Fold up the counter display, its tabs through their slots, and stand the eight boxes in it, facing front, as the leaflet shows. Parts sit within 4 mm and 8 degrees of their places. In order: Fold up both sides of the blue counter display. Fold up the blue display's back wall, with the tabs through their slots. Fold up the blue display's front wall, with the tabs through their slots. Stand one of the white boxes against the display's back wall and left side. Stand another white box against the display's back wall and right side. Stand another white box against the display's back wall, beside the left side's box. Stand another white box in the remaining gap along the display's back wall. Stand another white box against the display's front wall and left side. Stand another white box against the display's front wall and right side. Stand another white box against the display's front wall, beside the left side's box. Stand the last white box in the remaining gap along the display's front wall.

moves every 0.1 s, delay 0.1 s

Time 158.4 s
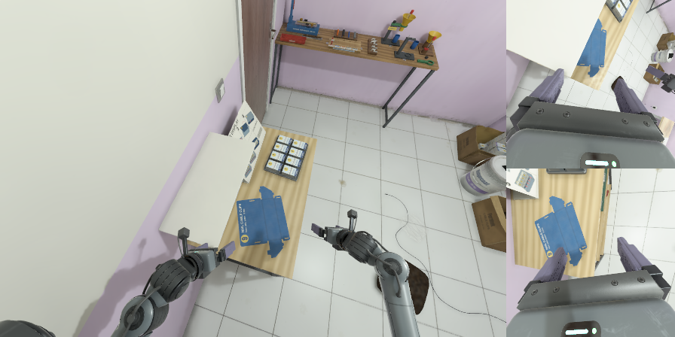C561 R574705293486588545598518497094e586646185 L472676272535583544592460500094e406630170 E517561

hold
B500499502
B500495506
B501490511
B501485516
B502480522
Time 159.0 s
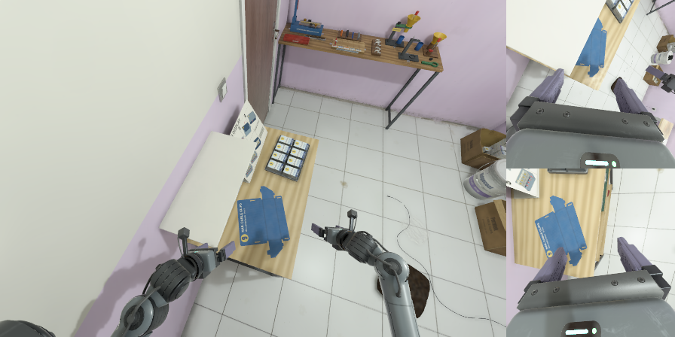C561 R573705293486588545598518497094e585646184 L472676272535583544592460500094e405630171 E517561

B502475528
B502470533
B503466538
B504462543
B505458547
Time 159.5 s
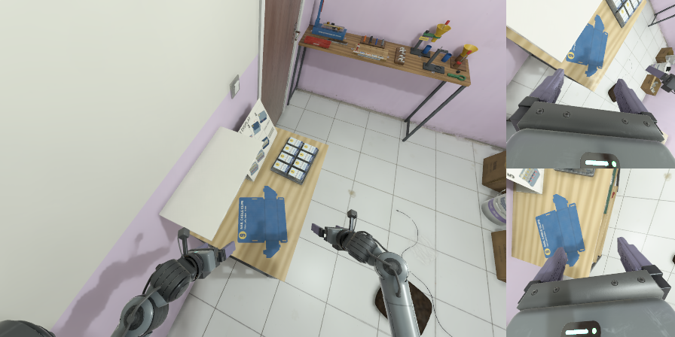C561 R573705293486588545598518497094e584646183 L472676272535583544592460500094e404630172 E517561

B505454551
B505450556
B506447560
B507444564
B507441567
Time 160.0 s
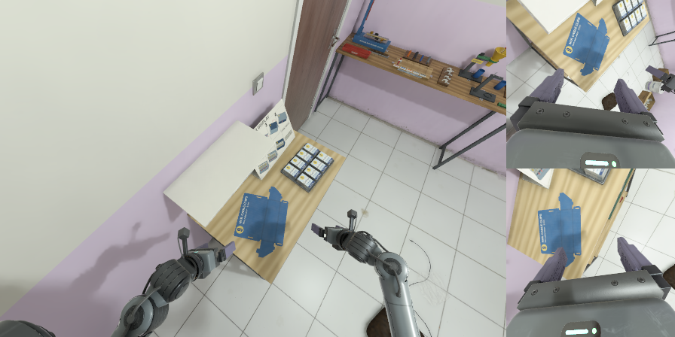C561 R574705293486588545598517497094e583646183 L472676272536583544592460500094e403630173 E517561

B508438570
B508435572
B509433575
B509432577
B509430579
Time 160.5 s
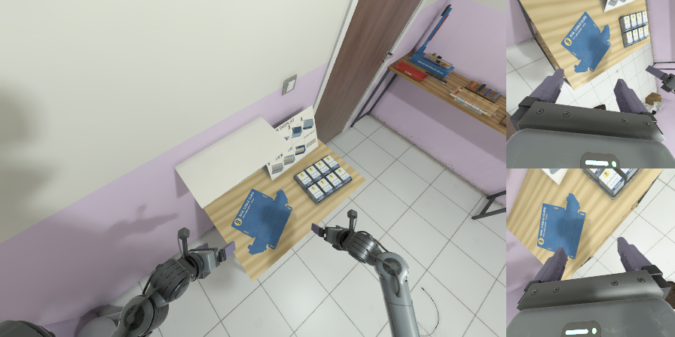C561 R574705293486588545598517497094e582646183 L472676271536583544592460500094e402630173 E517561

B509429580
B510429581
B510428582
B510427582
B510428581
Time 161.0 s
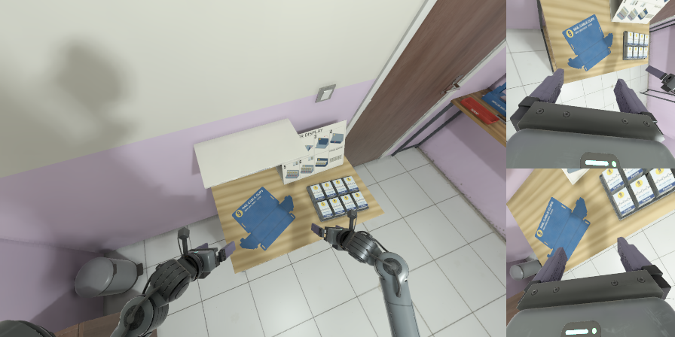C561 R574705293486588545598517497094e582646183 L473676272536583544592460500094e402630174 E517561

B510429581
B509430579
B509431578
B509432577
B509434575
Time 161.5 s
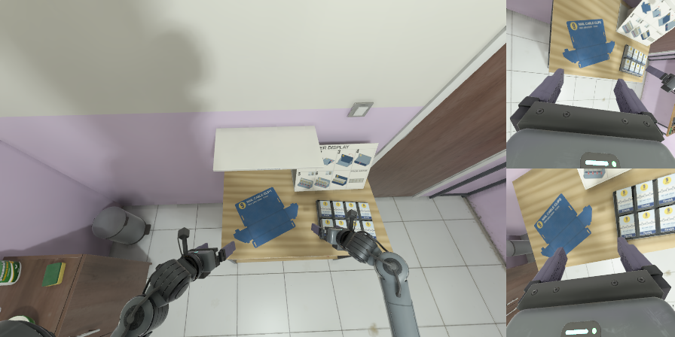C561 R574705293486588545598517497094e582646183 L473676271536583544592460500094e402630173 E517561

B508436572
B507438570
B507441566
B507444563
B506447559
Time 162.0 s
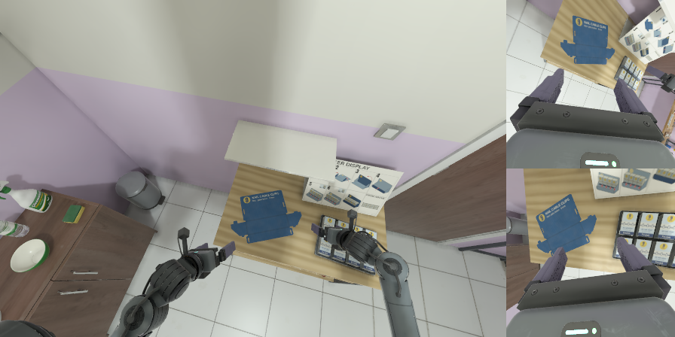C561 R574705293486588545598517497094e583646183 L473676271536583544592460500094e403630173 E517561

B505451556
B505455551
B505459546
B504463542
B503467537
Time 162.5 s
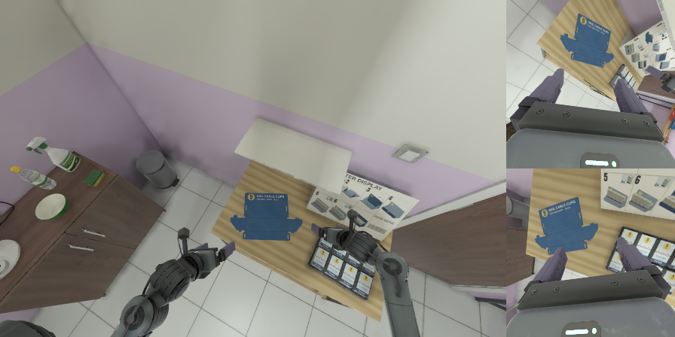C561 R574705293486588545598517497094e584646184 L473676272536582544592460500094e404630172 E517561

B502471532
B502476527
B501481521
B501486516
B501491510
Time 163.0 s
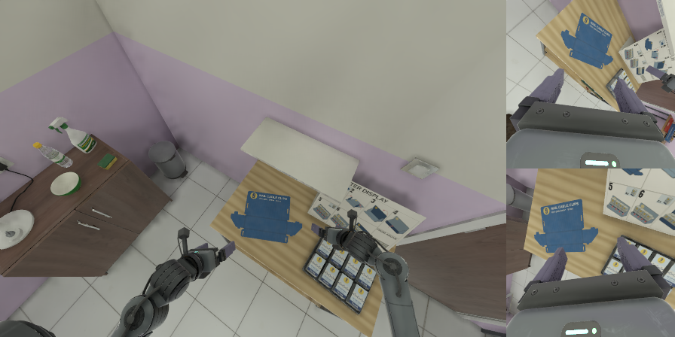C561 R574705293486588545598517497094e585646184 L473676272535583544592460500094e405630170 E517561

B500496505
hold
hold
hold
hold
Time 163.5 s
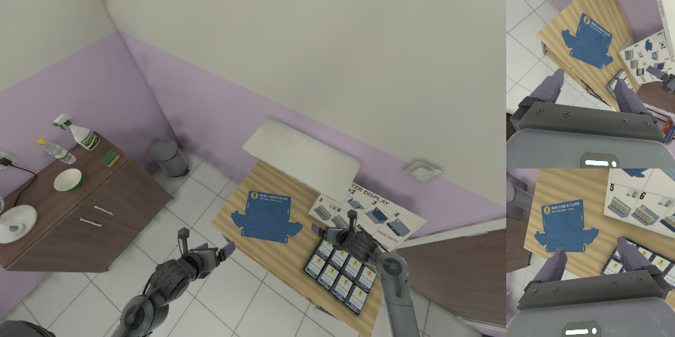C561 R574705293486588545598518497094e586646185 L472676272535583544592461500094e406630170 E517561

hold
R500501500 L500501500
R500504500e500504500 L500504500e500504500
R500509500e500510500 L500509500e500510500
R500515500e500516500 L500515500e500516500
R500520500e500519500 L500519500e500519500
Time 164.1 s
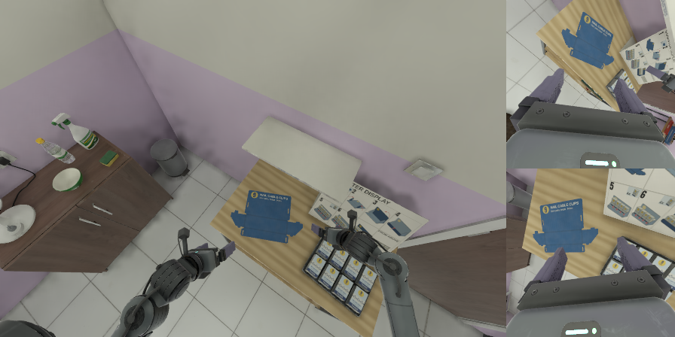C561 R574705293486588545598518497094e586645185 L472676272535583544592461500094e406629170 E517561

R500524500e500520500 L500524500e500520500
R500525500e500520499 L500525500e499520500
R500522500e500520500 L500522500e499520500
R499520500e500520500 L500520500e500520500
R500519500e500520500 L500519500e500520500
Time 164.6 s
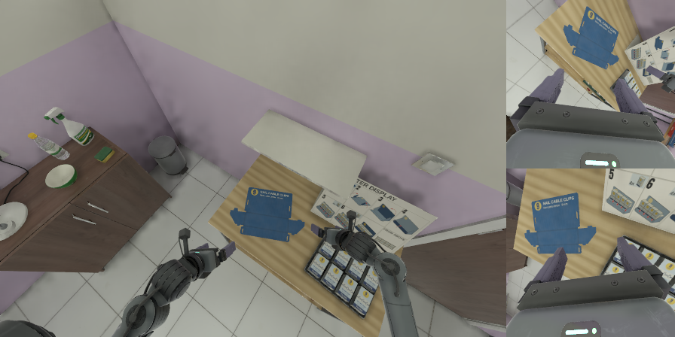C561 R574707293486588545598518497094e586645185 L472678272535583544592461500094e406629170 E517561

R500520500e500520500 L500520500e500520500
R500519500e500520500 L500519500e500520500
R500519500e500520500 L500519500e500520500
R500520500e500520500 L500520500e500520500
R500521500e500520500 L500521500e500520500
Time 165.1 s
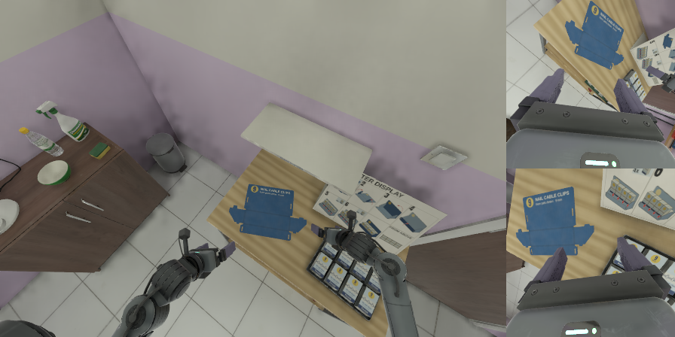C561 R574706293486588545598518497094e586645184 L472678272535583544592461500094e406629170 E517561

R500520500e500520500 L500520500e500520500
R500518500e500520500 L500519500e500520500
R500518500e500520500 L500518500e500520500
R500520500e500520500 L500519500e500520500
R500520500e500520500 L500520500e500520500
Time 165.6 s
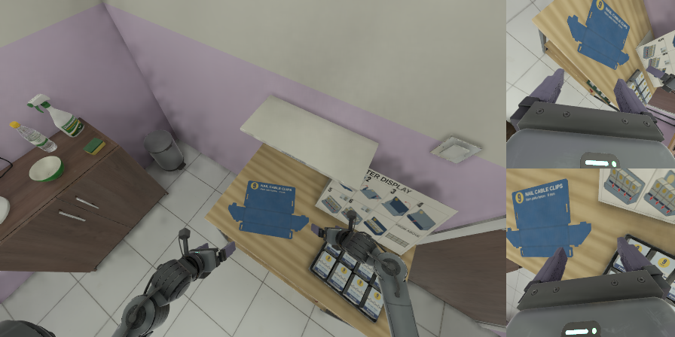C561 R574706293486588545598518497094e586645184 L472678272535583544592461500094e406629170 E517561

R500518500e500520500 L500518500e500520500
R500514500e500520500 L500514500e501520500
R500509500e500514500 L500509500e501514499
R500504500
hold
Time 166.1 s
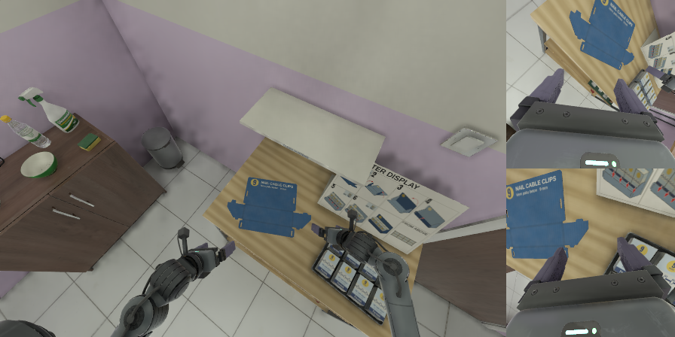C561 R574704293486588545598518497094e586646185 L472676272535583544592460500094e406630170 E517561

hold
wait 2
E497501
E478505
E449511
E421517
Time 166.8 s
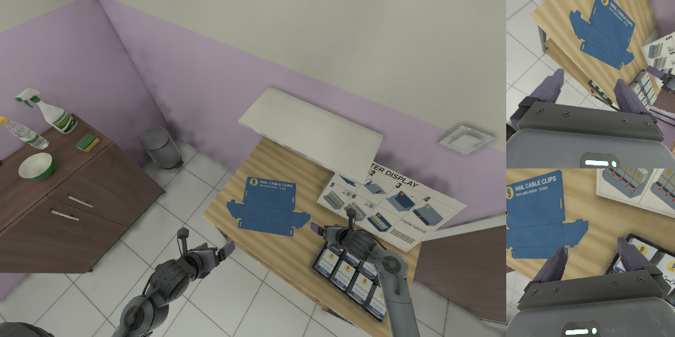C562 R572705295485588545598518499094e587646187 L472676271534583545592461502094e408630168 E515561

E409520
E418518
E447512
hold
hold
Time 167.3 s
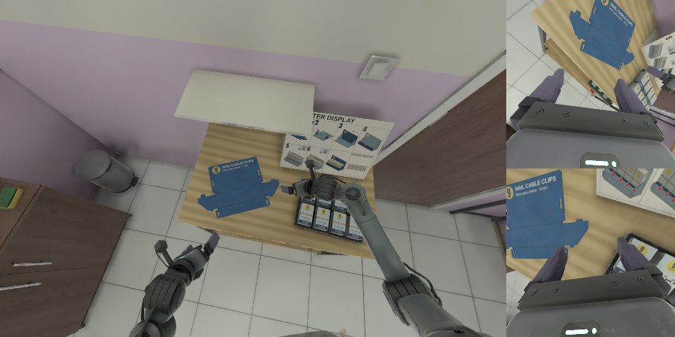C567 R541703320468588535591518538094e598645227 L459675258514583555583461539094e442629138 E492567

hold
hold
hold
hold
R496494496499500502468 L497506511504503501468
R490487492497501504500 L495513523509507501500
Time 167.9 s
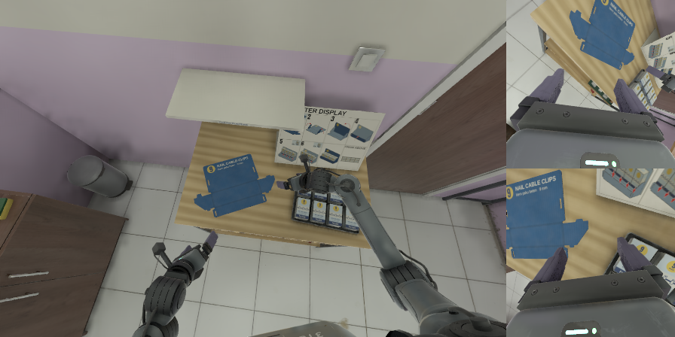C567 R539703321467588534589518541094e599644230 L458675257512582556582460541094e445629136 E490567

R485482486496501504500 L494519533512512497500
R482480480495499502500 L495523536512516493500
R481483479495497496500 L496519529505517489500
R483489483498496490500 L497514522496515488500
R483497495501496487500e482503515 L491510521487511493500
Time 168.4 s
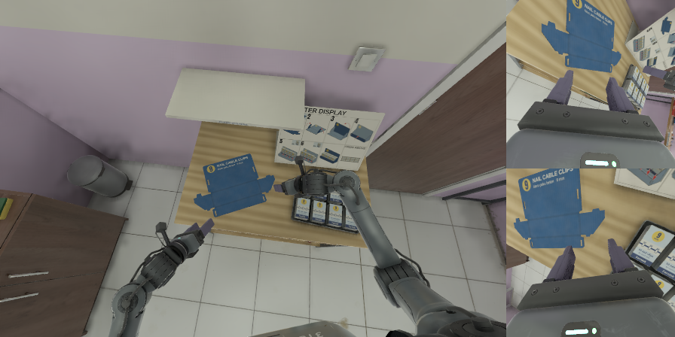C567 R530694312467590527589520541062e595646231 L456685274536570562584447513062e424637152 E490567

R483505505503498486500 L486509524482507501500
R482512517502501488500 L481512537482501513500
R483517523500505492500 L480518547485497522500e494510587
R486520526499507496500 L484527549489495526500e509507574
R490521525499508498500 L489535542492495527500
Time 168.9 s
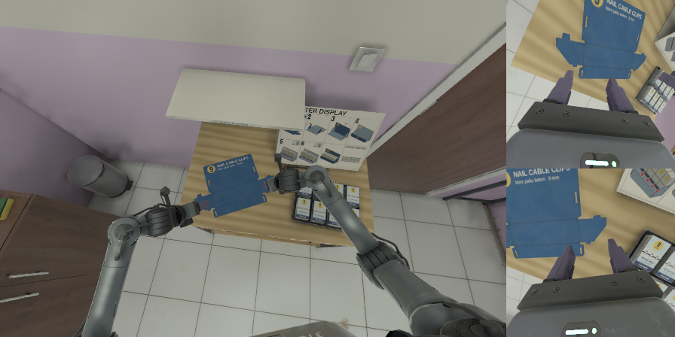C567 R520699319486595529592501540062e586646241 L447693293522590537592468523062e409644192 E490567

R493518520500508499500 L490534526494496523500
R495513515500506500500 L489525513496497517500
R497507507 L492514504498498509500
R499502502
hold
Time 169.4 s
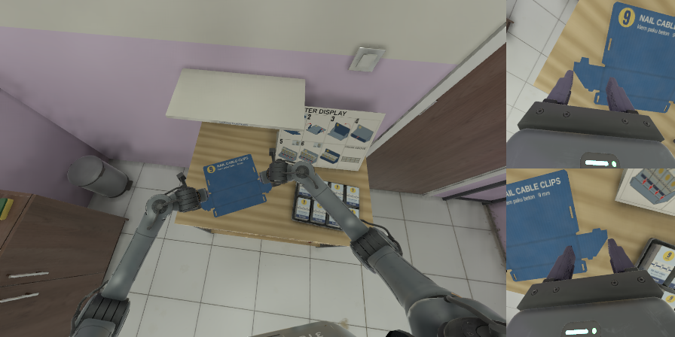C567 R517706327491595529595500530062e582643250 L442706304491595529595500530062e410643212 E490567

hold
R502511504494500499500 L496511501495500498500
R505523507488500499500 L492523503490501495500
R505526509487500499500 L492526505488501494500
R505526508486500498500 L492526503488500494500
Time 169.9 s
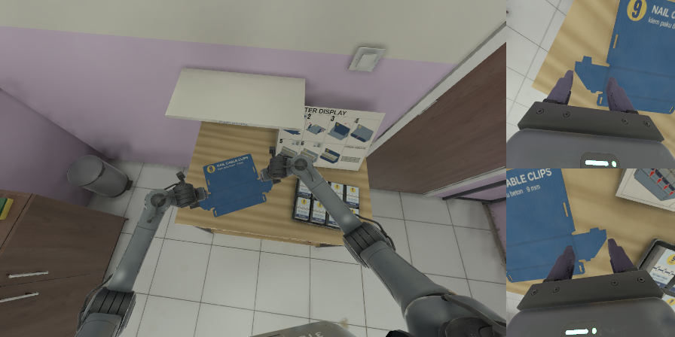C567 R519713329492598518595502530062e577642254 L440713304496598520596498529062e413643215 E490567

R506527506486500498500 L493526501488500493500
R505523506487500499500 L492523502488500494500
R503514503 L496513501493501496500
R501504501498500500500 L499504500
hold
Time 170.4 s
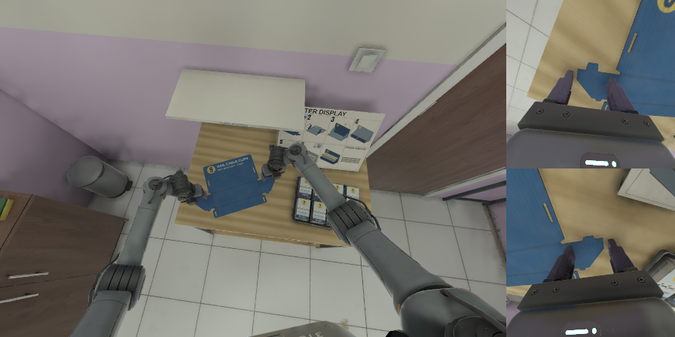C567 R521724332494600499595506529062e565635267 L436724306506600502595494529062e419640229 E490567

hold
hold
hold
R500507499500499499500 L500506501499499500500
R500512500 L500510503
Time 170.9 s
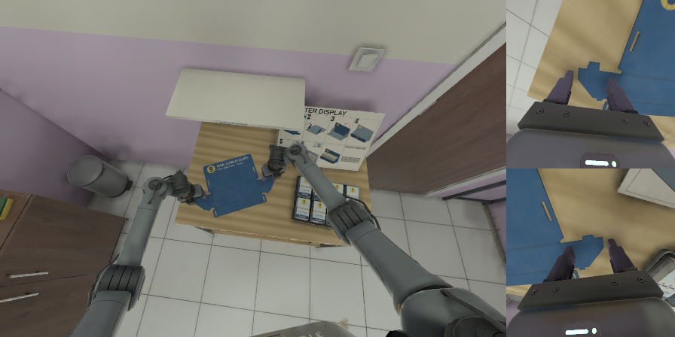C567 R521724332494600498595506530062e565635268 L436724305506600502595494530062e418640229 E490567

R499510501 L500509503
R499507500 L501507501
R494504497 L507505501e506502500
R489503496 L511501503
R489501496500500500500 L510499502500500501500
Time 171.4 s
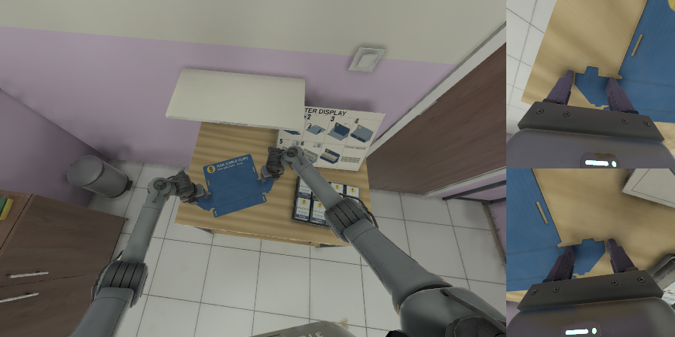C567 R520728332496600499595505530063e563634269 L438728307505600501595495531063e420640231 E490567

R492499496500499498500 L504497500499500503500
R492495497502499493500 L505494501498500507500
R493492498504500488500e491503495 L507492503496501513500
R493491498505500485500 L508491503495501516500
R492492498505499484500 L508491503495500516500
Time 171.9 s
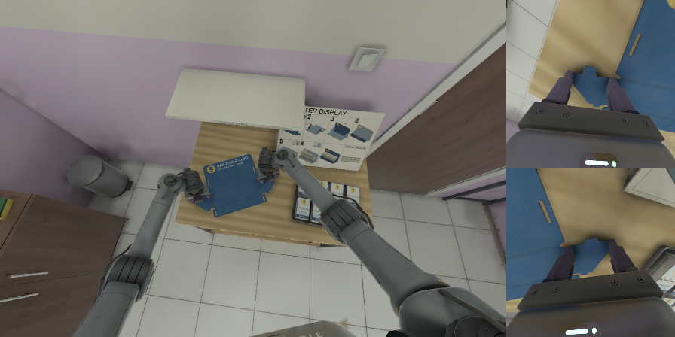C567 R519726331512599503595487530063e560634268 L438725307487599495594514530064e423639234 E490567

R491492498505499484500 L508492503496500516500
R491493497505499485500 L508493503496501515500
R492495498503499491500 L508495502497501508500
L507498502500500501500
hold
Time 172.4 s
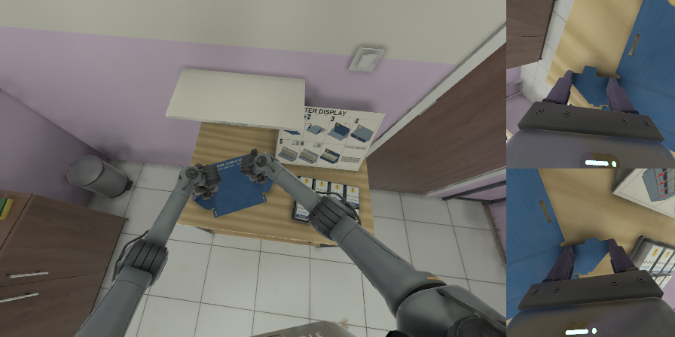C567 R518722331538592511587460528063e552631270 L440722307462592487588540528064e432636243 E490567

L505501501
R496501498500500503500 L504501500501501497500
R503502500497500510500 L497502498503500491500
R510503502495499517500 L490503496505500484500
R511507503494499518500 L488506496506500481500
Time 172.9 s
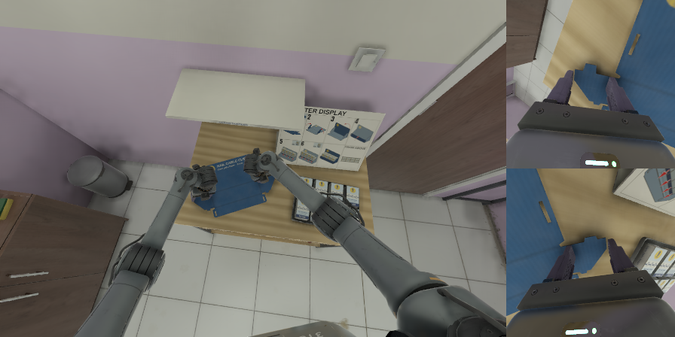C567 R519723331529595509591469529062e555632269 L439722307470595490591531529062e430637240 E490567

R507510503494500518500 L492510498506500481500
R501511501494500518500 L498511500505500482500
R498509499495500517500 L503509501505500483500e491504487
R493504497496501515500 L508505502505500486500
R489499496496501512500 L511499503504500489500
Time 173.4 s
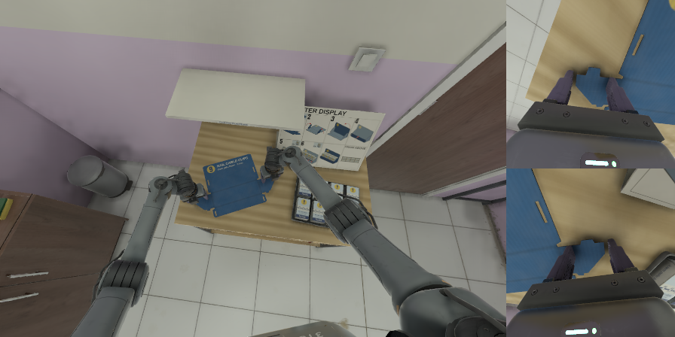C567 R520727332497600499595504531062e563634269 L437727306504600501595496530062e420640231 E490567

R491493497497500508500 L509493504503500491500
R492488499498499506500 L508488503502500493500
R491486497499499504500 L510486502501500496500
R489486496 L512486503
R486487495499500502500e494504494 L514486504501501498500
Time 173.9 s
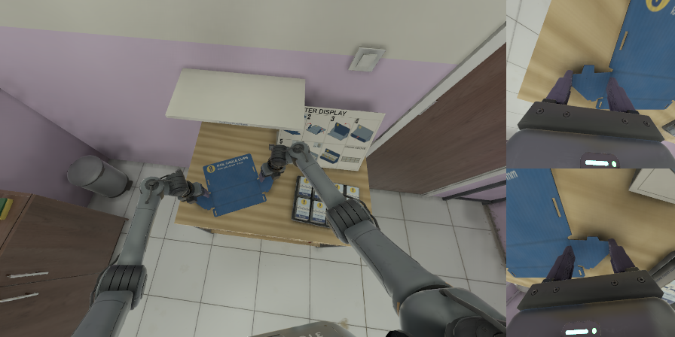C567 R518722331486599495594515530063e564634268 L439721307514599504594485530064e420641229 E490567

R483487494 L518486505
R481487493 L519487504500500499500
R479487493 L521487506
R475488492 L525488509
R471491491 L529491509e519499510
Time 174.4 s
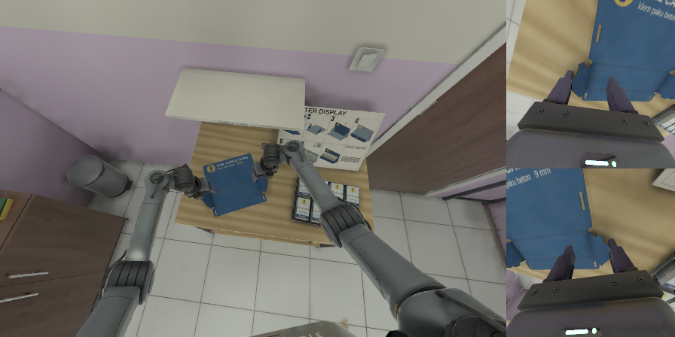C567 R508714328484599494594517530062e560636266 L449714310516599505594483530062e424641231 E490567

R467496489 L533496510e521499510
R466501488 L534500509
R478502491 L521500506
hold
hold
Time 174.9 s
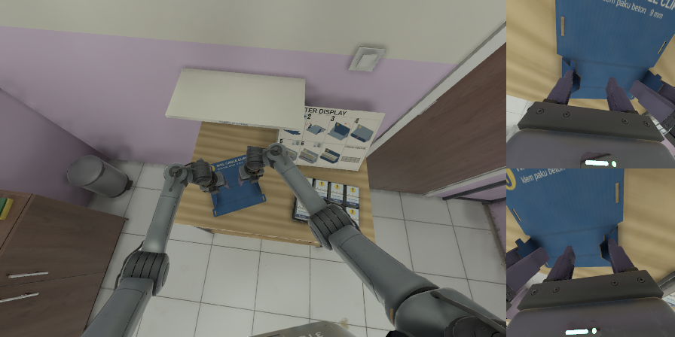C567 R494713323484599494594517530062e552635265 L464712315516599505594483530062e433640237 E490567

hold
hold
hold
R518502508507500496532 L481502495503500507532
R535504515514501492500 L462504490506499514500
R535506511516501493500 L463506488509499514500
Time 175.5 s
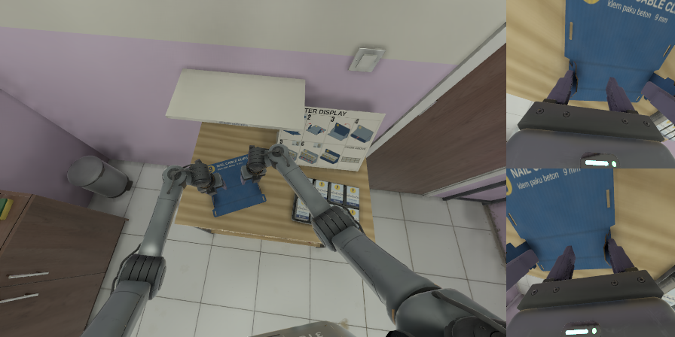C567 R499713326488599502595511530062e555637264 L458713313509599508595489530062e431641235 E490567

R525504509516501497500 L473505492511499512500
R513503507517500501500 L484503497514499509500
R504503505518500503500 L494503501516500507500
R500504501517500505500e536500490 L499503501517500506500
R499503501517500506500 L500503502518500505500
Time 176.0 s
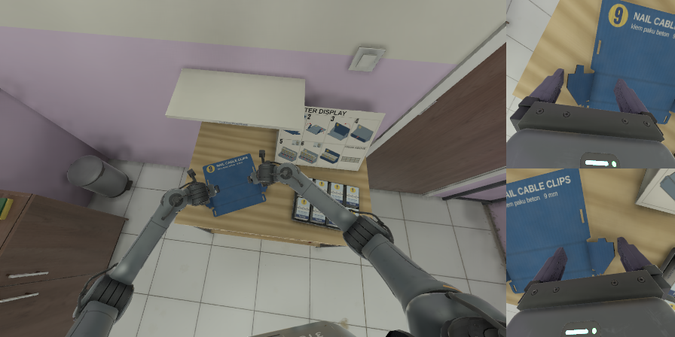C567 R508715330490594533595499530094e577640258 L448715311489594532595500530094e411640221 E490567

R499502502518500506500 L500503502518500505500
R499502503518500506500 L499502503518500505500
R500502502518500506500 L499501502518500505500
R500501502518500506500 L499502501518500505500
R501501502518501506500 L499502501518500506500e508499515
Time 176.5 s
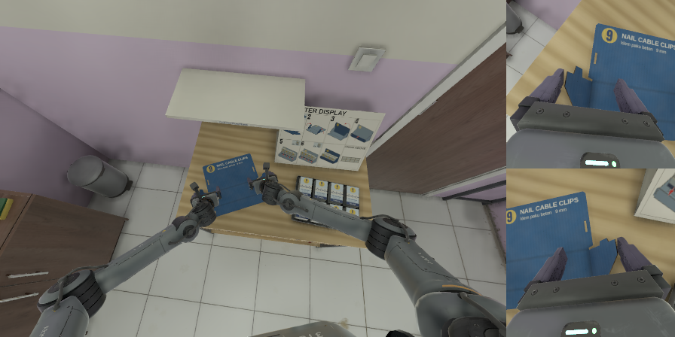C567 R508717330480576562595500531094e591638257 L447716312481577561595500530094e399632224 E490567

R500501502518501506500 L500501501518500506500
R500501501518500506500 L500501500518499506500
R500500500518500506500 L499500501519499505500
R501500500518501505500 L500500501519500505500
R500500500518501505500 L500500500518500506500
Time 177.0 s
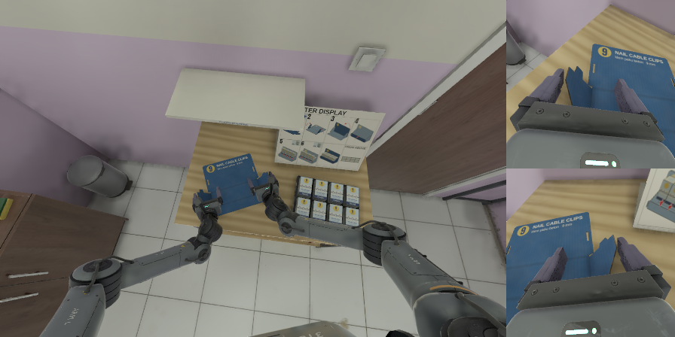C567 R508717331473549583595500531094e588640254 L447717312474549583595499530094e407634231 E490567

R500500500518500506500 L500500499518499506500
R500500500518500506460 L501500499518499505460
R500500499517501505460 L502500499517500505460
R499500498515500505460 L501500499515500505460
R498500497509500503500 L501499499509499503500
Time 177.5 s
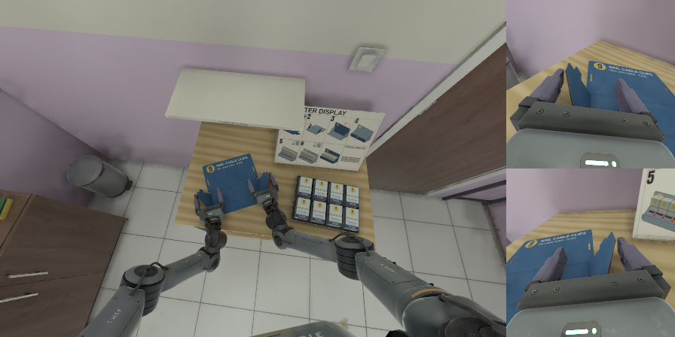C567 R507717331470516594595500531094e570647246 L448717312471516594596500530094e429644227 E490567

R497500498504501501500 L503499500504499502500
R496500500502501500460 L504500503501500501460
R495500499500500500460 L504500502500500500460
R498501499500500500460 L502500501500500500460
R501501500500500500461 L501501500500500500460
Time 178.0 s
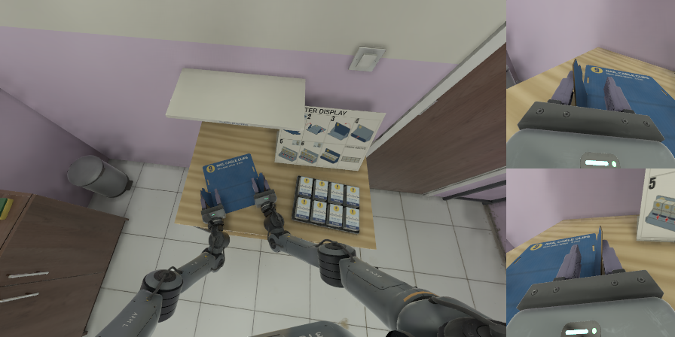C567 R505717330470509595595500531032e558648242 L450716312470509595595500530054e441647224 E490567

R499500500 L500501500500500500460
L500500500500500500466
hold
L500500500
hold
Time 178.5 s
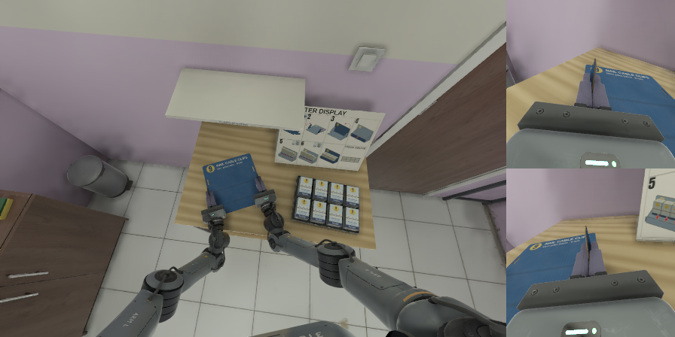C567 R505717330470509595595500530005e557648242 L450717312470509595595500530006e441647224 E490567

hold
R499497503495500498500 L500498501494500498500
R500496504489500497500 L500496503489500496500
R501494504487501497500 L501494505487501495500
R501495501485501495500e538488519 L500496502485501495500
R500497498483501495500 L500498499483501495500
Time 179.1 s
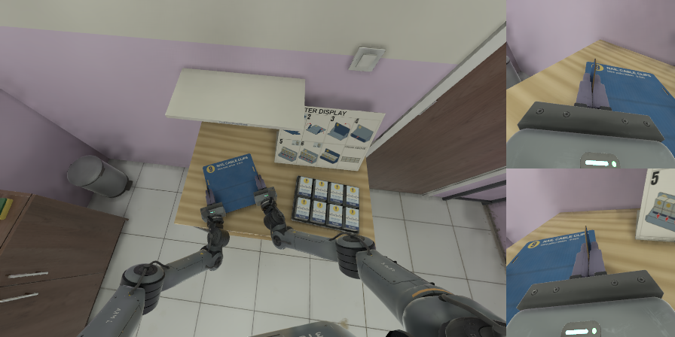C567 R506715331471523593595500530005e573646248 L450715313470523593595500531006e427643228 E490567

R503499497483501495500 L502499499482501494500
R504501496482501495500 L504500499482502494500
R504502495482500494500 L504502497483502495500
R504503494482500494500 L504502497483501495500
R504503494481501495500 L504502497482501494500
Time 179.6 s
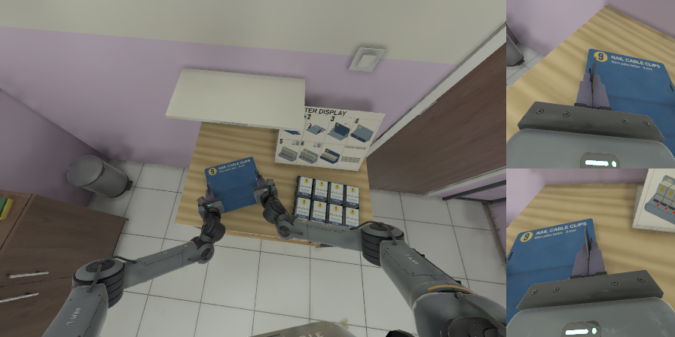C567 R507715329476553581596500528005e588640254 L451715312476555580596500528006e407634230 E490567

R504502494481501495500 L504502498482501495500
R504501494481501495500 L504502497482501495500
R504502493481501495500 L505502496482501495500
R504502493481501496500 L505503496482501495500
R504503493481501495500 L505503496482501495500
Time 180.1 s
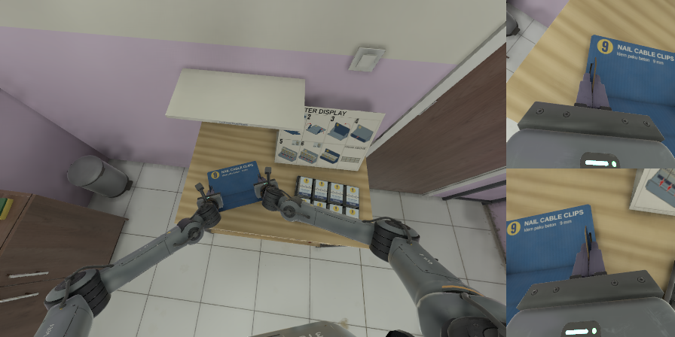C567 R509716326484579559597500526005e593638255 L453716311485580558596500526006e401634224 E490567

R504504493481501495500 L504504495482501496500
R504504492481501496500 L504504494482501496500
R506505491481501496500 L505505494481501495500
R506505491481501495500 L505505493481501496500
R506504492482501495500e461505501 L505505493482501496500
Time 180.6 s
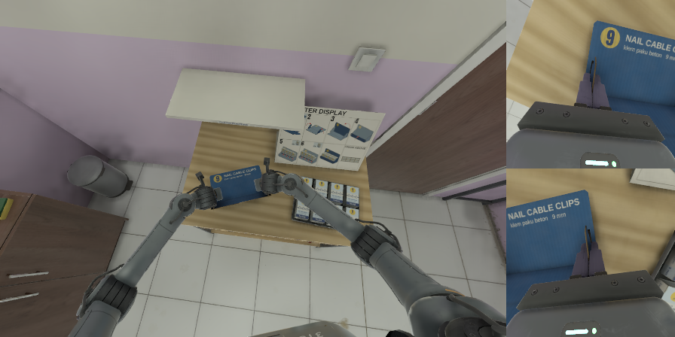C567 R512717322493596528597500524005e581643252 L455717309494596528597499525006e415642222 E490567

R506504491482501496500 L505505493482501496500
R506505490481501496500 L505505492481502496500
R506504492482501496500 L505505492482502496500
R504503493484500496500 L504504494484501497500
R503504494486500497500 L503504495486501497500
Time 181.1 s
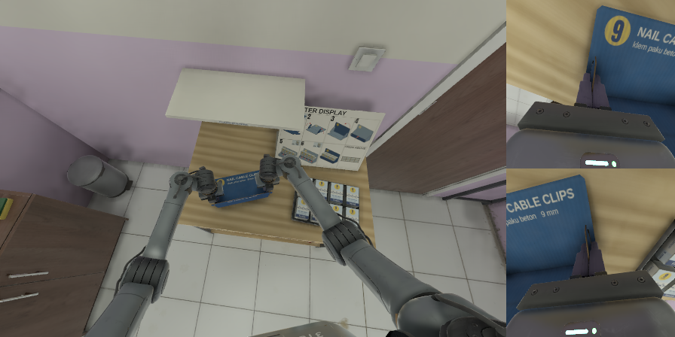C567 R515720318501600495598500521005e561642256 L458720305502600494597500523006e434641235 E490567

R502503497489500498500 L502504497489501497500
R500502500491500498500 L501503499491500498500
R499503500492500498500 L499503500492500498500
R500503500493500499500 L500503500493500498500
R500501499 L500502499496500499500
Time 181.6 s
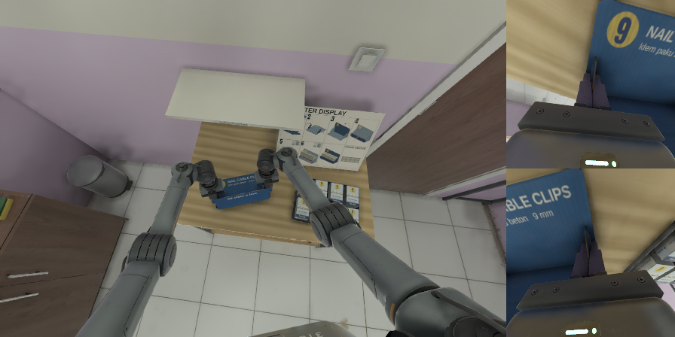C567 R516722316506596474598500521005e552634267 L459722303506596473598500522006e438632249 E490567

hold
hold
hold
R499499502506501501519 L498500502505500501500
R497496506513501503500 L495497508513501503500
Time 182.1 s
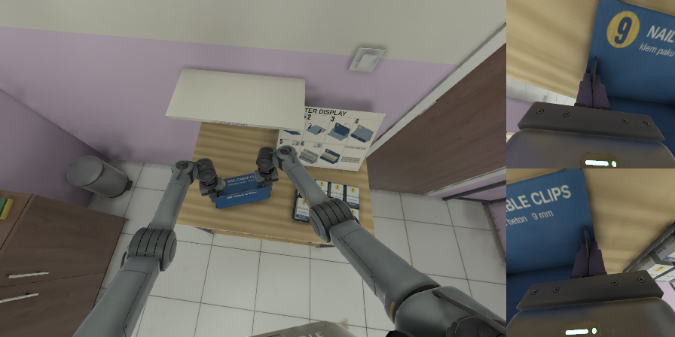C567 R516721317506596472598500521005e552632269 L459721304506596472598500521006e439631251 E490567

R496493507516501503500 L494493509516501503500
R496491509517501503500 L494492512517501503500
R496491509517501504500 L494491513518502504500
R495492507516501504500 L496491511518502504500
R495493505512501503500 L497492509518502503500
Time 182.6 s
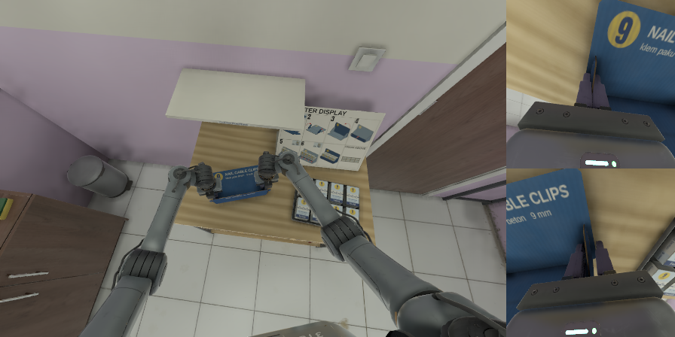C567 R514718321500600501598500519024e563642257 L456718310500600501598500519006e430640236 E490567

R495493505508501502500 L496493510518502502500
R495493506507501501500 L495493510518501502500
R496493505506502501500 L496492509518501503500
R497494504506502501500 L497493508518502503500
R496494503506501501500 L496494508518502502500
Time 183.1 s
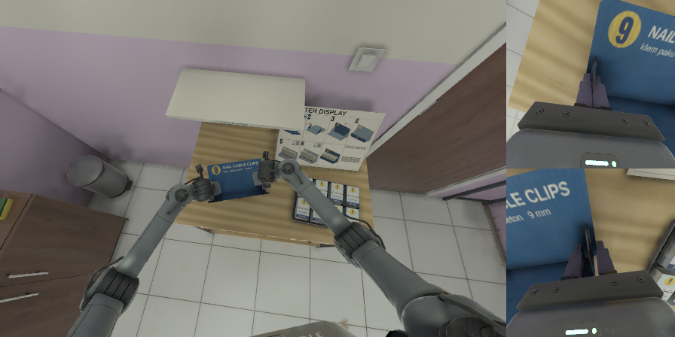C567 R511714324497598518599500516024e571643254 L454714315494594534599500517006e412639225 E490567

R496494503507501501500 L495494508518501502500
R496495503507501501500 L495494508518501502500e480489498
R497496503506501501500 L495494508518501502500
R495496502506501501500 L495495507518501502500
R495496502506502501500 L495495507518501502500
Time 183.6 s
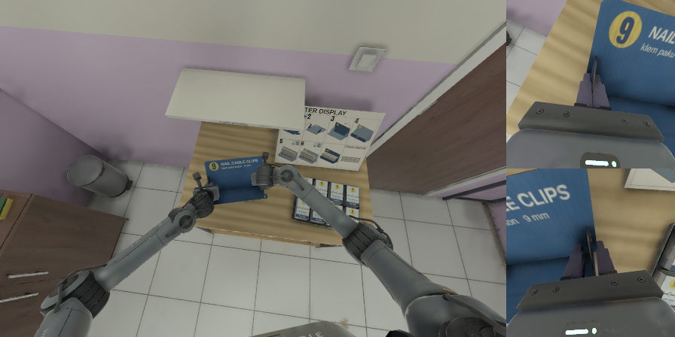C567 R509711325496595530599500514024e578642254 L451711319492577563599500514006e399633223 E490567

R496497502506502501500 L495496507518501502500
R497498501506501501500 L495496507518501502500
R496498501507501501476 L495496506519501502500
R495499502508501501500 L495496506519501502500
R495500502509501501500 L495497506518501502500
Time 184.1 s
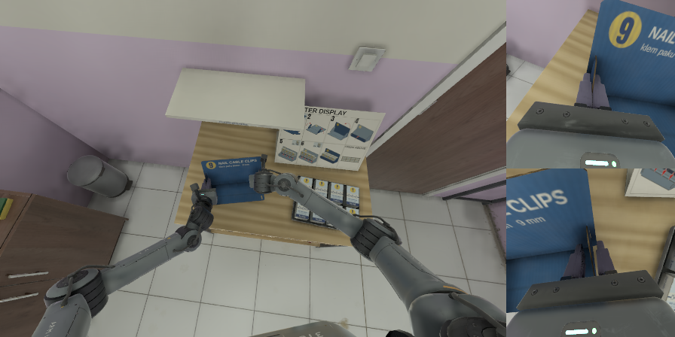C567 R507709326495591542599500511024e583640257 L448708323491551586599499511006e401633225 E490567

R495500503513502501500 L495498506518501502500
R494501503516502502500 L495499506518501502500
R495502503517501502500e500485521 L496499505518500501500
R496501503516501501500e492488518 L496499505517500501500
R498500501510500501500 L498499503511500501500
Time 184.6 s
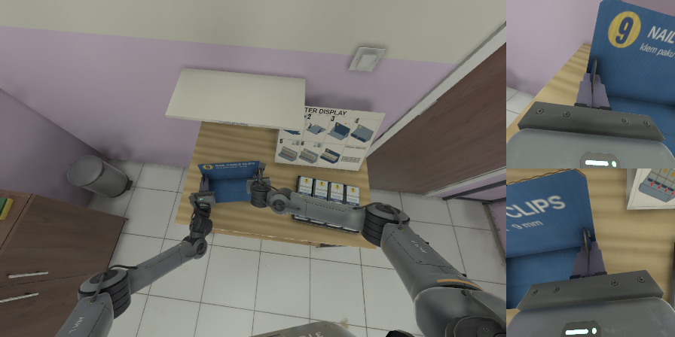C567 R504709328495577564600500508005e586633266 L446708326492519598600500508006e413640224 E490567

hold
R499501500500500500500
hold
hold
hold
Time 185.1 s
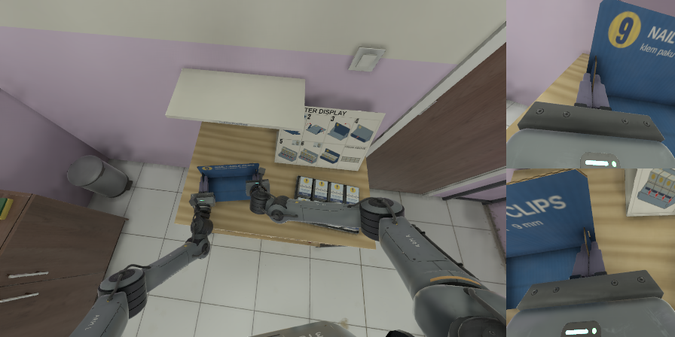C567 R503710328495570571600500508005e584631269 L445707326492510599600500508006e420643225 E490567

hold
hold
R499500499
hold
hold
L500500500500500499519
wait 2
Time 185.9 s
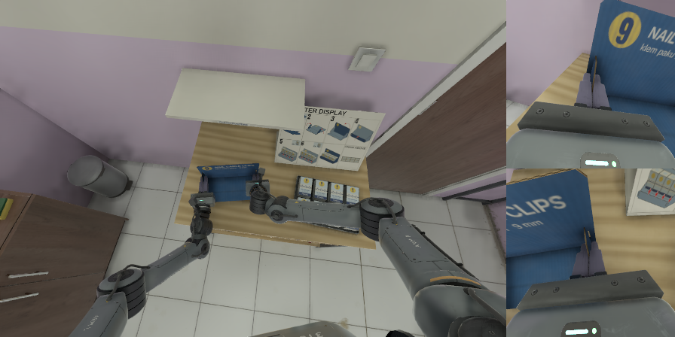C567 R503710328495571571600500507005e584631269 L445708326493510599600500507006e419642225 E490567

hold
hold
hold
L500498490499500500500
L502494473495500500500
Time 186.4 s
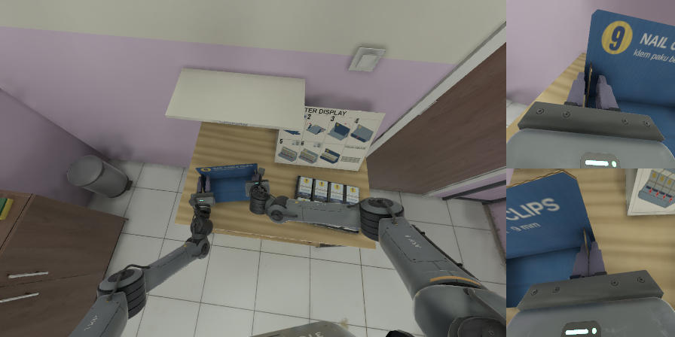C567 R503710328495571571600500508005e584631269 L445707326493510599600499507025e420643225 E490567

L503493461493500500476
L505494458493501500500
R500499500 L515500461493504500500
R500497500500500499500 L526507464493508500500e488496491
R500497500500500498500 L535513468494512500500
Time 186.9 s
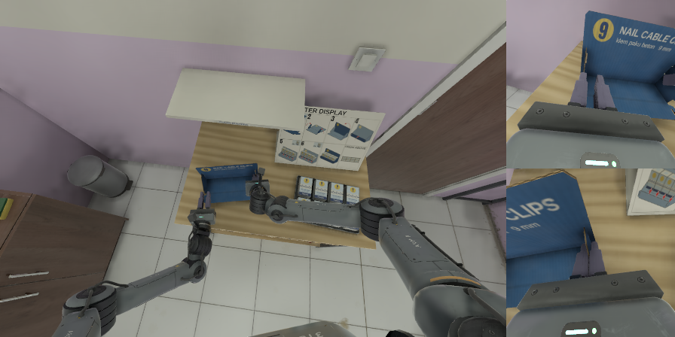C567 R503709328495571571600500508005e584631269 L450706305497523597600500503011e405639216 E490567

R500497500 L540516473494514500500
R500498500500500499500 L544518480494515501500
L548519489495515501500
R500499501 L550519497496516501500
L550521501495517501500
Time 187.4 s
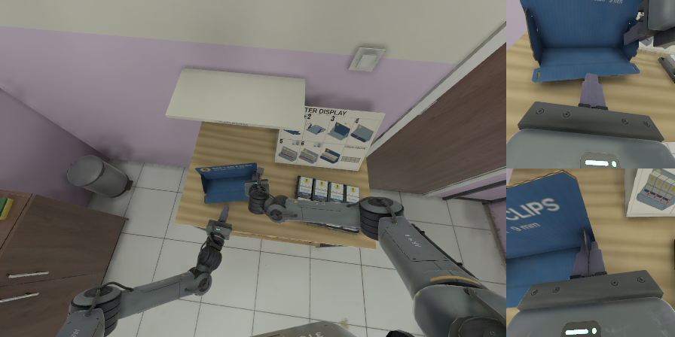C567 R503708328496571571600497508005e584631270 L474715294522533592597500476000e407640215 E490567

L547519505496515501500e519502520
L542516510497513501500
L533511516497510501500
L521505523
R499505500 L510501522
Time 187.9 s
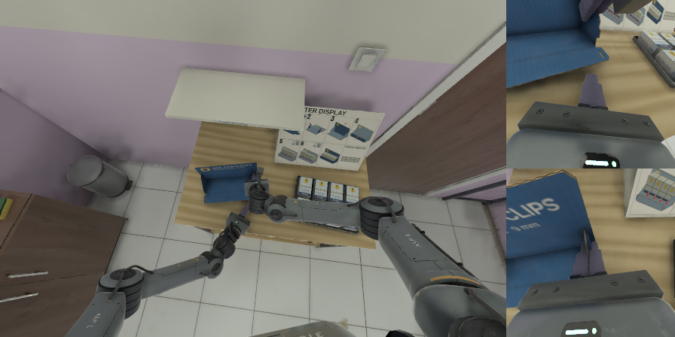C567 R503708328496571571600497508005e584631270 L497723300542539582589500454000e418642225 E490567

R500515500 L504499513
R500520499 L500499506
R499520497 L499497506
R500516498 L499495510
R500511499 L499494514
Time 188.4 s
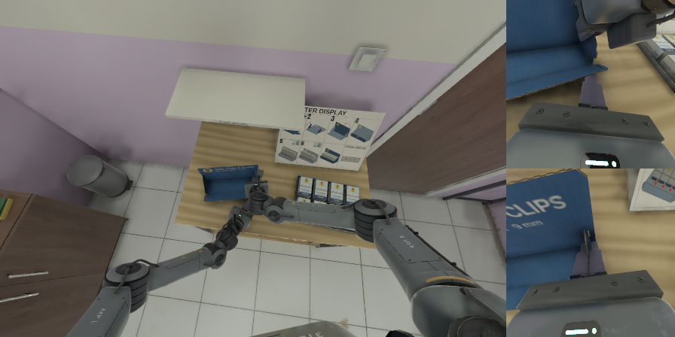C567 R503716328496571570600498508005e581632269 L498723306543540581589500454000e421641229 E490567

R500507499 L499495515
L499496514
L499497512
L499498512
L499499512
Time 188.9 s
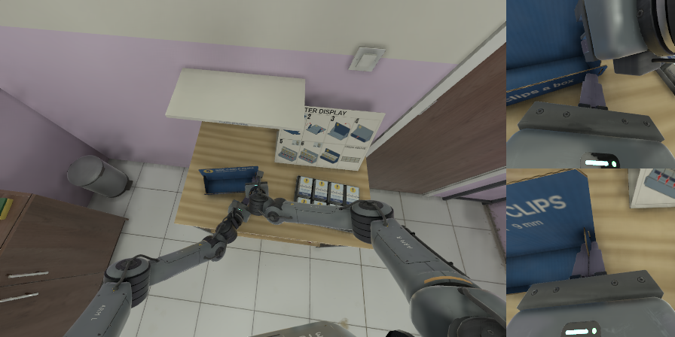C567 R503718329497571571600498507005e579633268 L498722312543540581589500453000e422640231 E490567

L498499512
L498499511
L498499509
L498499507
hold
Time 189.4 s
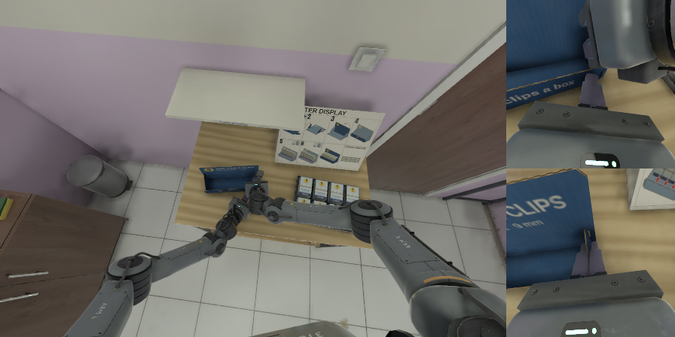C567 R504718330497570572600498506005e579633268 L498722314543540581588500453000e423640233 E490567

hold
L499498493
R498501493498498499525 L500497482
L501498484
R500500500500500500500 L501500493
hold
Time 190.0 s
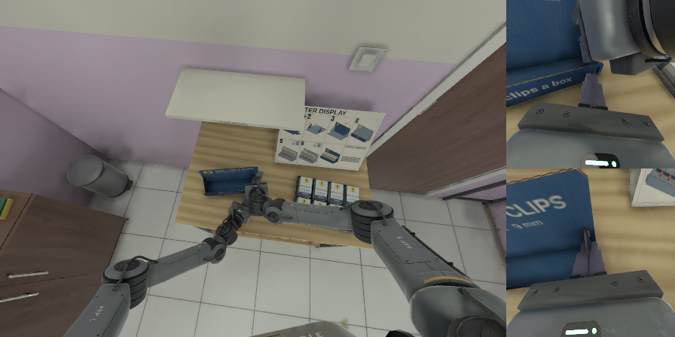C567 R503718328496571570600497508005e579633268 L498721309543540581589500454000e421640230 E490567

hold
hold
hold
hold
R500497498 L498499499
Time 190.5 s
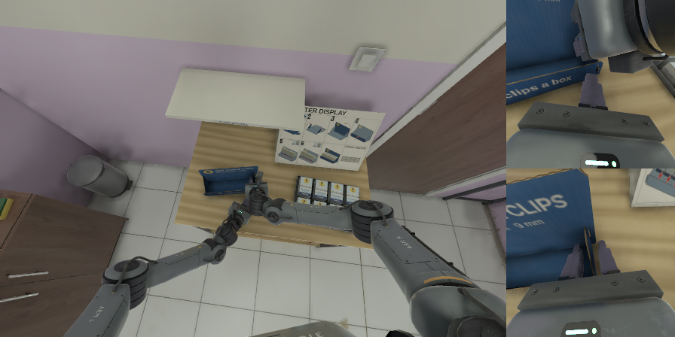C567 R503718328496571570600497508030e579633268 L498721309542539581589500454000e421640230 E490567

R501487488 L492492492498500501500
R501476477 L486485486495499502500
R501471471 L483482484495498502500
R505473471500501500533 L484483484495498502540
R520484473496503500500 L488486487496499502540
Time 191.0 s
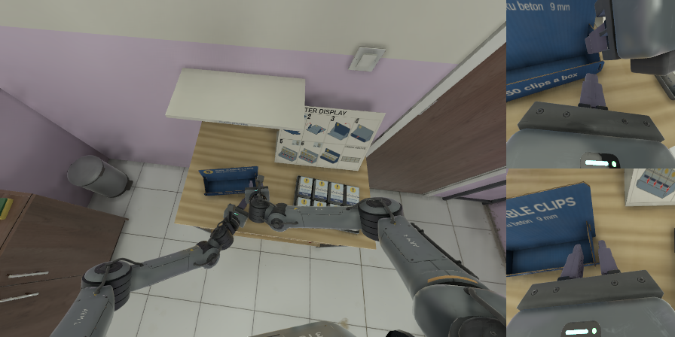C567 R503709319496571570600498508030e585630270 L493716304540545580590499455000e410637229 E490567

R534495474493505501500 L491489491497499502540
R544501475491507501500 L493491492498499501540
R546502476490508501500 L494492492498499501540e489492500
R545503475490507501500 L492492492498499501540
R545503475491507501500 L492492493498499501535
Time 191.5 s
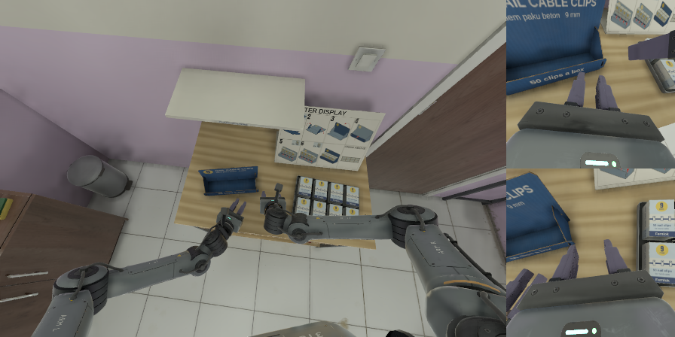C567 R521705305502580560600500498056e603628262 L487710298537551578590500457031e401632228 E490567

R546503475491508501500 L493492493498499501500
R544504476490508502500e532501446 L493491493498499501500
R542505478491507502500e525501443 L493492493498499501500
R539508481492506501500 L492493492497499501500
R530517492494504500500 L493493493
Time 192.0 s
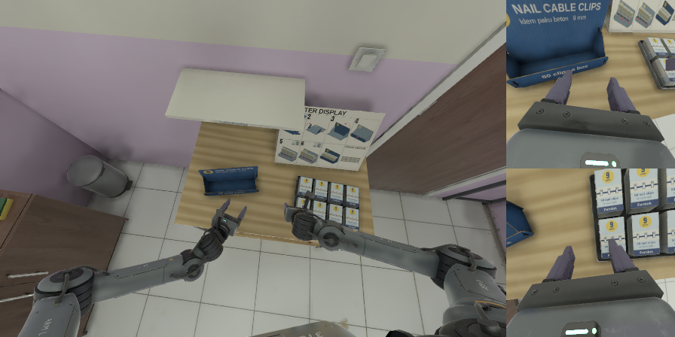C567 R546707291506589544599501484063e622628235 L483705294534555576591500459066e395628226 E490567

R518523502497503500500 L493493495499500501500
R508516505 L496495497499500501500
hold
hold
hold
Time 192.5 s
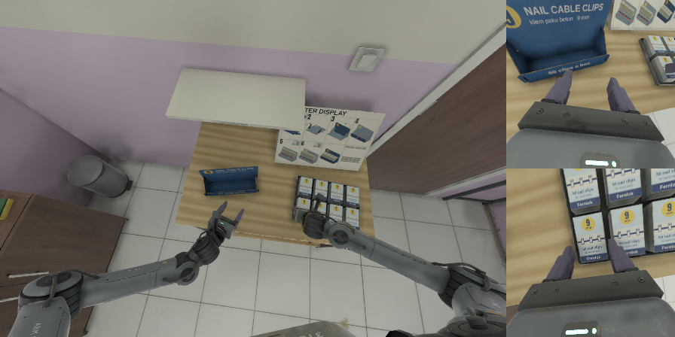C567 R555715290508592539598500480063e623629228 L481702291533557575591500460066e392626224 E490567

hold
L501500501
L505500502499500498500
L509500504498500495500
L513500506498501493500e504499508
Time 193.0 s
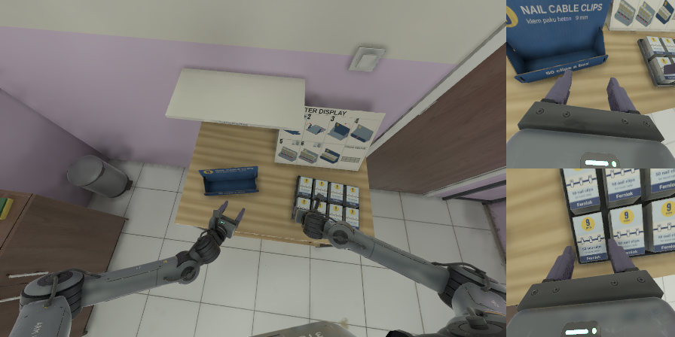C567 R555715290508592539598500480063e623629228 L482702292535557574591497460066e392626225 E490567

L518499507497502491500e505498512
L523499508495502489500e506499513
L526500509492502488500e508499514
L527500509490502487500e509497516
L528500508488502486500e510496517
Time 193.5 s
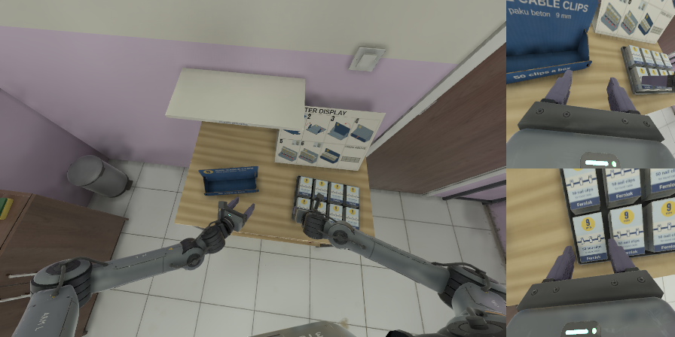C567 R555715290508592539598500480063e623629228 L494702297548556567588475459066e395626231 E490567

L530500507486502486500e511496519
L530500505483502486500e512495521
L528500504480501486500e513493521
L525500503477500488500e514492522
L523499501475499490500e515491522
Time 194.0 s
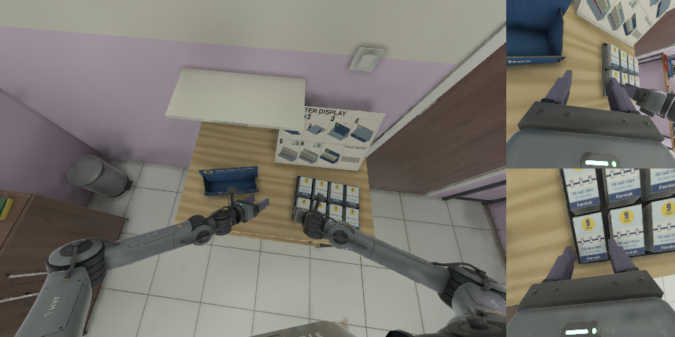C567 R555715290508592539598500480063e623629228 L510702300565559547575441470066e402624242 E490567

L520498499473498492500e516490522
L517498498471497494500e516489522
L513497497470495496500e517488522
L509495496469493499500e517487521
L506493495469492501500e517486520
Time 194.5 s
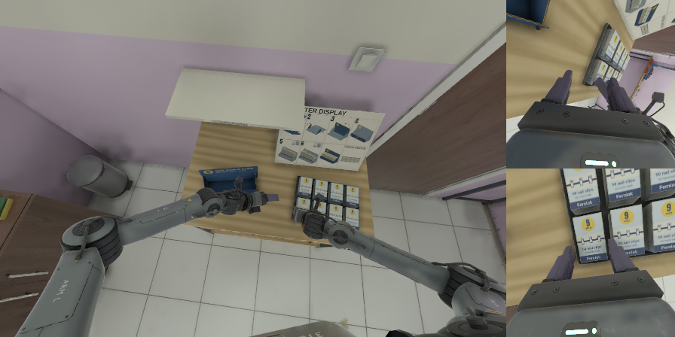C567 R555715290508592539598500480063e623629228 L519701299571568517567427512066e411618253 E490567

L503492495470492504500e517486519
L500490495471491506500e517486517
L499489495473490507500e515487514
L498488494476490507500e513487513
L497488494478490508500e513488512
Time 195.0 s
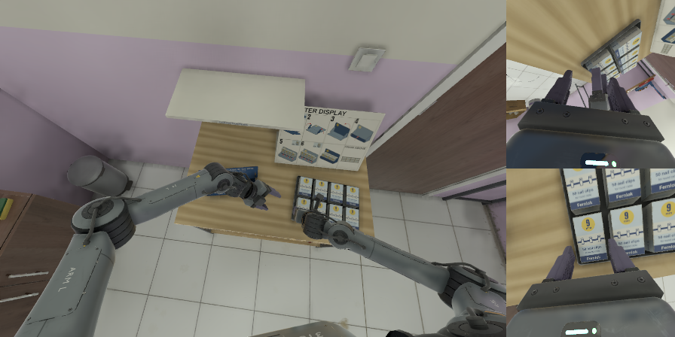C567 R555715290508592539598500480063e623629228 L520696296564576490566453559066e420611263 E490567

L496488496480491508500e513489511
L497488496483492507500e511490509
L497490496486493507500
L497492496489495506500
L498495498493496504500
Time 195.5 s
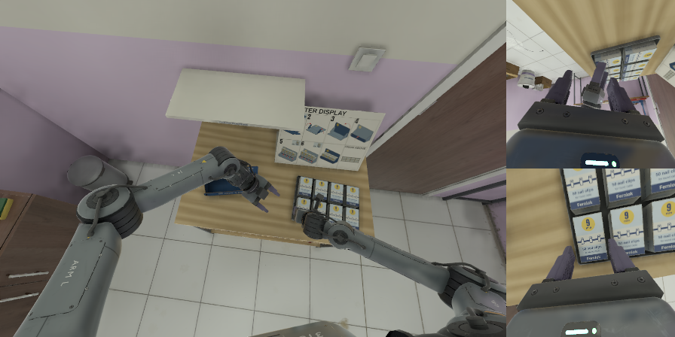C567 R555715290508592539598500480063e623629228 L518690293556578474559484580066e426605268 E490567

L499497499496498502500
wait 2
L500500500
hold
R500501500
R500506502499500500500
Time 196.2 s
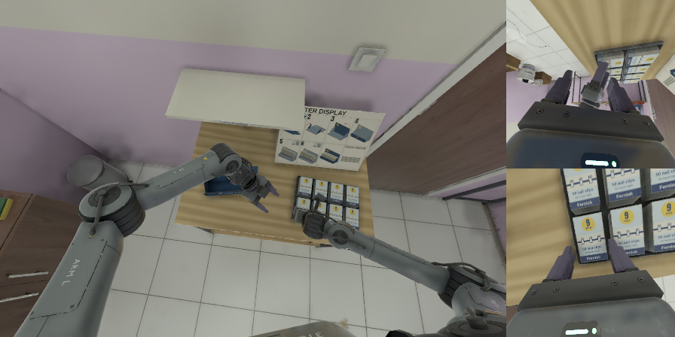C567 R555715290508592539598500480063e623629228 L518688293555578471557490582066e427604269 E490567

R501513505
R501516507
R501515507500501500489
R501510505
R500505502
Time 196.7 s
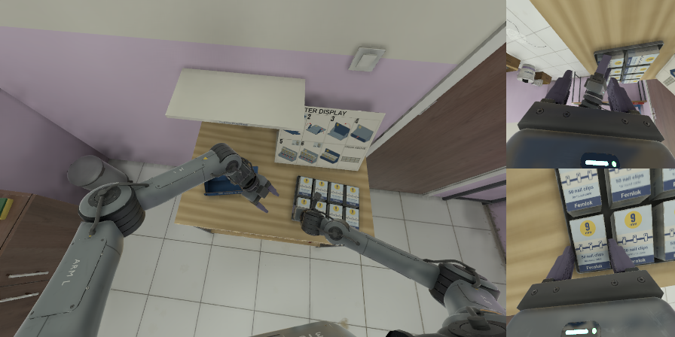C567 R556722293508592538598500479063e621631229 L518688293555578471557490582066e427604269 E490567

hold
hold
R500500500500500500494
hold
hold
R500500500500500500506
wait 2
R499484500501498500500
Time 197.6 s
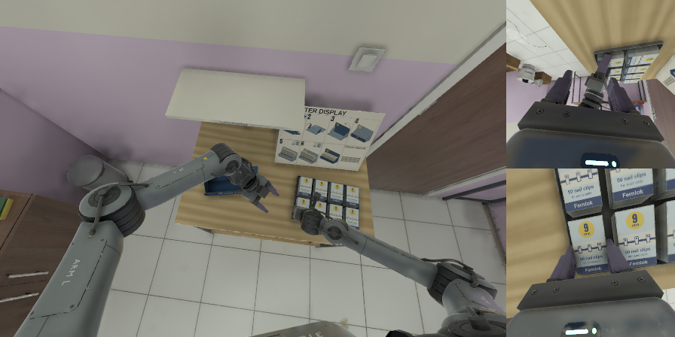C567 R556723293508592538598500479054e620632229 L518688293555578471557490582066e427604269 E490567

R497470500502496500500
R495474499504491501500
R490485498506487502500
R489491498508485502500
R488493498509484502500
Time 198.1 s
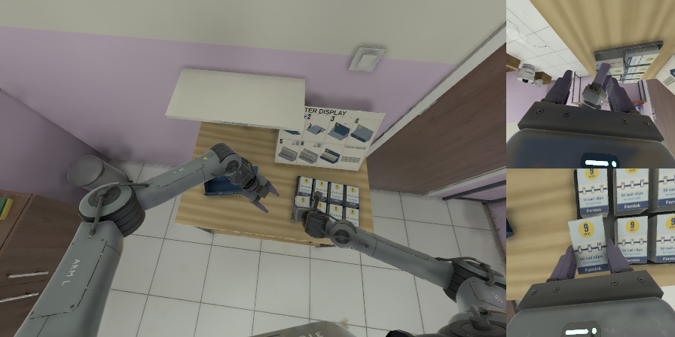C567 R553713292502590544600502492054e626626232 L518688293555578471557490582066e427604269 E490567

R489494498509483502500
R488493498509483502500
R487493497508484502500
R487493497508484502500
R487493497509483502500
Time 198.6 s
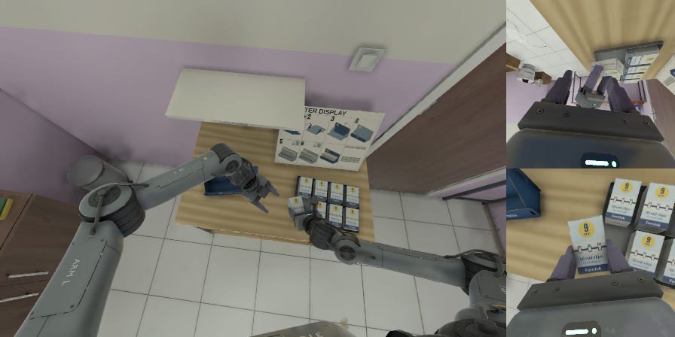C567 R546709291483581556597505524054e630620235 L518688293555578471557490582066e427604269 E490567

R488493496509483502500
R488493496508484502500
R487494496508484502500
R487493496508483502500
R488493495508483502500
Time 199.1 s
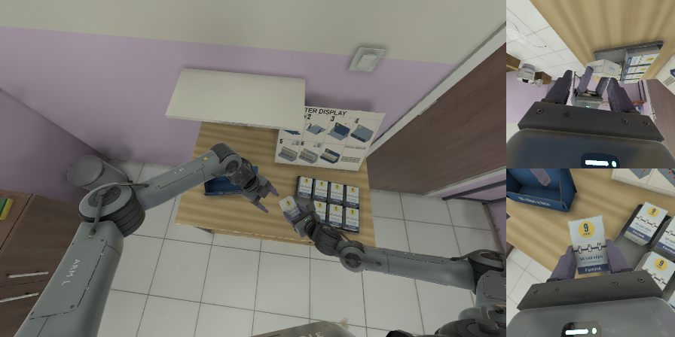C567 R539705289461571559584501554054e632617235 L518688293555578471557490582066e427604269 E490567

R488493496509484502500
R487493495508484502500
R487493494508483502500
R489493495508484502500
R494496497505491501500
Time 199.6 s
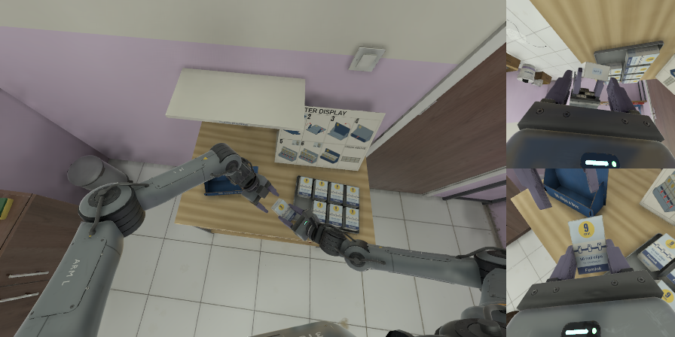C567 R532701286440560554563493577054e634614237 L518688293555578471557490582066e427604269 E490567

R498499499
hold
hold
hold
hold
L507510497
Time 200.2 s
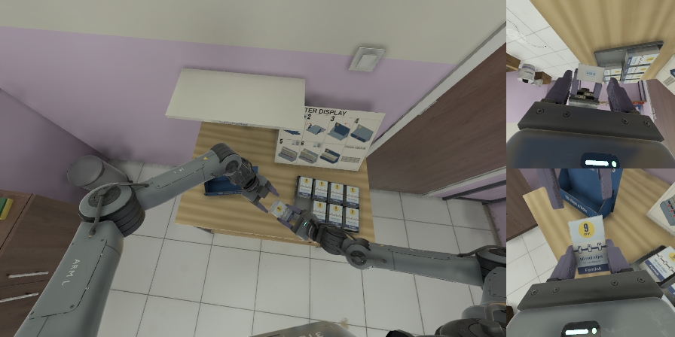C567 R530700286436557551557490582054e634614238 L518688293555578471557490582066e427604269 E490567

L513518494500500500487
L511514494
L504506497
hold
L500500500500500500497
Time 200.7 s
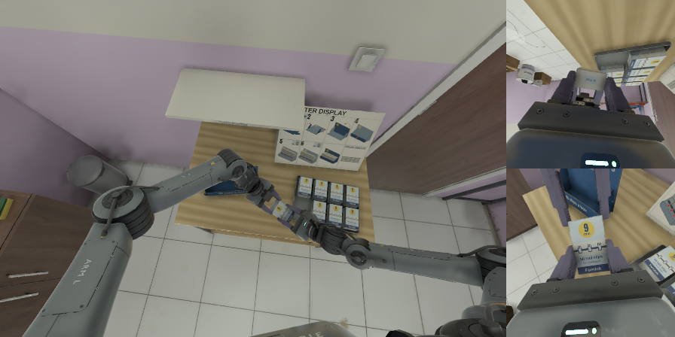C567 R531700286436557551557490582054e634614238 L522694291555578471557490582055e431607268 E490567

hold
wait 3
R500500500500499500510
R500500500500499500509
hold
hold
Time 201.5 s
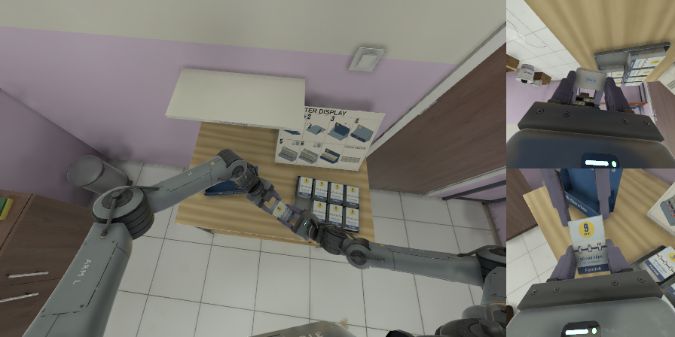C567 R531700286436557551556490582054e634614238 L522694291555578471557491582055e431607268 E490567

hold
R500500500500500500500
R506495496
R516487488499501500500 L498499501
R521487491498505500500 L492498502503502502500
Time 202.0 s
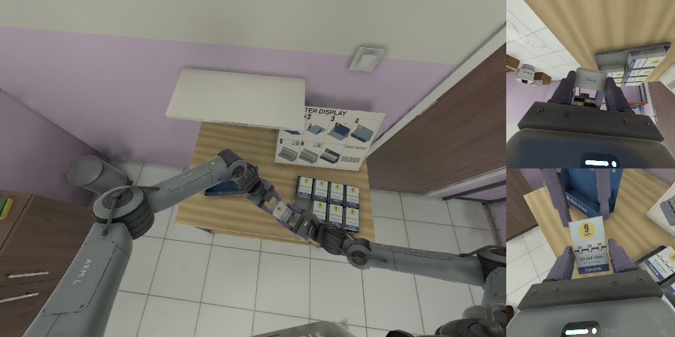C567 R531699285436557551556490582063e635613237 L522694291555578471557490582055e431607268 E490567

R517495503495510499500 L482497504507506504500
R511502513493514499500 L472496507510509507500
R510505516492516498500 L468495508511510508500
R512507516492517498500 L469495507511510508500
R512507516492517498500 L470495507511510507500e485480504
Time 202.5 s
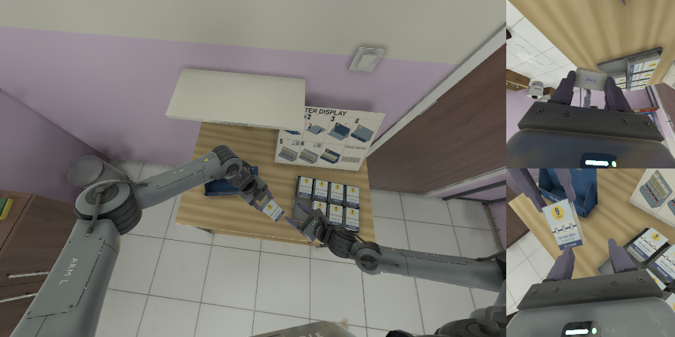C567 R540697287448564557572497570063e638609236 L511692294544587477567486573055e425601270 E490567

R512506516491516498500 L469495508511510507500
R512506516492516498500 L469495508511510508500
R512506515492516498500 L470495508511509508500
R511506515491517498500 L470495507511509508500
R511506516492517498500 L469494508511510508500
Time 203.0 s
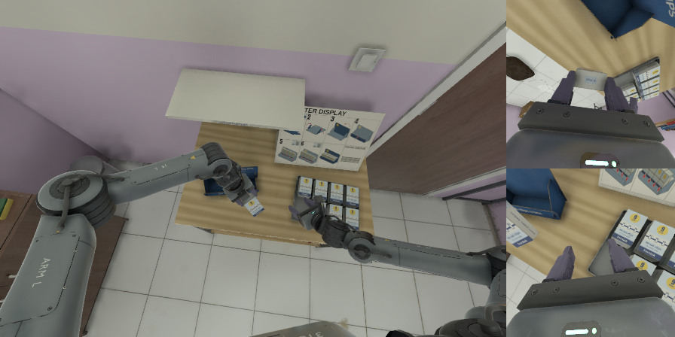C567 R547701295469575559590503544063e636611238 L494690298527596490582483555055e417592271 E490567

R512506515492516498500 L469494509511510508500
R512506514491516498500 L471494508511510508500
R512506514491516498500 L471494508511510507500
R511506514492516498500 L470494508511510507500
R510506514492517498500 L470494508510509508500e486486496
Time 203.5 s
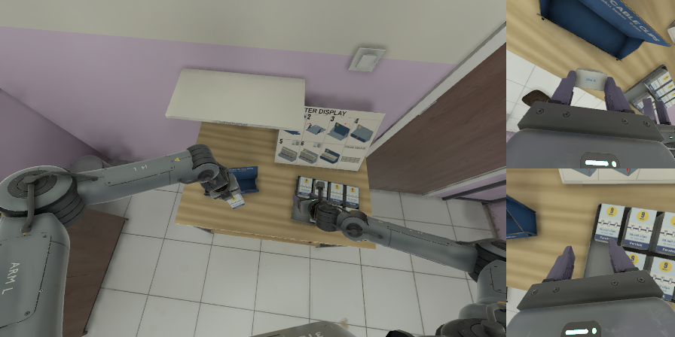C567 R553704304489585552599505513063e632615241 L477686302512599507593486535055e409584270 E490567

R511506514492516498500 L470493509511509508500e487484496
R511508514492515498500 L471493509511510508500
R510515513493513499500 L471493508511510508500
R507524514495509499500 L471493508511509507500
R504522511 L478495506508507505500
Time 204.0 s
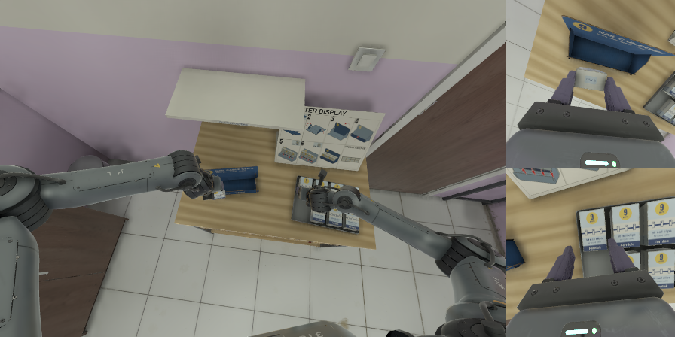C567 R559709312506591541599501483063e623624244 L460682307500596527599496514055e400576267 E490567

R501510505499501500500 L490497503504503503500
R502502501
hold
hold
R501504502501500499500 L500504511
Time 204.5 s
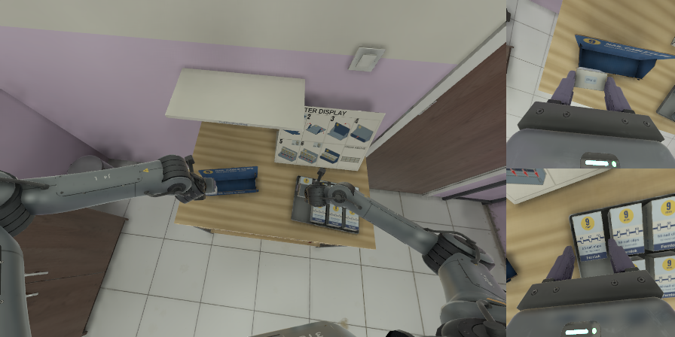C567 R561715315508592538598500479063e619627245 L455681309497594534600500508055e397575264 E490567

R503508504 L500508522
R503515508 L499514525
R502520510500500500489 L498519524
R501515506 L499524519
R501506502 L499526514
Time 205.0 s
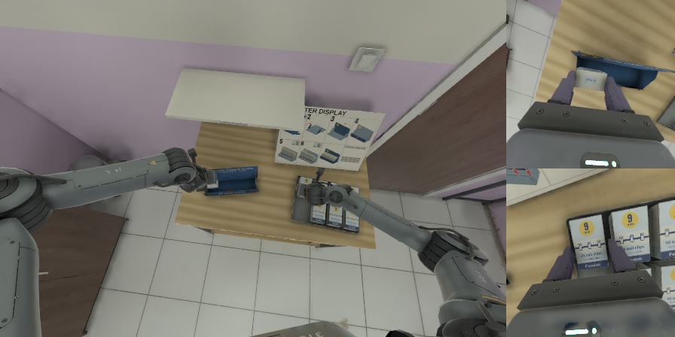C567 R562721318509592538598500479063e617628247 L454687319497594534600500508055e401579267 E490567

L499528508e511515503
R500500500 L499528506e511516502
L498526504e508515500
R499500500500500500496 L498521503500500499512
L498513502
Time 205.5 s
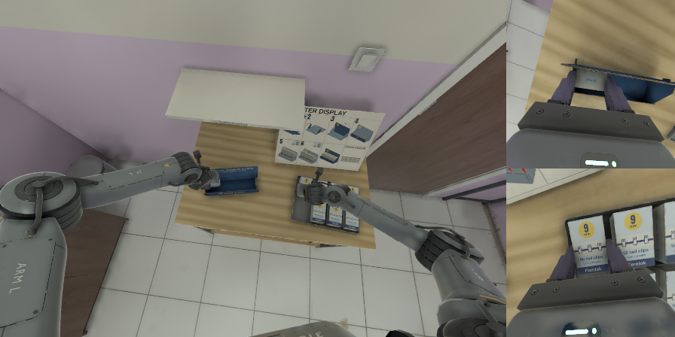C567 R562723319509592538598500479055e616628247 L453702324497594534600500508055e408588268 E490567

L498506500
R500500500
hold
hold
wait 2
R499484499501499500500 L503486495499499500500
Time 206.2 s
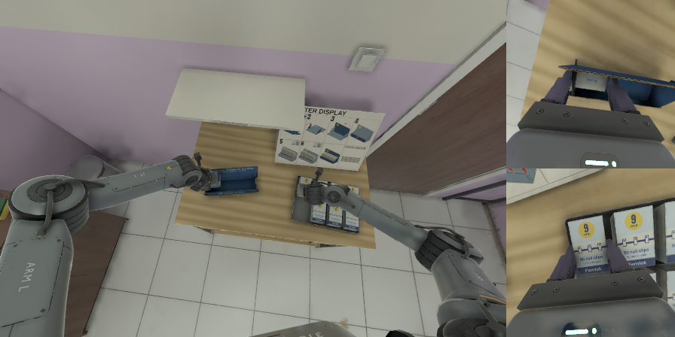C567 R562723318509592538598500479054e616628248 L453706324498594534600499508067e408590268 E490567

R497470497502497500500 L508474490497498499500
R493474494504492501500 L517479488494495496500
R488486489506487502500 L525490486490491493500
R486492484508484502500 L531495484488490492500
R486493485508483502500 L532496485488490492500
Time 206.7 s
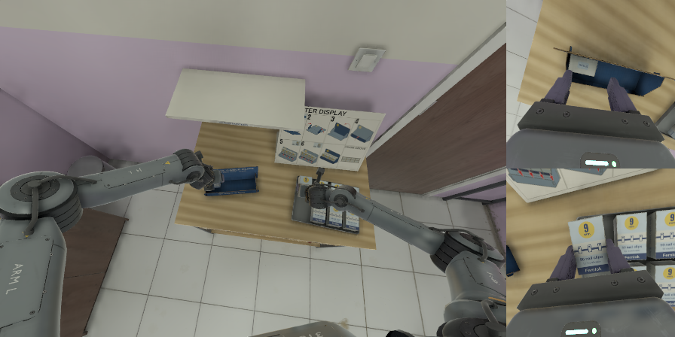C567 R558713315502589545600502491054e623623246 L460698319501597525598494516067e408587269 E490567

R485493486508483502500 L531496485488489492500
R484493485509484502500 L531496485488489492500e514505505
R484493484509484502500 L532496485488489491500
R485493485509483502500 L532496485487489491500
R485493485508483502500 L532495485487490492500
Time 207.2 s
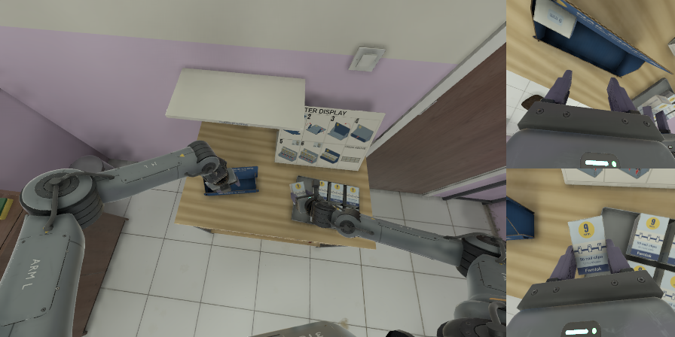C567 R550709307483581556597504523054e629617244 L477695311514599504591485539067e415590271 E490567

R484493484508484502500 L532495486488490492500
R484493484508484502500 L532495486488489492500
R485494483508483502500 L531495486488489492500
R485493484509483502500 L532495486488490491500
R484492483509484502500 L532495486488490491500
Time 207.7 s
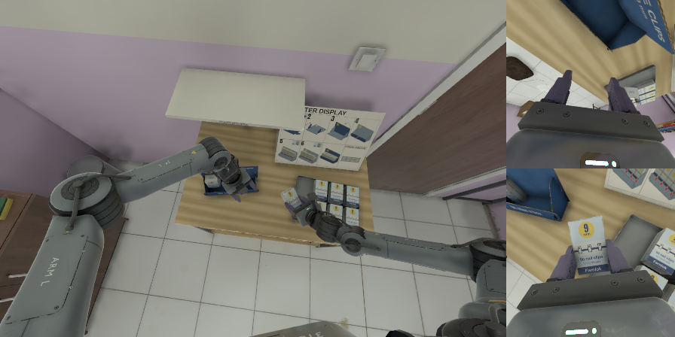C567 R541705298462571559584501554054e632615241 L495692303531594486578484560067e421596271 E490567

R484493482508484502500 L532494486488489492500
R485493483508483502500 L532494486488489492500
R485493483508483502500 L532494487488490492500
R485494484507485502500 L530494488489491492500
R491497490504491501500 L518496493493494495500
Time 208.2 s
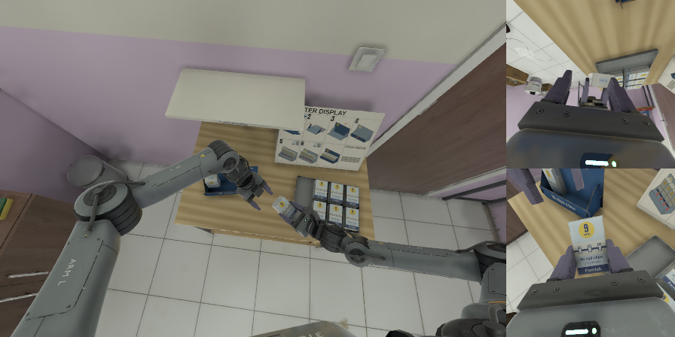C567 R533701288441560554563493577054e634613240 L513689295549583473562489578067e427604269 E490567

R497499497502497501500 L505499498
hold
hold
L506510496501500499500
L512519493501500499486
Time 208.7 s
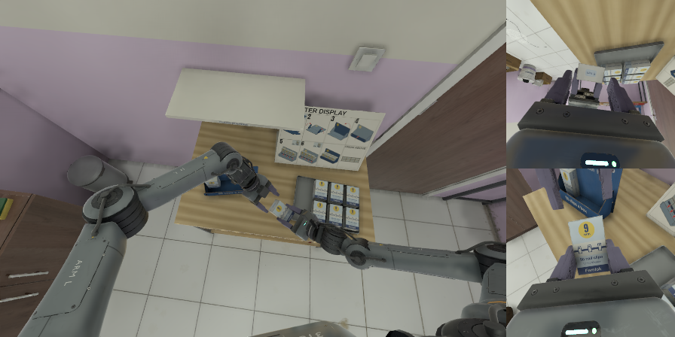C567 R530700286436557552557490582054e634613240 L518688293554579471557491582067e428606268 E490567

L510514494500500499500
R501499500 L505505498
hold
hold
hold
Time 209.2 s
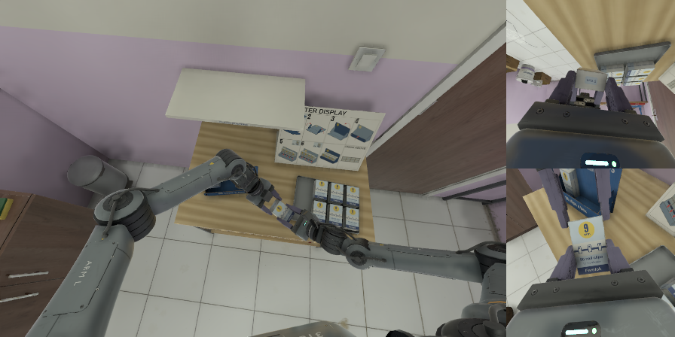C567 R530700286436557551557491582054e634613240 L522694291555578471557490582055e431609267 E490567

L500500500500500500497
hold
hold
R500500500500500500510
R500500500500500500509
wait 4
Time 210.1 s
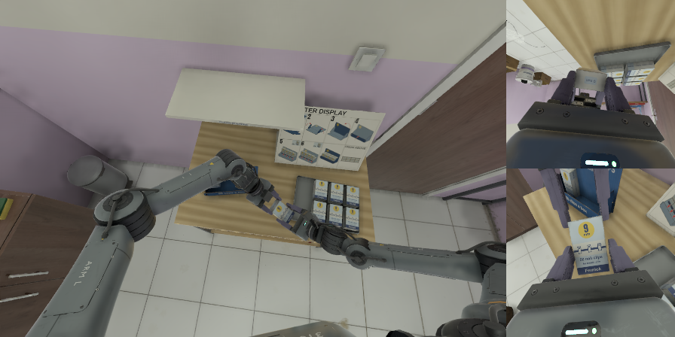C567 R530700286436557551557490582063e634613240 L522694291555578471557490582055e431609267 E490567

R506495496
R516487488499501500500 L499499501501500500500
R523487486497505499500 L497498503503502502500
R521496493495510499500 L493497505507506505500
R518503500493514499500 L489496508510509507500
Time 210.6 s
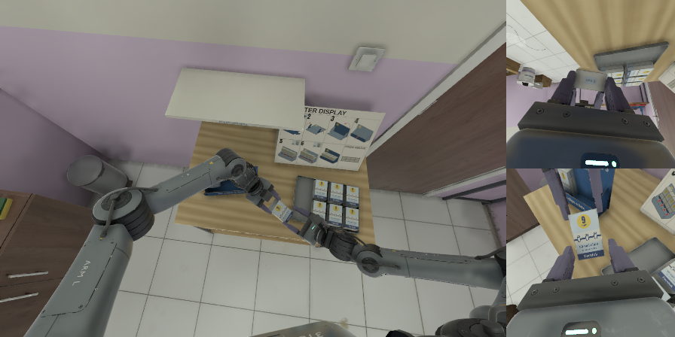C567 R538695281439559553561493579063e638607238 L521693292553580473559488580055e431608268 E490567

R517505503492516498500 L487496508511510508500e502481510
R518506502492516498500 L489495509511510508500
R518506502492517498500 L489494509511510508500
R518506502492517498500 L489495509511510508500
R518506502492516498500 L488495509511510508500
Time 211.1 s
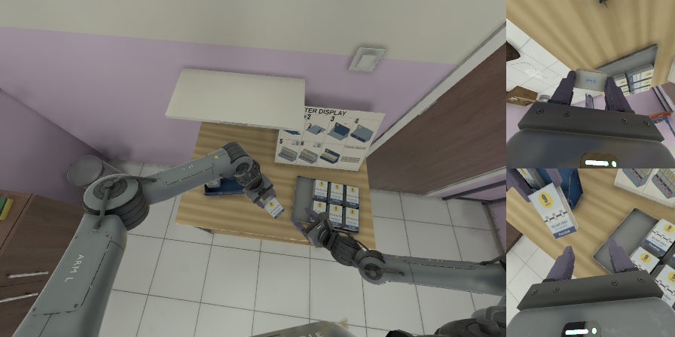C567 R548699283459569559582501557063e639607235 L514691297535592483575483564055e431599272 E490567

R518506502491516498500 L488494509511509508500
R518506501491517498500 L488494510511509508500
R518506500492517498500 L489494510511510508500
R518506500492516498500 L489494509511510508500
R518506501492516498500 L489494510511510507500
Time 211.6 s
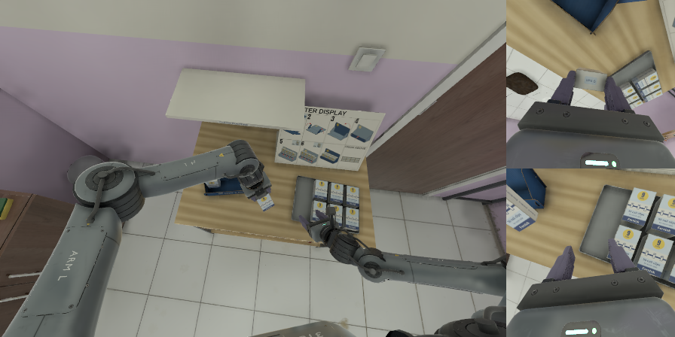C567 R558702283480580557596505528063e639607235 L508688302519598498588484545055e433591275 E490567

R518506501492516498500 L489494510511510507500
R518506500491516498500 L489494510510509508500
R518506500491516498500 L489493510510509508500
R517506500492516498500 L490493510511510508500
R516508500492515498500 L489493510511510508500
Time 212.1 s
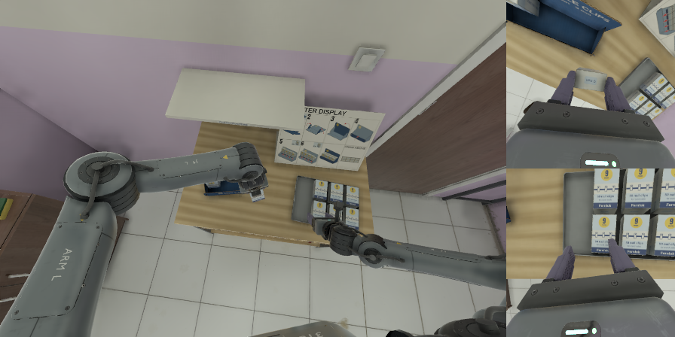C567 R568705283499589547600503496063e639605236 L501684308505598517596491525055e434585277 E490567

R514514503493513498500 L489493510511509507500
R511523509496509499500 L490493510511509507500
R506523508497504500500 L492495507508507506500
R502511503 L496498503504503503500
R501502501500500500500 L500499501
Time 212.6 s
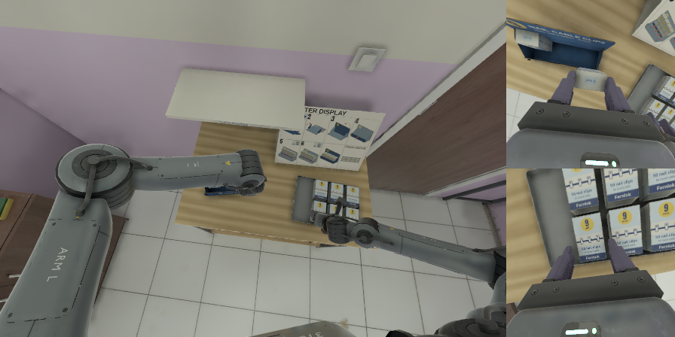C567 R574715286508592538598500479063e637610237 L496681312497594534600500508055e435579278 E490567

L500500500500500500500
hold
L500500500
R499502500 L500502506
R498505501 L499505516500501500500
R498511504 L497511523
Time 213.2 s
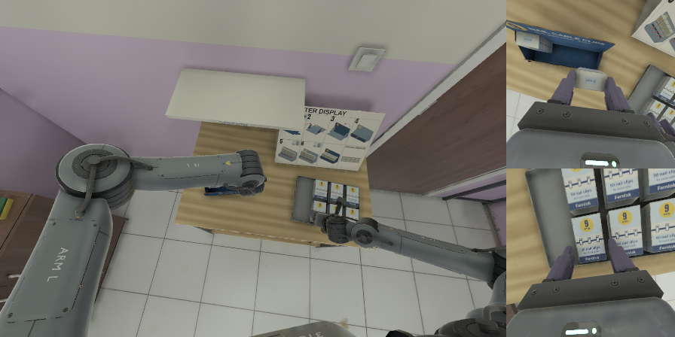C567 R574715286508592538598500479063e636611237 L496682313497594534600500508055e435579278 E490567

R500519508 L497517525
R501519508500500500489 L498522521
R501511504 L499525516e511514498
L499527511e513514498
L500528508
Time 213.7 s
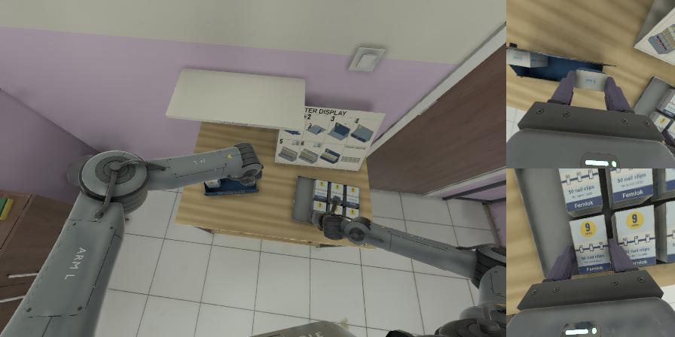C567 R573723289508592538598500479063e633615238 L495692325497594534600500507055e440585278 E490567

L501527505
L502524503
R500500500 L503517503500500500511
R500500500500500500496 L501509501
L500503500
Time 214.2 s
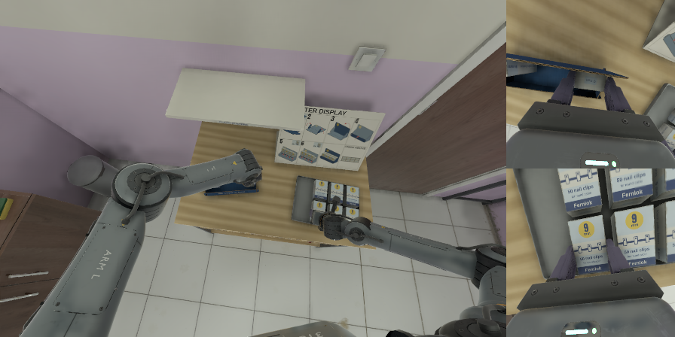C567 R574722289508592538598500479055e633615238 L496705328497594534600500507055e446594275 E490567

hold
hold
hold
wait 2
R498484500501499500500 L501486495499499499500
R495470500502497500500 L503474490497498498500
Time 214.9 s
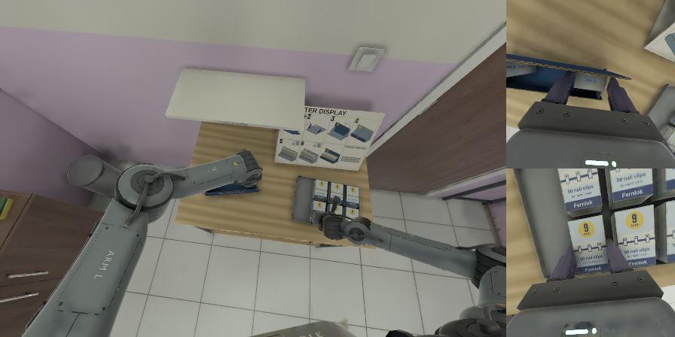C567 R573723289508592538598500479054e633615238 L496706328497594534600500507066e446595275 E490567

R490475501504492501500 L506479488494495496500
R484486500507487502500 L508490484490491493500
R480491499508484502500 L509495482488489492500
R480492500509483501500 L509496483488489492500
R480493501509483501500 L510496484488490492500
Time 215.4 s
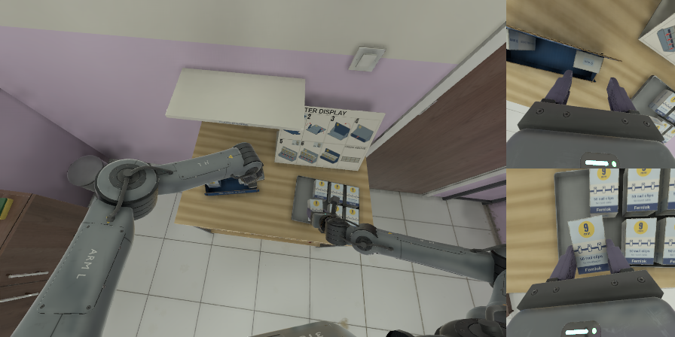C567 R566712289498588547600503498054e636610238 L499697320503598521598492520066e441591276 E490567

R478494499509484502500 L511496483488490492500
R478494499509484502500 L511496483488489491500
R479493499508483502500 L510496483487489491500
R479493499508483502500 L510495484487489492500
R479493499509484502500 L511495485488489492500
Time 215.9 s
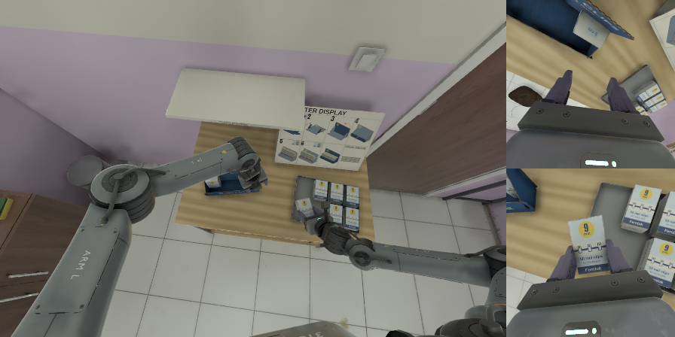C567 R555708289479579557595504530054e636611238 L505695311517599500589484542066e437594275 E490567

R478493498509484502500 L511495484488489492500
R478493497508483502500 L510495484488490491500
R479493498508483502500 L511495484488490491500
R479493498508484502500 L511494484488489492500
R479493497508484502500 L511494484488489492500
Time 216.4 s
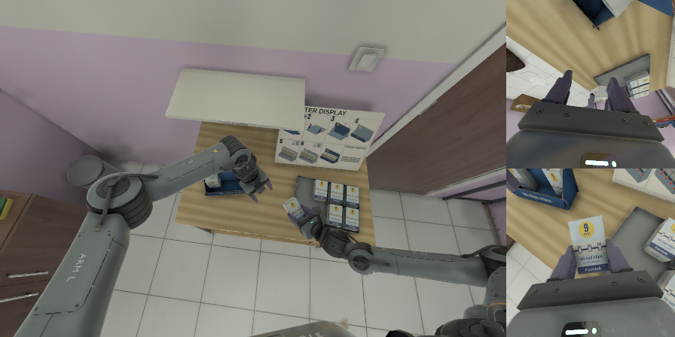C567 R543704288457568559581500559054e635612238 L511692302535592483575483564066e433600272 E490567

R479493497508483502500 L510494485488490491500
R479493497508483502500 L511494485488490491500
R480493497508485502500 L510494486488490492500
R488496497505491501500 L506496491493494495500
hold
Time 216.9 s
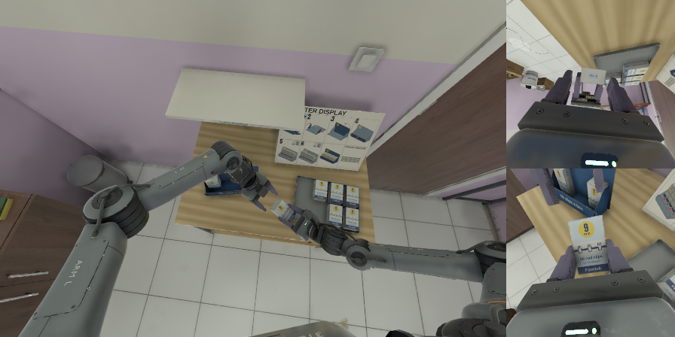C567 R531700286437558552559491580054e634613240 L517688294553580472558490581066e428607268 E490567

hold
L501500501500500500500
hold
L501502499
L507510496
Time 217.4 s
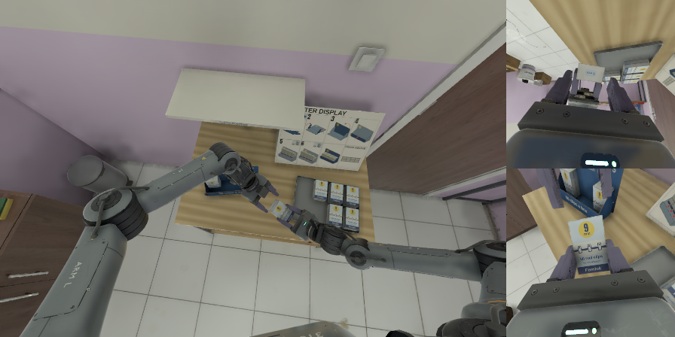C567 R530700286436557552557490582054e633613241 L518688293555579471557490582066e427608267 E490567

L512517494499500499487
L510513496
L504506498
hold
hold
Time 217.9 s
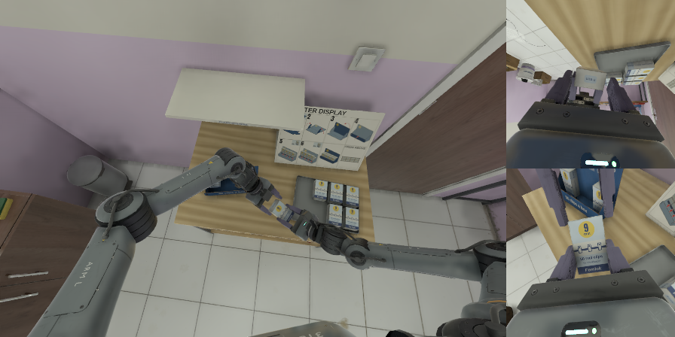C567 R530700286436557552557490582054e633613241 L521694291555578471557490582062e431610267 E490567

L500500500500500500497
hold
hold
hold
R500500500500500500510
R500500500500500500509
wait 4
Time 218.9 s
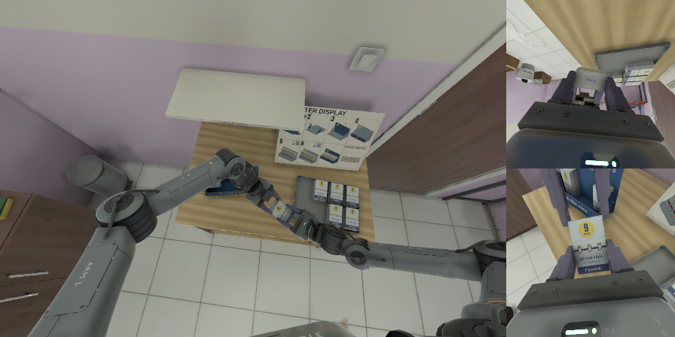C567 R530700286436557552557490582062e633613241 L521694291555578471557490582055e431611267 E490567

R506495496
R516487489 L499499501501501500500
R523487490498504500500 L494498502503503502500e496492504
R524495501495511499500 L486497504507506505500
R520502511492515499500 L478496507510508507500
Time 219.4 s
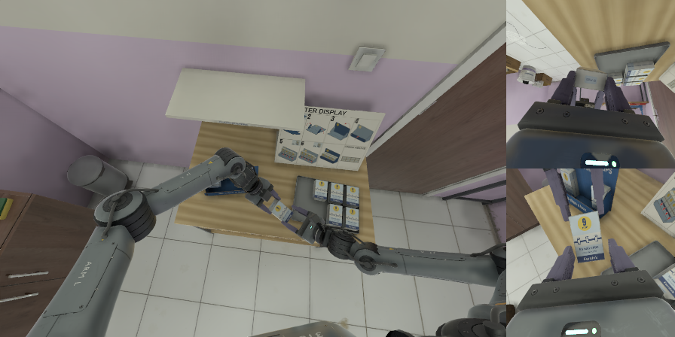C567 R536696283438558553559491580063e638607239 L520693291554579471559489580055e431609267 E490567

R519505515492516499500 L475495508511510508500
R521507515492516498500 L476494508511510508500
R522507514492516498500e500497505 L476494508511510507500
R520506514492516498500 L476495508511510507500
R520506514491517498500 L476495509511510508500
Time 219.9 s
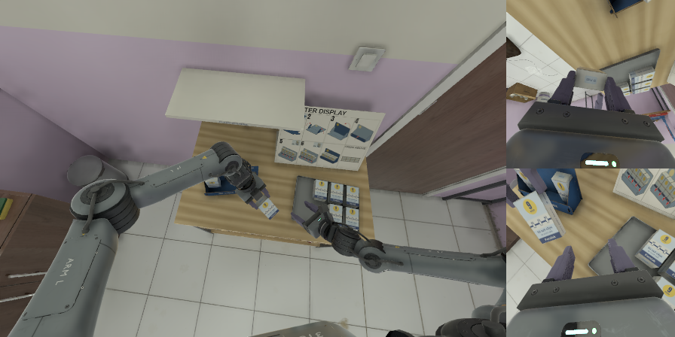C567 R548698290456568559580500560063e639605239 L507691296537591481574484566055e425600270 E490567

R520506513491517498500 L476494508511510508500
R520506514492516498500 L476494508511510508500
R520506513492516498500 L476495508511510508500
R521506513492516498500 L477494509511510507500
R521506513491516498500 L476494509511509507500
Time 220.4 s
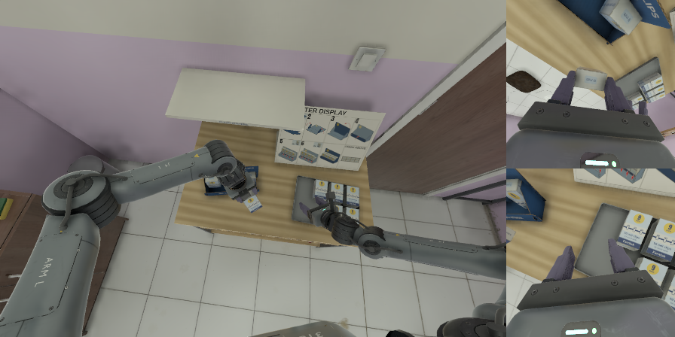C567 R559702297477578558595505531063e639604241 L494688300520598496587484546055e419592272 E490567

R520506512491517498500 L476494509511509508500
R519506512491517498500 L477493509511510508500
R519506512491516498500 L477493509511510508500e491485500
R520506512492516498500 L477493509511509508500e489485499
R519508512492515498500 L477493509511509507500e490487498
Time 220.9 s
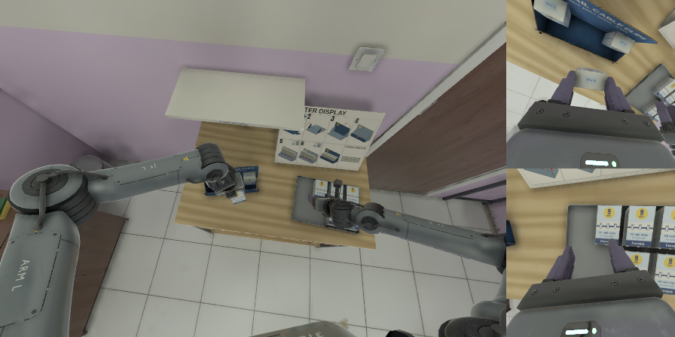C567 R570705304497588548600503499063e637604245 L481684305507599515596490526055e413585272 E490567

R516515512493512499500 L477494508511510508500e488489497
R511523514496509499500 L477493509511510508500
R507522510498505499500 L483495506508507506500
R502511504 L492497503
hold
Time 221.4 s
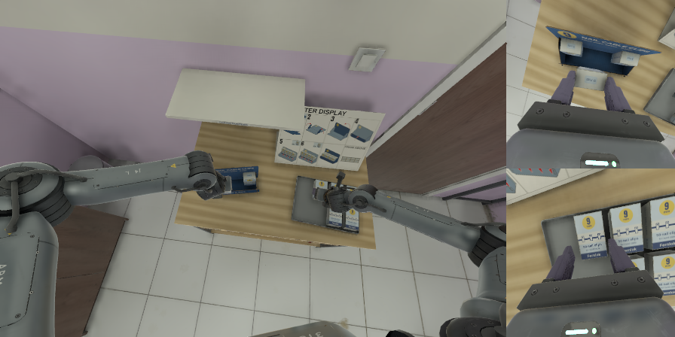C567 R578714311508592539598500479063e632611249 L469681310497594534600500508055e407580270 E490567

L501500500500500500500
R500500500
R500502501 L501502505
R502505503 L503506515
R503511506499500500500 L503511522500499499500
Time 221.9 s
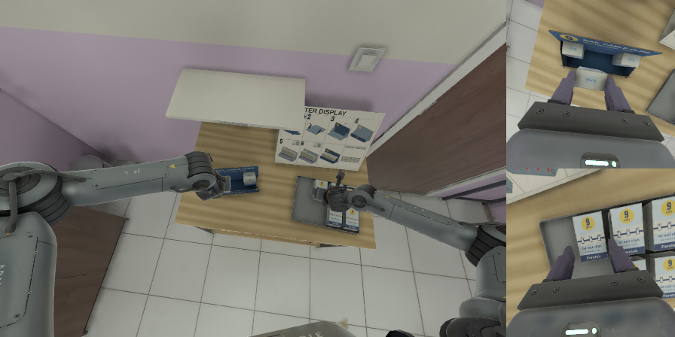C567 R578715311508592538598500479063e631611249 L469681311497594534600500508055e408580270 E490567

R502519509 L501515524
R500519508500500500489 L499519522
R501510504 L498523518
R501503500 L499525513
L499527508
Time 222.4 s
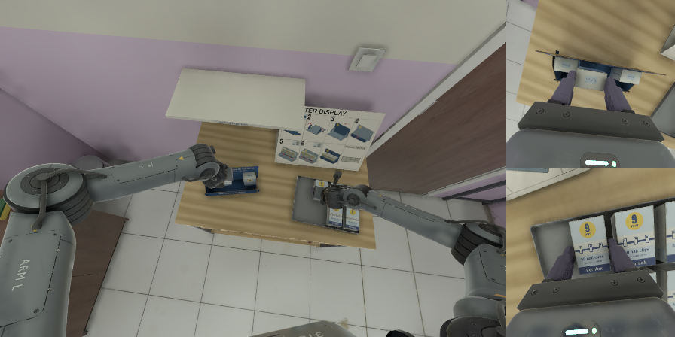C567 R579723315508592538598500479063e628615250 L469691323497594534600500508055e413586272 E490567

L498526505
L496522503
L496515502501500500511
R500500501500500500496 L498508501
L500503500
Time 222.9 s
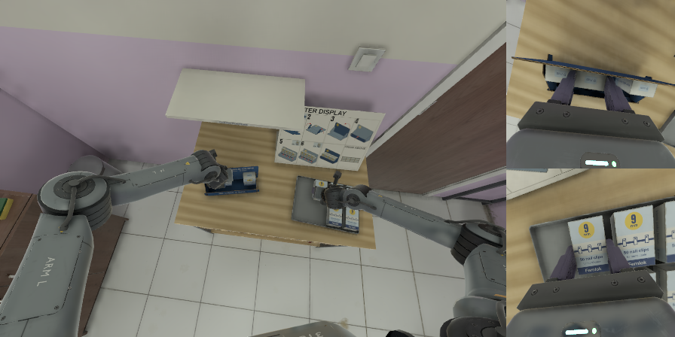C567 R579723315508592538598500479055e628615250 L467703326497594534600500508055e417593271 E490567

hold
hold
hold
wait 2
R498484499501498500500 L502487495499499500500
R495470497502496501500 L506475490497498498500e493484503
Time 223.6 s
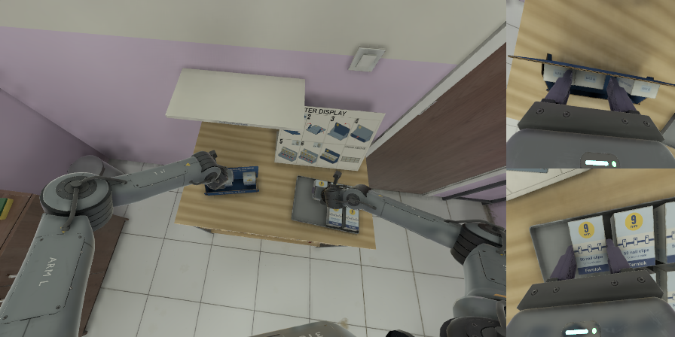C567 R579722315508592538598500480054e628615250 L467703325497594534600500509066e417594271 E490567

R489474494504492501500 L513479488493495496500
R481486490506487501500 L519490486490491494500
R477492486508484502500 L522496484488490492500
R476493486509483502500 L524498484488490491500
R477493487509483502500 L525497484488489492500
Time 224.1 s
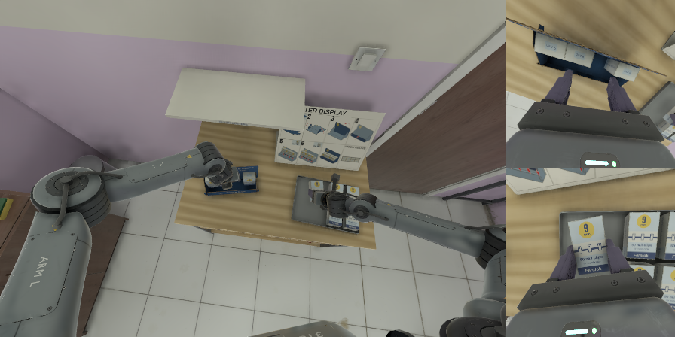C567 R570711310496588548600503502054e634608248 L477695318504598519597491523066e417590272 E490567

R476493487508484502500 L524497484487489492500
R476493487508484502500 L524497485487490491500
R476493486509483502500 L524497485488490492500
R476493485509483502500 L524496485488489492500
R476493486509484502500 L525496484488489491500
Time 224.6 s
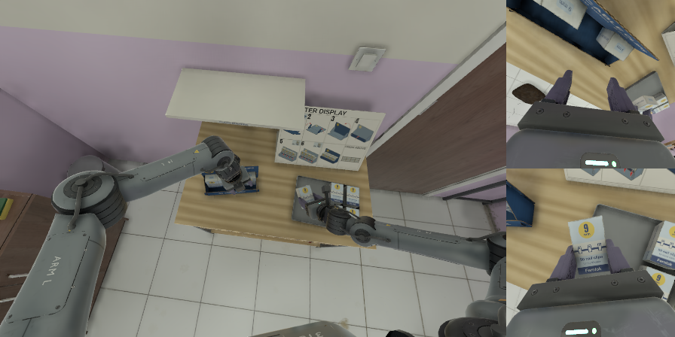C567 R557707302476578557594504534054e635608244 L490693309518598498588485545066e422594272 E490567

R475493486508484503500 L525496485488490492500
R475493485508483502500 L525496485488490492500
R477493485509483502500 L525495486488489491500
R476493485509483502500 L524495485487489491500
R475493484508484502500 L524495485488490492500
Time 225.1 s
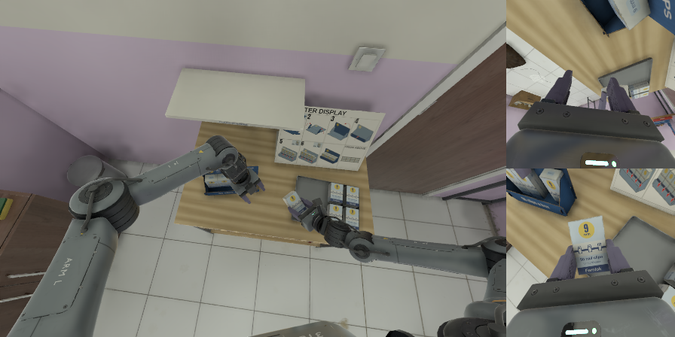C567 R543703294455567558579499562054e635610242 L504691301536591481573484566066e425600270 E490567

R476493484508484502500 L525495486488490492500
R476493484508483502500 L525495486488489491500
R478494485508484502500 L523495487489490492500
R487496491505491502500 L513497493493494495500
L505499498
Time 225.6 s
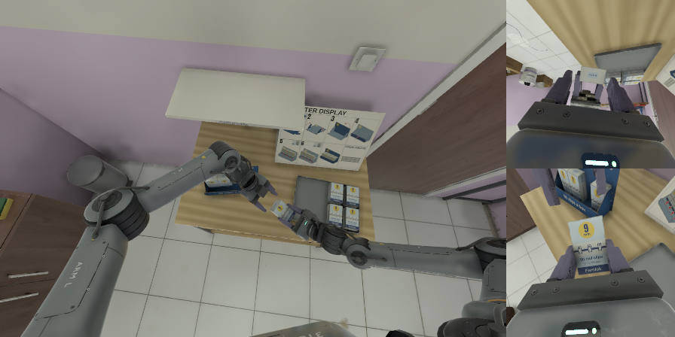C567 R531700285436557551557491582054e634612242 L517688293554579471558491581066e428608267 E490567

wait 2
R500500500
hold
L503505498
L510515494
L513517492500500500487
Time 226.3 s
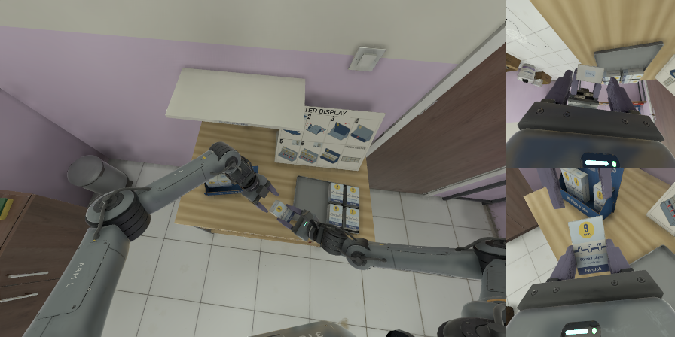C567 R530700285435556551557491582054e634612242 L518689293555579471557491582066e428609267 E490567

L508509495
L501502499
hold
L500500500500500500497
hold
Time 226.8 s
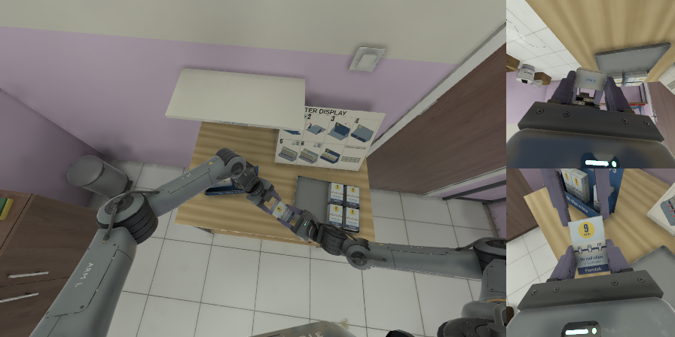C567 R530700285435556551557491582054e634612242 L521693291555579471557491582055e431612266 E490567

L500500500
hold
hold
R500500500500500500510
R500500500500500500509
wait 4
R506495496
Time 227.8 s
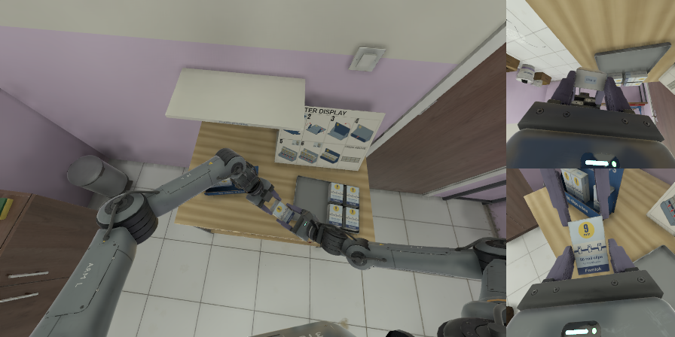C567 R530700285435556551557491582063e633612242 L521694291555579471557491582055e431612266 E490567

R517487488499500499500 L500500500501501500500
R525487486497504499500 L496499502503503502500
R527495493495510499500 L490497505507506505500
R525502499493515499500 L484495508510508507500
R525505501492516498500 L481495509511509507500
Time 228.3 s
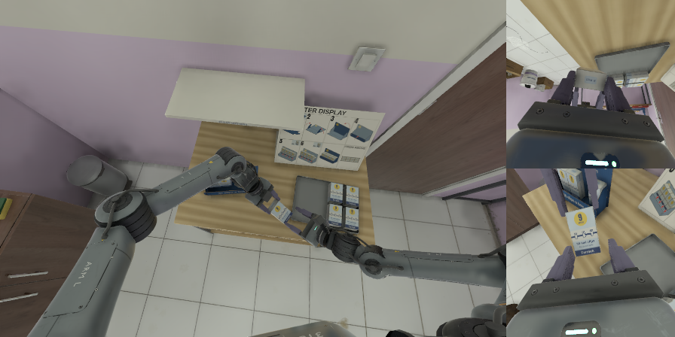C567 R540695281440560553562493578063e639605239 L519693292550582473561489578055e431609267 E490567

R526506500492516498500 L482495509511510507500
R527506501492517498500 L483495509511510508500e496481508
R527507500492517498500 L483495509511510508500
R526507500492516498500 L482494509511510508500
R526506500492516498500 L482494508511510508500
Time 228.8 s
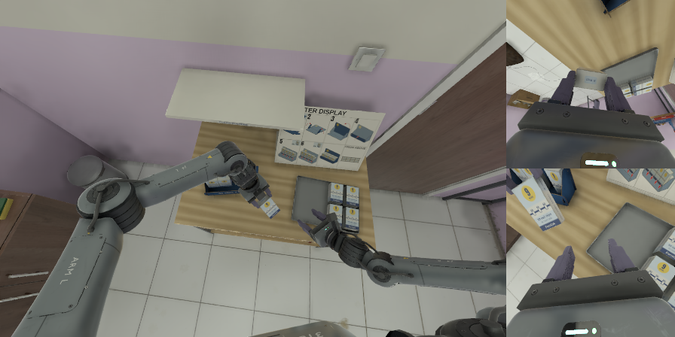C567 R555699281460570559584501555063e641602236 L509690297533593484576483562055e428601271 E490567

R527505500492517498500 L483494510511510507500
R526506499491517498500 L483494510511509507500
R526506499491516498500 L483494509511509508500
R526506499492516498500 L483494509511510508500
R527506499492516497500 L484494510510510508500
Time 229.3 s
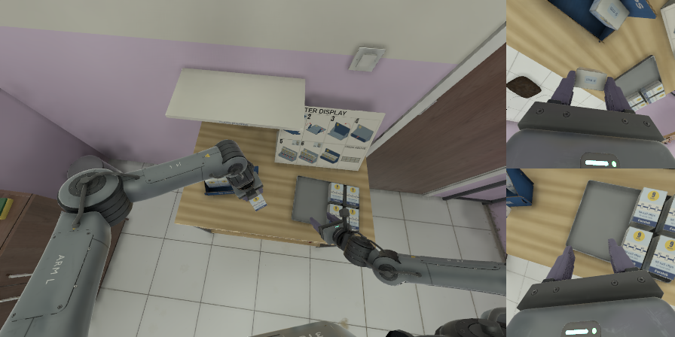C567 R569702281481581556597505525063e643598236 L500687302517598500589484543055e425593273 E490567

R526506498491516497500 L483494510511510508500
R526505499492516498500 L483493510511509507500
R525506498492516498500 L483493509511509507500
R524508499492516498500 L483493509511510508500
R521514503493513499500e498500508 L484493510511510508500
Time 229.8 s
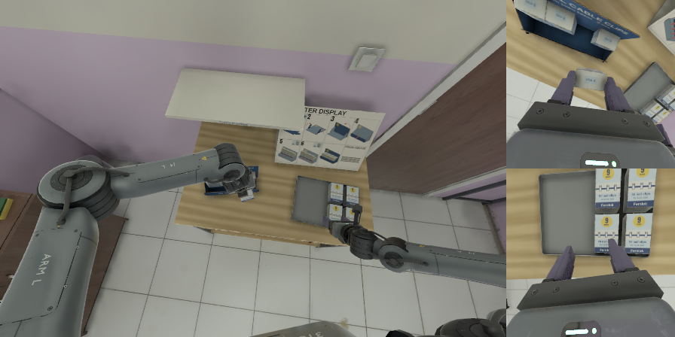C567 R584706280501589545600502494063e645593237 L490683307505598519597491523055e422587274 E490567

R515523507496508499500 L485493510511509507500
R508522508498504499500 L487495507508507506500
R502512502
hold
L501500500
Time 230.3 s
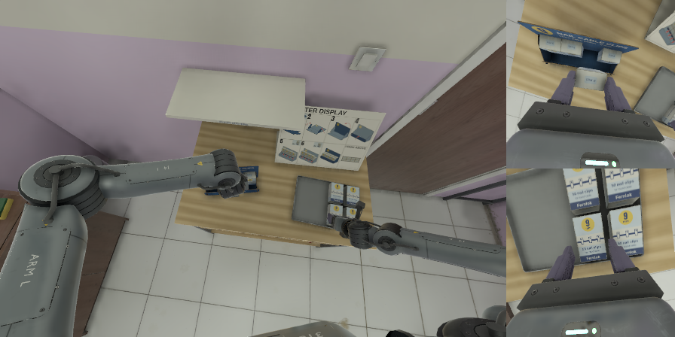C567 R591714282509592538598499480063e643596239 L483680311497594534600500508055e420583274 E490567

hold
R499504502500501501500 L499501506
R500511504 L498504516
R500516506 L498509522500501500500
R501517507 L498515524
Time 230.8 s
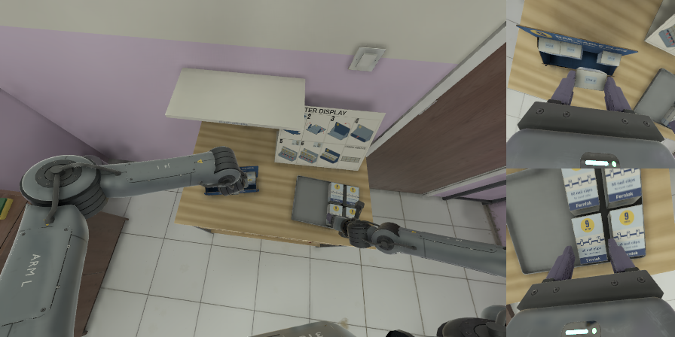C567 R591716283508592538598500479063e642598240 L483681314497594534600500508055e420583275 E490567

R501514506500500500489 L499520521
R502507503 L499522518
R501502501 L499525513
L499526509e510512499
L500526505e510512498
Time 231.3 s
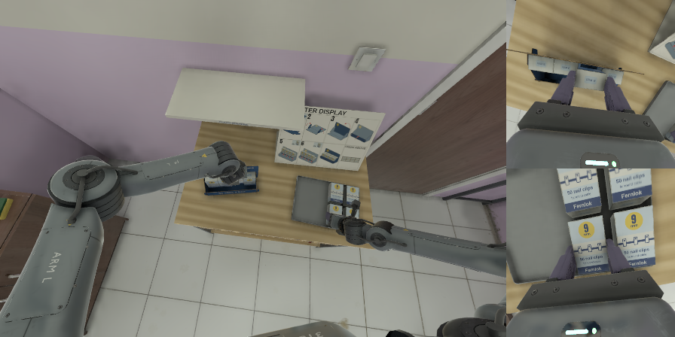C567 R591722286508592538598500479055e640602240 L482693325497594534600500508055e426589275 E490567

L500523504e509511498
R500500500500500500496 L500517502501500500511e505509498
L500508501
L500502500
hold
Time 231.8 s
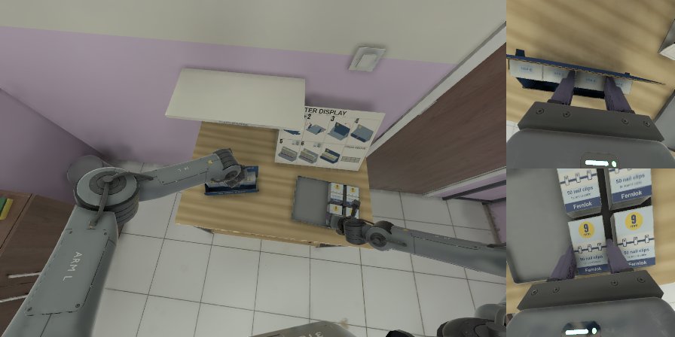C567 R591722286508592538598500479054e640602240 L482703327497594534600500507055e430595274 E490567

hold
hold
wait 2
R497484500501498501500 L501487495499499499500
R493470500502496501500 L504475490497498498500
R485474502504492501500 L510479488493494496500
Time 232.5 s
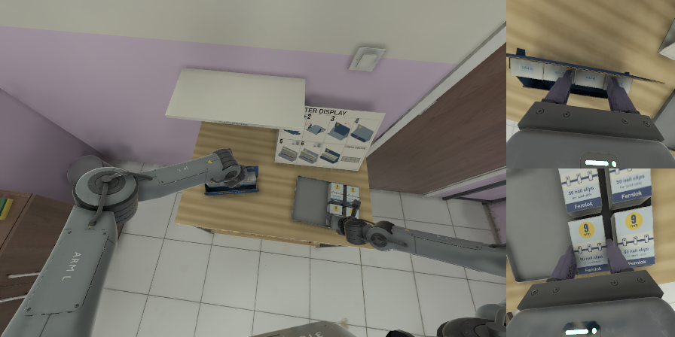C567 R591720285507592539598501480054e641600240 L482701326498594534600499508066e429593274 E490567

R476486502506487501500 L514491485490491493500
R472492501508484502500 L516497483488490492500
R471493500509483502500 L516497483487490492500
R471493501509484502500 L518497483488489492500
R470493501509484502500 L517497483488489492500
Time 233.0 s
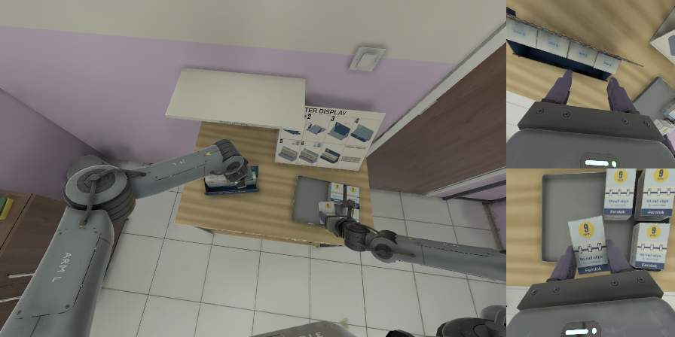C567 R578711286494587550600504505054e642599239 L490695318506598516596490525066e428593274 E490567

R469493500509483502500 L517497484487489491500
R470493501509483502500 L517497485488489491500
R470493501508484502500 L517497484488490492500
R470493500508484502500 L517496484488490492500
R470493500509483502500 L518496484488489491500
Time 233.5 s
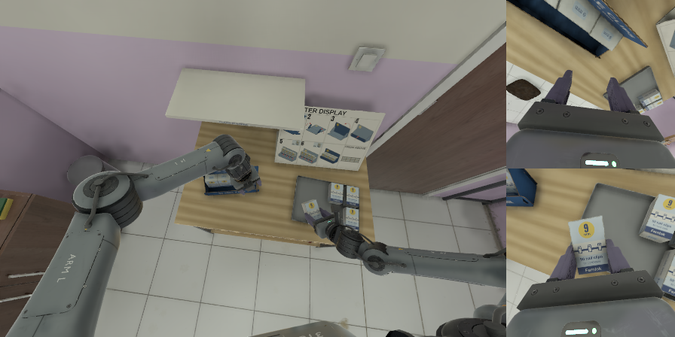C567 R561707287474577558593504536054e639604239 L499693309521598496587484547066e429597273 E490567

R470493499509483502500 L517496485487489491500
R470493499508483502500 L517496484487490492500
R470493499508484502500 L518495485488490492500
R471493499508484502500e494505508 L518495485488489492500
R470493498508483502500 L517495485488489491500
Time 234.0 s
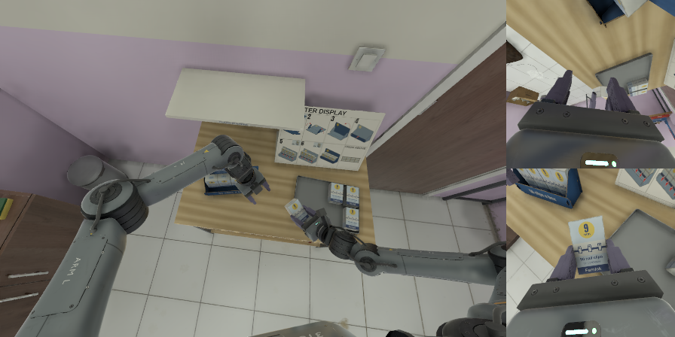C567 R545703286453566558577499564054e636609240 L509690300539590480572484568066e429603270 E490567

R470493499509483502500 L518495486488489491500
R472493498508485502500 L517496486488490492500
R484496498504491501500 L510497491493494495500
R496499500 L503499498
hold
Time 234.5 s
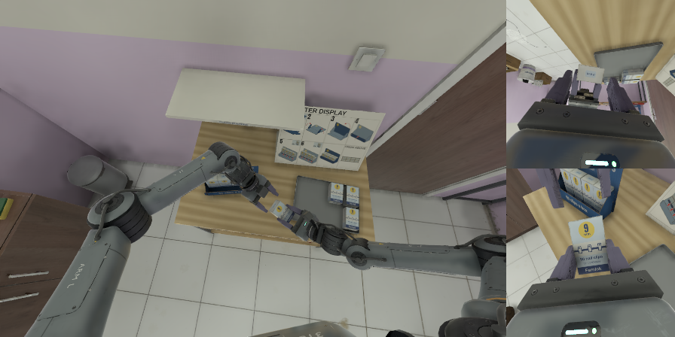C567 R530700285436557551557491582054e633612244 L518688293555578471557491582066e428610266 E490567

hold
hold
hold
L507510496
L514518492499501500487
L512515493
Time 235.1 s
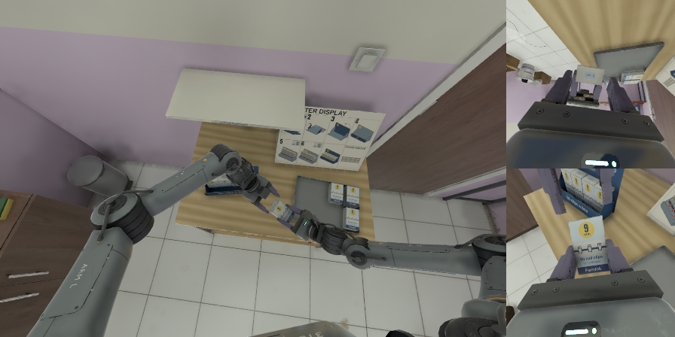C567 R530700286436557551557491582054e633612244 L520691292555578471557491582066e429611266 E490567

L505506498
L499501500
hold
L500500500501500500497
hold
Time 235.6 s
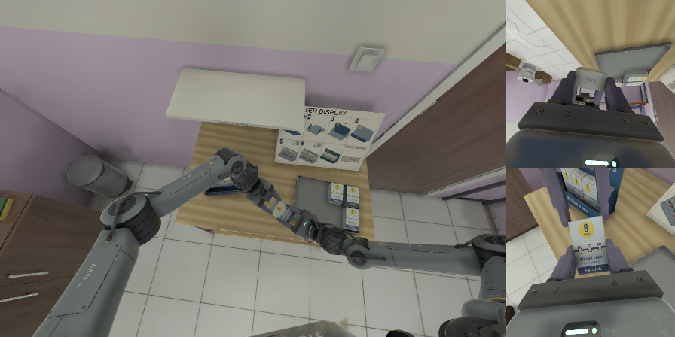C567 R530700285436557551557491582054e633612244 L522694291555578470557491582055e433613265 E490567

L500500500
hold
hold
R500499500500500500510
R500500500500500500509
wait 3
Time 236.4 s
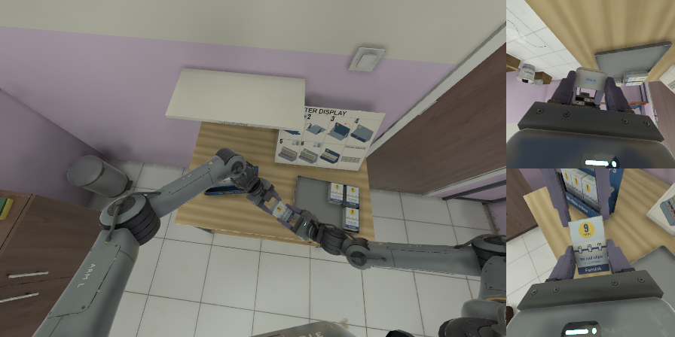C567 R530700285436557551557490582064e633612244 L522694291555578470557491581055e432613265 E490567

hold
R506495496
R517486488 L498500500
R526487489498504500500 L492499502503502502500
R528496500494511499500 L482497504507506505500
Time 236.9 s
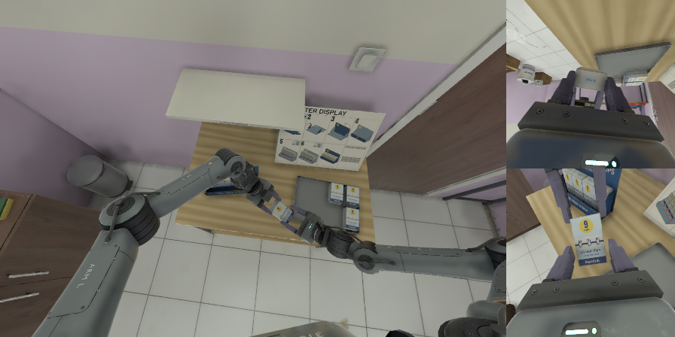C567 R535696282436557552557491581063e636608242 L521694291554579471558490581055e432613265 E490567

R527502510492515499500 L472496507510509507500
R527505514492516498500 L469495508511510507500
R529507513492516498500 L470495508511510507500
R530507512492516498500 L470495508511509508500
R530506512492516498500 L469495508511509508500e483482504
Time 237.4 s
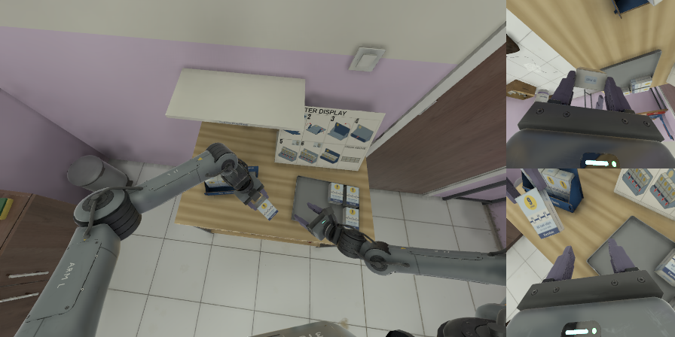C567 R551698288453567558578500563063e640602240 L506692295539590480572484568055e424606267 E490567

R529506512492517498500 L469495507511510508500
R529506513492517498500 L470494508511510508500
R529506512491516498500 L470494508511510508500
R529506512492516498500 L470494508511510507500
R529506511492516498500 L470495509511510507500
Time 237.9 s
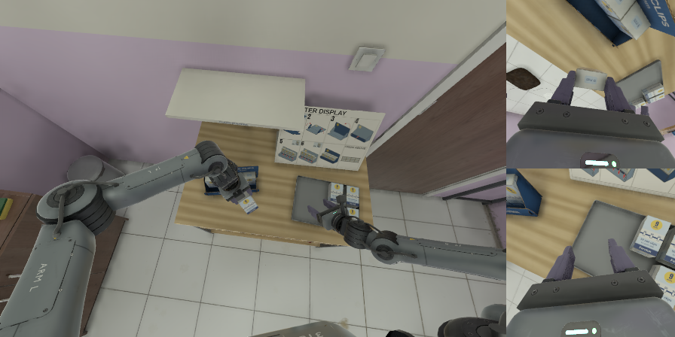C567 R568701295475577558594505535063e642597240 L489688299522597494586483549055e415597268 E490567

R528506510491516498500 L470495509510509508500
R529506511491517497500 L471494509511509508500
R529506512492517497500 L471493509511510508500
R528506510492516498500 L470493508511510508500
R528506510492516499500 L471493508511510507500
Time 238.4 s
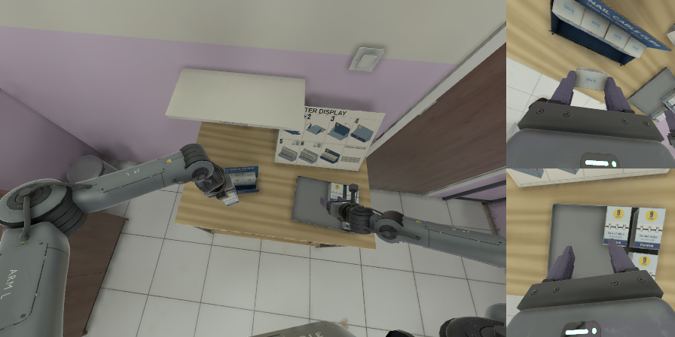C567 R584705300495587550600504503063e643594242 L472685304508599513595489529055e406591266 E490567

R527508510492515499500 L472494509511509507500
R522515512493513498500 L471494509511509508500
R516523514495509498500e489515513 L471493508511510508500
R508522510 L478494506508507506500
R503511504499501500500 L490497503504503502500
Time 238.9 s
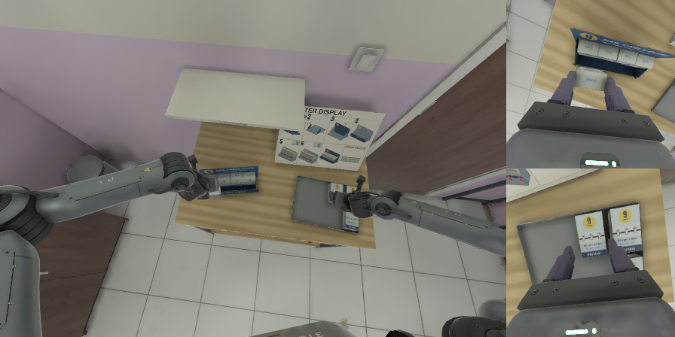C567 R596713307508592539598500480063e640597246 L456681309498595532600499509055e395585261 E490567

hold
L501500500500500500500
hold
R500504502 L500503505
R501511505 L500509512
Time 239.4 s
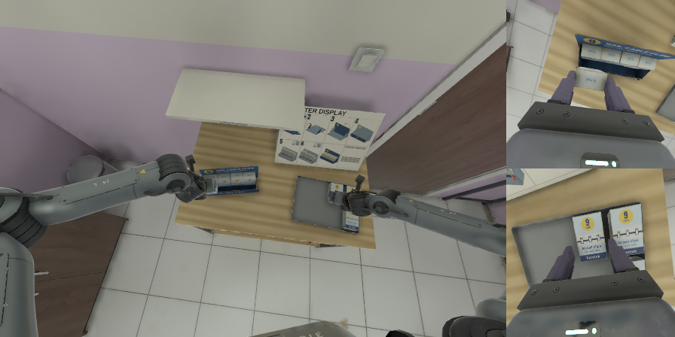C567 R596715308508592538598500480063e639599247 L455681309498594534600500508055e393585260 E490567

R501516507 L499515516
R501517508 L498520514e510507505
R501513506500500500489 L499523509
R500507503 L500524505
L500525501
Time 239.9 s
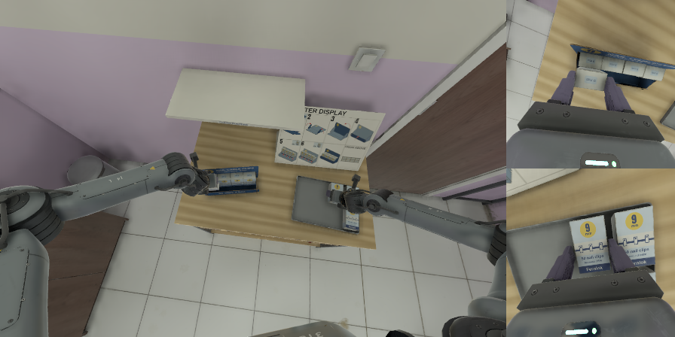C567 R597722311508592538598500480063e635604249 L455691316498594534600500508055e398588262 E490567

R500501500 L500525500
L499524500
L497522500
R500500500500500500496 L497517499500500500512
L499509500
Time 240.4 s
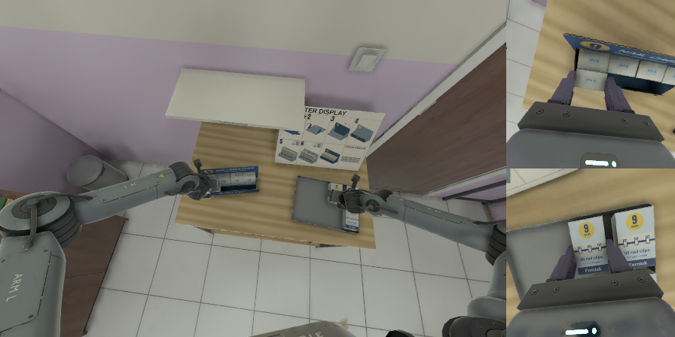C567 R597723311508592538598500480055e635604249 L454705316497594534600500508055e401596262 E490567

hold
hold
L499500500
hold
hold
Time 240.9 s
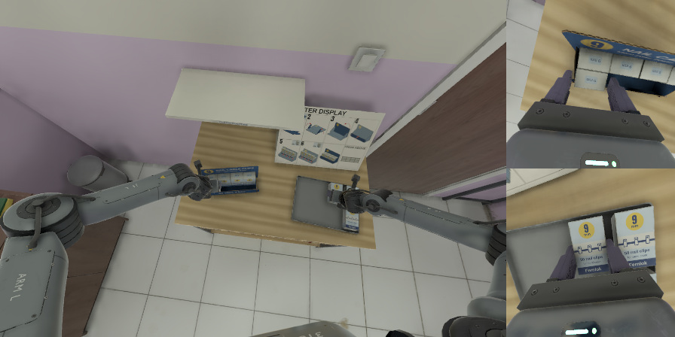C567 R597723311508592538598500480054e635604249 L454706316497594534600500508067e401597261 E490567

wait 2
R497484499501499500500 L503486495499499500500
R493470497502497500500 L508474491497498499500
R485474495504492501500 L517479490494495496500
R475486492507487502500 L525490489490491493500
R469492489508484502500 L529495488488490492500
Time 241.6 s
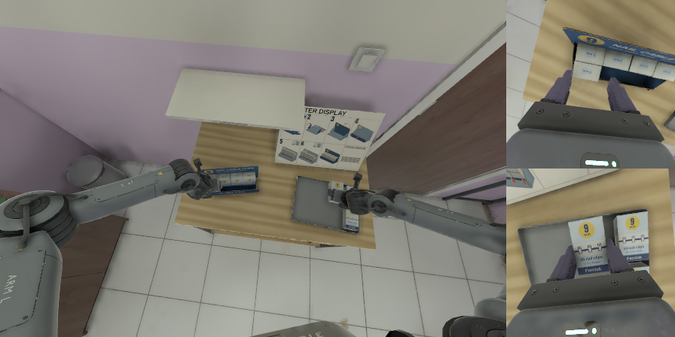C567 R593714310505591542599501486054e639599247 L457699313499596530599497512067e401594262 E490567

R468493489508483502500 L530496488488490492500e517503509
R468493489509484502500 L531496489488489492500
R467493489509484502500 L532496489488489492500
R467494488508483502500 L532496489487489491500
R467494488509483502500 L531496489488489491500
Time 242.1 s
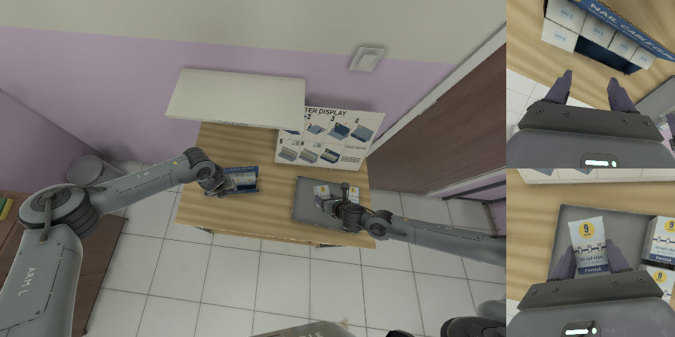C567 R575709304487583554598504517054e639600244 L474696307510599508593487534067e410597266 E490567

R467493488509484502500 L531495490488490492500
R468493487508484502500 L531495489488490492500
R467493488508483502500 L532495490488489492500
R466493487509483502500 L532495489488489492500
R467493486509484502500e494508503 L532494490488489491500
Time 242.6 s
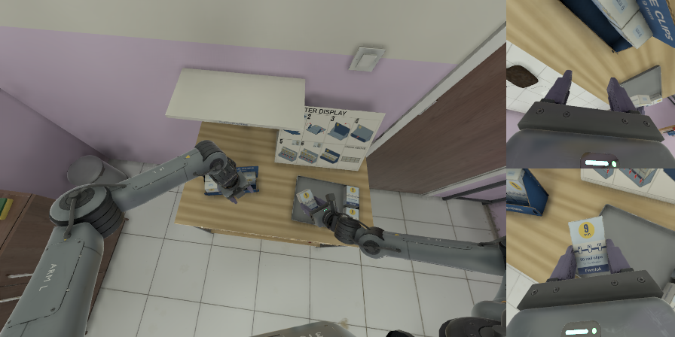C567 R557706297466573559588502548054e638605243 L492693301527596489581484556067e418602267 E490567

R468493487508484502500 L531495490488490491500
R468493488508483501500 L531494491488490491500
R468493487508483502500 L532494490488489492500
R467493485508483502500 L532494490488489492500
R470494486508485502500 L529494491489490492500
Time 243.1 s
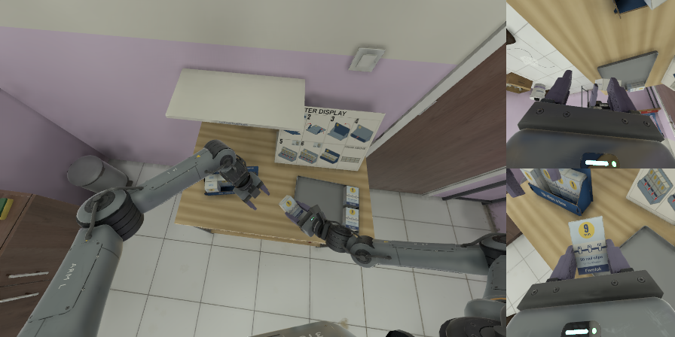C567 R539702289445562556568495573054e634609244 L510690295545586475565487575067e425608267 E490567

R481496492505491501500 L518496495493494495500
hold
hold
L500500500
hold
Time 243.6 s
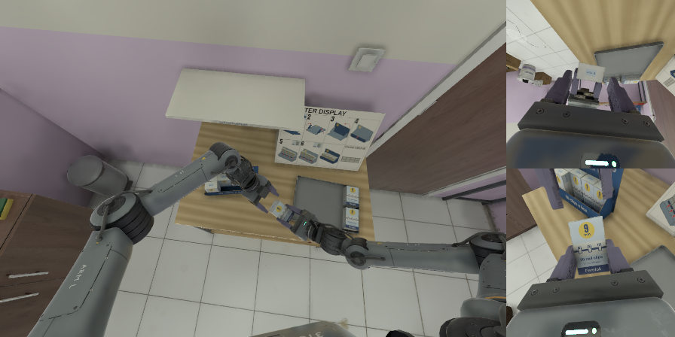C567 R530700286436557552557490582054e633612245 L518689293554579471557491582067e429611266 E490567

hold
hold
R501500501
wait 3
L507511497500500499500
L514520495500501498486
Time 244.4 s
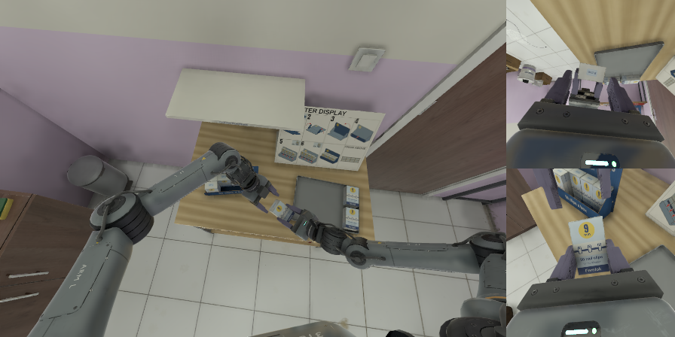C567 R531700286436557552557490581054e633612245 L518689293554579471557491582067e429611266 E490567

L512515495
R500500500 L504505500500500499500
L499501501
hold
L501500499500500500497
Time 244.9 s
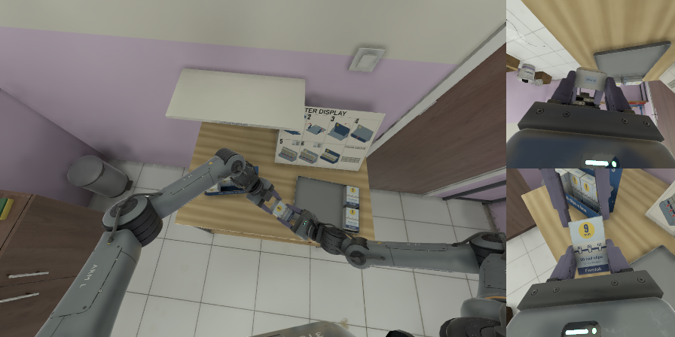C567 R530700286436557552557490581054e633612245 L522694291556578470557490581055e433614265 E490567

L501500500
hold
hold
R499500500500499500510
R499500500500499500509
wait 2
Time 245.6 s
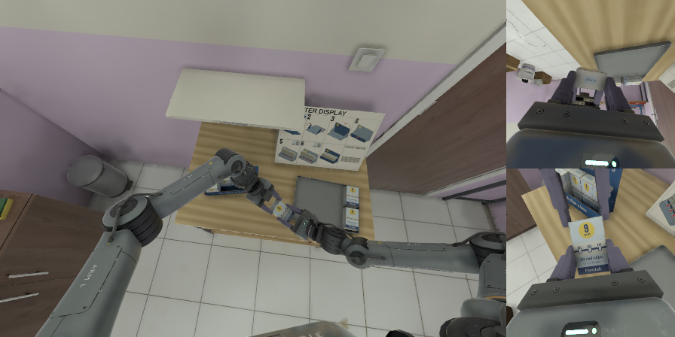C567 R531700286436557552557490582054e633612245 L522694291556578470557490581055e433614265 E490567

hold
R501500500500500500500
R507495496
R517487487499501500500 L499500500
R527487486498505500500 L497499502503502502500
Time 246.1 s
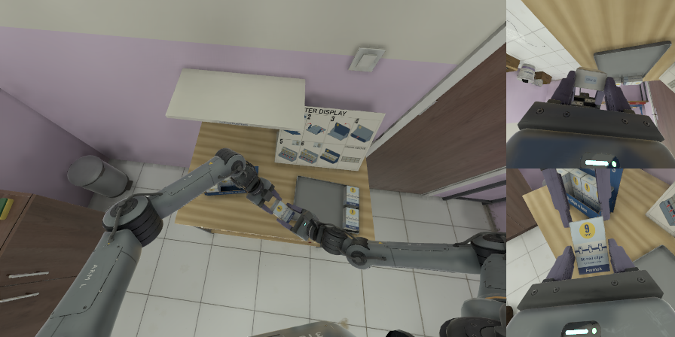C567 R531699285436557551557490582063e634611245 L522694291556578470557490581055e433614265 E490567

R532495491495510499500 L493497505507506505500
R534503496493514498500 L489495508510509507500
R535505500492516499500 L489494510511510508500
R535507499492516499500 L488495509511510508500
R535506498492516498500 L489495509511509507500
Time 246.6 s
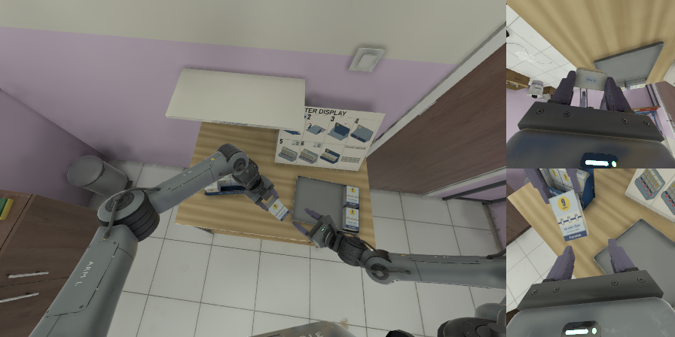C567 R549697281448564557572497569063e641602239 L518693294544586476568485572055e433609268 E490567

R534506498492517498500 L488495509511509508500
R534506498492517498500 L488494509511510508500
R536506498491516498500 L489494509511510508500
R535506497491516498500 L488494510511510508500
R535507497492516498500 L489494510512510508500
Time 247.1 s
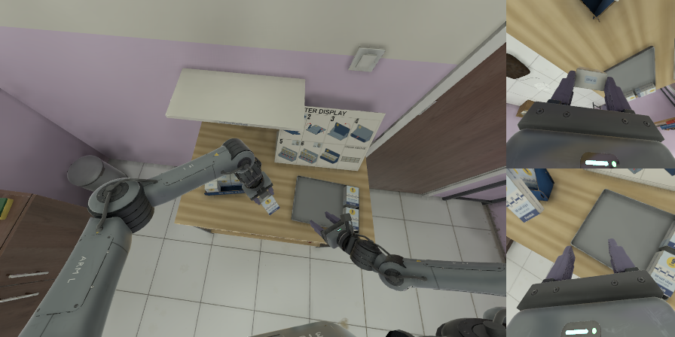C567 R568701280469575559590504543063e644595236 L511690299527596489582483554055e433602271 E490567

R535507497492516498500 L489494509512509507500
R535506497492517498500 L489494509511509507500
R535506497492517498500 L488494510511510508500
R535506496491516498500 L489493510511510508500e502485506
R535505496491516498500 L490493510511509508500
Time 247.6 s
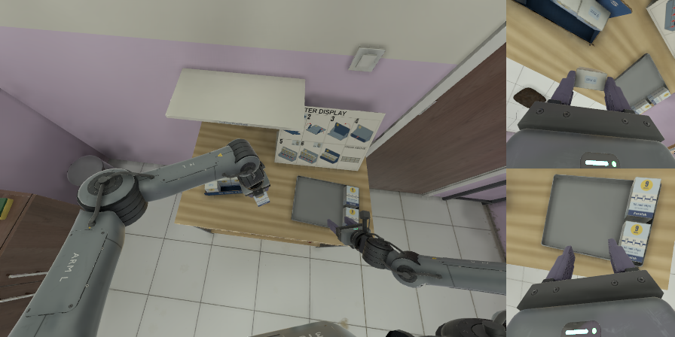C567 R588704278489584553599505512063e647588235 L505686305512599507593486534055e432595274 E490567

R534506497492516498500 L490493510511509508500
R532508497492515498500 L489493509511510508500
R526514501493512499500 L489493510511510507500
R519524506496508499500 L490493510511509507500
R510523507498505499500 L492494508508507506500
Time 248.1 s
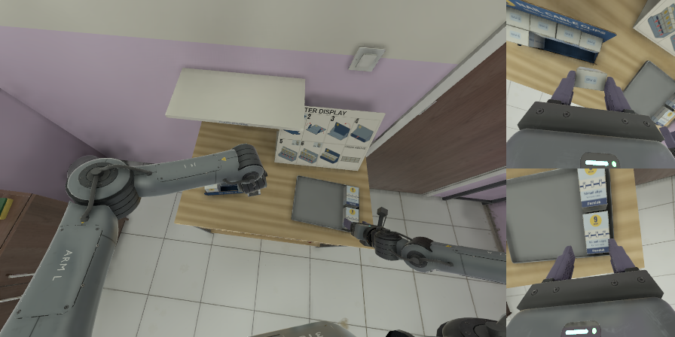C567 R606709277506591540599501484063e648582235 L499682310501596527599495514055e432588276 E490567

R503511504499502500500 L496497503
hold
L500500500500500500500
hold
hold
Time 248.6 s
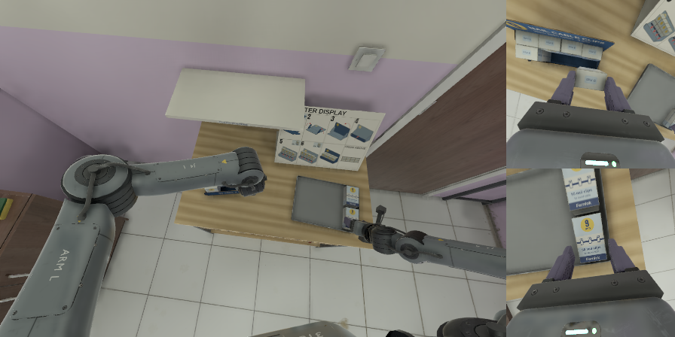C567 R608715279508592538598501479063e646587237 L497681312498594534600500508055e432586277 E490567

R501507502 L499506508
R501514505500500499500 L498513515
R500516506e494514507 L498518515
R501515506500500500489 L499522511
R502510504 L500524506501500500500
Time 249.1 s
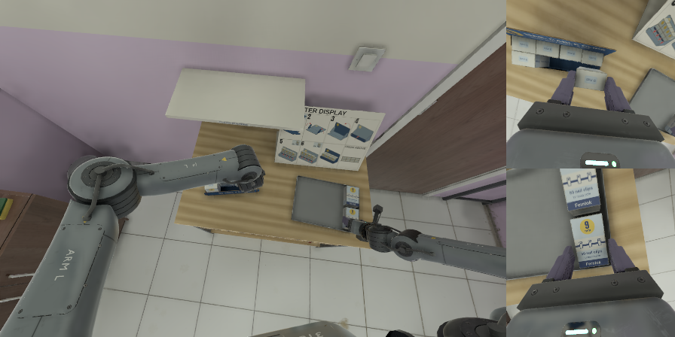C567 R609720280508592538598500479063e645591238 L496686317497594534600500508055e433589276 E490567

R501505501 L500524503
L500525501
L500525500
L501523500
L503519500500500500511
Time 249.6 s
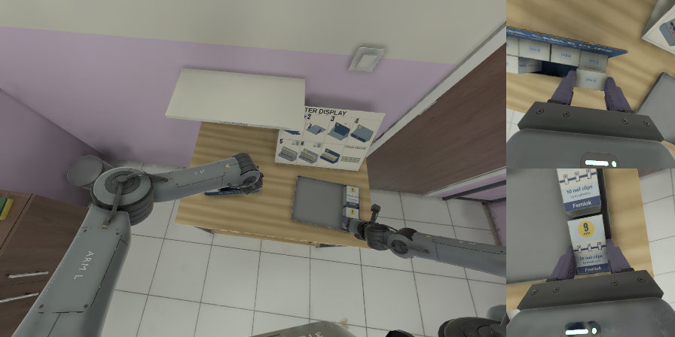C567 R609723282508592538598500479055e644593239 L496700319497594534600500508055e437596274 E490567

R500500500500500500496 L502512500
L501505500
L500501501
hold
hold
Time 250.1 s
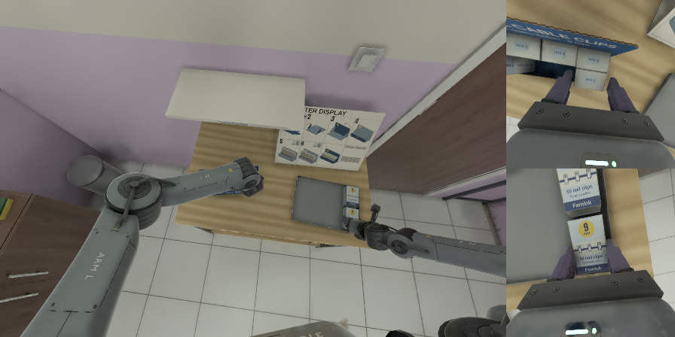C567 R609723282508592538598500479054e644593239 L497706319497594534600500508066e440600273 E490567

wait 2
R497483501500498500500 L501486495499499499500
R491469501502496500500 L502474490497498498500
R481474503504492501500 L505479490494494496500
R469486503507487502500 L508490488490491494500
R463492503508484502500 L509495487488490492500
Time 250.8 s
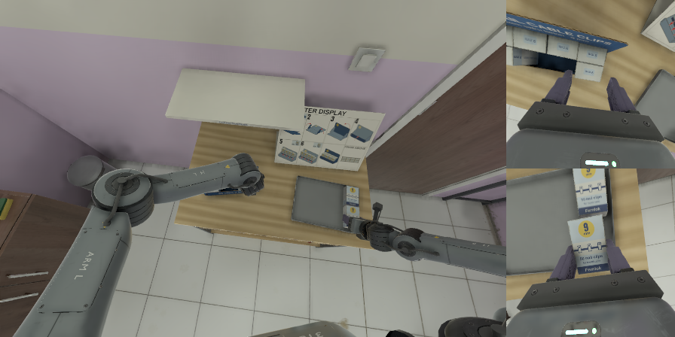C567 R605714282505591541599501486054e646588238 L498698316499595530599497512066e436597274 E490567

R462493503508484502500 L509496487488490491500
R461493503509483502500 L509497487488489492500
R461493503509483502500 L510496487487489492500
R462494503508484502500 L511496488487489491500e498502499
R461494502508484502500 L510496488488489491500e497503499
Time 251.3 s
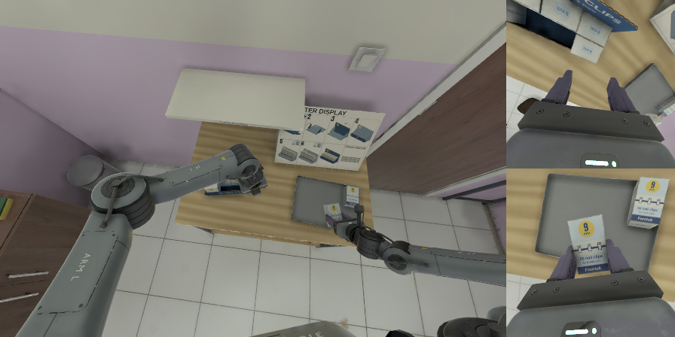C567 R584709284487583554598504518054e644594238 L503696309511599508593487534066e435599273 E490567

R461493502509483502500 L510495488488490492500e497506497
R461492502509483502500 L510495487488490492500
R462493502508484502500 L510494489488489492500
R461493502508484502500 L510495489488489491500
R461493501508483502500e491512508 L510495489488489491500
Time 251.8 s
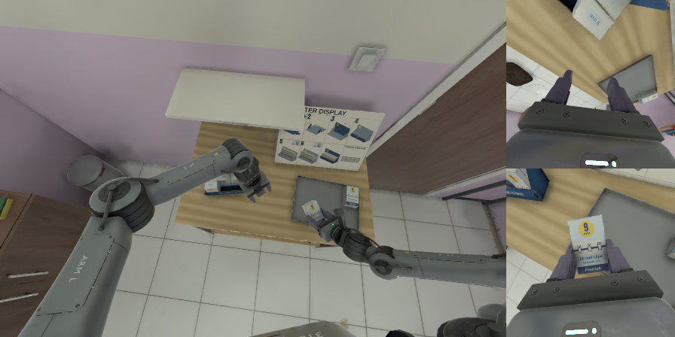C567 R562706285466573559588502548054e640602239 L509693302527596489581483556066e433602271 E490567

R461493500508483502500e491511510 L510495488488489492500
R461492501508484503500 L511494489488490492500
R462493501508484502500 L511494489488490491500
R462493501508483502500 L510493489488489491500
R464493501508484502500 L509494489488490492500
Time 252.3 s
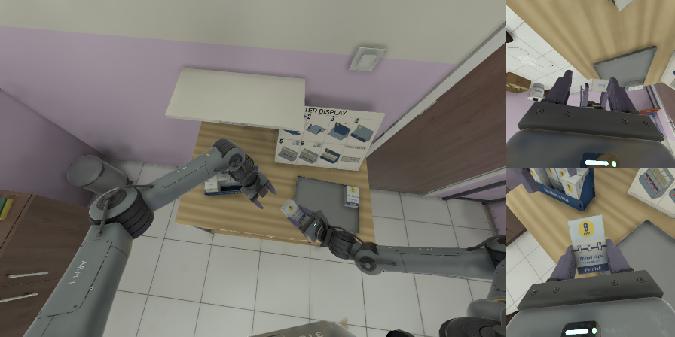C567 R540702285445563555568495573054e635608244 L515690296546585476565486575066e430608268 E490567

R479496500505491501500 L506497494493494495500
R494499500
L501500500
hold
R500499500 L501501500
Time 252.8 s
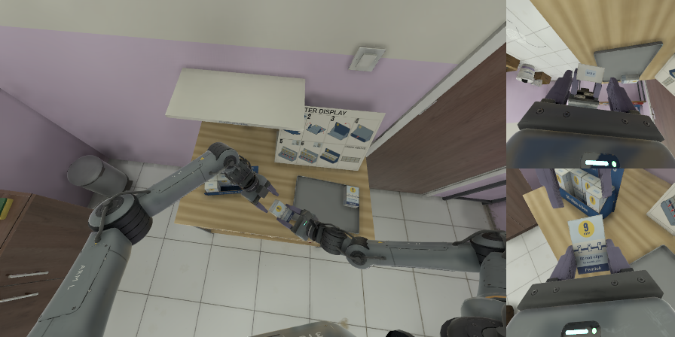C567 R530700286436557551557490582054e633611246 L518688293555579471556490582066e428612265 E490567

L507510496
L512517493499501499487
L510513494
L504505499500500500500
hold
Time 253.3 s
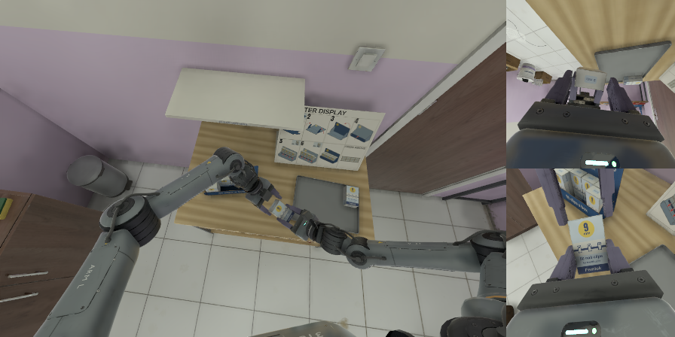C567 R530700285436557551557490582054e633611246 L521693291555578470557491582066e432614265 E490567

hold
L500500500500500500497
L500500500
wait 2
R500500500500499500510
R500500500500499500509
hold
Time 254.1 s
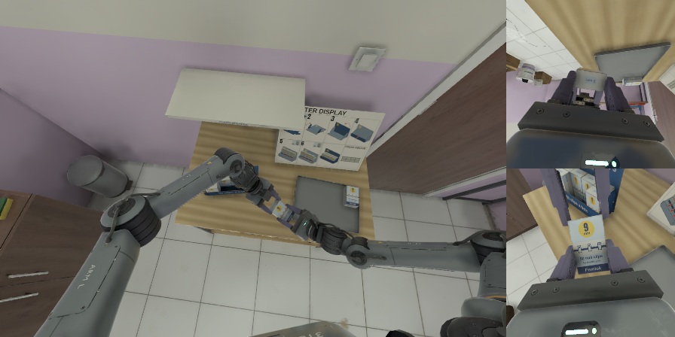C567 R530700286436557551557491582054e633611246 L521693291555578470557491582055e432614265 E490567

hold
hold
hold
R506495496
R518487489500501500500 L499499500501500500500
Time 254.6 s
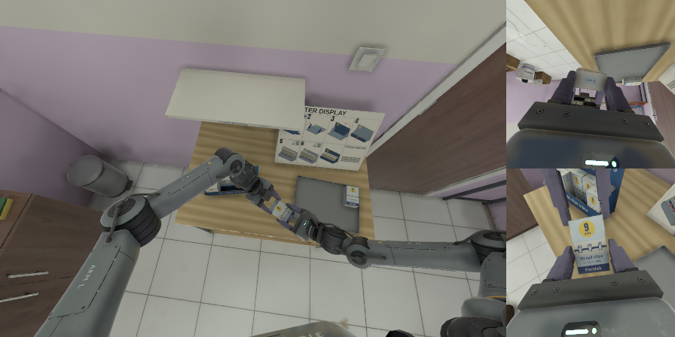C567 R530700285436557551556491582063e633611246 L521694291555578470557491582055e432614265 E490567

R529487489498505500500 L494498502503503502500
R534495498495510499500 L485497504507506505500
R535503508493514499500 L478496508510508507500
R536506512492516499500 L475496508511510508500
R538506511491517498500 L476495508511510508500
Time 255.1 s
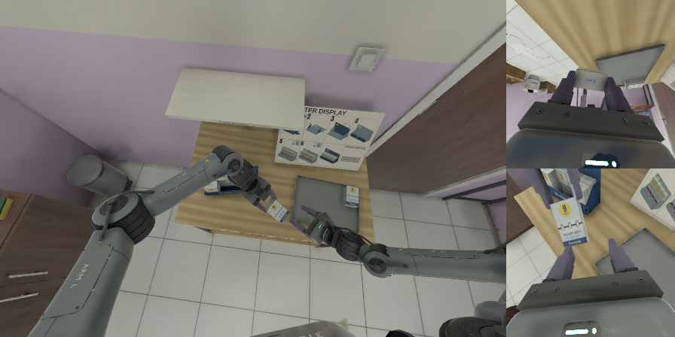C567 R545696284444562555567495574063e640602241 L515692293548584474564487576055e429611266 E490567

R539506510491517498500 L476495508511510507500
R537507510492516498500 L476495508511510507500
R537507511492516498500 L476495508511510508500
R538506511492517498500 L476494509511510508500
R539505511492517498500 L476494509511510508500
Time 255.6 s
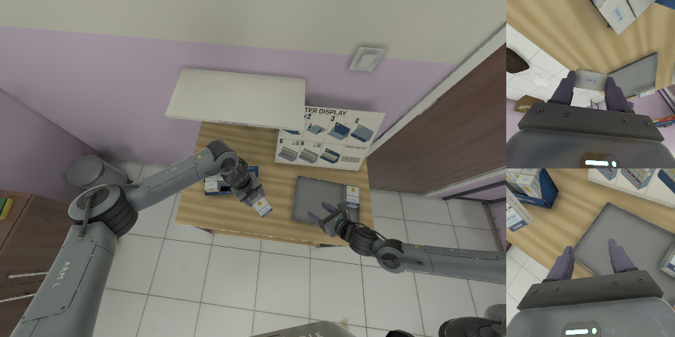C567 R566700290464573559587503550063e644594239 L502690297530594486579483558055e422603268 E490567

R537506509492516498500 L476494509511510508500
R537506509492516498500 L477494509511510508500
R538506509491516498500 L476494509511509508500
R538506509491516498500 L477494509511509507500
R538506509492517498500 L477494509511510507500
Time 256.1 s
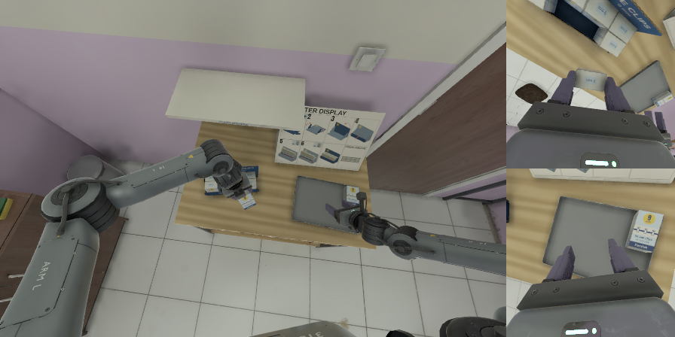C567 R588703295485583554598505519063e646587239 L489686302514599503591486539055e416596269 E490567

R537506509492517498500 L477494508511510508500
R536507508492516498500 L477493509511510508500
R535508509492515498500 L477493510511509508500e488488498
R529514510493512498500 L477493510511509507500e487488497
R520523513495508499500e492515513 L478493509511510507500e486489496
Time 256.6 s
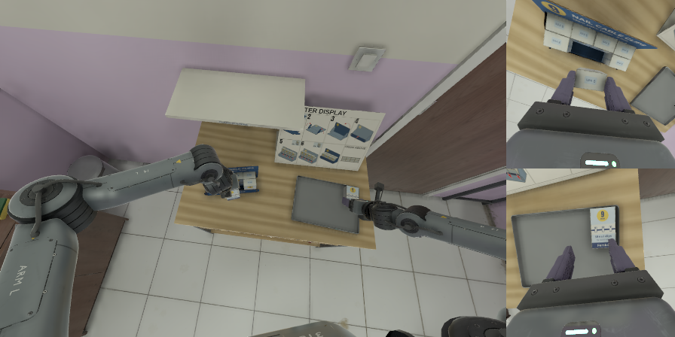C567 R608707300503590543599502488063e646585240 L476683308502597523598494518055e409590268 E490567

R510523510498505500500 L482495506508507506500
R503511505 L492497503504503503500
hold
R501499500 L501500500
hold
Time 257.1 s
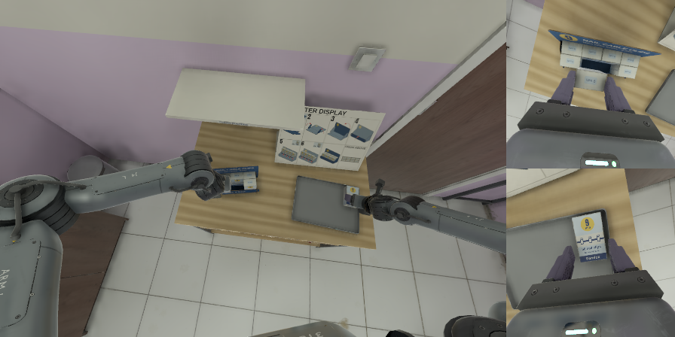C567 R614715304507592538598501479063e643590244 L469681310497594535600500507055e404587267 E490567

hold
R500507503499500499500 L500505507
R501514506 L500512515499500500500
R500517508 L500517516
R501516506500499500489 L500521512
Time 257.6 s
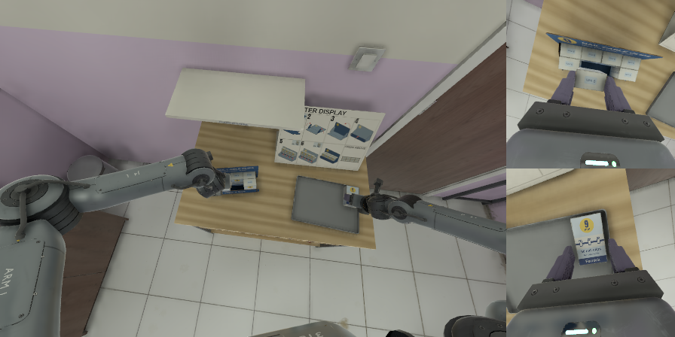C567 R614718305508592538598500479063e642593245 L468683314497594534600500508055e406588267 E490567

R501511503 L500523507
R501504501 L500522504
L500523501
R500500500 L499523500
L498521499
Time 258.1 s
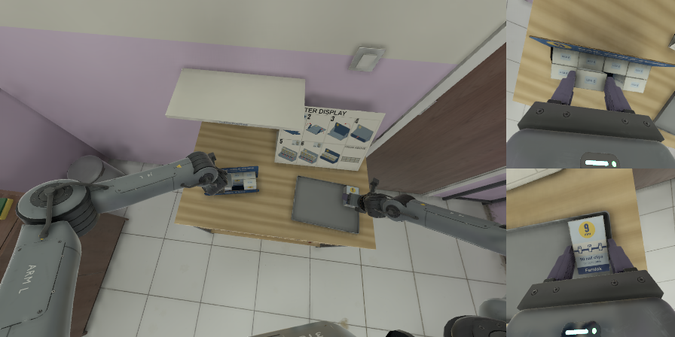C567 R614723307508592538598500480056e640597247 L468696318497594534600500508055e410595267 E490567

L497518499500500500512
R500500500500500500496 L498512499
L499505500
hold
hold
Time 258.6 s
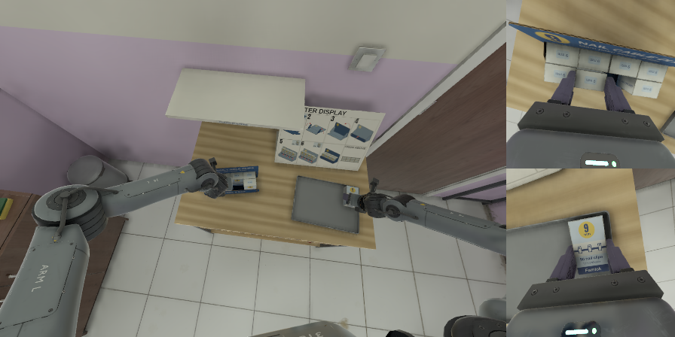C567 R614723307508592538598500480054e640597247 L468704317497594534600500508055e411599266 E490567

hold
hold
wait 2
R496484499501499500500 L503487495499499499500
R491470498502497500500 L506475490498498498500
R480474496504492501500 L513479490494494495500
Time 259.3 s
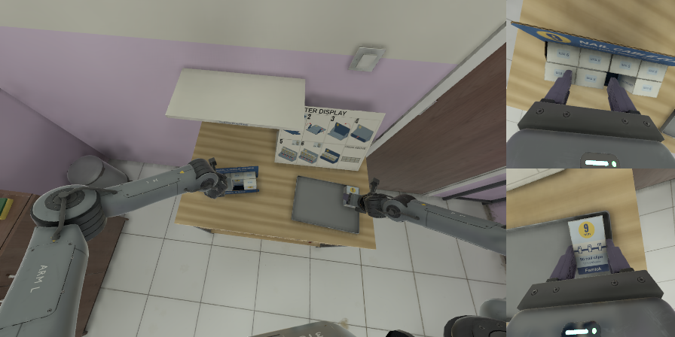C567 R614720307508592538598500481054e641595246 L468702316498594533600500508067e410598266 E490567

R467486494507487502500 L519491489490491493500
R460492491508484502500 L523496487488490492500
R459493490508484502500 L524497488488490492500
R459493491509484502500 L524497489488489492500
R459493491509483502500 L525497489488489492500
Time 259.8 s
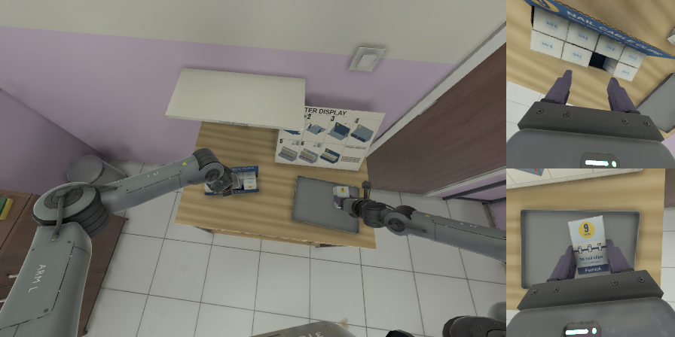C567 R596711303495587549600503504054e643591243 L478695310506598517596490525067e413598267 E490567

R459494490508483502500 L525497489488490492500e512503503
R458494490508483502500 L525496489488490491500
R458493491509484502500 L524496489487489491500
R458493490509484502500 L524496488487489492500
R459493489509483502500e493513504 L525496489488489492500
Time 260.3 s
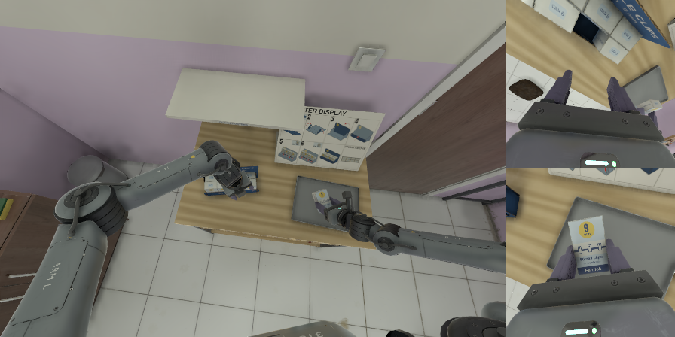C567 R573707298475577558593503536054e641597242 L492693304521598496587483547067e420601268 E490567

R458493489508483503500 L525495489488490491500
R458493490508484502500 L524495489488490491500
R459494488508484502500 L524495490488489492500
R459493488508483502500 L525496490488489492500
R460493489508483502500 L526495490488489491500
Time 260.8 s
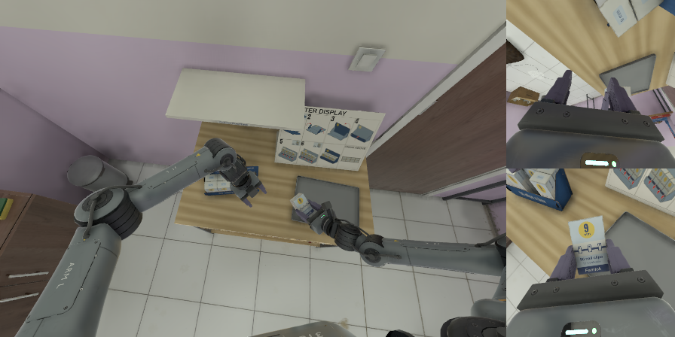C567 R550704292453567558577498564054e637605244 L506691298539590480572484568067e425607267 E490567

R459493489509484502500 L525495490488489491500
R461493488508485502500 L523495491489490492500
R476496492505490501500 L514497495493494495500
hold
hold
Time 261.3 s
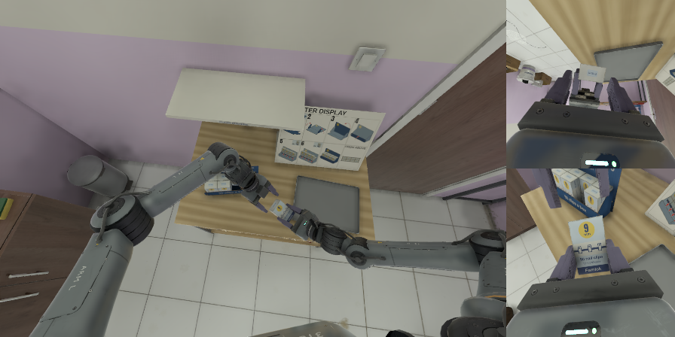C567 R530700286436557552557490581054e632611246 L518688293555578471557490582067e428613265 E490567

hold
R500500500
L500500500
L504505498
L510516495
L511518494500501500486
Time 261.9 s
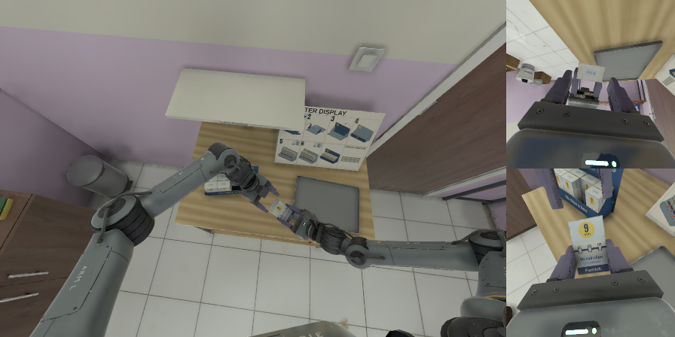C567 R530700286436557552557490582054e632611246 L518689293555578471557490582067e429613264 E490567

L507510497
L502502500
hold
L500500500
L500500500500500500497
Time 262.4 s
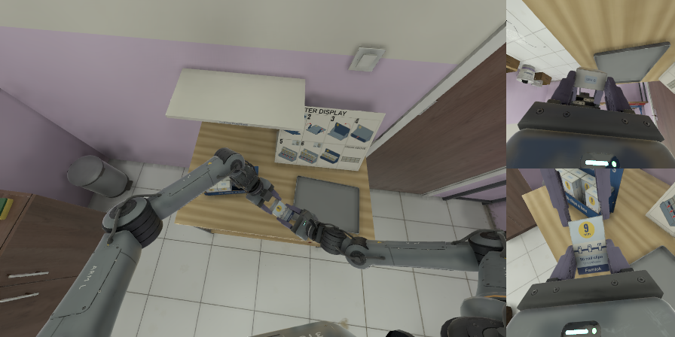C567 R530700286436557552557490582054e632611246 L521694291555578471557490581055e433615264 E490567

hold
hold
hold
R500500500500500500510
R500500500500500500509
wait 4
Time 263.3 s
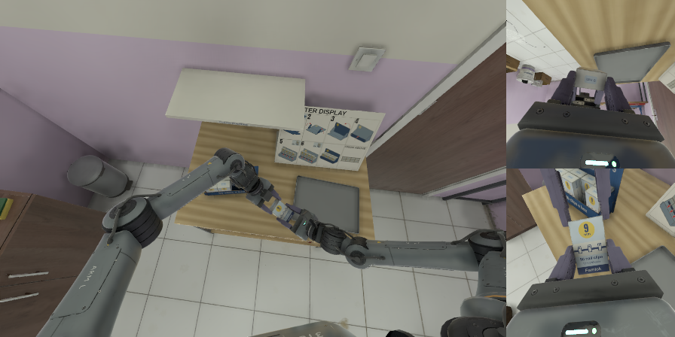C567 R530700286436557552557490582063e632611246 L521694291555578471557490581055e433615264 E490567

R506495495
R516486488499501500500 L499500501501500500500
R522485487499502500500 L495499502504503502500
R521492495498504500500 L488497505508507505500
R517498502497506500500 L482495508510509507500
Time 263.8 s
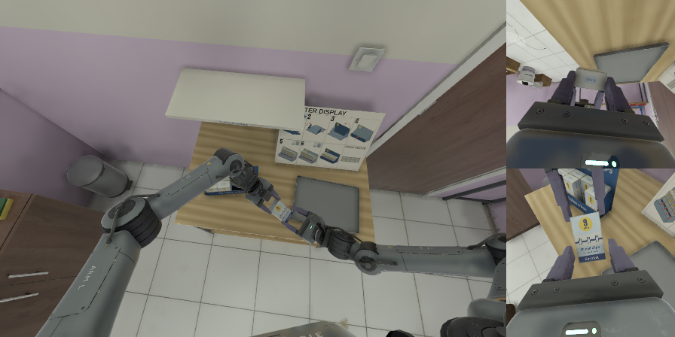C567 R536696282437558552558490581063e637606244 L520694292553580472559489580055e432614264 E490567

R515500505496507500500 L480494510511510508500
R517502504496508499500 L480494509512511509500
R517502504497508499500 L481494509513511509500
R516501504496507499500 L481494509512511509500
R516501504496507499500 L480494510512511508500
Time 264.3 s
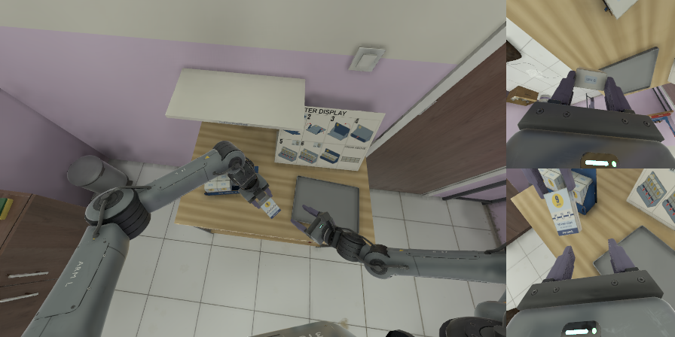C567 R546696284445562556568495573063e640602241 L510691297535592483575483564055e428607268 E490567

R517501505497507499500e503492501 L480494511512511508500
R516501504496507499500 L480494510512511509500
R517501504496508499500 L481493510513510509500
R517501504497508499500 L481493510513510508500
R516501503497507499500 L480493510512511508500
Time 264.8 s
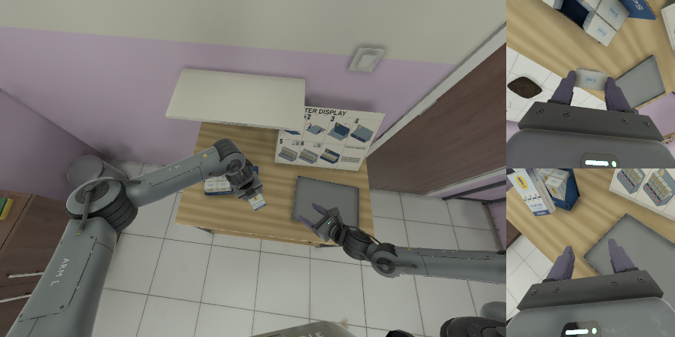C567 R555696286454567558578499563063e642597241 L499688302517598500589484542055e424599271 E490567

R516501504496507500500 L481493510512511509500
R517502504496507499500 L482493511512510509500
R517502504496507499500 L481493510512510509500
R517501504496508499500 L481492511512511508500
R520501505496509499500 L482492511512511508500
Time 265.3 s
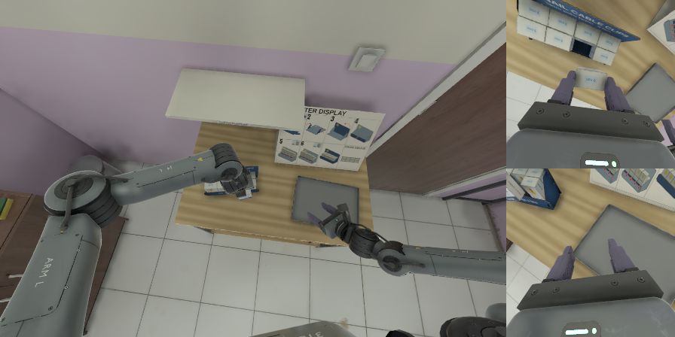C567 R564697288463572559586502552063e644593240 L488684308503598522598492520055e420593272 E490567

R516501504497507499500 L486494508509508507500
R508500502 L494497503
R502500500499501500500 L499499501501501501500
R500500500 L500500500501500500500
hold
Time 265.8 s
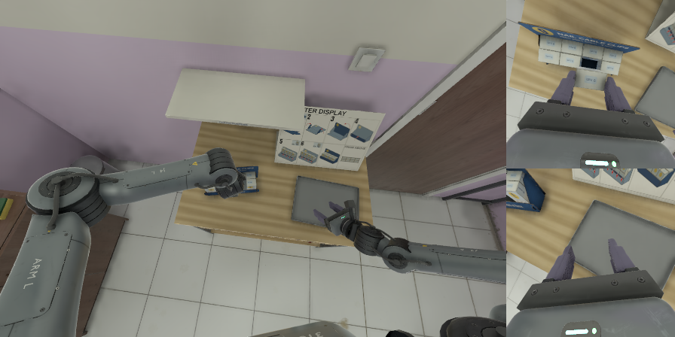C567 R571698290470575559590503543063e645591239 L482681311497594534600500507055e417590272 E490567

hold
L500507509
L500515518
L500521517e510505502
L500526511e509509500
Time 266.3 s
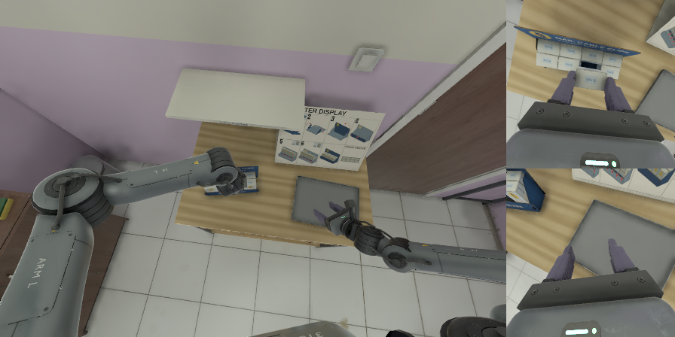C567 R570697290470575559590503543063e645591239 L482685315497594534600500508055e418591272 E490567

L500528506
L500529501
L500527500500500500500
L500524499500500500511
L501515499
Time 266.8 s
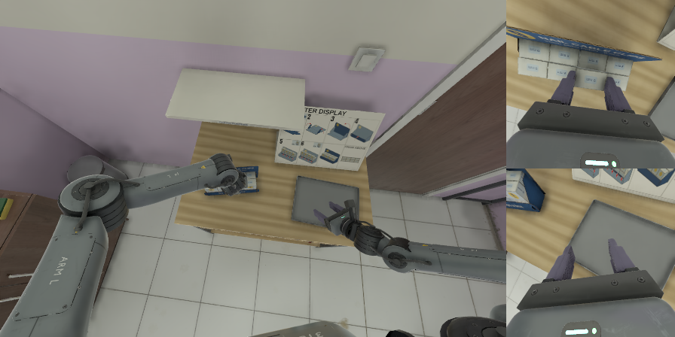C567 R570697290470575559590503543063e645591239 L482700318497594534600500508055e423598271 E490567

L501506500
L500501500
hold
hold
hold
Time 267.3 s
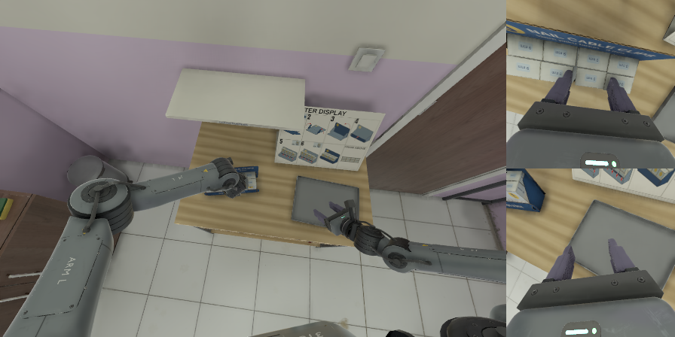C567 R570697290470575559590503543063e645591239 L483704318498594534600500508066e424600270 E490567

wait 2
L500484495
L501469489
L501464482
L502465476
L502465473e491483503
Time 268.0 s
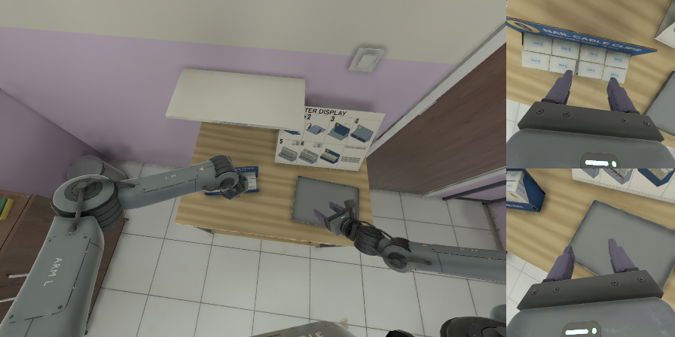C567 R570697290470575559590503543063e645591239 L483693313498594534600500508066e419596271 E490567

L502467474
L501480484
L500494495
hold
hold
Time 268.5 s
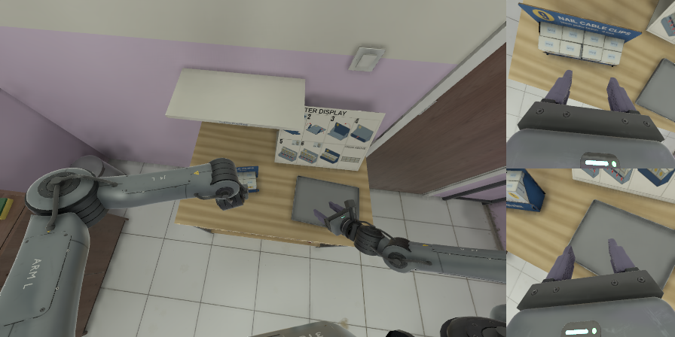C567 R570697290470575559590503543063e645590239 L484680303498594534600500508066e416590271 E490567

hold
hold
hold
hold
hold
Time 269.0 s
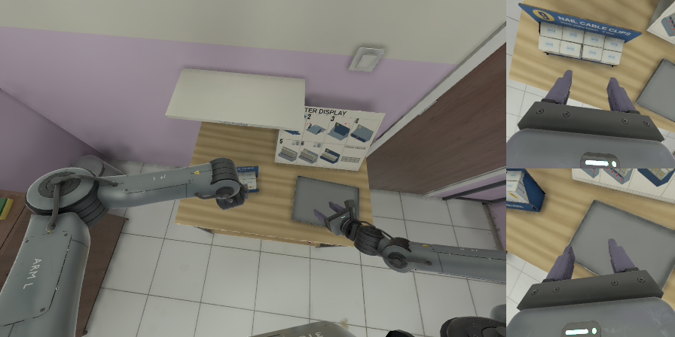C567 R570697290470575559590503543063e645590239 L484680303497594534600500508066e416590272 E490567

hold
hold
hold
hold
hold
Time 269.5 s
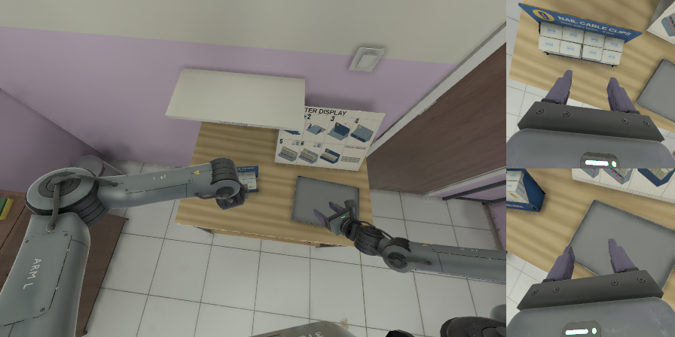C567 R570697290470575559590503543063e645591239 L484680303497594534600500508066e416590272 E490567

done
